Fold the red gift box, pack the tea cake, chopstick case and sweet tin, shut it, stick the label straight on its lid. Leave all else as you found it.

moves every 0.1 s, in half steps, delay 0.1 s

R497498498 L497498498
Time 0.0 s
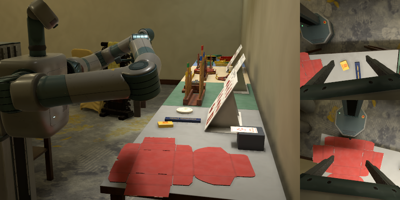C513 R493590580500600500513500599128e497544498 L497590712500600500513500599128e427559743

R497494498 L497494498
R498484499e501486503 L498482499e500482500
R498468499e501472503 L498466499e500466500
R497452498e501458503 L497452498e503452499
R497442498e501450503 L497440498e503446499
R497440498e501446503 L497438498e503442499
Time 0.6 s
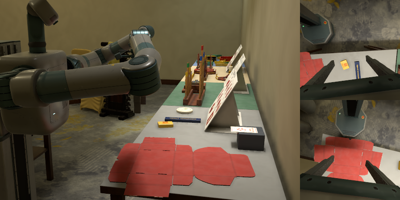C513 R493585580500600500513500599128e497539498 L497585712500600500513500599128e427554743

R498442499e501446503 L498442499e503442499
R498448499e501450503 L497448498e500446500
R498450499e501452503 L498450499e500448500
R497452498e502454501 L497450498e500450500
R497448498e502452501 L497446498e500446500
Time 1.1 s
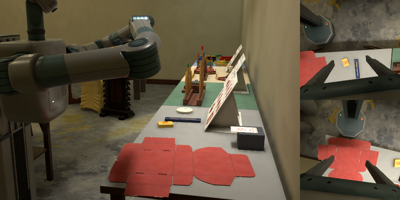C513 R493573580500600500513500599128e497527498 L497572712500600500513500599128e428542743

R498446496e502450501 L497444498e500444500
R498446496e502450501 L497446498e500444500
R498450499e502452501 L497450498e500448500
R498460499e502458501 L498460499e500454500
R498474499 L498474499
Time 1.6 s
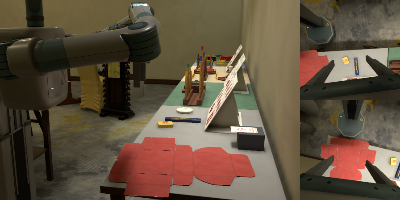C513 R493561580500600500513500599128e497515498 L497560712500600500513500599128e428530743

R497488498
hold
hold
hold
hold
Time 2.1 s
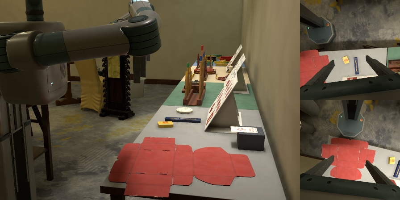C513 R493558580500600500513500599128e497511498 L497557712500600500513500599128e427527743

B497503502
B488509506
B479516510
B477518511
B484512507
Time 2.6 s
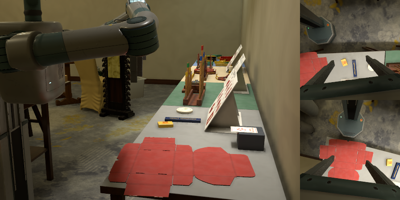C513 R488558587499600500511500599128e494511504 L489557719500600500511500599128e420527748

hold
hold
hold
hold
hold
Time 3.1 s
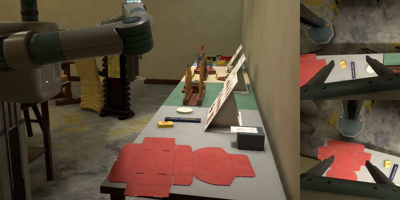C513 R487558589499600500510500599128e491512508 L487557721499600501510499599128e415525752

hold
hold
hold
L501494491
hold
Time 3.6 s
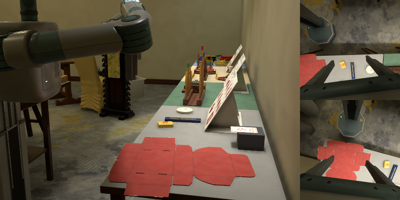C513 R485558591500600500510500599128e491511509 L485557723500600500510500600128e415527752

hold
hold
R491522492501516498460e495488485 L495526492493496500460
R487550480501534498460e493494467 L496556481483490501460
R481586466501554498460e494520458 L496596469472486503460
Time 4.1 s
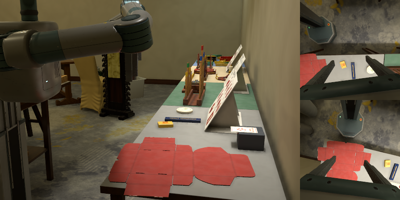C513 R485560590500600500516500599098e491511508 L485560722500600497508503600110e414527752

R476608460503568499472e495548456 L497618460465482503460
R473622457504578498500e494568453 L503630447460482503460
R470626454502582497500 L509628432459482504460
R468628453502582497500 L512620415462484504460
R468628453502582497500 L517612404463486505482
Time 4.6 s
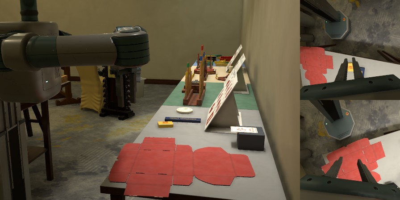C513 R480587581502600500567498574060e489521497 L486588711498595468495531595005e408546751

R471628453504582498500 L523600391465490503500
R472626455504582498500 L528588383466492504500
R472620458502578497500 L530574381472494503500e541540484
R473612461502572497500 L531562382475496503500
R477594466502560497500 L533552376475498503500
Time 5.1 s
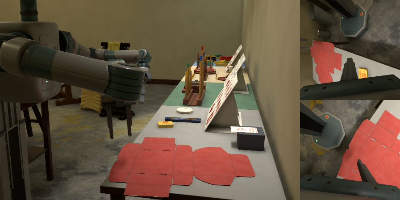C513 R474616571505600500598495519060e485543488 L492610685497584445486554583000e412553749

R481574471501548498500 L534544367475500503500
R488546482501532498500 L535536358477500502500
R494522491 L535528354479502503500
L534520353482504502500
L532514351484506502500
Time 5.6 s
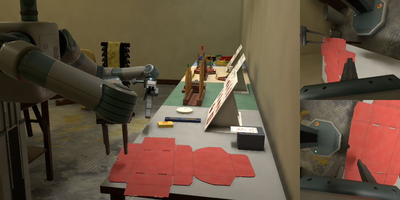C513 R471629566506600499599494490060e479557483 L500620654494572431485568572000e425578736

L529508352487506501500
L528500351490506501500
L525496352493508500500e577558400
L522492352496510500500
L518490352498510499500
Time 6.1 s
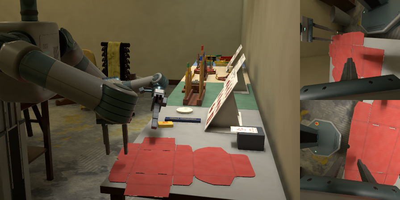C513 R471629566506600499599494490060e479557483 L507621620488565425488574567000e443594716

L516488353502510497500
L514490354506510494500
R497498498 L512492353511510490500
L516504358521510485500
L522518367532508480500
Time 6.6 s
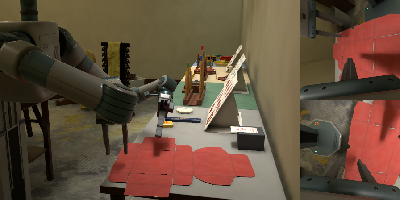C513 R471629566506600499599494490060e479557484 L512620586484569430496571571000e461600691

L530530398537504476500
L536536437536502473500
L529528474526500479500
hold
hold
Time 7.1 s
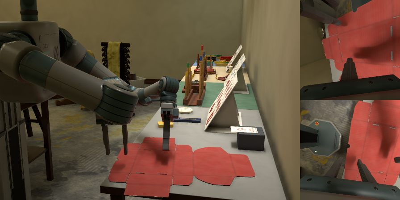C513 R471629566506600499599494490060e479557483 L518627568494586450509551586000e476596669

L499498502
hold
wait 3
R497496501 L496496500
hold
hold
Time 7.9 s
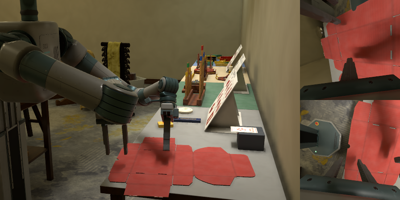C513 R471629566506600499599494490060e479557483 L519627569495586450509550586000e477596669

hold
R502522501 L502524501
R503544502 L503548502
R503554502 L503560502
R503548502 L503554502
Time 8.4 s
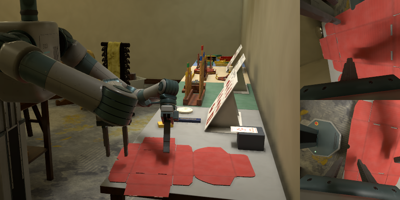C513 R471632566506600499599494490060e479559484 L519631569495586450509550586000e476597669

R502538501 L501542498
R499530502 L499532497
R498518499 L498518499
hold
hold
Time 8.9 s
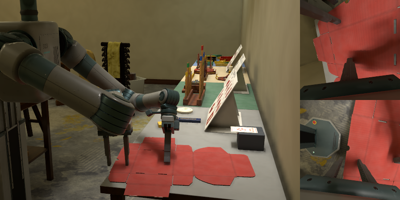C513 R471641567506600499599494490060e477565484 L520639568495586450509551586000e473600669

R506502499 L499510502
R514500497e504490498 L499514502
R521500497e504488498
R521502497e504488498
R516502498e501494498
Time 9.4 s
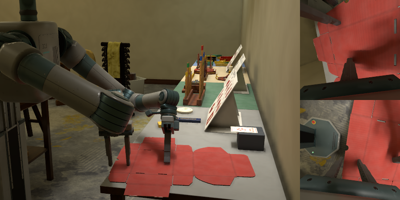C513 R473641566506600499599494490059e477564483 L520640568495586449509551586000e473600669

R508500498
R507490500
R507478500
R508466498499500494500 L497512501
R510458499499500487500
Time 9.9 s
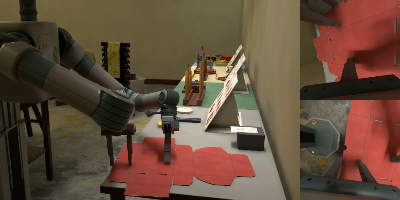C513 R475640566505600499599495490061e478562483 L520640568495586449509551585000e473600669

R514452500499500483500
R523446498499500483500
R534442498499500483500
R544442498498502482500 L494516501503500502500
R554448497498502482500
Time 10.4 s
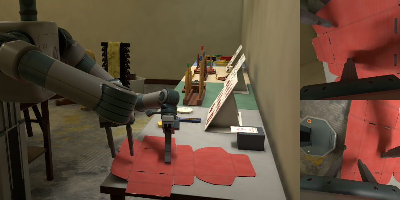C513 R477630566515599498599485491062e480556484 L520639568496586449509551586000e473600669

R560456496499502483500
R565466495500500486500 L493512500
R569478492500500486500
R566494493498500484500
R562508493499500483500e499494497
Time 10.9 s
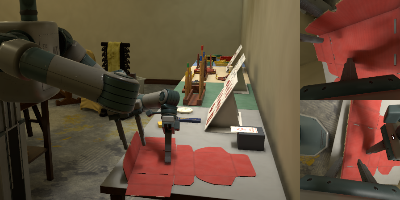C513 R490621565525597497596475491061e482549483 L520640568496586450509551586000e473600668

R551520495499500483500
R544528495500500486500
R528534497498500489500
R521534497498500492500
R514530500
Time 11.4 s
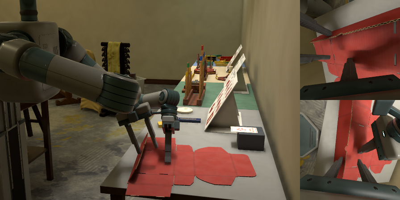C513 R502625564535594497593465491060e481550482 L520640568496586450509551586000e473600668

R508520498
R498496499502500501500
R488474500501500506500
R473450501501500513500
R462436504501500517500 L493510500
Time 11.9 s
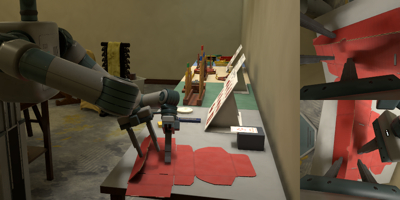C513 R503627564535594497593465491060e481551482 L520640568496586450509551586000e473600668

R461436505502500516500 L493496503
R467446503501500513500 L492484505
R479464503 L495482504
R487482501
hold
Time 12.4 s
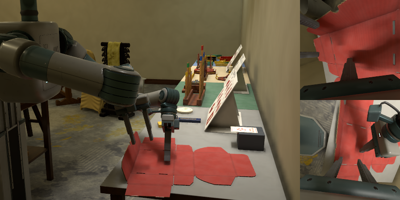C513 R496615564525597498596475491060e482544482 L520638569495587450509550586000e473599669

L497496501
hold
R498500499499498502500 L497494501500500500540
R501500491498484503500 L499480509500500500540
R504498479497464505500 L499462521503500499540
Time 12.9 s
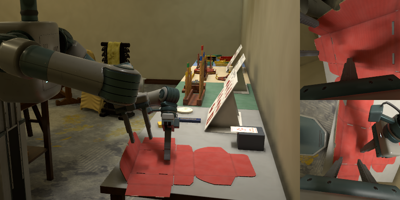C513 R495615564524597498597476491060e482543482 L520637569495587450509550586006e474599669

R508498465493442507500 L499452549510500499523
R509500456492424509500e473464442 L497454579518500498500
R511500450491414511500e470462440 L497462608528500497500
R510500447490410512500e471462445 L494472623533500497500
R510498447490410512500e475466458 L493478629535500497500
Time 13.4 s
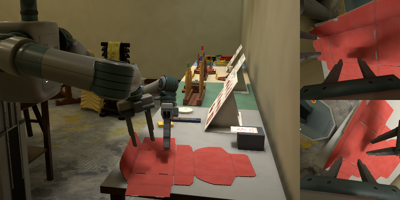C513 R498615556518598502591482537060e478537471 L519628582497591459509541591059e476593677

R512500445490410512500 L492484630534500498500
R511500443490410512500 L492488630530500498500e503442576
R512504434490410512500 L490496629524500499500e493442584
R511512417492414512500 L488504628520500499500e478454586
R510526397495424508500 L485510626516500501500
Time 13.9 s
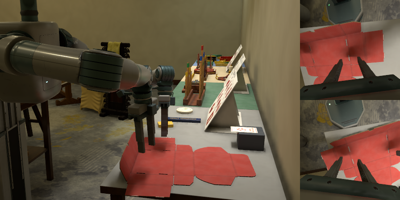C513 R501615543506600503545495589060e472530462 L518625612499598483509517598059e477582694

R505540379500450504500 L484514623514502500500
R499554373503474502500 L485520614513500499500
R495568382504492500500 L488540585510500499500
R495578404504498500500 L492556552
R499578442503500499500 L496560524
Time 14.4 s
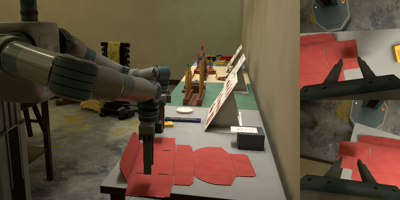C513 R502625517500600505510495599060e457533446 L515630638500600493510507599059e467577711

R502570475 L498550511
R500554496e506524509 L499536502
R497538501 L499526502
R497520501 L498514499
R497508501 L497506501
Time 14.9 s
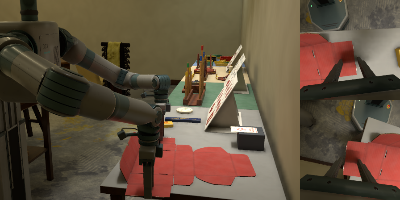C513 R502640510500600506509494599060e453540444 L515641641499600494510506599059e463580712

hold
hold
R503502507 L497504491
R506502513 L496502483
R507502519 L496502476
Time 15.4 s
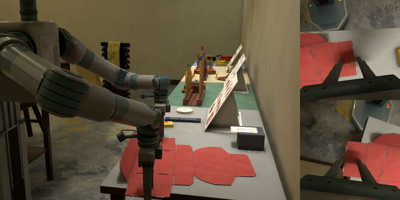C513 R502641510501600506510494599060e453541444 L515641641500600495510505599060e463580712

R504504519 L495502475
L496502481
R499502509 L495500485
R500492504 L496490488
R498482503 L496478488
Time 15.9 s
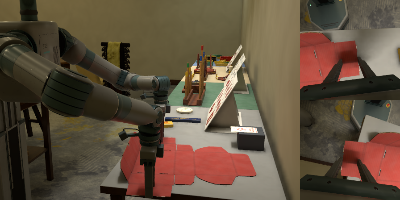C513 R503641513501600506510494599059e455541446 L515641639500600496509504599061e465581710

R500468507 L497464486
R499456513 L495456485
R499448523 L495450478
R501444532 L495446468497500501500
R502446544503498499500 L495448456
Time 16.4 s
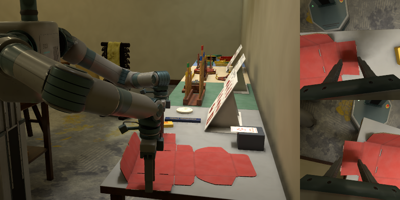C513 R503635513500600504510496599062e456538446 L515634637500600496509504599061e467579709

R504452553 L494452446e539480473
R505462563e535482530 L493464438e543472471
R505474565 L491476432e543470471
R505484563 L490486434e540474468
R502490556 L490492441e530486469
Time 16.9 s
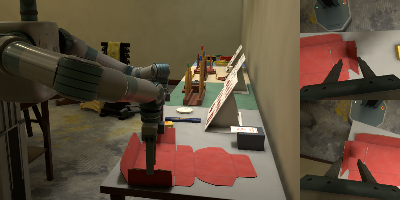C513 R504625524501600505509495599060e462533451 L514624627500600496509504600060e476574703

R500496536 L493496460
R499498513 L495500482
R495502478 L499506516
R493502452 L501508543
R490502434 L502504563
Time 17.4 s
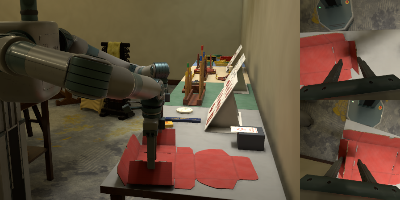C513 R505624530500600505509495599060e465533455 L513623621500600496509504599060e479571700

R491496432 L503496569
R498484444 L509484556
R513474465 L518474531
R547480494 L545480496
R579494518 L576494468
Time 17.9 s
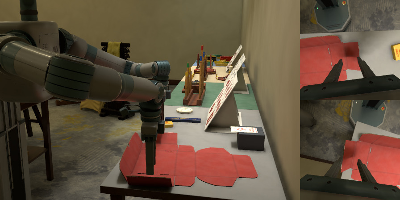C513 R505622517501600506509494599060e457532446 L515622633499600494509506599059e474568710

R606508535 L599508447
R611518541e575512582 L604518439
R589544543 L578542439
R557566544 L546566447
R527572536 L519572460
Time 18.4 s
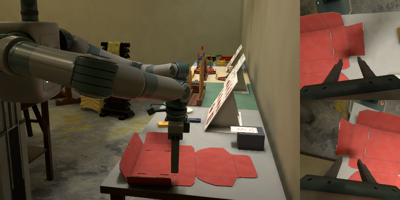C513 R526625524499600506509494599060e470534460 L535625623498600494509506599059e485569693

R510560528 L504562472
R502538516 L499538483
hold
hold
hold
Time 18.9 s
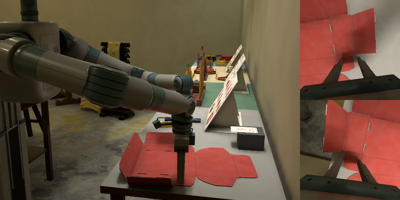C513 R530637529500600506509494599060e474541467 L538637616499600495509506599059e485574686

hold
R502496494500502500500 L509496494500502500500
R507496490500504500500 L517496489
R505506492 L513506487e511494479
R503520499 L504520491500502500500
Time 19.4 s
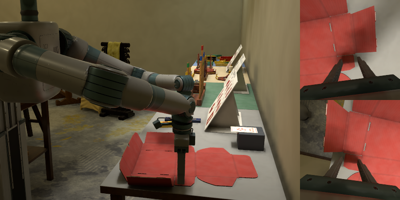C513 R531637528500600506510494599060e474541467 L540637616499600494510506599059e486574685

R498524506 L500524493
R499520509 L497520493
R499510513 L497510486
R500504519 L496504481
L498500482
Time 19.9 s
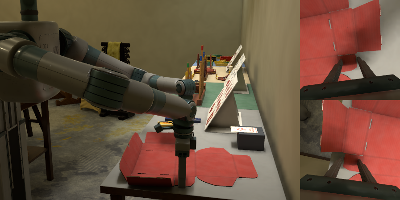C513 R531641529500600505511495599061e475543469 L540641614499600495511505599060e487575683

R499500513 L498496492498500499500
R498488511 L499486494
R500476512 L497472493
R499462513 L497460491
R499456516 L494456487
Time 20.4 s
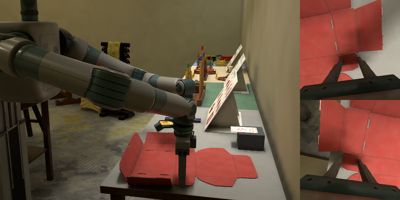C513 R532640530500600504511496599061e476543470 L541639612499600495511505599061e487575682

R498462518 L495462485
R499474516 L495474485
R497496508 L497496493
R497516498 L498518503
R496534488 L500534514
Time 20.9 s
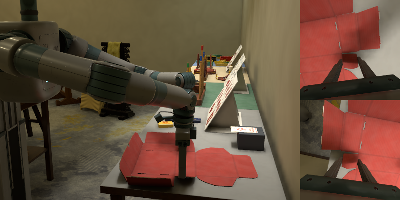C513 R532633532500600504511496599061e476540470 L540633610500600495511505599061e489572681

R496542483 L501542517
R496534488 L499534513
R497520493 L498520506
R498506506 L496506495
R499496513501500498500 L497496486
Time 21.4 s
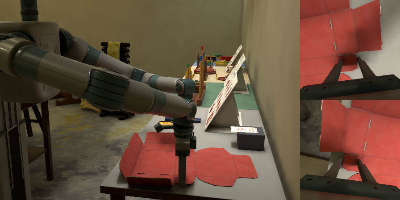C513 R531641529500600506511494599060e475544469 L540640613499600494511506599059e486575683

R500478519508500498500 L496478483492500502500
R501460517518500498500 L498458484482500502500
R501444524531500496500 L495444478467500503500
R499440531541500496500 L494442470460500503500
R502440542542498494500e470502462 L492442461459500504500e487500527
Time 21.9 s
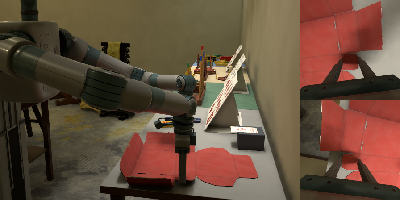C513 R532635532502599514511486598062e472543465 L540635611498599485511515598061e486575685

R503442550539498495500 L493442452462500504500
R506450554534500496500 L494450451466500504500
R503460557530500498500 L492462447469500504500
R502476559525500497500 L490476441475500503500
R504488560521500497500 L491488440480500501500
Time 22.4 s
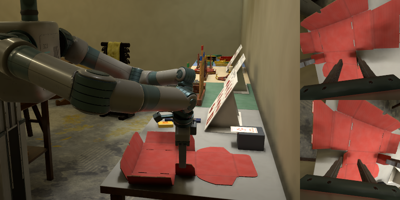C513 R533624542505591541510458590060e467544459 L539623600495591458510542590060e483576689

R504506560 L492504442
R503518557 L491518444
R503532547 L492532454
R503542535 L494542465
R500546522 L495546478
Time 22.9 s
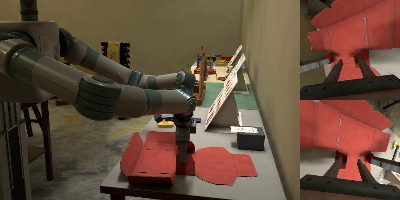C513 R534625555506587549509450586060e470549464 L538625587495587451510550586059e484580682

R499542513 L498542489
R498528506 L498528496
R498508499 L498508503
R495474482492500502500 L500474519508500498500
R491444463482500502500e509440489 L499444538518500498500
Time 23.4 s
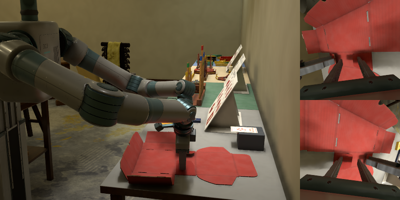C513 R534633558506587549509450586060e471554467 L537633584495587451509550586059e482584679

R483422439467500503500 L497422563531500496500
R474416423459500504500 L491416580541500496500
R472424422456500505500 L489424583543500497500
R475440432463500505500 L490438574538500496500
R483464456476500504500 L493464548524500499500
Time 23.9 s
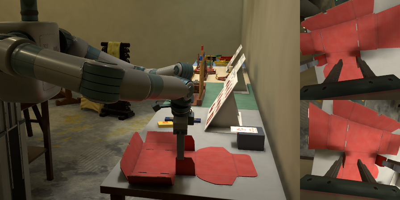C513 R531618545504596528511472595060e473536464 L537618598498596472510528595059e488571683

L496482521
R494494494
hold
hold
R497498501
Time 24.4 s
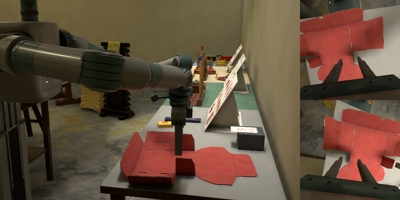C513 R529614539502598518511482598060e473531464 L536613604498598483510517598059e490567684

hold
R487500501498508499500 L490500505501492498500
R471502500496522500500 L472502510504478498500
R446504498491542499500 L448504521508458495500e481512529
R422504495488562497500 L424504529510438495500
R406506494486576496500 L411506535512424493500e475512539
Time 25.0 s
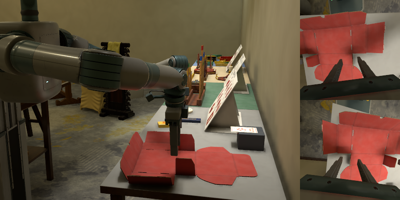C513 R524615539504599515523485596060e472530462 L532614606501599485498515599059e488568687

R402506493486580496500 L407506537513420494500e487490539
R400508492488582497500 L404508538513418494500e498464537
R397508493487584499500 L403508540513418494500e507452526
R395508494485584497500 L399508542513416494500e512448518
R392508494485584497500 L396508542514416497500e515460503
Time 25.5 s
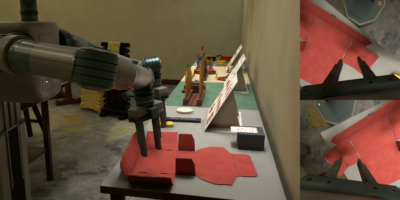C513 R502616537512599498575492565060e470529460 L511616614513599500440508580059e485565696

R400520492487576499500 L403520540511422498500e512472496
R418542494489560498500 L421542530510440499500e504498493
R443560496493540500500 L445558519507462500500e494522494
R467564500 L467562510504482500500e489534495
R483550501 L483550504
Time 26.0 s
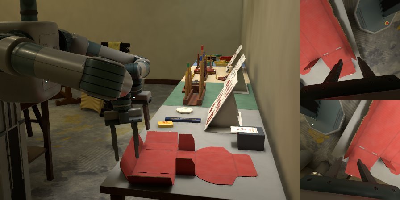C513 R482623536509598483598494518060e474538465 L491623622512598515408506539059e486561696

R493526500 L493528500
hold
hold
hold
R500498500500500500460 L502496501500500500460
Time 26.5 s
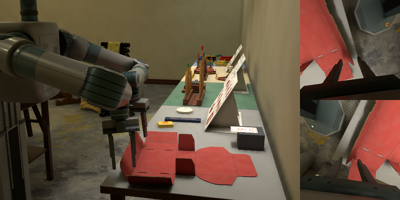C513 R480630536508598482599495515060e473542466 L489630622512598516407505536059e485565696

R504498500500500500460 L504496500500500500460
R510494499500500500460 L510494499500500500460
R517492499500498500478 L517494496500502500480
R526494500500486500500 L522498495502514501500
R537498498497470501500 L533500493502530501500
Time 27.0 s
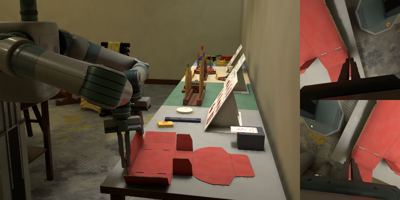C513 R482629536508598483599495516002e474541466 L491628622512598515407506536002e486564696

R551498502496448500500 L548502486503554499500
R558500509496426500500e511472512 L555504478504574500500
R554500520494408498500e515466514 L551504469506594499500e518464490
R547500530494394498500e517466518 L539504461506606499500e517464492
R538500541493384496500e517466521 L529504452507616497500e518468488
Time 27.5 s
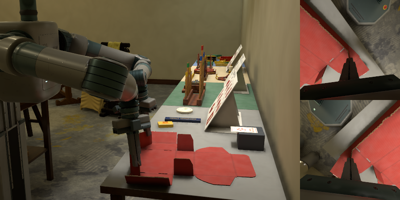C513 R493629538514598486582497557002e475536468 L501628618517598511432503573001e488558695

R531500548493378496500 L519504445507622497500e518468488
R520500554493376496500 L509504442505624496500e516466486
R509500556492376497500 L498504441505626496500e515466488
R497500556494376498500 L485504442505624496500e514470485
R487502553494378498500 L474506448507622497500e514472485
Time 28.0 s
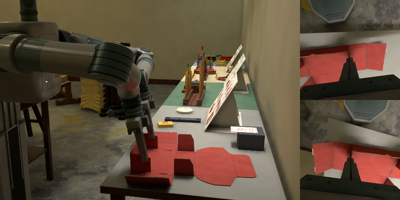C513 R499629549521598499501501600002e479527473 L505628606521598496521500598001e492550692

R477502547494384498500 L467506455507616497500e514470485
R471502541494392498500 L462506463507608497500
R469502530494404498500 L461506472506596499500
R469502523496418500500 L463506481506584499500
R474502514496436500500 L470506488506564499500
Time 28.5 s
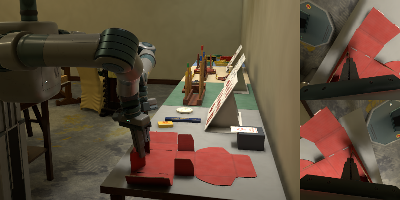C513 R494629560516598513423504564002e482519478 L498628597513598483589496545002e495543690

R481502507496458500500 L478506493506542499500
R496502500497490501500 L493506496503510499500
R507502493498520499500 L506506499500480500500
R521502483500560500500e498520492 L522504507499440502500e497518501
R534500470503594499500e494532484 L537504517497406501500e494526501
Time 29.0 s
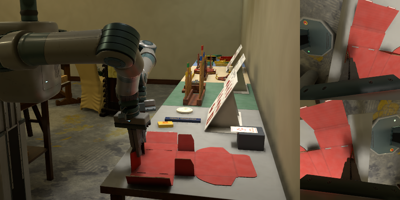C513 R492629561513598516410505544002e482517479 L495628596509598482597495523002e495541689

R536500456506618499500e489542476 L543504530496382500500e490534508
R531500449506626499500 L540504541496374500500e488538511
R520500446506620499500 L531504544496380500500e487540508
R510500452504606500500 L522504543497396501500e490534505
R504502464502576501500 L514506533497426501500e491524506
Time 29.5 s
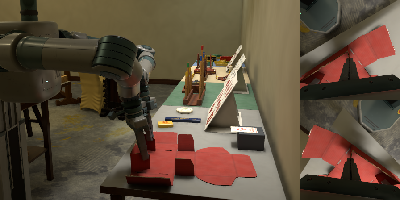C513 R499629552521598504474501596002e480525474 L504628602519598491546499589001e493548692

R500502478502546501500 L507506522499454502500
R499502490502522501500 L502506511500478500500
hold
hold
hold
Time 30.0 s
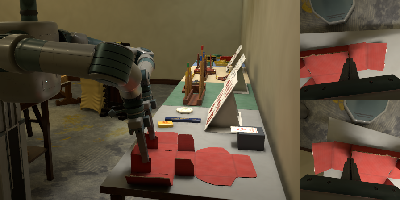C513 R499629547520598498510500599002e478528472 L506628607519598497511500599001e492550692

L501504503501498498540
L501504503501500498540
L500502500501500498529
hold
hold
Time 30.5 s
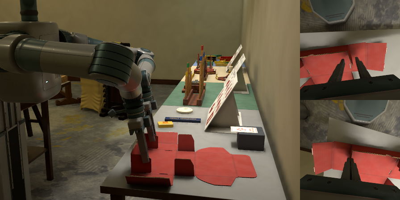C513 R499629547519598498510500599002e478528472 L506629607520598498511500599045e492551692

hold
L499484502
L501458503
L517438504500500507500
L542432501501500520500
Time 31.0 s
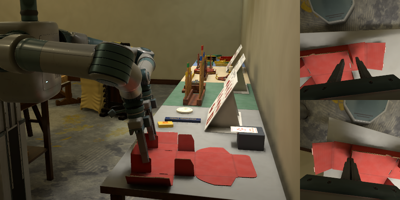C513 R499629547519598498510500599002e478528472 L506626607520598498511500599045e492549692

L566448498504500531500
L579472492504500541500
L583494490506500547500
L580502490505500544500
L572502492504500538500
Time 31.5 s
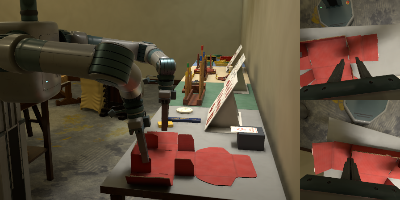C513 R499629547519598498510500599002e478528472 L521617607495600501511500599045e497542686

L564502494504500534500
L561502494504500534500
L555510493505500529500
L547526494504500524500
L538540496504500517500
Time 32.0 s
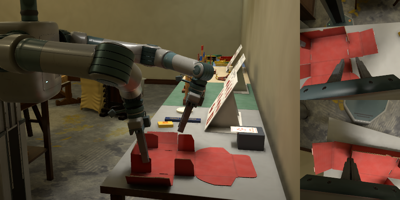C513 R499629547519598498510500599002e478528472 L537617605465593504511500599045e503543665

L533548500503500514500
L522554500
L511556502503500502500
L501542503
hold
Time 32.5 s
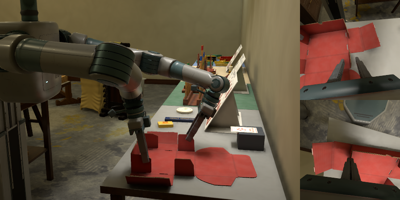C513 R500629547519598498511500599002e478528472 L544628604454589504511501599045e503550645

hold
hold
hold
hold
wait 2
L497498498500502500460
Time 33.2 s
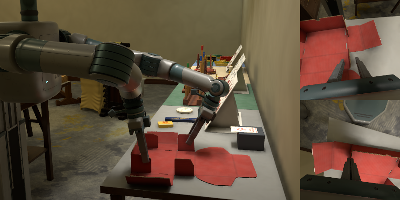C513 R499629547520598498510500599002e478528472 L544631604455589505511500599045e503551644

L495498492500502500460
L495498490500502500460
L497498491499502497500
L495496497499500490500e504490524
L491492499498500482500
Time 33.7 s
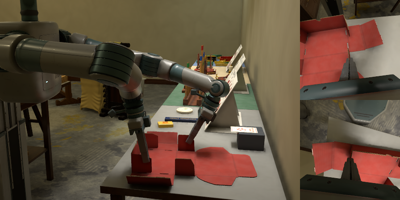C513 R500629547520598498511500599002e479528472 L544631602456589506512500599001e502551642

L486488503497500472500
L483486504496500466500
L481486504493500462500
L479486503492500457500
L475486503492502450500
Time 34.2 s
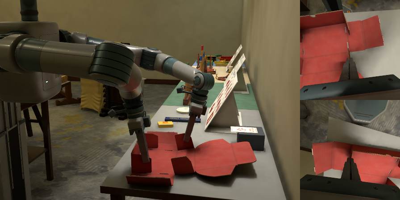C513 R500629547520598498511500599002e478528472 L541628603479598503512499599001e502547663

L471486505493502445500e479482591
L466488504491502437500e475488586
L462490507490502431500e474490576
L458494506490502427500e474510562
L458500506491502430500
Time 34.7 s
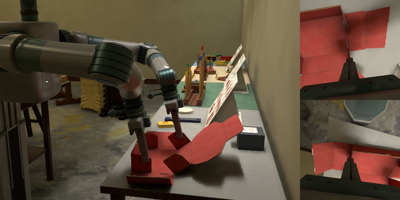C513 R500629547520598498511500599002e478528472 L534626604529596497511499599002e497543685

L459504504492502431500
L462510504493502434500
L463512502493502438500e473590501
L468516501493502445500e474584493
L474516500494502453500
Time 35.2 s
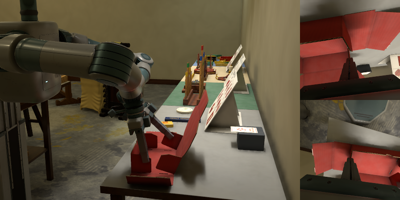C513 R499629547520598498511500599002e478528472 L526626605575566492511500599001e491557691

L480514501497502465500
L486512500496502476500
L490510501499502487500
L496508500500500496500
hold
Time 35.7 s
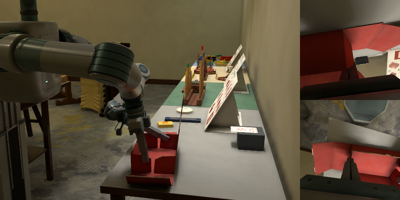C513 R499629547520598498510500599002e478528472 L523628605589545489512500599001e486571689

hold
R500500500500500500512
hold
hold
R498478499
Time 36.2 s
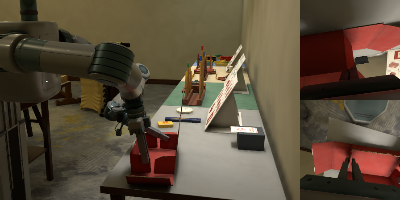C513 R500629547519598498510500599014e479528472 L523628605589545489512500599001e486571689

R496454495
R500436478504500500500
R501436458511500502500
R503460426523500505500
R505492396532498509500
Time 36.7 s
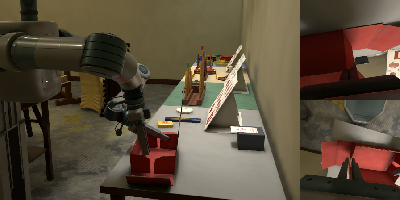C513 R500619542519598502510496599014e474522466 L523628605589545489512500599001e486571689

R507514376539498509500
R507520371541496510500e355524378 Le501500498
R507518371541496510500
R510518375539496509500
R510532389536498507500
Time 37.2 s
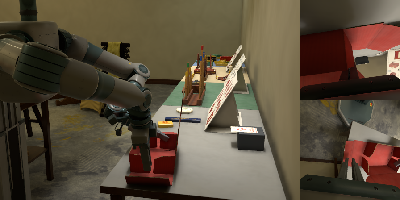C513 R502622514510594533510466594014e444525436 L522628604589545489512500599001e486571689

R509550413532498506500
R506566454521498504500
R506574494
R507558545503500499500e538532522 L498506503
R507534581503500499500e553518529
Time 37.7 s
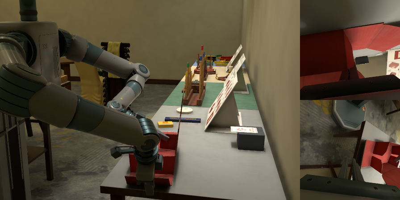C513 R504635501506586550510450586014e433536431 L522628604589545489512500599001e486571689

R508512591506500499500e553508529
R507498581508500498500e540508523
R506482561e526498515
R503468547500500500500e523488512
R502460542490498501500
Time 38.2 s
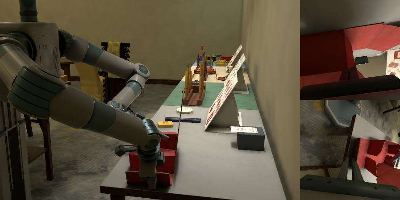C513 R505636516507584553510446584012e441538435 L522628605589545490511500599001e486571689

R502444544484498502500
R504438553476498504500
R505436558471500505500
R505442565462500507500
R505446558454500508500e604420596
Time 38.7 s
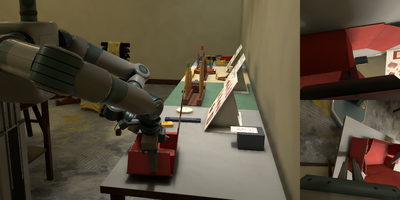C513 R507624526505593536511463592014e451527441 L522628605589545491511500599002e486571688

R506452557452500504500e607422615
R506460557456500505500e598434621
R506472554465500503500
R505480551475500503500
R504488541
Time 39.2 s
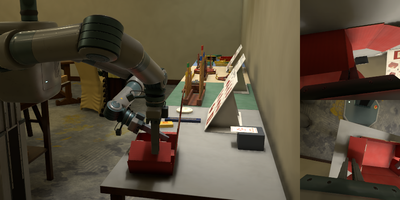C513 R508615539501600504512496599014e473511465 L522628605589545490511500599001e486571689

R502494530
R502498516
R498500506500500500500
hold
hold
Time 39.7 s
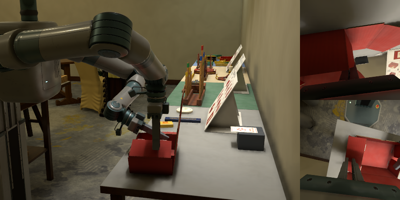C513 R509615544500600500512500599014e478510474 L522628605589545490512500599001e486571689

R497500493500500500540
R496504488500500500540
R496508483500500500540
R497512486500500500520
R500516500
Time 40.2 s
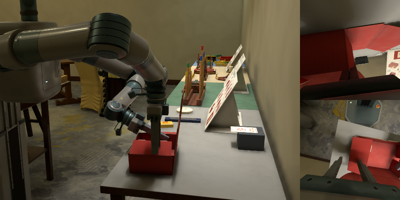C513 R508616542500600500512500599072e477510472 L522628605589545490512500599001e486571689

R501518517
R503518533
R503516540
R503522533
R500530522
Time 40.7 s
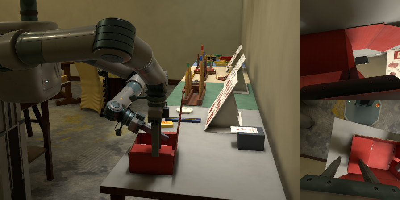C513 R509620547500600500512500599072e480513476 L522628605589545490512500599001e486571689

R498538503e508522510
R497540491
R497538479
R496534473
R495528471
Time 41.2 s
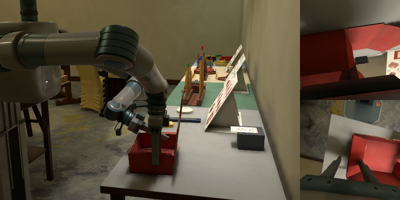C513 R509628546500600500512500599072e482518478 L522628605589545490512500599001e486571689

R494520472
R496510481
R498504489
hold
R498500496
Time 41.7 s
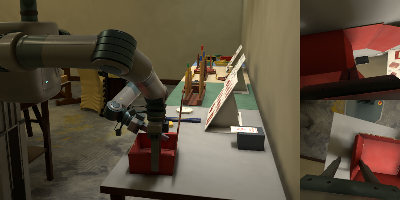C513 R509631543500600501512499599073e480521475 L522628604589545489513500599001e486571689

hold
R497500498498500499460
R500502504498500499460
R502506511499500502460
R501508510496500502462
R501506510
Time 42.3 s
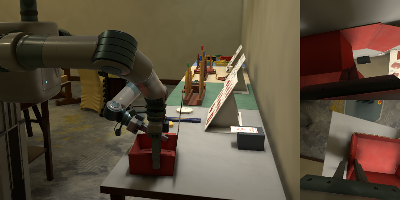C513 R509632544501600501512499599029e481521476 L521628603588545486515501599002e486571689

R498504506
R500506504500500500500
L502506504
hold
hold
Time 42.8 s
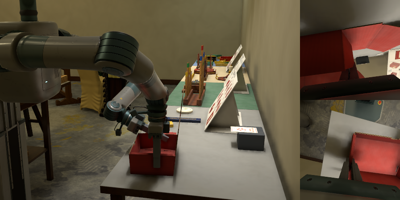C513 R509633545500600501512499599009e482522477 L522628604589545488513500599001e486571689

hold
L502506504502498501510
L502506504502498501509
hold
L492488502502498511500
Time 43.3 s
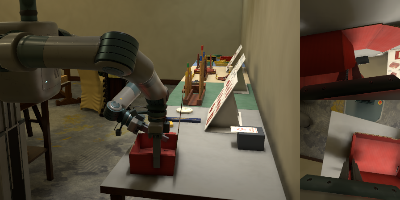C513 R509633545500600500512500599008e482522478 L522628604589545489513500599010e486571689

L479466503504498527500e517456506
L465440503505498539500e528430509
R498504503 L454424501506500549500e531412508
L460438500505500539500e524430506
L477464499
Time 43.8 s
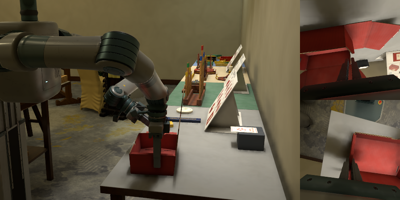C513 R510633545500600500512500599008e482522478 L517620605577563491512500599010e490561690

L490490501502500508500
hold
hold
L500498500
hold
L493498488500500500489
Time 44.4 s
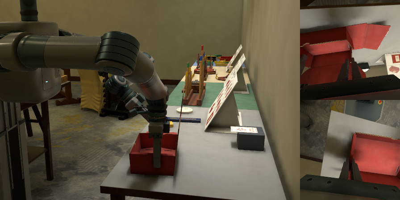C513 R510633545500600500512500599008e482522478 L514615605570571491512500599010e491556690

L474496459501500503500
L452492423501500506500e531524401
L434488393501500506500e536532359
L429488375500500504500e531534339
L432490363497504505500e525514333
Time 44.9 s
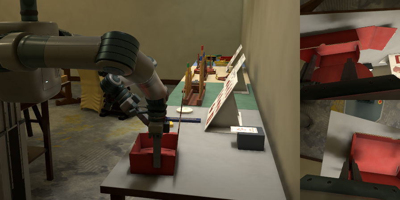C513 R510633546501600500512500599008e482522478 L507614593568572491512500599000e496560675

L440492357494506506500e527468329
L453492352491508503500e527428334
L461498358489510502500e512442357
L470512378492510502500e495484397
L478528409493508503500e488514435
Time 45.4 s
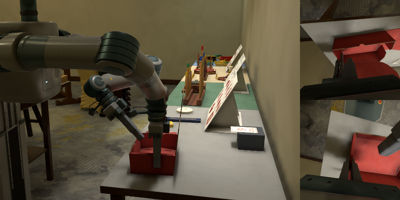C513 R510633545501600500512500599008e482522478 L494613560566574485516505599000e502554636

L489536450e490522472
L499540483e493524500
L504538498497502501500e496522514
R496506502 L505534503e497518515
R496514502 L505538503e497518512
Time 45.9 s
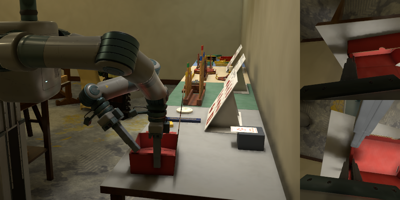C513 R510633545501600500512500599008e482522478 L492618548565573480520509598000e499557627

R496522502 L507542504
R496528502
R496530502 L506540502
R496532502
R496528502 L506534502
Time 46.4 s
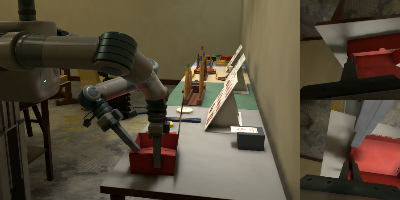C513 R510633545501600500512500599009e482523478 L492619548567571479520510597000e499558628

R496516502 L502520501
R496506502 L501510503
R496504502 L499508502
hold
hold
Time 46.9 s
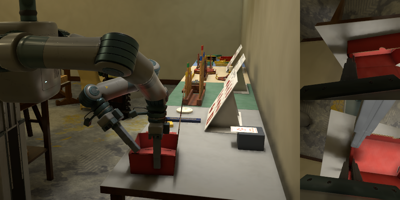C513 R510634545501600500512500599009e482523478 L492619548565573480520509598000e499558628

L499484509
L501464524503498502500e510472514
L509460568508492503500e520452539
L516474611513488506500e525432564
L527490639516488515500e525436612
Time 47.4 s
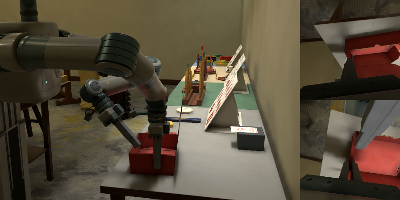C513 R510634545501600500512500599009e482523478 L493614553565574482518507598000e501553630

R496504502 L534494646515492529500e515440650
L540496645513494542500e504440689
L543492640511498550500e484450702
L539488638506498547500e464466698
L538486637502500537500e450472684
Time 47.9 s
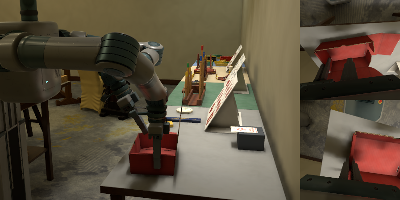C513 R510634545501600500512500599009e482523478 L501613584546589495512499599000e503539664

L536492635494502527500e432478682
L537500634486502525500e415482676
L535516630478504524500e395496673
L537526624469504525500
L538534622465506525500
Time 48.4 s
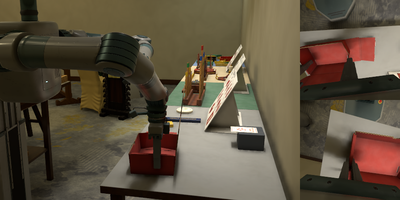C513 R510634545501600500512500599009e482523478 L509612615522597488513509599000e486535707

L540534622462506525500
L540536622462506525500
L539536616463506524500
L531554592469504518500
L522574562477502514500
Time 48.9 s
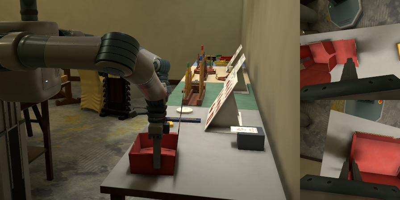C513 R510634546501600500512500599009e482522478 L519621644500592460512540591000e462538732

L508588529
L501582498496502502500e519538479
L492552447498502499500e530526472
L487518403497500501500e540520464
L486494393494500501500e540514464
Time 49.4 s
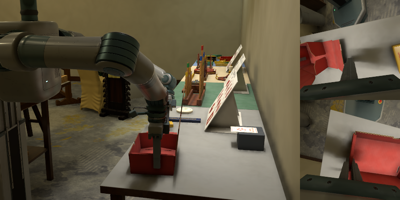C513 R510634546501600500512500599009e482523478 L521638649494586450510551586000e462547730

L488482411493500500500
L491472440496500500500
L492464454501500498500
L493454460510500499500
L492446457517500499500
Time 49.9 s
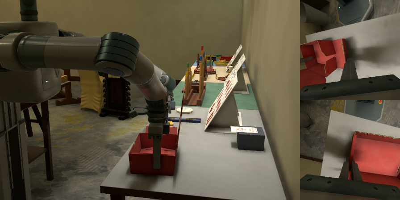C513 R510634545501600499512501599009e482523478 L519634632494585447510553584000e467547725

L492444457527500499500
L493444452535500497500
L492446447544500495500e583442416
L492450442550500492500
L491454440548500493500
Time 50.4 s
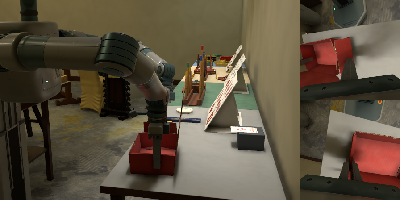C513 R510634545501600501512499599009e481523477 L518622622496595468511533594000e479538716

L492464442542500494500
L493476445534500496500
L492484450524500496500
L493492462513500499500
L495496475
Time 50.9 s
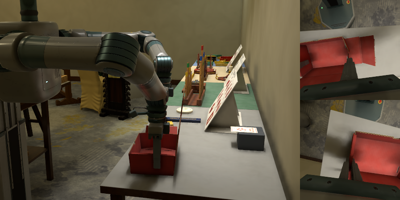C513 R510634545501600500512500599009e482523478 L516615609500600498512502599000e496528691

L497498486
hold
L498500499
hold
hold
hold
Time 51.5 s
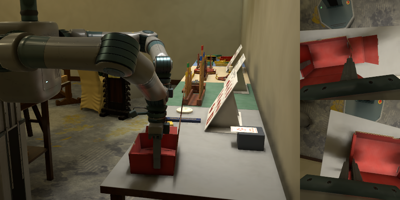C513 R510634545501600500512500599009e482523478 L516614606500600500512500599000e498528687

hold
hold
L500498500
hold
hold
L498498499
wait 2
L502498523493500500500
L504498548484500502500e468504568
L509496585475500503500
L511498607469500504500
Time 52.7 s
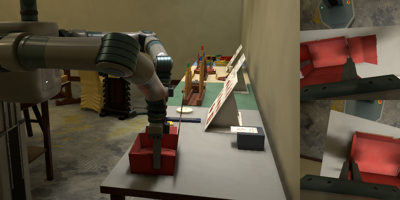C513 R510634545501600500512500599009e482522478 L517614609500600496512504599000e495528693

L512508622463500505500
L513520623461500505500
L514530621459500504500
L513538616462500504500
L511554598467500503500
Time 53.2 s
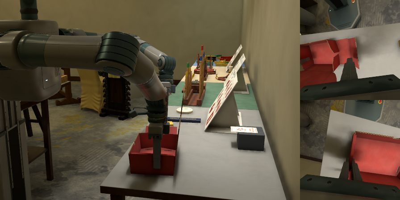C513 R510634546501600500512500599009e482522478 L520617636496595468511532594000e472535723

L508568569473500501500
L502578530483500501500e488542504
L497576493e511538486
L493554448497500501500e530530472
L490528417497500501500e536522466
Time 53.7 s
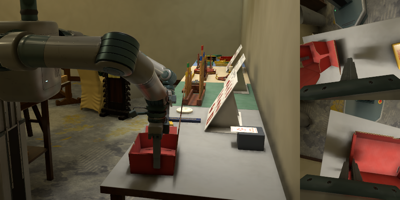C513 R510634546501600500512500599009e482523478 L521633649494586450510550586000e462544731

L488508409493500500500e532518469
L488498423493500500500
L491480444
L494462458501500498500
L494450465511500498500
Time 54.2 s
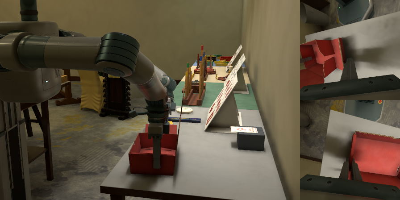C513 R510634546501600500512500599009e482523478 L519636633493584447510554584000e468547725

L493446467518500498500
L493442460528500497500
L493442452537500495500
L493442445544500495500e583440413
L492450442549500494500e592434391
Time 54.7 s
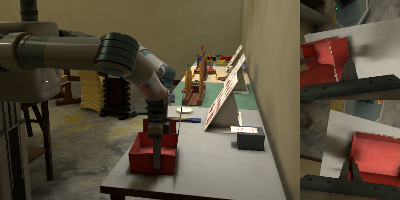C513 R510634546501600501512499599009e482523477 L518624624495592461511539591000e476539719

L493458441549500494500
L492466442542500494500
L493474445532500495500
L492482450524500496500
L493492460
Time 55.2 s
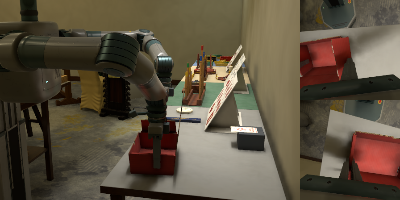C513 R510634546501600500512499599009e482523478 L517615612500600494512506599000e494527695

L495496471
hold
hold
hold
hold
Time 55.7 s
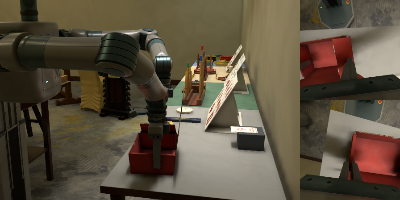C513 R510634546501600500512500599009e482523478 L516614606500600500512500599000e498525686

L500502504500500500540
L500504512500500500540
L501508517500500500540
L501512517500500500532
L500516504
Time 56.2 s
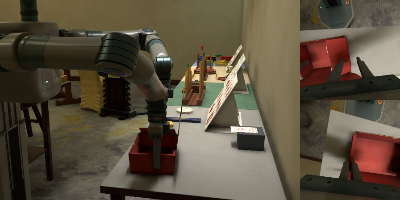C513 R510634546501600500512500599009e482523478 L516615608500600500512500599055e497526688

L498516492
L496516476
L495516468
L495524468
L495530478e509514475
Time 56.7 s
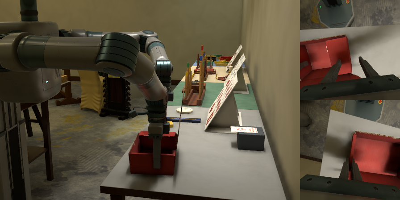C513 R510634546501600500512500599009e482523478 L516619606500600500512500599071e498529685

L497538493
L499540509
L501538520
L501534527
L500526529
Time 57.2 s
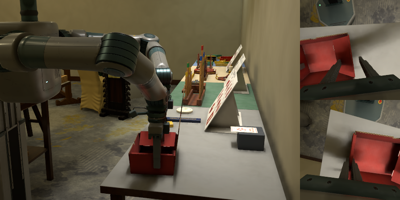C513 R510634546501600500512500599009e482523478 L516627604500600500512500599072e499533683

L500520526
L500512519
L500504512
hold
hold
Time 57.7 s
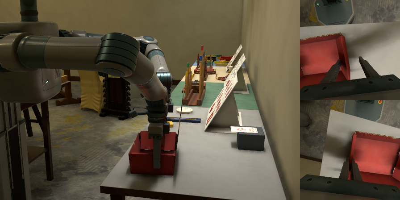C513 R510634546501600500512500599009e482523478 L516631609500600499512501599072e497535687

L500502496503500499460
L500504488503500499460
L499506483503500499460
L501504491503500499460
L500504496
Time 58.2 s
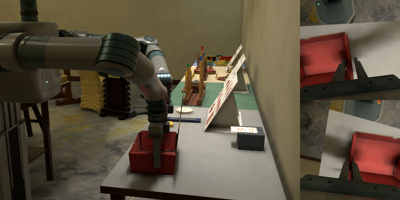C513 R510634547501600501512499599009e482523478 L516632606500600499512501599032e498536685

L500504500
L498504499
L498502499
hold
hold
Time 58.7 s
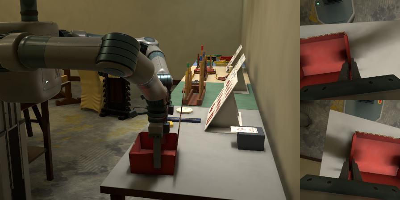C513 R510634546501600500512500599009e482523478 L517633606500600500512500599008e498537684

hold
R496504495499500502513
hold
hold
hold
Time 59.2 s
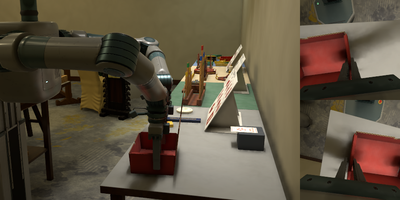C513 R509634545500600500512500599022e482523478 L517633606500600500512500599008e498537684

hold
R493478503500500493500
R488452504499500480500e494458494
R482424502496500469500
R476406504496500462500
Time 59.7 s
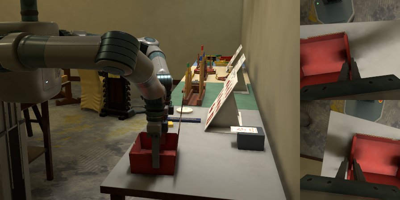C513 R509631546505600499512500599022e481520477 L517633606500600500512500599008e498536683

R479420503496500469500
R487454501498500482500
R496484500
hold
hold
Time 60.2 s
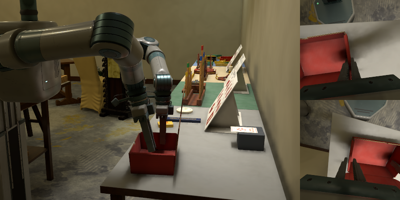C513 R505617546525597497512500599022e479510475 L517633606500600500512500599008e498536683

R496498507500500500478
R487494539500500493500
R476490577498500484500
R466488614496500473500
R467488636495500463500e563524667
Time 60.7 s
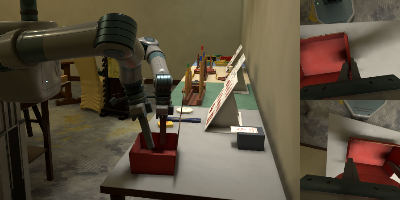C513 R504616552528596497512500599000e482511480 L517633606500600500512500599008e498536684

R473490645494500453500e559536700
R481490647494498446500e545562706
R489490650501496451500e525570690
R494490653508492462500
R500500636512488477500
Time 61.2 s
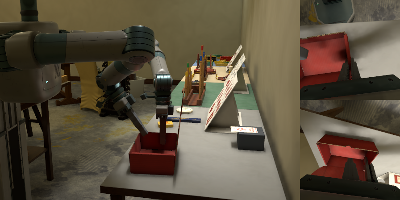C513 R498614585559580494511500599000e494521523 L517633606500600500512500599008e498537683

R502516611512488489500e495550566 Le500504500
R504530567510490495500e496554524
R506540528
R505540503
R505536496
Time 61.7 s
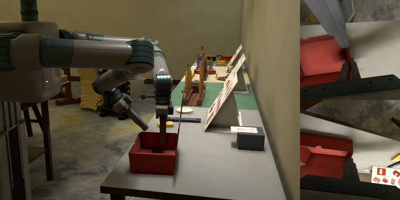C513 R499618607568573504504491600000e493532540 L517633606500600500512500599008e498536683

R505540496 L498508499
R505542496 L497518498
R505544496 L497524498
R505542496 L497526498
L497528498
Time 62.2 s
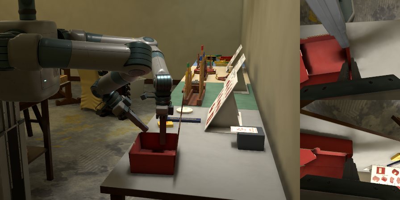C513 R499619607570571505503490599000e493533540 L517633606500600500512500599009e498537683

R505538496 L497526498
R502526497 L497516498
R499514497 L497506498
R499510497499500509500 L497502498
hold
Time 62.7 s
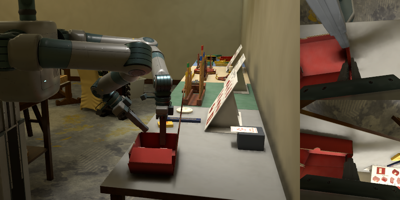C513 R499619607570571504503490599000e493533540 L517633606501600500512500599008e498537683

hold
hold
hold
hold
hold
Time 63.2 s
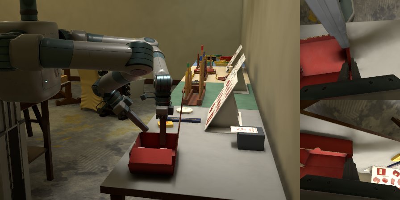C513 R499619607569573504504491600000e493533540 L517633606501600500512500599008e498537683

R497486491498502503500 L497502498500500500521
R494466480495504504500
R496460459489510502500
R495472445484514502500 L497496498500500500500
R496486455487512501500
R497496475
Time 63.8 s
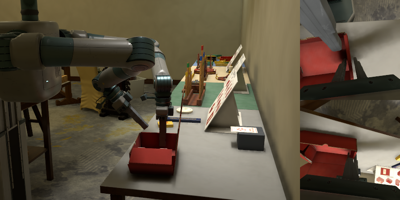C513 R499614602567574496509497600000e493528539 L517634606500600500512500599029e498537683

R498500492497502501500
hold
L498500499
R497498498
hold
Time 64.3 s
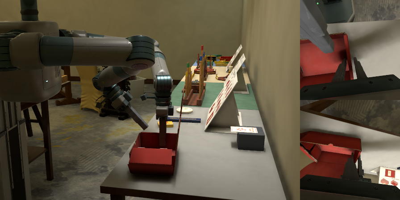C513 R499613599567574492512500599000e493527539 L517634606500600500512500599029e498537683

hold
L498498496
hold
hold
hold
R495494471501500503540 L498500499500500500484
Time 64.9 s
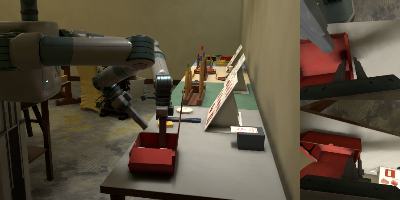C513 R499613599567574492512500599000e493527539 L517634606500600500512500599029e498537683

R493490441502500508540
R494484403505500515540
R495480380509498523540
R499478373515494529540e474438302
R504478376520492532540e450434279
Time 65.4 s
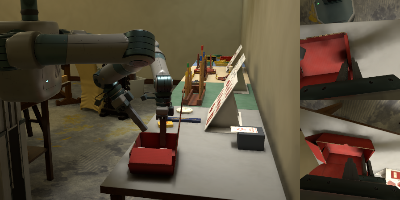C513 R498610581558581496511497599003e493522520 L517634606500600500512500599013e498537683

R507478383523490534540e424442272
R507476386525490538522e400454280
R509482387530490538500e381468294
R511496391535490537500
R517510397542490534500
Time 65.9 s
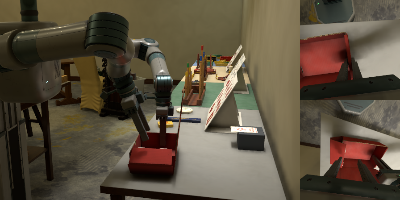C513 R500606554533593517506480598062e476510470 L517634605500600500512500599013e498538683

R518524409544492528500
R521530423545494522500
R522540436543496518500e421596427
R522552459538496515500e445612452 Le500502500
R515562484533496512500e474604481
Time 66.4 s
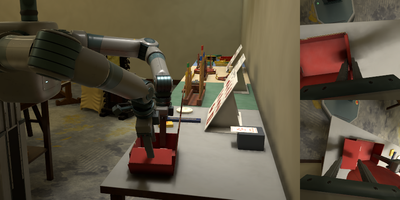C513 R505613535512586549509450586062e450519441 L517634605500600500512500599013e498538683

R508562513
R505552532509498501500
R502528542500500500500
R501508539494500501500
R500496536482500502500
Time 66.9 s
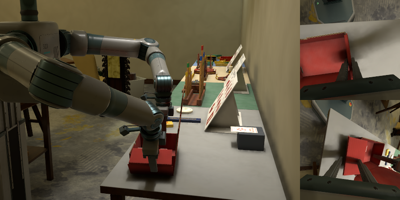C513 R508625538507580559510441580062e450534441 L517634605500600500512500599013e498538683

R503492533470500502500
R503494535459500504500
R502496537452500504500e598428602
R502500537442500508500
R504506531438500507500
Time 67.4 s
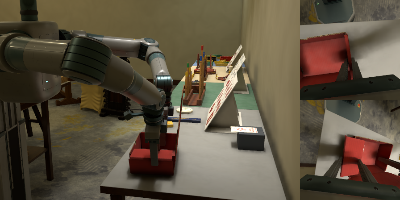C513 R508624546504594535511465593062e466523454 L517634605500600500512500599014e498538683

R502514516442500505500
R498524499455500504500
R494532480472500503500
R493538467
R491544456
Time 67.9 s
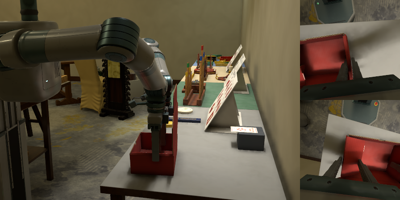C513 R509625550501600503512497599065e482514480 L516634606500600500512500599014e498538683

R491548451
R492546454
R491546459
hold
R491544463
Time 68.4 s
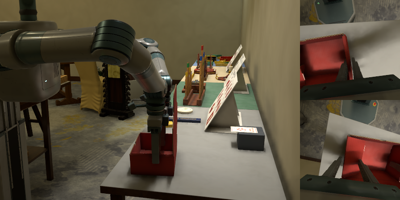C513 R509626548502600508511492599067e480515476 L516634605500600499512501599015e498538683

R491544463481502504505
R491544463481502504500
hold
hold
hold
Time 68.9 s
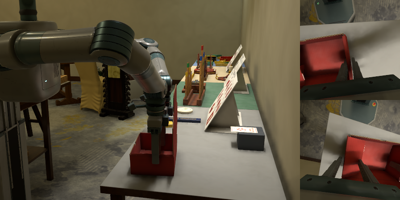C513 R509626548502600508511491599067e480516475 L516634605500600499512500599015e498538682

hold
hold
hold
hold
hold
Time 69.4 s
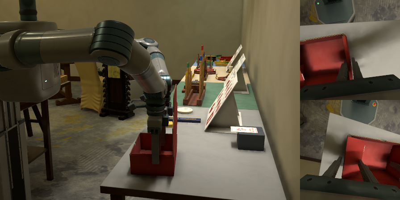C513 R509626548502600508511492599067e480516475 L516634605500600500512500599015e498538682

hold
hold
hold
hold
hold
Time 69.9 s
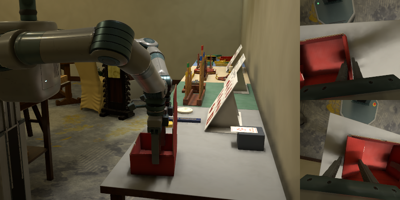C513 R509626547502600508511492599066e480516475 L516634605500600500512500599015e498538682

hold
hold
hold
hold
hold
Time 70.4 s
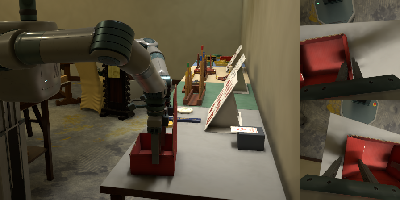C513 R509626547502600508511492599066e480515475 L516634605500600500512500599015e498538683

hold
hold
hold
hold
hold
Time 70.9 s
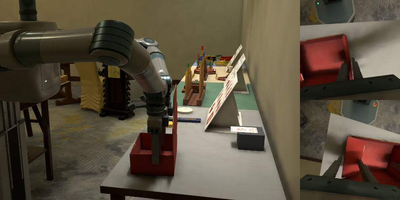C513 R509626547502600507511493599066e480515475 L516634605500600500512500599015e498538683

hold
hold
hold
hold
hold
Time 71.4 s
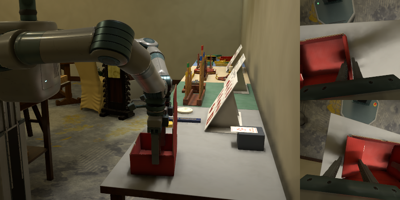C513 R509626547502600507511493599065e480515475 L516634605500600500512500599015e498538683

R493526488e519500536
R496510500486502503500e521492542
R496498509497502501500
R497488515514502500500
R496480517535500497500
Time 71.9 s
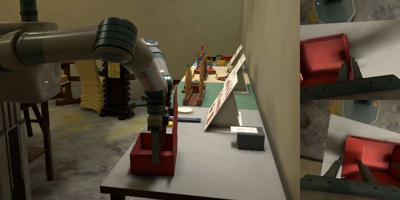C513 R509626548501600505512495599062e481513478 L517634605500600500512500599014e498538683

R495474511549500494500
R494476506555500493500
R497482501553500492500
R500490500537500495500
hold
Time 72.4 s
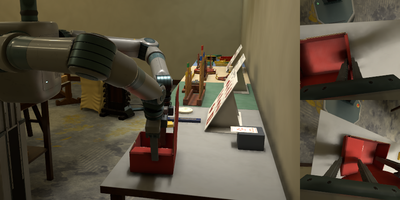C513 R509621550505591541511459590062e468522458 L516634605500600500512500599014e498538684

R501496503506500499500
hold
hold
hold
R497500501
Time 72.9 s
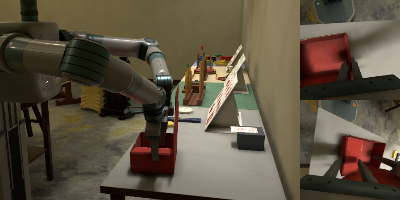C513 R509621550506589545511454588062e465525453 L517634605500600500512500599014e498538683

R496500502
hold
R496500502
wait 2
R498502506494500501500
R498504511484500502500e530480534
R499508513469500504500e557460570 Le503498492
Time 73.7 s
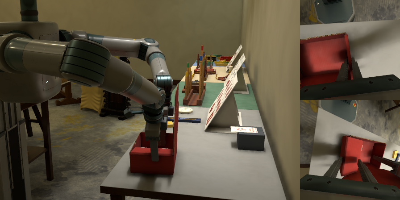C513 R509621550505589544511455589062e465524454 L517634605500600500512500599014e498538683

R499514513453500506500
R501520510446500506500
R501522506446500506500
R500526500457500503500
R499526497470500502500
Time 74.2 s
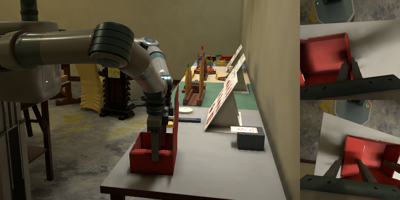C513 R509625552501599513512487598062e480515475 L517634605500600500512500599014e498537683

R498518496
R497508498
hold
R497500501
hold
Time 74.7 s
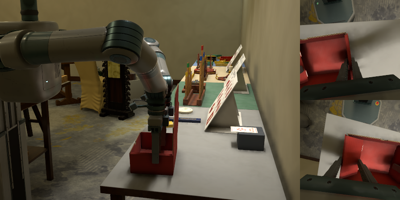C513 R509629552500600500512500599062e484515484 L517634605500600500512500599014e498537683

R498500499
R497504491
R496510481
R494514472
R495512468e491508480
R494510465e492504483
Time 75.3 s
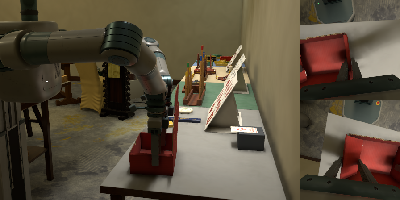C513 R509630549500600500512500599063e484516482 L517634605500600500512500599014e498537683

R495506468
hold
R497500491
hold
hold
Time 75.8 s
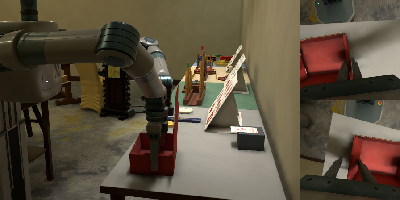C513 R508632544500600500512500599063e482516479 L517634605500600500512500599014e498537683

hold
hold
R501502503500500500460 L497498501500500500508
R503504507500500500460
R503506509500500500460
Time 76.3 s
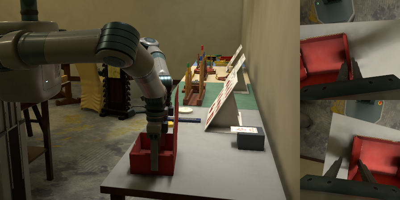C513 R508632544500600500512500599048e482516479 L517634605500600500512500599014e498537683

R502504511500500500477
R499502509
R498506506 L497494501499500497500
R498506503500500500500 L493470500499500487500
L484442502498500477500
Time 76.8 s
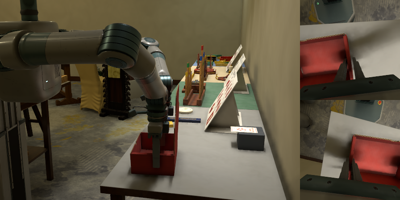C513 R509633545500600500512500599008e483517480 L516634605500600500512500599022e498537683

L477416502496500466500
L475406503495500463500e491450528
L482432502496500473500e495460516
L490466501e498478506
Le500496500
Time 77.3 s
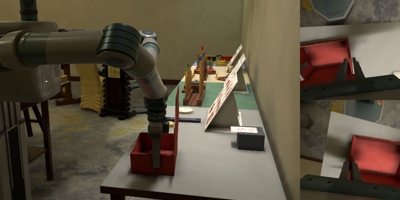C513 R509633545500600500512500599008e483517481 L512618606523597497512500599022e497528689

hold
hold
hold
hold
L480494465500500493478
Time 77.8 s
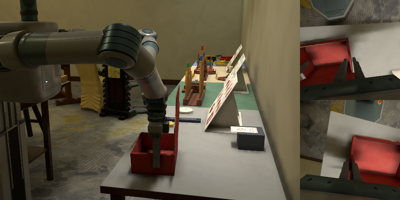C513 R509633546500600500512500599008e483517481 L512617606524597497512500599022e497527689

L458490430499500483500
L439488391497500472500
L434488374495500463500e541530338
L438490364494500453500
L444490359493502445500
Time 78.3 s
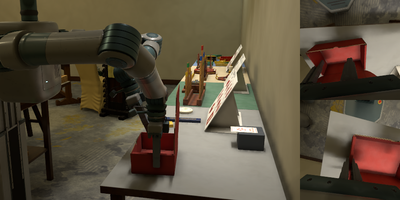C513 R509633546501600500512500599008e483517481 L502615586542591495512500599000e503531670

L451490351488504452500e498550294
L458490351484508466500e484540330
L469502368483510482500e481530383
L475518395485512493500e484532430
L490532439489510498500e489528469
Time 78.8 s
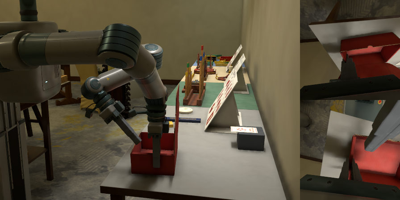C513 R509633546501600500512500599008e483517481 L492614554565574485517506598000e503541627

L499540473
L505540496
R494508501 L506534502
R494514501 L506540502
R494522501 L506542502
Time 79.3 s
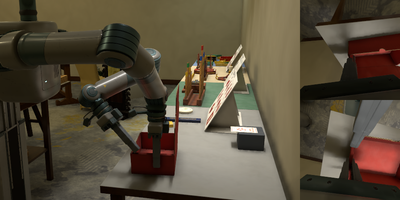C513 R509633546501600500512500599009e483518481 L492619548566572479520509597000e501546622

R494528501 L506542502
R494528501e504530505
R494528501e504530505
R494526501e502526501 L506534502
R494516501e499520497 L503522502
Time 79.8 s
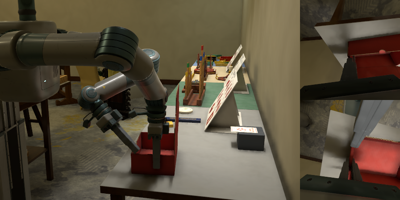C513 R509634546501600500512500599009e483520480 L492619548567571479520509597000e501547622

R494508501e497516493 L502510501
R494504501e497512493 L499506502
hold
hold
hold
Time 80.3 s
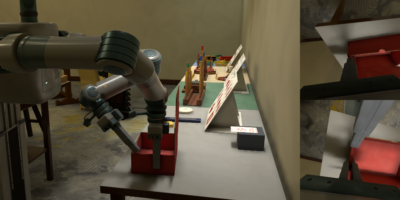C513 R509634546501600500512500599009e482522479 L492619548565573480520509598000e501547622

hold
R494504501499500502531 L499490502e502486504
L496476502e504478505
L496468502e504478505
L495474504e504482505
L498484503
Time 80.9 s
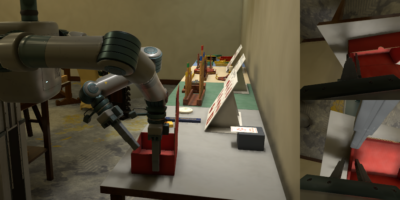C513 R509635545500600500512500599040e482521479 L491616548565574480520509598000e501544622

hold
hold
hold
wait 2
R501498503 L497498505
L498498506
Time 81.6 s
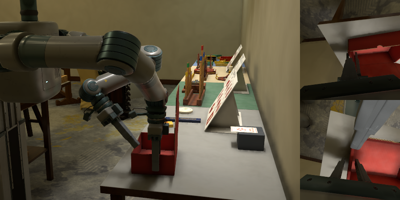C513 R509634546500600500512500599040e482521479 L491614548565574480520509598000e502542622

hold
hold
hold
L507498526503496502540
R496494502 L516496556508492503500
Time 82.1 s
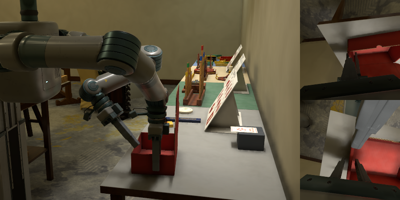C513 R509634546500600500512500599040e482521479 L491614549565574480520509598000e502542623

R496472502 L524494599511488505500e516480575
R496446502 L526494629514488511500e517472606
R494416498500504500500 L532496645516490527500e518456657
R488398490500512500500 L538496647514494545500e504446693
R471390472500528500500 L542492644509496549500e488436709
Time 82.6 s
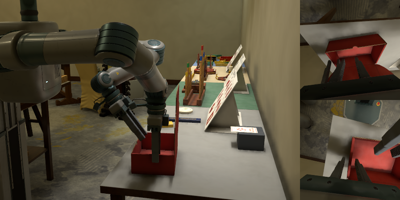C513 R509624545500600500514500599040e481516477 L498614574556582493512500599040e505537642

R453392451500546500500 L541486643506498547500
R438398434500560500500 L536482643503498535500
R432400425500568500500e424436419 L536482643504498524500e441464672
R430404421499572502500e419442423 L537490645501494513500e435476656
R437406424501576503500e411446423 L538500647501490506500e427486641
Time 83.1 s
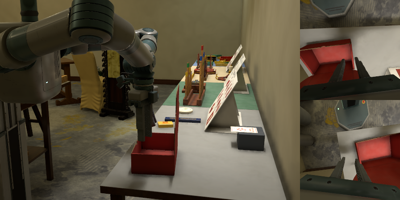C513 R497599532502600500552499585040e468500462 L507611607530595497511500599040e498525687

R465416432501582503500e424456444 L540508648502488501500e421498630
R502428446501584503500e449464469 L543510647501486498500e417502618
R552452472499582502500 L543510647502486497500e414504606
R590474494499576502500 L545512648502486497500e412504598
R596490507499560502500 L545512648502486494500e411504585
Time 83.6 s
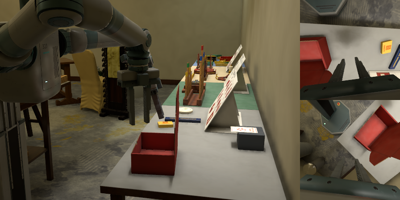C513 R497583520501600501593499537040e453490451 L517612641530595500501500600040e478524717

R577498510500542500500 L545514648502484494500
R543500504498524499500 L541512646502484494500
R516496501 L540508645502486497500
L540508645502486497500
R498498499501500498500 L541510646502486494500e440504537
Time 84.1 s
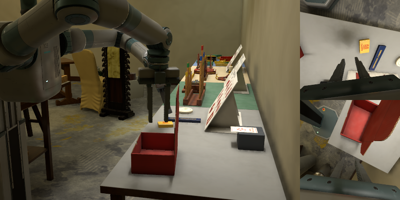C513 R510583522500600499599500512040e460489458 L528616675532595504489499599040e458525735

L542510644502484494500e450504529
L542510644502484494500e459502523
L542510644502486497500
L541510646502486497500
L541508646502486494500
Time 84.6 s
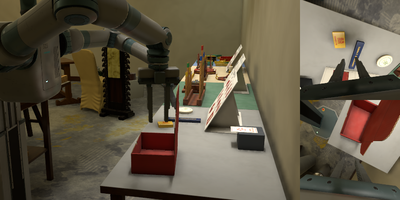C513 R510583522500600500599500512040e460489458 L538619709534594508478499598040e445526743

L541510646502486494500
L541508646502486494500e508504498
L542508644503484495500
L543508640503484495500
L539508635503486495500
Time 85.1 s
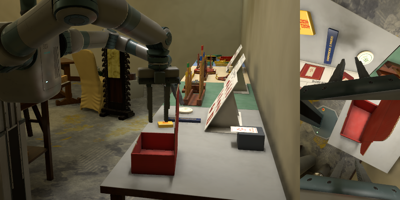C513 R510583522500600500599500512040e460489458 L548622743536592513467500594040e443528744

L532506612502488497500
L525504583502492497500
L516500546
hold
hold
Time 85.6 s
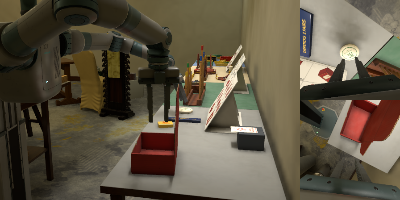C513 R510583522500600500599500512040e460489458 L554624764537592516460500592040e450531740

hold
hold
hold
hold
R498500496 L498496496
L497494493
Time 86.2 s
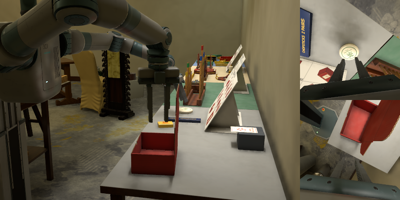C513 R510583522500600500599500512040e460489458 L554624764537591516460500592040e450531740

L497494493
R498498496
hold
hold
L498496499500498500540
L497496498500498500540
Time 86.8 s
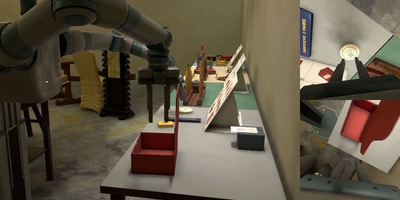C513 R510583522500600500599500512040e460489458 L554623764537591516460500592040e450531740

L498496496500500500540
L498496496500500500540
L498496499500500500540
L498496499501500498511
hold
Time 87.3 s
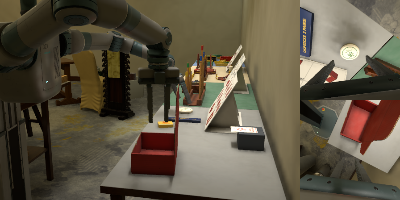C513 R510583522500600500599500512040e460489458 L554623764537592516460500592127e450531740

L497508498
L496526500500500500500e518508490
L494546498
L497558498
L495560497
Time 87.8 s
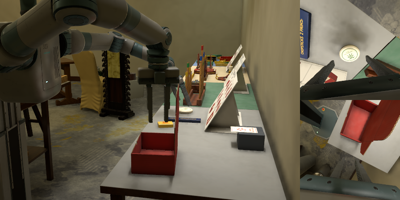C513 R510583522500600500599500512040e460489458 L554628764537591516460500592127e451532739

L494552498
L497534498
L497514498
hold
L497496498
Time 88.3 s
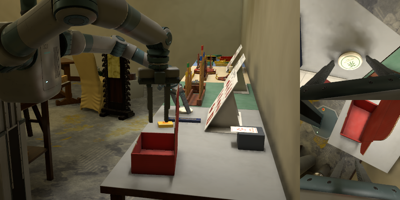C513 R510583522500600500599500512040e460489458 L553639764537591516460500592127e454537737

hold
L498496499500500500460
L498496499500500500460
L498496499500500500460
L497496498500500500460
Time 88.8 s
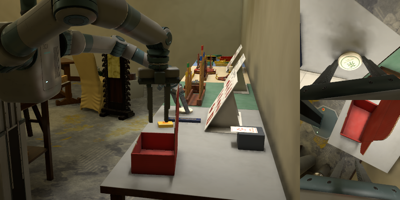C513 R510583522500600500599500512040e460489458 L553639764537591516460500592098e454537737

L497496498500500500490
L497478498500500500490
L497450498500500500490
L499416497
L498392496e476454515
L490390475500502500500
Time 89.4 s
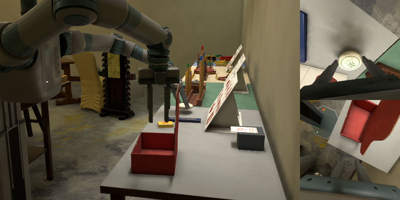C513 R510583522500600500599500512040e460489458 L553629764537591516460500592098e451534739

L478402443500504500500
L466432406500508500500
L456462376498510499500
L451486359498512499500
L448496352500514500500e482496510
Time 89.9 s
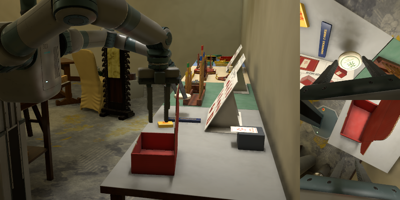C513 R510583522500600500599500512040e460489458 L547613746538591515464500593098e441527745

L447500351499514502500e493496503
L447500351499514502500e504496500
L447500351497512501500e515500495
L448500349497512501500e525500490
L447500351499514502500e537498483
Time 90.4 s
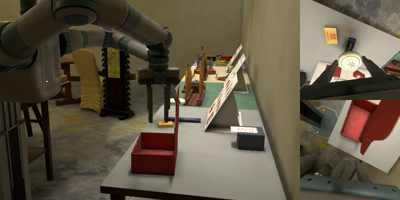C513 R510583522500600500599500512040e460489458 L536613713540591511474500596098e438526746

L445500350499514502500e547498478
L447500351499514502500e559498472
L447500351499514502500e572500463
L448498352499514502500e580502457
L447498351499512502500e590502446
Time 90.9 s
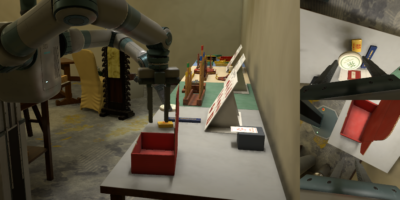C513 R510583522500600500599500512040e460489458 L524613679540591507484499599098e448526741

L451498351500512500500e600502434
L457498350500514500500e609504420
L466498350500514500500e614506402
Re503504499 L478498347497512501500e612510389
L488498346497512501500e608514374
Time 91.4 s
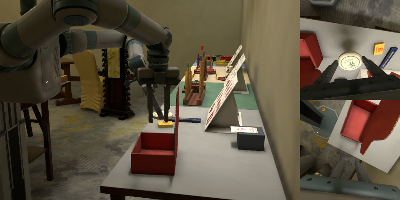C513 R510583521500600500599500512040e460489458 L515613644541591503494499600098e471526725

L495500346500514500500e601512370
L500500345500514500500e593510357
L503500345498514499500e579510356
L504498347498512499500e566510357
L501498351498512499500e554508361
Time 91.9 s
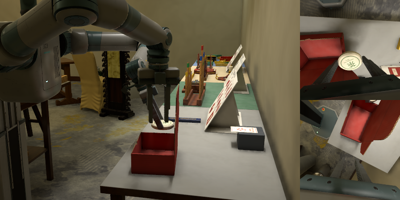C513 R510583521500600500599500512040e460489458 L515614609540591499504499600098e494529694

L501498370498512499500
L501498396498510499500
L499498435
L498498470
hold
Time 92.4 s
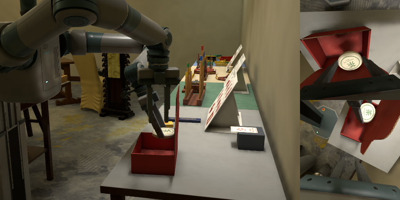C513 R510583521500600500599500512040e460489458 L516614584540591496511500599098e503530668

hold
hold
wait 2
L498498503
L498498506
hold
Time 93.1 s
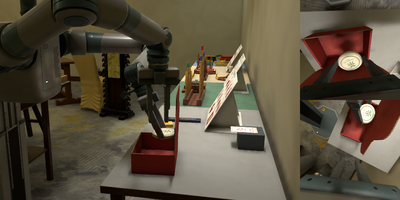C513 R510583521500600500599500512040e460489457 L516614583541591496511500599098e503531667

hold
hold
L499524502
L499550502e499532494
L499578502500502500500e497550493
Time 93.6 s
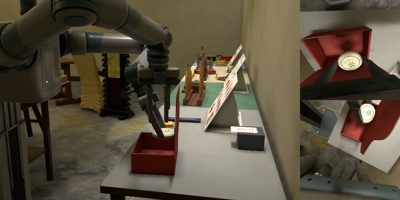C513 R510583521500600500599500512040e460489457 L516615584540591496511500599098e503532668

L500588500e495558492
L499582502
L497564501
L496546502
L497534501
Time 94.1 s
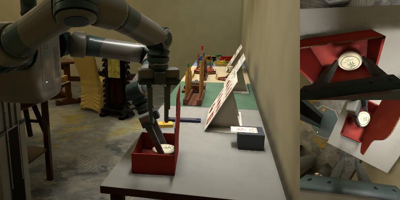C513 R510583521500600500599500512040e460489458 L516633584540592495512500599098e502544666

L497520501
hold
hold
hold
L498498503500500500510
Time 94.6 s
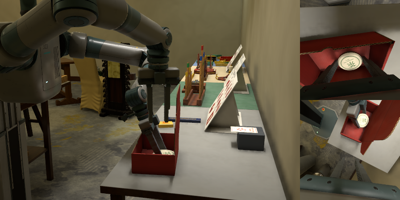C513 R510583521500600500599500512040e460489457 L516638584540591495512500599098e502547666

hold
hold
hold
L497494501
L497472501
L499442502e506458502
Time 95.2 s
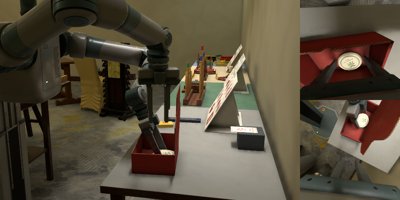C513 R510583521500600500599500512040e460489458 L516638584540591495512500599108e502547666

L500412504e508436510
L499396516e505428522
L496402550501498506500e495428556
L495416585501494510500e482432591
L494438620500492514500e465444620
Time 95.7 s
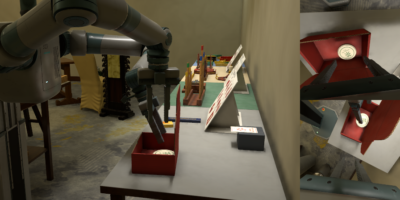C513 R510583521500600500599500512040e460489458 L516618589539592496511500599108e502534671

L495456637500492514500e451462635
Re505502503 L494466646499492516500e436468642
L495470647501492517500e426470640
L494474646501492517500e418474630
L496480645502492516500e413484620
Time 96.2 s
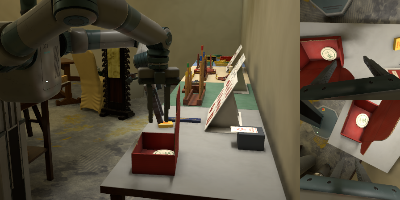C513 R510583521500600500599500512040e460489457 L515609621528596497505502600108e490524702

L501494646502492516500e409494610
L505508646502492516500e412498595
L512526644501490517500
L514540640501490517500
L518548638502492516500
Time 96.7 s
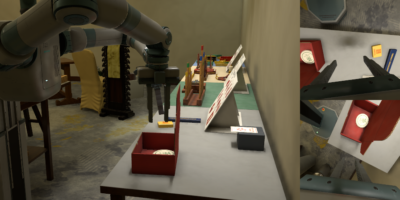C513 R510582521500600500599500512040e460489457 L516610654515599498498502600108e469522727

L520550635503492514500
L519550632503492514500
L518546626503492514500
L515538605502494511500e486508510
L511528579502496508500
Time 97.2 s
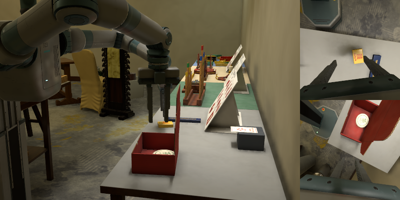C513 R510583522500600500599500512040e460489458 L521622685503600500492500600108e457527736

L506514542
L501502517
hold
hold
hold
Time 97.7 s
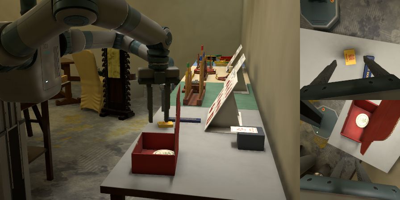C513 R510583522500600500599500512040e460489458 L522625693500600500491500600108e455528737

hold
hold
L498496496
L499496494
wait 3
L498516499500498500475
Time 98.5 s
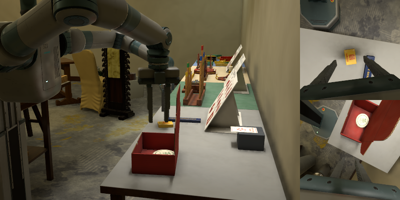C513 R510583522500600500599500512040e460489458 L522625692500600500491500600108e456527737

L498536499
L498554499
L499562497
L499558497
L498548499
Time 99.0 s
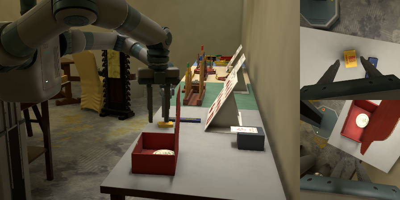C513 R510583522500600500599500512040e460489458 L522634692500600500490500599083e458531735

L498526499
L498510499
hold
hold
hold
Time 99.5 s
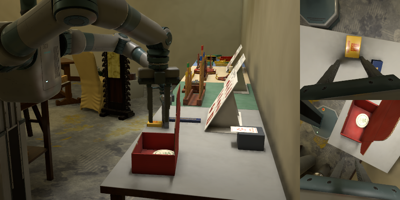C513 R510583522500600500599500512040e460489458 L522640692500600500490500599083e459534734

L498474499
L498452499e498478503
L498436499
L498440499
L497460498
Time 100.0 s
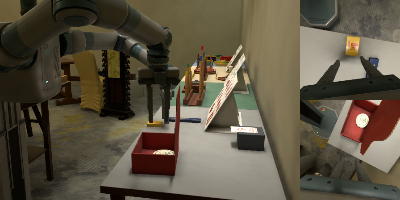C513 R510583522500600500599500512040e460489458 L523632692500600500490500600083e458531735

hold
L498494499
hold
hold
L471498505500514500500
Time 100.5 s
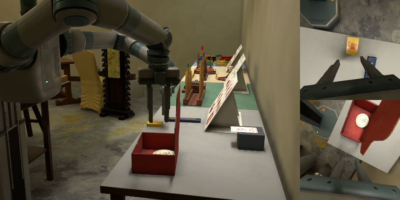C513 R510583522500600500599500512040e460489458 L522629692500600500490500599083e457529736

L443504511500528500500
L424518515500536500500
L426536514498536499500
L451550509500524500500
L476556504
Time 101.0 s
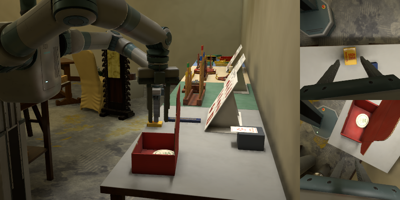C513 R510582522500600500599500512040e460489457 L510633695501600500512500599083e448530741

L494540498
hold
hold
hold
hold
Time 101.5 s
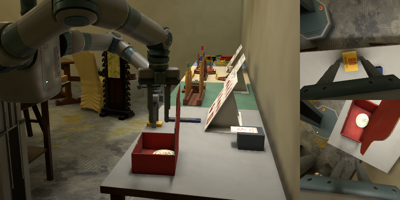C513 R510583522500600500599500512040e460489458 L509640695500600500514500599083e448533741

hold
L501498498500500500460
L499498497500500500460
L498498499500500500460
L497498498500500500490e507494497
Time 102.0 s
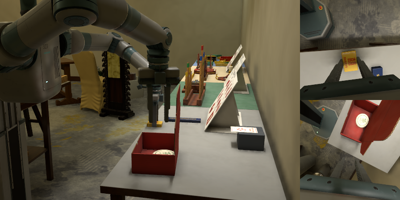C513 R510583522500600500599500512040e460489458 L509640695500600500514500599054e448533741

L498482499500500500490
L498456499500500500490
L498426499
L498402499
L498394482
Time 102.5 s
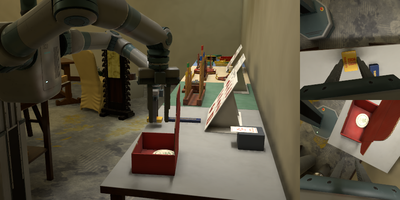C513 R510583522500600500599500512040e460489458 L509632695500600500514500599054e447530742

L496398455
L497422417e540474478
L495456382e570478462
L494484363e591486447
L492496354e598496437
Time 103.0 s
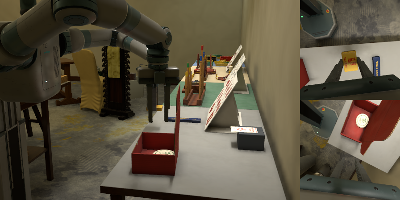C513 R510583522500600500599500512040e460489458 L508614679500600501514499599054e450525740

L493496353e603496426
L491496351497498501500e602500416
L491496351e601500406
Re502502504 L492498354e599502399
L493494353e594498392
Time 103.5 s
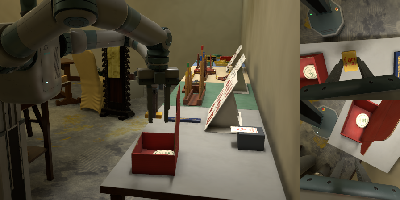C513 R510583521500600500599500512040e460490458 L507614646500600500513500599054e473524723

L493496353498500499500
L492498354
L492498354
L492496354e565504366
L492496354498498499500
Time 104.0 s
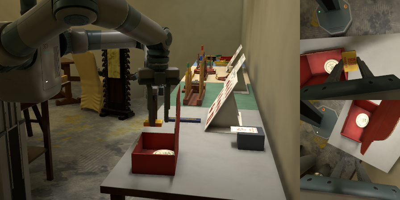C513 R510583521500600500599500512040e460489458 L506614612500600500513500599054e493524696

L492496354
L492498354
L494498355e529510359
L493498360e519508360
L494496377
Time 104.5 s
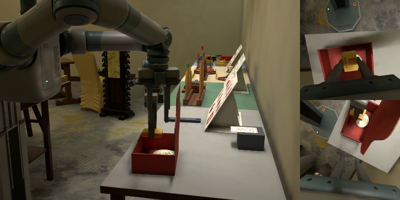C513 R510583521500600500599500512040e460489458 L505614578500600501512500599054e504526663

L495494401
L495496437
L497498472
hold
L499498502
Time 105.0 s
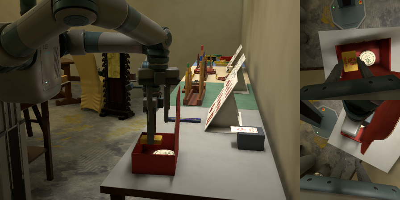C513 R510583521500600500599500512040e460489458 L505614560500600500512500599054e506527643

hold
hold
hold
hold
L498498506
hold
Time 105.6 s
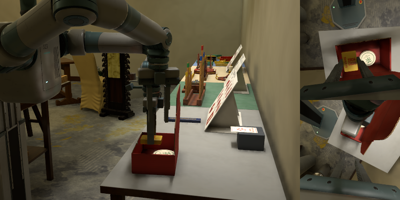C513 R510583521500600500599500512040e459489458 L505614560500600500512500599054e506527643

hold
hold
hold
L499528502
L499558502
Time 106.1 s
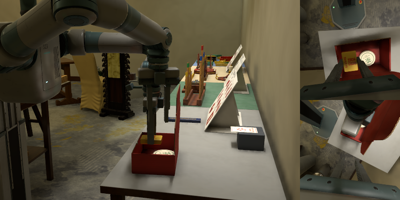C513 R510583521500600500599500512040e459489458 L505614561500600500512500599054e506527644

L498586503e497556491
L501592503e495558490
L501582503e495550490
L499566502
L499548502
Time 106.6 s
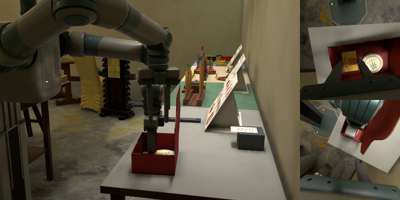C513 R510583521500600500599500512040e460489458 L505633561500600500512500599054e505538642

L497536501
L496520502
L498508503
hold
hold
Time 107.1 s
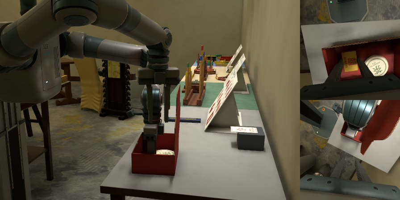C513 R510583521500600500599500512040e460489458 L505639561500600500512500599054e504543641

hold
L499498502500498500511
hold
L497498501500500500500
hold
L499484502
L499458502
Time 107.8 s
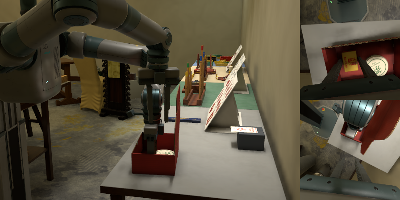C513 R510583521500600500599500512040e460489458 L505639561500600500512500599065e504544641

L500426504
L498402506e507442512
L499400528e506434530
L503414562e504440564
L506442601e498460599
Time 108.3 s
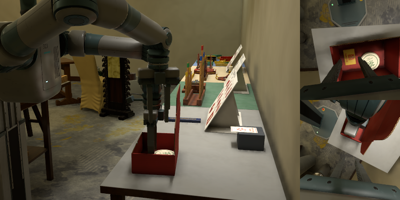C513 R510583521500600500599500512040e460489458 L505623562500600500512500599065e505533644

L507470629e490474625
L508490641
L508498646
L508498646502502501500
L508498646e457494632
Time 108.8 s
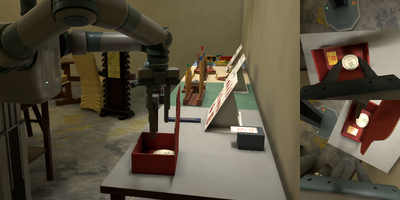C513 R510583521500600500599500512040e459489458 L507616590501600499512501599065e502527672

L508498646e447492630
L508498646e440492626
R497500501 L508500646e434492617
L511500645
L515502643502502501500
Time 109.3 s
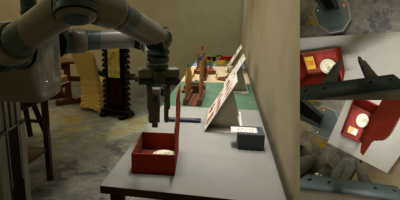C513 R510583521500600500599500512040e460489458 L509616623500600499513501599065e489525703

L524502639
L537506638
L546508635e440502559
L555512631e451500547
L562512628e460502536
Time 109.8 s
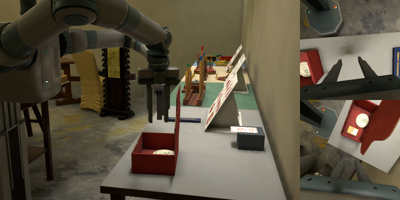C513 R510583521500600500599500512040e460489458 L516618656499600500514501599065e472525724

L565514628e470504524
L566514626501502498500
L566514626
L567514625
L565514623
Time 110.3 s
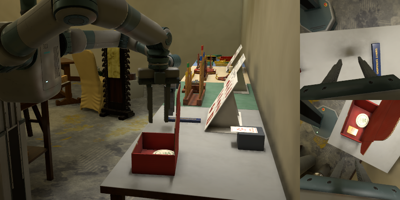C513 R510583521500600500599500512040e460489458 L531621686499600499515501599065e464527731

L565512621e519512486
L556510608
L545508584
L527504553
L514500523
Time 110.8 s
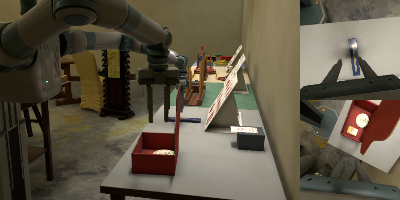C513 R510583522500600500599500512040e460489458 L545625712499600499515501599065e466530729

L503498507
hold
hold
hold
hold
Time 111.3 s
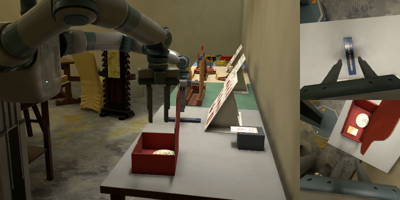C513 R510583521500600500599500512040e459489458 L547625716500600500515500599065e467530729

L499496494
hold
L499496494
hold
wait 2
L497516498500502500500
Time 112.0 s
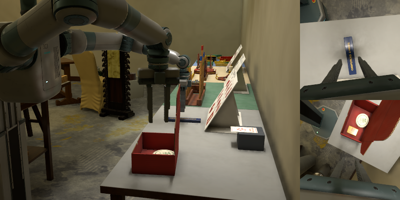C513 R510583521500600500599500512040e460489458 L547625715500600500515500599065e467530729

L497536498
L498554499
L500558500
L498556499
L498546499e516518482
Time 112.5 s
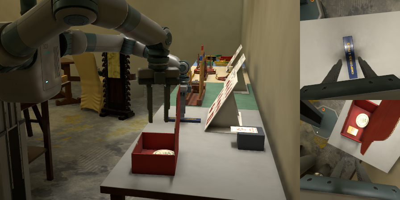C513 R510583522500600500599500512040e460489458 L547634715500600500516500599065e469535727

L497526498e513510487
hold
hold
hold
hold
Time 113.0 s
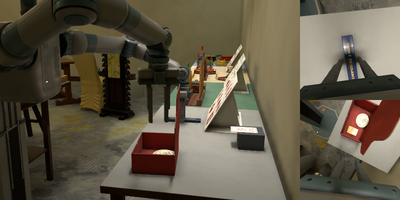C513 R510583521500600500599500512040e460489458 L547640715500600500516500599065e470537725

L498498499500500500460
L498498499500500500460
L498496499500502500460
L498496499500502500490
L498492499500500500490
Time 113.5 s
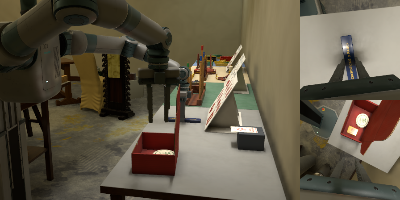C513 R510583521500600500599500512040e460489458 L547640715500600500516500599038e470537725

L498468496501500498490
L498440496
L497410498500500500500
L494392494
L481394471499508502500
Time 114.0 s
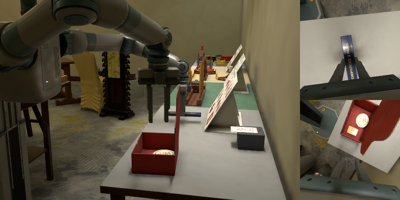C513 R510583522500600500599500512040e460489458 L547629715500600500516500599038e468533728

Re503502502 L462408442502520501500e480456516
L442442410502530501500e480468516
L430470388500538500500e486480510
L421492375499542502500e495494504
L419496371499544502500e505496496
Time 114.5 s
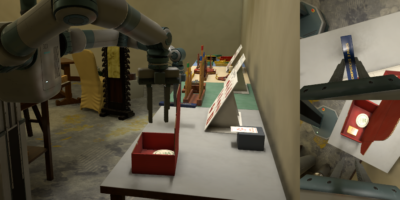C513 R510583521500600500599500512040e460489458 L537614698501600501535499594038e462524733

L419498371499544502500e514498490
L417498370499542502500e524500482
L417498370498542503500e534500474
L418498368499544502500e540496468
L420498370499544502500e551500459
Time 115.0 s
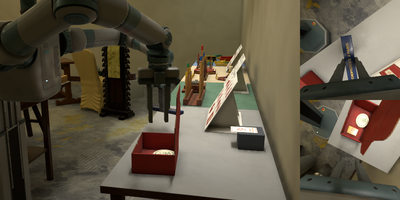C513 R510583521500600500599500512040e460488458 L519614669500600501565499576038e464524731

Re502508501 L420500370499544502500e557500449
L430498366499544502500e570500433
L439500363499544502500e578502420
L457496357499544502500e586502401
L473496354499544502500e590500380
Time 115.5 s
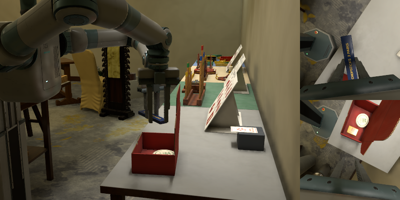C513 R510583521500600500599500512040e460489458 L504614638500600501587499549038e478523718

L491498351499544502500e585504372
L504496350497544501500e578500362
L510498352498542499500
L512498353498542499500
L513498356498542499500
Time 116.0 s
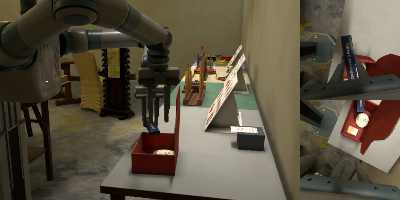C513 R510583521500600500599500512040e460489458 L503614604500600501599500516038e497523688

L511498362498540499500
L510498385498532499500e523506391
L505498415498524499500e514502416
L504496453498514499500
hold
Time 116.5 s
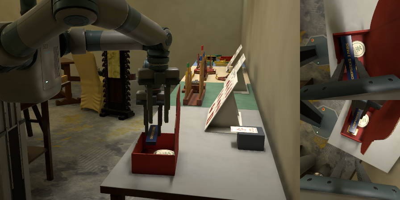C513 R510583521500600500599500512040e460489458 L506614577499600501599501489038e505524660

hold
L498498503498500499500
hold
hold
hold
hold
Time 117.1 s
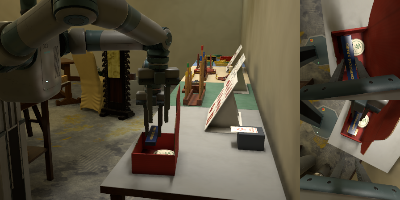C513 R510583521500600500599500512040e460489458 L506614576500600500599500488038e505524658

L500498504
L498500506
hold
hold
hold
L498522503
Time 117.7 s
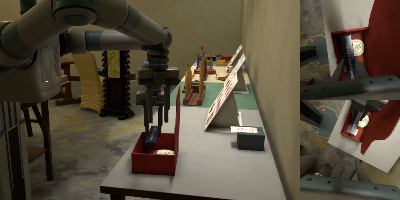C513 R510583521500600500599500512040e460489458 L506614576500600500599500488038e505524658

L498546503
L498566503500502500500
L499570502
L499562502
L497550501
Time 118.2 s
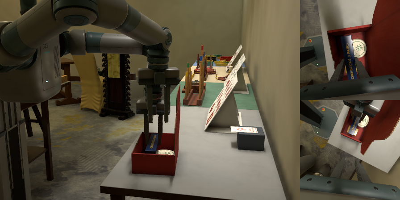C513 R510583521500600500599500512040e460489458 L506625576500600500599500487038e505532657

L498538503
L498532503
L499518502
hold
hold
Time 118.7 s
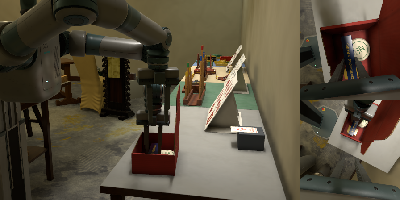C513 R510583521500600500599500512040e460489458 L506634577500600500599500487038e504538657

hold
L496498502500500500512
hold
hold
L499498502
L499484502e502486497
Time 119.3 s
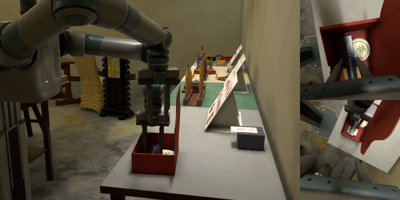C513 R510583521500600500599500512040e460489458 L506634576500600500599500487050e504538656

L499458502
L498428506
L497404515
L496398540500496500500
L491402573500494500500e488434578
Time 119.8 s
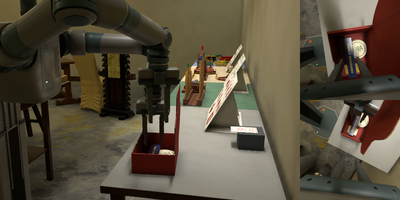C513 R510583521500600500599500512040e459489458 L506621578500600500599500487050e505530659

L489414602500492500500e478438600
L488422618500490500500
L486428624501488503500
L485428626501488503500
L486430629502490501500
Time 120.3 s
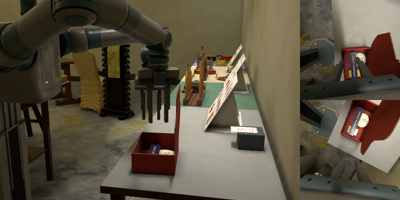C513 R510583521500600500599500512040e459489458 L504602602500600499600500495050e499517682

L484430628502490501500e433462618
L496430624502488501500e428464611
L515428617502486501500e427470601
L545440584502486501500e453478558
L584460533502486501500
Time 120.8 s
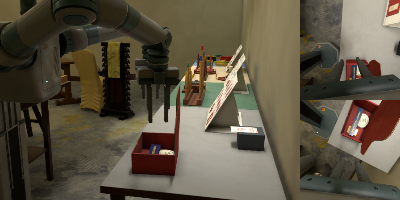C513 R510583521500600500599500512040e460489458 L504586630501600499600499505050e483508710

L599482490502488501500
L590492472502492501500
L558498476503494499500
L526498489
L507498497
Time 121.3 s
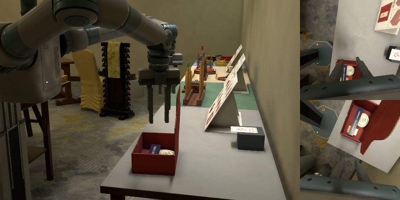C513 R511583521500600500599500512040e460489458 L522582629499600500599501512050e485507706

hold
L498500499498500499500
hold
hold
B496501499
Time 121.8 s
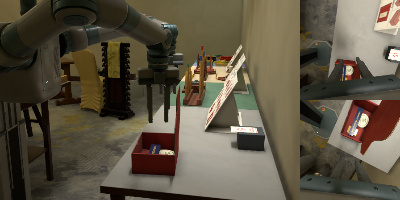C513 R510583521500600500599500512040e459489458 L523582629500600500599500512050e486507705

L497496501 B484504497
B469508495
B458511493
B453513492
B456512493
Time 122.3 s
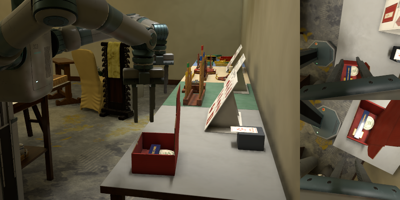C513 R495583524500600500599500510040e446489460 L509582631500600500599500511050e476507708

B466509494
B482505497
hold
hold
hold
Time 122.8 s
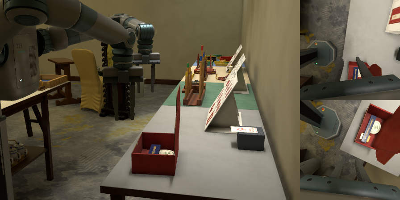C513 R483583527500600500600500509040e430489466 L498582634500600500600500509050e464507711

hold
hold
hold
hold
hold
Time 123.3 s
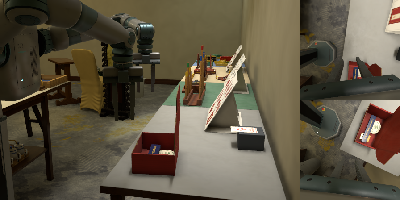C513 R482582527501600500600499509040e430489465 L498582634500600500600500509050e464507712

hold
hold
hold
hold
R497504501 L497504501
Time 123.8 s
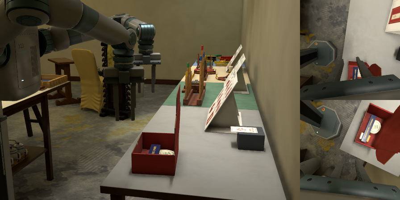C513 R482583527500600500600500509040e430489465 L498582634500600500600500509050e464507712

R500518500e505522503 L500518500e503522495
R498534499e505538503 L498534499e503538495
R498540499e503546502 L498540499e502544497
R497530501e503538502 L497530501e502536497
R497514501 L497514501
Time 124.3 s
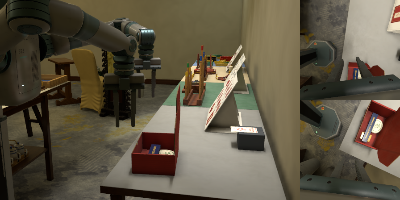C513 R483589527500600500600500509040e430494465 L498588634500600500600500509050e464512712

hold
hold
R497500501
hold
hold
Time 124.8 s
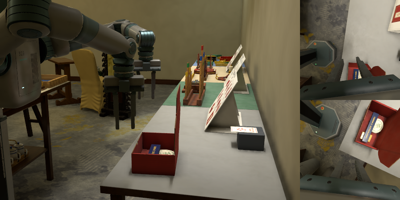C513 R482590527500600500600500509040e430496465 L498589634500600500600500509050e464515712

R520492506500504500496 L514492485500504500486
R542486513500510500500 L533486471500510500500
R572478521500518500500 L559478450500518500500
R595474526500522500500 L576474437500522500500
R610470529497524501500e564498582 L591472430503524499500
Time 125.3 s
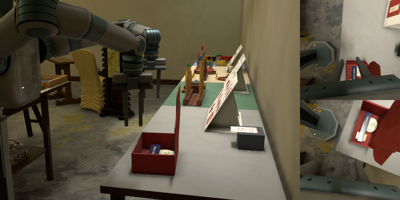C513 R492588530500600500600500501036e434496469 L506587628499600500600501502037e467514706

R615472529496522500500e569502595 L596474429507524497500
R612482525486516500500e573508612 L596482436514518497500e542490370
R607492519480510501500e575518623 L594490447519510496500e535492361
R588498514478504500500 L579498463520504494500
R564500508481500500500 L560500477518502495500
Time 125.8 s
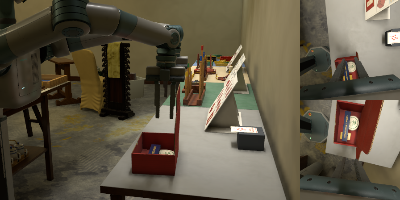C513 R518584535497600492599502488036e449497491 L528583613499600509599502488036e477512679

R534498503 L533500490512500496500
R512498500494500498500
L500498500
hold
hold
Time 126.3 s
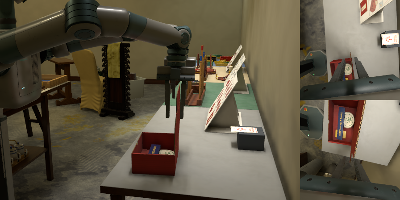C513 R524584536497599485599501487036e455499502 L534583611501599516599501487036e479512667

hold
hold
hold
L497498498
hold
R497498501
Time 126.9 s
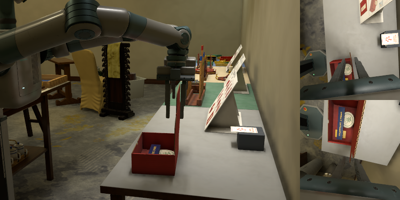C513 R525584536497599485599501487036e455499502 L534583611501599516599501487036e479512667

hold
hold
R498520496 L498520506
R495540492 L499542509
R498556489 L500556512
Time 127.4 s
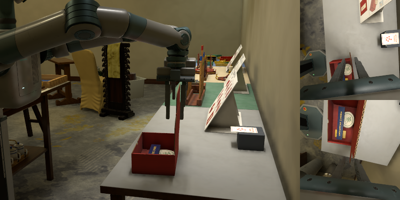C513 R524586535497599485599501487036e455500502 L534586611501599516599501487036e479513667

R498552492 L501552510
R497534493499500502500 L498534506
R497512498
R496500500500500500500 L496500500500500500500
hold
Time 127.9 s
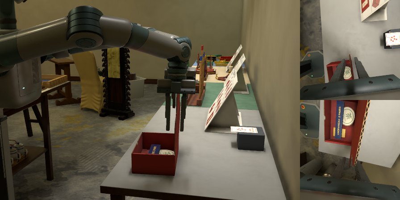C513 R525595534496599484599502487036e456505501 L535594613501599516599501487036e480519668

L497498501
hold
hold
R498498503
hold
hold
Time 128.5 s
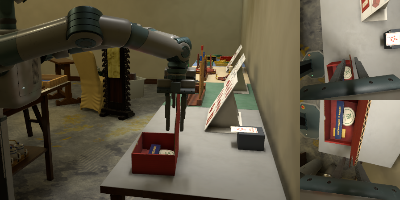C513 R525595534497599485599501487036e456505501 L535594613501599516599501487036e480519668

hold
R497498501500500500464 L497498501500500500464
hold
hold
hold
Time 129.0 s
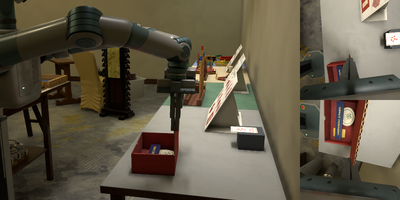C513 R525595534497599485599501487002e456505501 L535594613501599516599501488001e480519668

R496498500500502500500 L496498500500498500500
R490498501500516500500 L490498501500486500500e502500489
R483498504500532500500 L484498499500468500500e500500493
R476498508500556500500 L475498498500446500500e501498491
R468498513500574500500 L467498495502426501500e499498490
R466498519499588502500 L462498489502410501500
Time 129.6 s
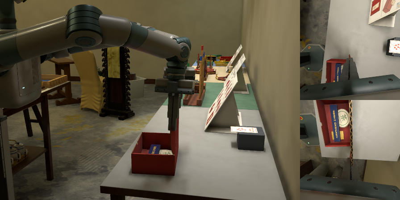C513 R522595535493599485593501463002e456504501 L532594613497599516599501511001e480518668

R466496526499598502500e504496517 L460496484502402501500
R469496533499602502500e506494520 L462496478502398501500
R473496538499602502500e505498515 L465496473502396501500
R479496539500600500500e504514500 L470496469500400500500
R485498538500594500500 L477498466500406500500
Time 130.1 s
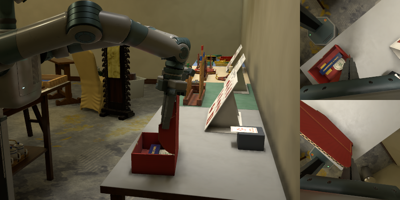C513 R515594541485599494540500408002e456502503 L524594609487599510562500579001e480517668

R492498535500582500500 L483498467500418500500
R493498529500568500500 L487498472500432500500
R489502521499548490500 L483502482498454492500
R480506516499528480500 L476506489496472481500e493484533
R472514510496514469500e473470461 L469512497495484471500
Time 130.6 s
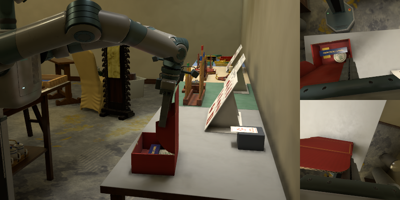C513 R513595547487599502486500401002e455501502 L521595603487599502511500599001e480517669

R464518508496508462500e469476452 L464518500493492462500
R459528504494504453500e468482446 L457528503493496452500
R456534505493502445500e472482458 L453534506493500445500
R456538505493500448500e483482482 L455538507494502446500
R459540504493498452500e498500496 L460538507496502452500
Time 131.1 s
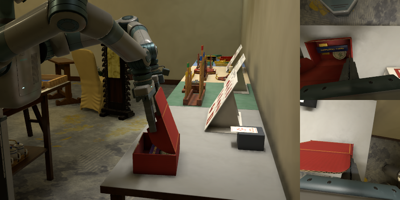C513 R505601549523597497481502402002e447493491 L512601603523597496507502600001e475510683

R466540504492496454500e511536490 L468540505494502453500
R469546504491496451500e522588474 L472544506496502452500
R475546503492496450500e526626467 L475546505497504450500
R480544501493496455500e525638473 L479542503497504453500
R487536501493498462500e521626483 L484536502499502461500
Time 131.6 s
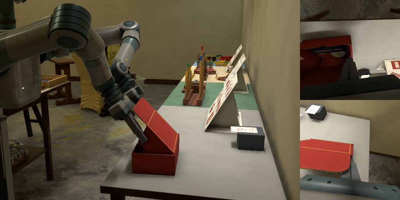C513 R498611549559580492485501401002e449505487 L505611605559580492511502599002e476517685

R492530502495498471500e516600498 L490528501498500470500
R493522503498500477500e512564503 L493520500498500477500
R494512501499500487500e507534507 L496510500499500487500
hold
hold
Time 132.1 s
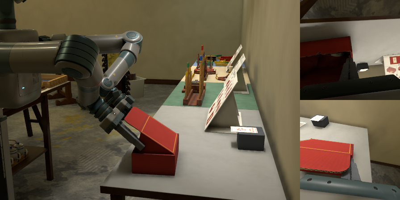C513 R497617550574567491486502401002e453524486 L504616605574567490512502599001e479530681

hold
L499498497501500498534
hold
hold
L502498501500500500500
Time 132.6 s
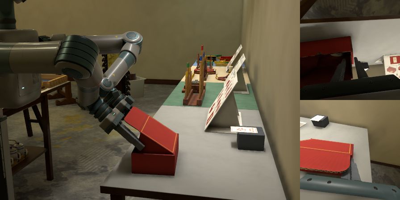C513 R496617550574567491486502401002e453525486 L504616604574567490512502599035e479530680

L493492503
L477476506
L460462510497500505500
L451458521483502515500
L454462530467506529500
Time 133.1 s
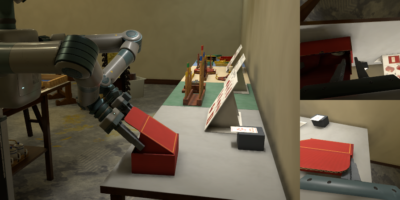C513 R496617550574567491486501401002e453525486 L499612606573568489512503599035e478528682

L465474539452508541500e421476680
L478482538445510548500e398484694
L483486530439510553500e383516688
L486482522435510556500e379540665
L491480513441508547500e404530614
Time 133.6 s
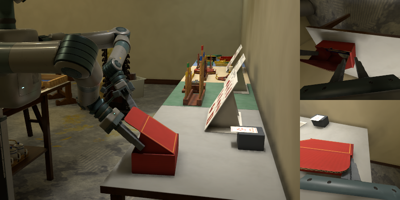C513 R497617550574567491486501401002e453525485 L492608613545578457509544589035e461525718

L498478506454506534500e441508562
L500482500465506525500e468490531
L497488498471504522500e481488519
L497488501474504521500e485504512
L497488501474504521500e482528517
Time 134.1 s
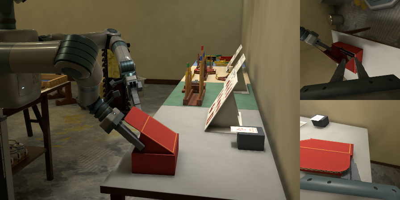C513 R497617550573567491486501401002e453525486 L491604615523568431497571570035e447528735

L498488499471504522500e480556520
L497486498470504524500e474578521
L497484498469504525500e479578515
L494484498469504525500e479576510
L494482498464506529500e483580504
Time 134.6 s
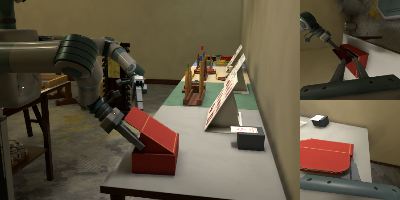C513 R497616550573567491486501401002e453524486 L492602615509555417484583553035e441539739

L495476497454508537500e486590496
L496472495448508543500
L498470492448508543500
L498472489452506538500e499590473
L497474486457506534500e493606467
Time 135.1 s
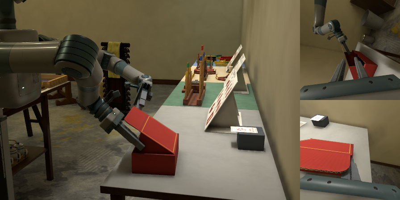C513 R497617550574567491486501401002e453525486 L491597615492522403460589524035e438557738

L495480475465504528500e491606463
L492488457478504519500e498588458
L491492456489502510500e503556466
L494496470
hold
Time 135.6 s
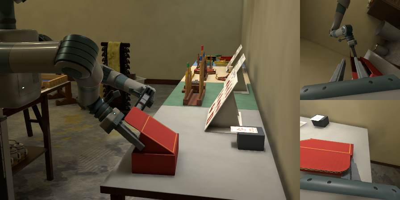C513 R497617550573567491486501401002e453525486 L491594608487500401446584507035e437577731

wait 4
L497498498
L498498496
L498498496
hold
hold
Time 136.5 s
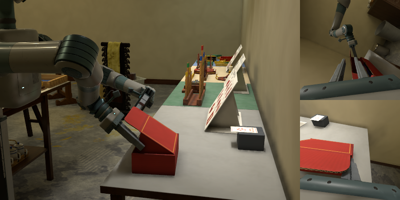C513 R497617550574567491486501401002e453525486 L491594607487500401446584507035e437578730

L494498484499500497500e502516489
L491500473499500494500e503530481
L488500466498502492500e504534476
L491500470e505528477
L494500480
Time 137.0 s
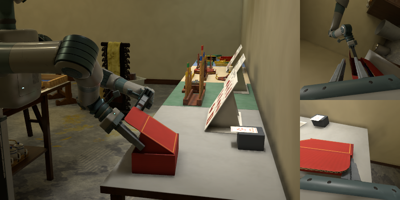C513 R497617550574567491486501401002e453525486 L489594603487500401449586507035e437582728

L497500491499500497500
hold
hold
hold
R498500499500500500534 L497498498500500500464
hold
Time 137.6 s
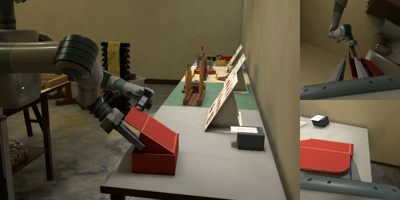C513 R497617550574567491486501401002e453525486 L489594601486500401450587507035e437584726

hold
hold
R488488500
R472474503
R454460497499496502500 L498498499
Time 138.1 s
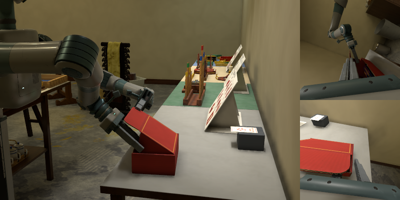C513 R496616550573567491486501401036e453525486 L489594601486500401451587507001e437584727

R440452482495492508500e475470462
R431452453487484520500e446462422
R429456418480474535500e409448386
R443458415472460544500e399418394 L497500498500500496500
R469450442469446544500e413388436 L495504497498500484500e492522490
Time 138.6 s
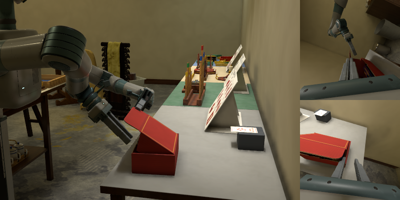C513 R483607543566575492496493400036e444517473 L489594601486500401450587507001e438584726

R496440481467436540500 L494512498495500463500e477554480
R518432512466430538500 L490526501490500434500e466572471
R530432531468428534500 L492536502487500406500
R533434541469426533500 L497544501483500386500
R530452560472426529500 L506546499481500378500e474568455
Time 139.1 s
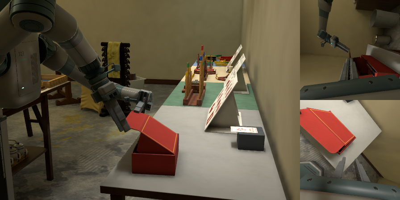C513 R483594538543590497548474416036e431490470 L488598601486500401485599503001e432594723

R524478587473428523500 L514546497481500375500e482564448
R517506614476434518500 L519540496482498384500e489554447
R513524627481440514500 L522532495485498398500
R510536628485444509500 L519522496488498419500
R511544619487450508500 L515512495490500441500
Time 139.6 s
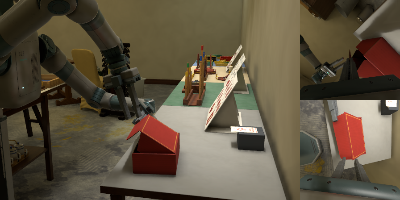C513 R489590559527596496588474461036e443482493 L491609601486500401569571491002e428607712

R513548590491462506500 L509506497493500462500
R518552550496478502500
R515542514e521532523 L497494498498498506500
R507524500 L485488497503498533500
L477480499506500557500
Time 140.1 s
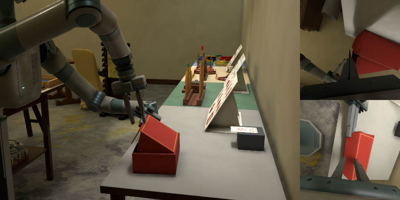C513 R493601577524597496596476487036e454491510 L494611600487501401585551489002e428610708

L473470501508502572500e507470533
L477470502506504571500e511466531
L482474502507504559500
L487480501504504538500
L491488499
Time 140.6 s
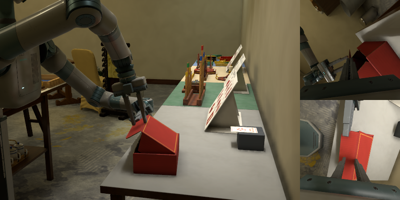C513 R493601577525597497596475487036e454491510 L490606601488500401549587494002e428604716

L494492498500502504500
hold
hold
hold
R498502496499500502538 L497496498498502496540
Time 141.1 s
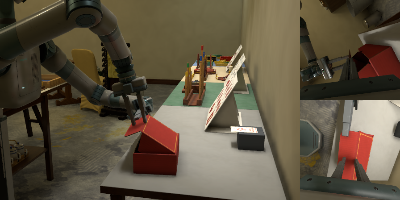C513 R493601577525597497596475487036e454491511 L489605601488500401541591495002e428603718

L497496498498502496540
L494498498499504497537
R497500498
L500500512
L503500535
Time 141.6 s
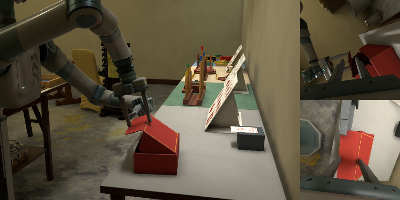C513 R493602577524597496596476487074e454491511 L489605601486500401542591494044e428603717

L519500555506498502500
L541502562516496505500
L573504550530494510500
L605510525548490514500
L630512506562488519500e615400477
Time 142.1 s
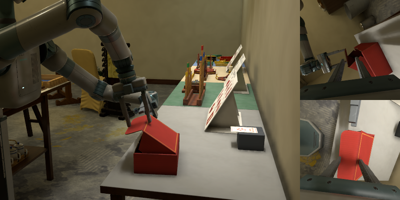C513 R493602577524597496596476487074e454491511 L498606613489512401538592506044e430597721

L641514499570484521500e630388453
L646514499572484521500e632384428
L645514501575484520500
L631520489576484518500
L603536462579486513500
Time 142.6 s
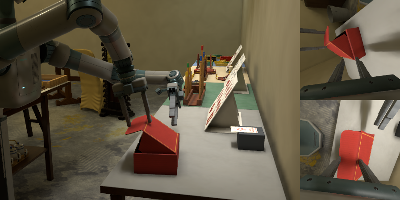C513 R493602577524597496596476487074e454491511 L531610613492559420519580557044e458573709

L563552432580488505500
L520564406574492496500
R497498498 L488568397563496491500
L467568400551500490500e528484373
L462560416538500493500e516494394
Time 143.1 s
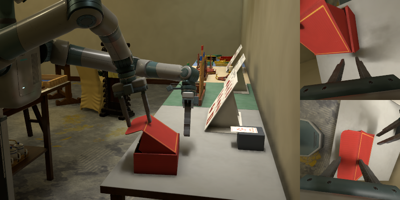C513 R493602577524597496596476487074e454491511 L541623596494593463512537592044e477557677

L460546441522500495500
R500502500 L465530465
R503510499 L478514486
R510520499
R520528499
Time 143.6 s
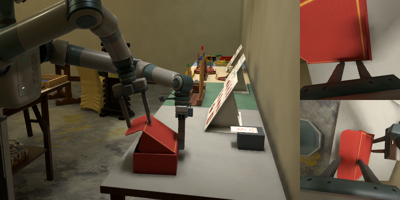C513 R493603576524597496596476487074e454492511 L535631586498597476513524596044e479557664

R529530495
R533528493501500498500
R533524493
R532516495
R528512494
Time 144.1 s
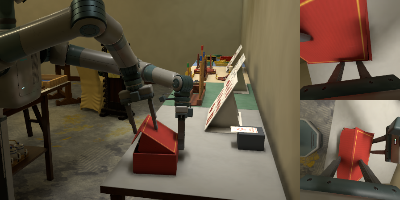C513 R500610576523597497596476487075e457498511 L535632585497597476513524596044e479558664

R520512494
R512516496
R504518498
R499518497
R498518499
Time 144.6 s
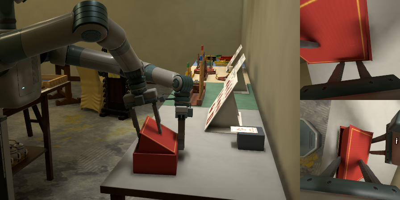C513 R503613575523597497596476487074e458501512 L535632585497597476513524596044e479558664

R497520498
R494524498
R494522498
hold
hold
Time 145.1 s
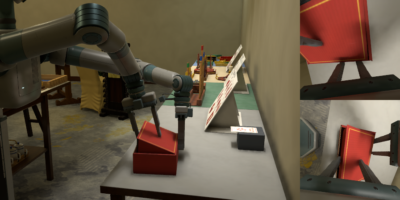C513 R502617575525597496596475487075e459504512 L535632585498597476513524596044e479558664

hold
hold
R484490499e497492501 L502472501
R467474503501500506500e492478497 L508442510
R446456506504502524500 L512408541
R435448508504502541500 L509394575501504498500
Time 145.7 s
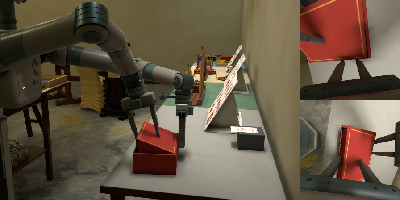C513 R500615575524597497596475488074e458502512 L536628586497597476513524596044e479555665

R441474510507500540500 L521394600508516488500
R454510508505500529500 L545402608516530479500
R472542503502500516500 L573414607526546467500e501426527
R488554500 L595422604533556457500
R496556500 L604424601537564450500
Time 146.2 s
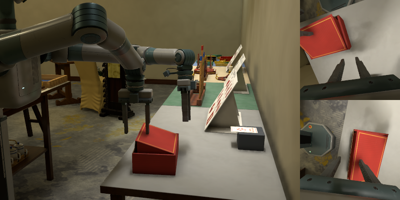C513 R490613577501600500599499486074e458504509 L544605607506599484531513594044e479542678

R498548499 L608424598539566447500
R498530499 L609430592539568447500
R501510498 L613442580540568445500
R505480496 L616472549539568444500e496502521
R507456485 L618506512539568444500e503522499
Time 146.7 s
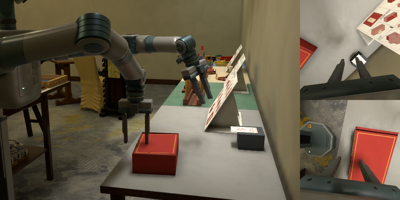C513 R489622577500600500599500487073e460510510 L569590629542591500571467563044e477531686

R508446451 L620544477538568446500e510550470
R504452412 L615568455538568446500e509572456
R505458382 L593578448535564449500e506580458
R502466372 L558582454530556453500e500580474
R499470369 L496578476519538467500
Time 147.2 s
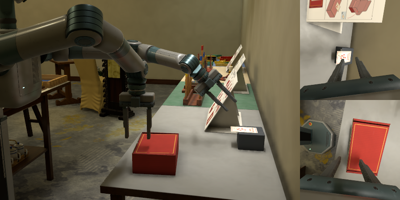C513 R491612564500600500599499487074e455504498 L596599626574567493568427507044e478540681

R499470369e445492405 L447570494
R500472371e444494414 L439564506
R501472381e446498422 L462562504
R500480400e457504441 L486546500
R501486425e468502458
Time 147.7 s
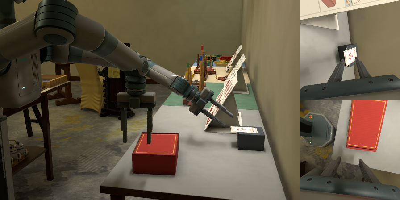C513 R492606534501600500599499487074e441501476 L591615625581557485556418490044e475553688

R500492460
R498494484
hold
hold
R497498501500500500500
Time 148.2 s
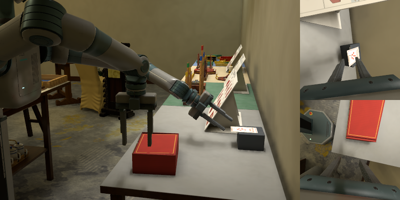C513 R492604524500600500599500487074e436501470 L591618624581557485556418490044e475555688

hold
L496498500
L500504500500502500500
L510518499
L521524497502502501500
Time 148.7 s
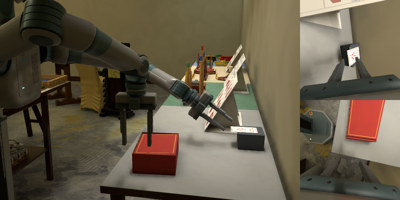C513 R492604524500600500599500487074e436501470 L591618624581557485556418490044e475555688

L528520494
L532508495501502498500
L532500492
L524490496
L511480498
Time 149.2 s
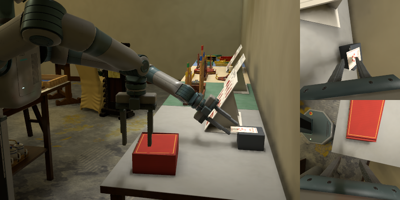C513 R492604524500600500599500487074e436501470 L598623623580557484556418488044e476557680

L502478501
hold
hold
hold
hold
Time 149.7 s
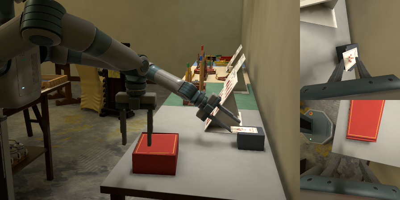C513 R492604524500600500599500487074e436501470 L600620623580557484556418489044e477555679

hold
L496496502
hold
hold
L496496502
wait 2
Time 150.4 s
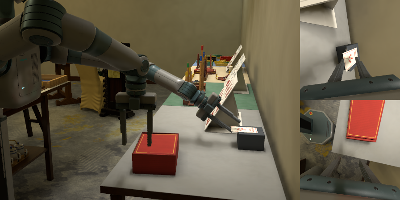C513 R492604524500600500599500487074e436501470 L600619623581557484556418489044e477555679

L496498502
L497498501500500500460
L497498501500500500460
L496498500500500500468
hold
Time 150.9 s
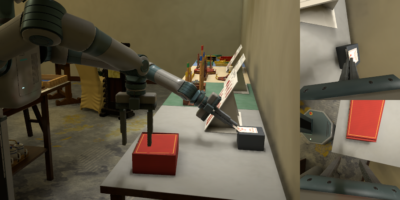C513 R492604524500600500599500487074e436501470 L600620623580557484556418489000e477555679

L500488500
L508468498
L518446495
L526434493
L526428489
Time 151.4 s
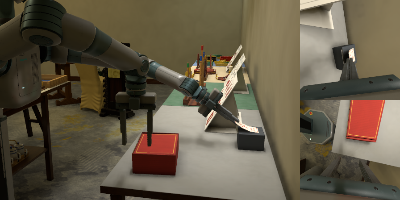C513 R492604524500600500599500487074e436501470 L602613623580557484556418489000e478552678

L526420486
L498432477
L450456463500498500500e502470516
L407480452
L381492444500496500500
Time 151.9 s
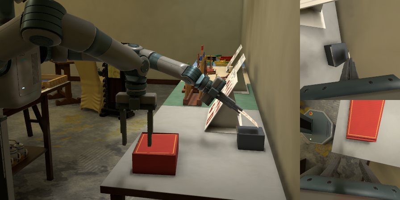C513 R492604524500600500599500487074e436501470 L601600617580557485556418489000e479543676

L369496441
L366498439
L366500439499498502500e496506514
L367500437499496502500e500506496
L366500439e503504488
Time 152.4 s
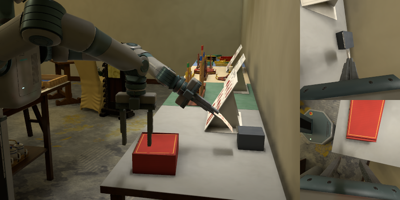C513 R492604524500600500599500487074e436501470 L572599603581557486556418490000e477543686

L364502438500496500500
L364502438
L364502438
L367500437500496500500e512514445
L366502439
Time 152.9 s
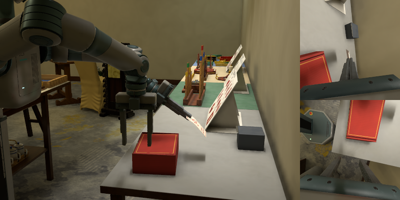C513 R492604524500600500599500487074e436501470 L541600589581557488556418492000e478546681

L367502437502496501500
L367502440
R499498502 L375500443e506524411
L398500455500496500500e503518421
L425500468
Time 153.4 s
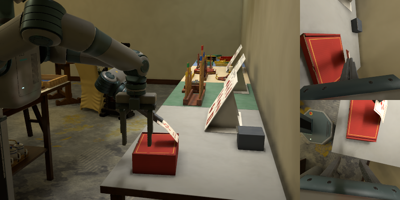C513 R492604524500600500599500487074e436501470 L512600575581557489557418493000e480550665

L459500483
hold
hold
hold
hold
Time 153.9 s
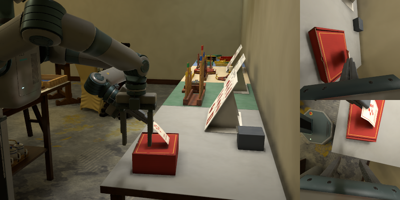C513 R492604524500600500599500487074e437501470 L505600572582557491557418493000e480552656

L500514504
L500528504
L497538505
L492536505
L488536504
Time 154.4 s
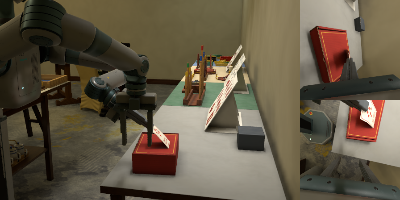C513 R492604524500600500599500487074e436501470 L505605572582557491557418493000e480554657

L485536505
L485534505
L485534505
L486530503
L487528501e497516501
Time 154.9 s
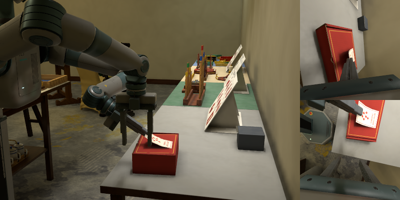C513 R492604524500600500599500487074e436501470 L502614573582557491557418493000e478561656

L492516502e500504500
Le501500503
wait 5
L498498503
hold
hold
L498498503500500500513
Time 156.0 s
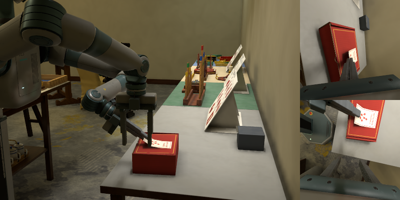C513 R492604524500600500599500487074e437501470 L501617573582557491557418493000e478563656

hold
hold
hold
L501496503
L503494502
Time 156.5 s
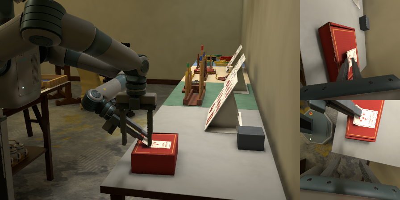C513 R492604524500600500599500487074e437501470 L501617573582557491557418493013e478563656

L498488503
L483484504
L471478505
L465476506
L471478505
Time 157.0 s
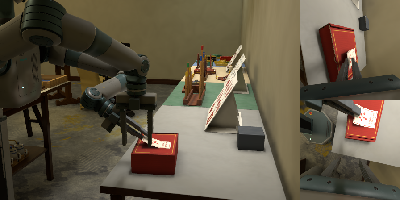C513 R492604524500600500599500487074e437501470 L499614573581557491557418493013e478562656

L483486504500500500500
hold
hold
hold
L512502500504500524540
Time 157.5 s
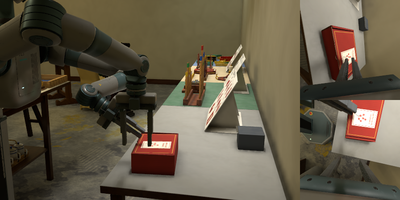C513 R492604524500600500599500487074e437501470 L496612574581557490557418493013e478562655

L524506499506500549540
L539506499508500572534e510454540
L543504497509500585500e510450521
L541498496508500586500
L535496494508500584500
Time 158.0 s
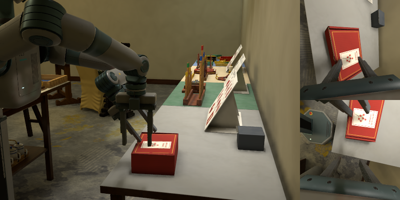C513 R492604524500600500599500487074e437501470 L502613573553584495584446489064e480555660

L527506496505500573500
L521528497503500557500
L513542499502500537500
L504544500501500517500
L499532502500500504500
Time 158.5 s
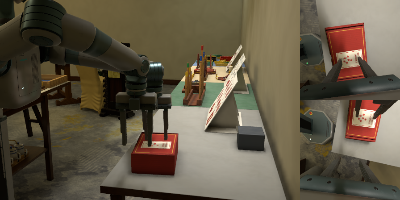C513 R492604524500600500599500487074e436501470 L509617572502600500599498488064e480553653

hold
hold
hold
hold
L498474503
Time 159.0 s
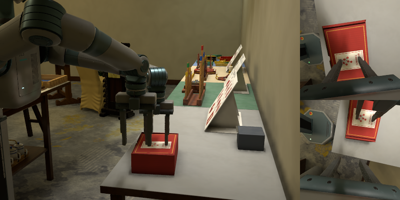C513 R492604524500600500599500487074e436501470 L509621572500600500599500488065e480555652

L498446511
L494418534500494500500
L491412566500488500500
L487426604500482500500e501464598
L484444631500480500500
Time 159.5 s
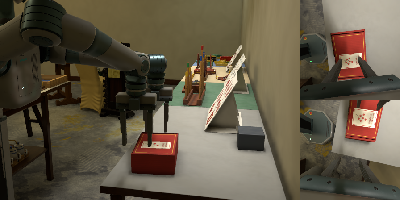C513 R492604524500600500599500487074e436501470 L509608579501600500600499493064e481550658

L483456644501476503500
L481458647501476503500
L480458644501476503500
L482462638502478501500
L484468616502480501500
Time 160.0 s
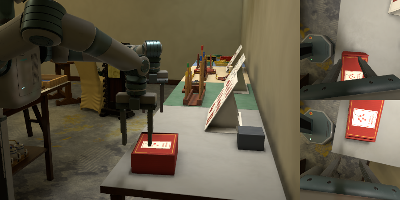C513 R492604524500600500599500487074e436501470 L505597611501600499599500511064e476545687

L487476587502486501500e473484568
L492484549502492501500
hold
hold
hold
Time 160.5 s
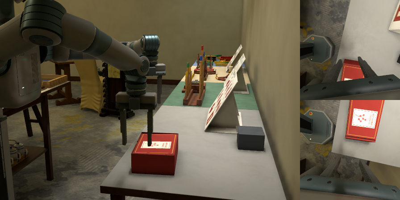C513 R492604524500600500599500487074e436501470 L503593626500600500598500519064e470542703

hold
hold
hold
hold
hold
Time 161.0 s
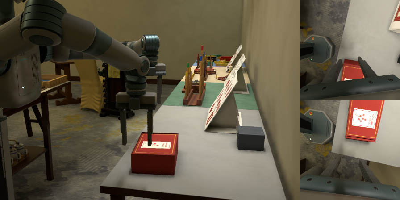C513 R492604524500600500599500487074e437501470 L503593626500600500598500519064e470542703

hold
hold
hold
hold
hold
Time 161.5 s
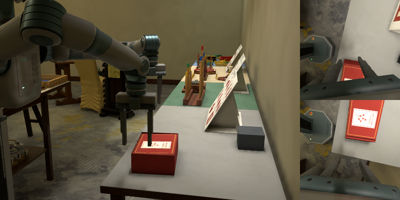C513 R492604524500600500599500487074e437501470 L503593626500600500598500519064e471542703

done
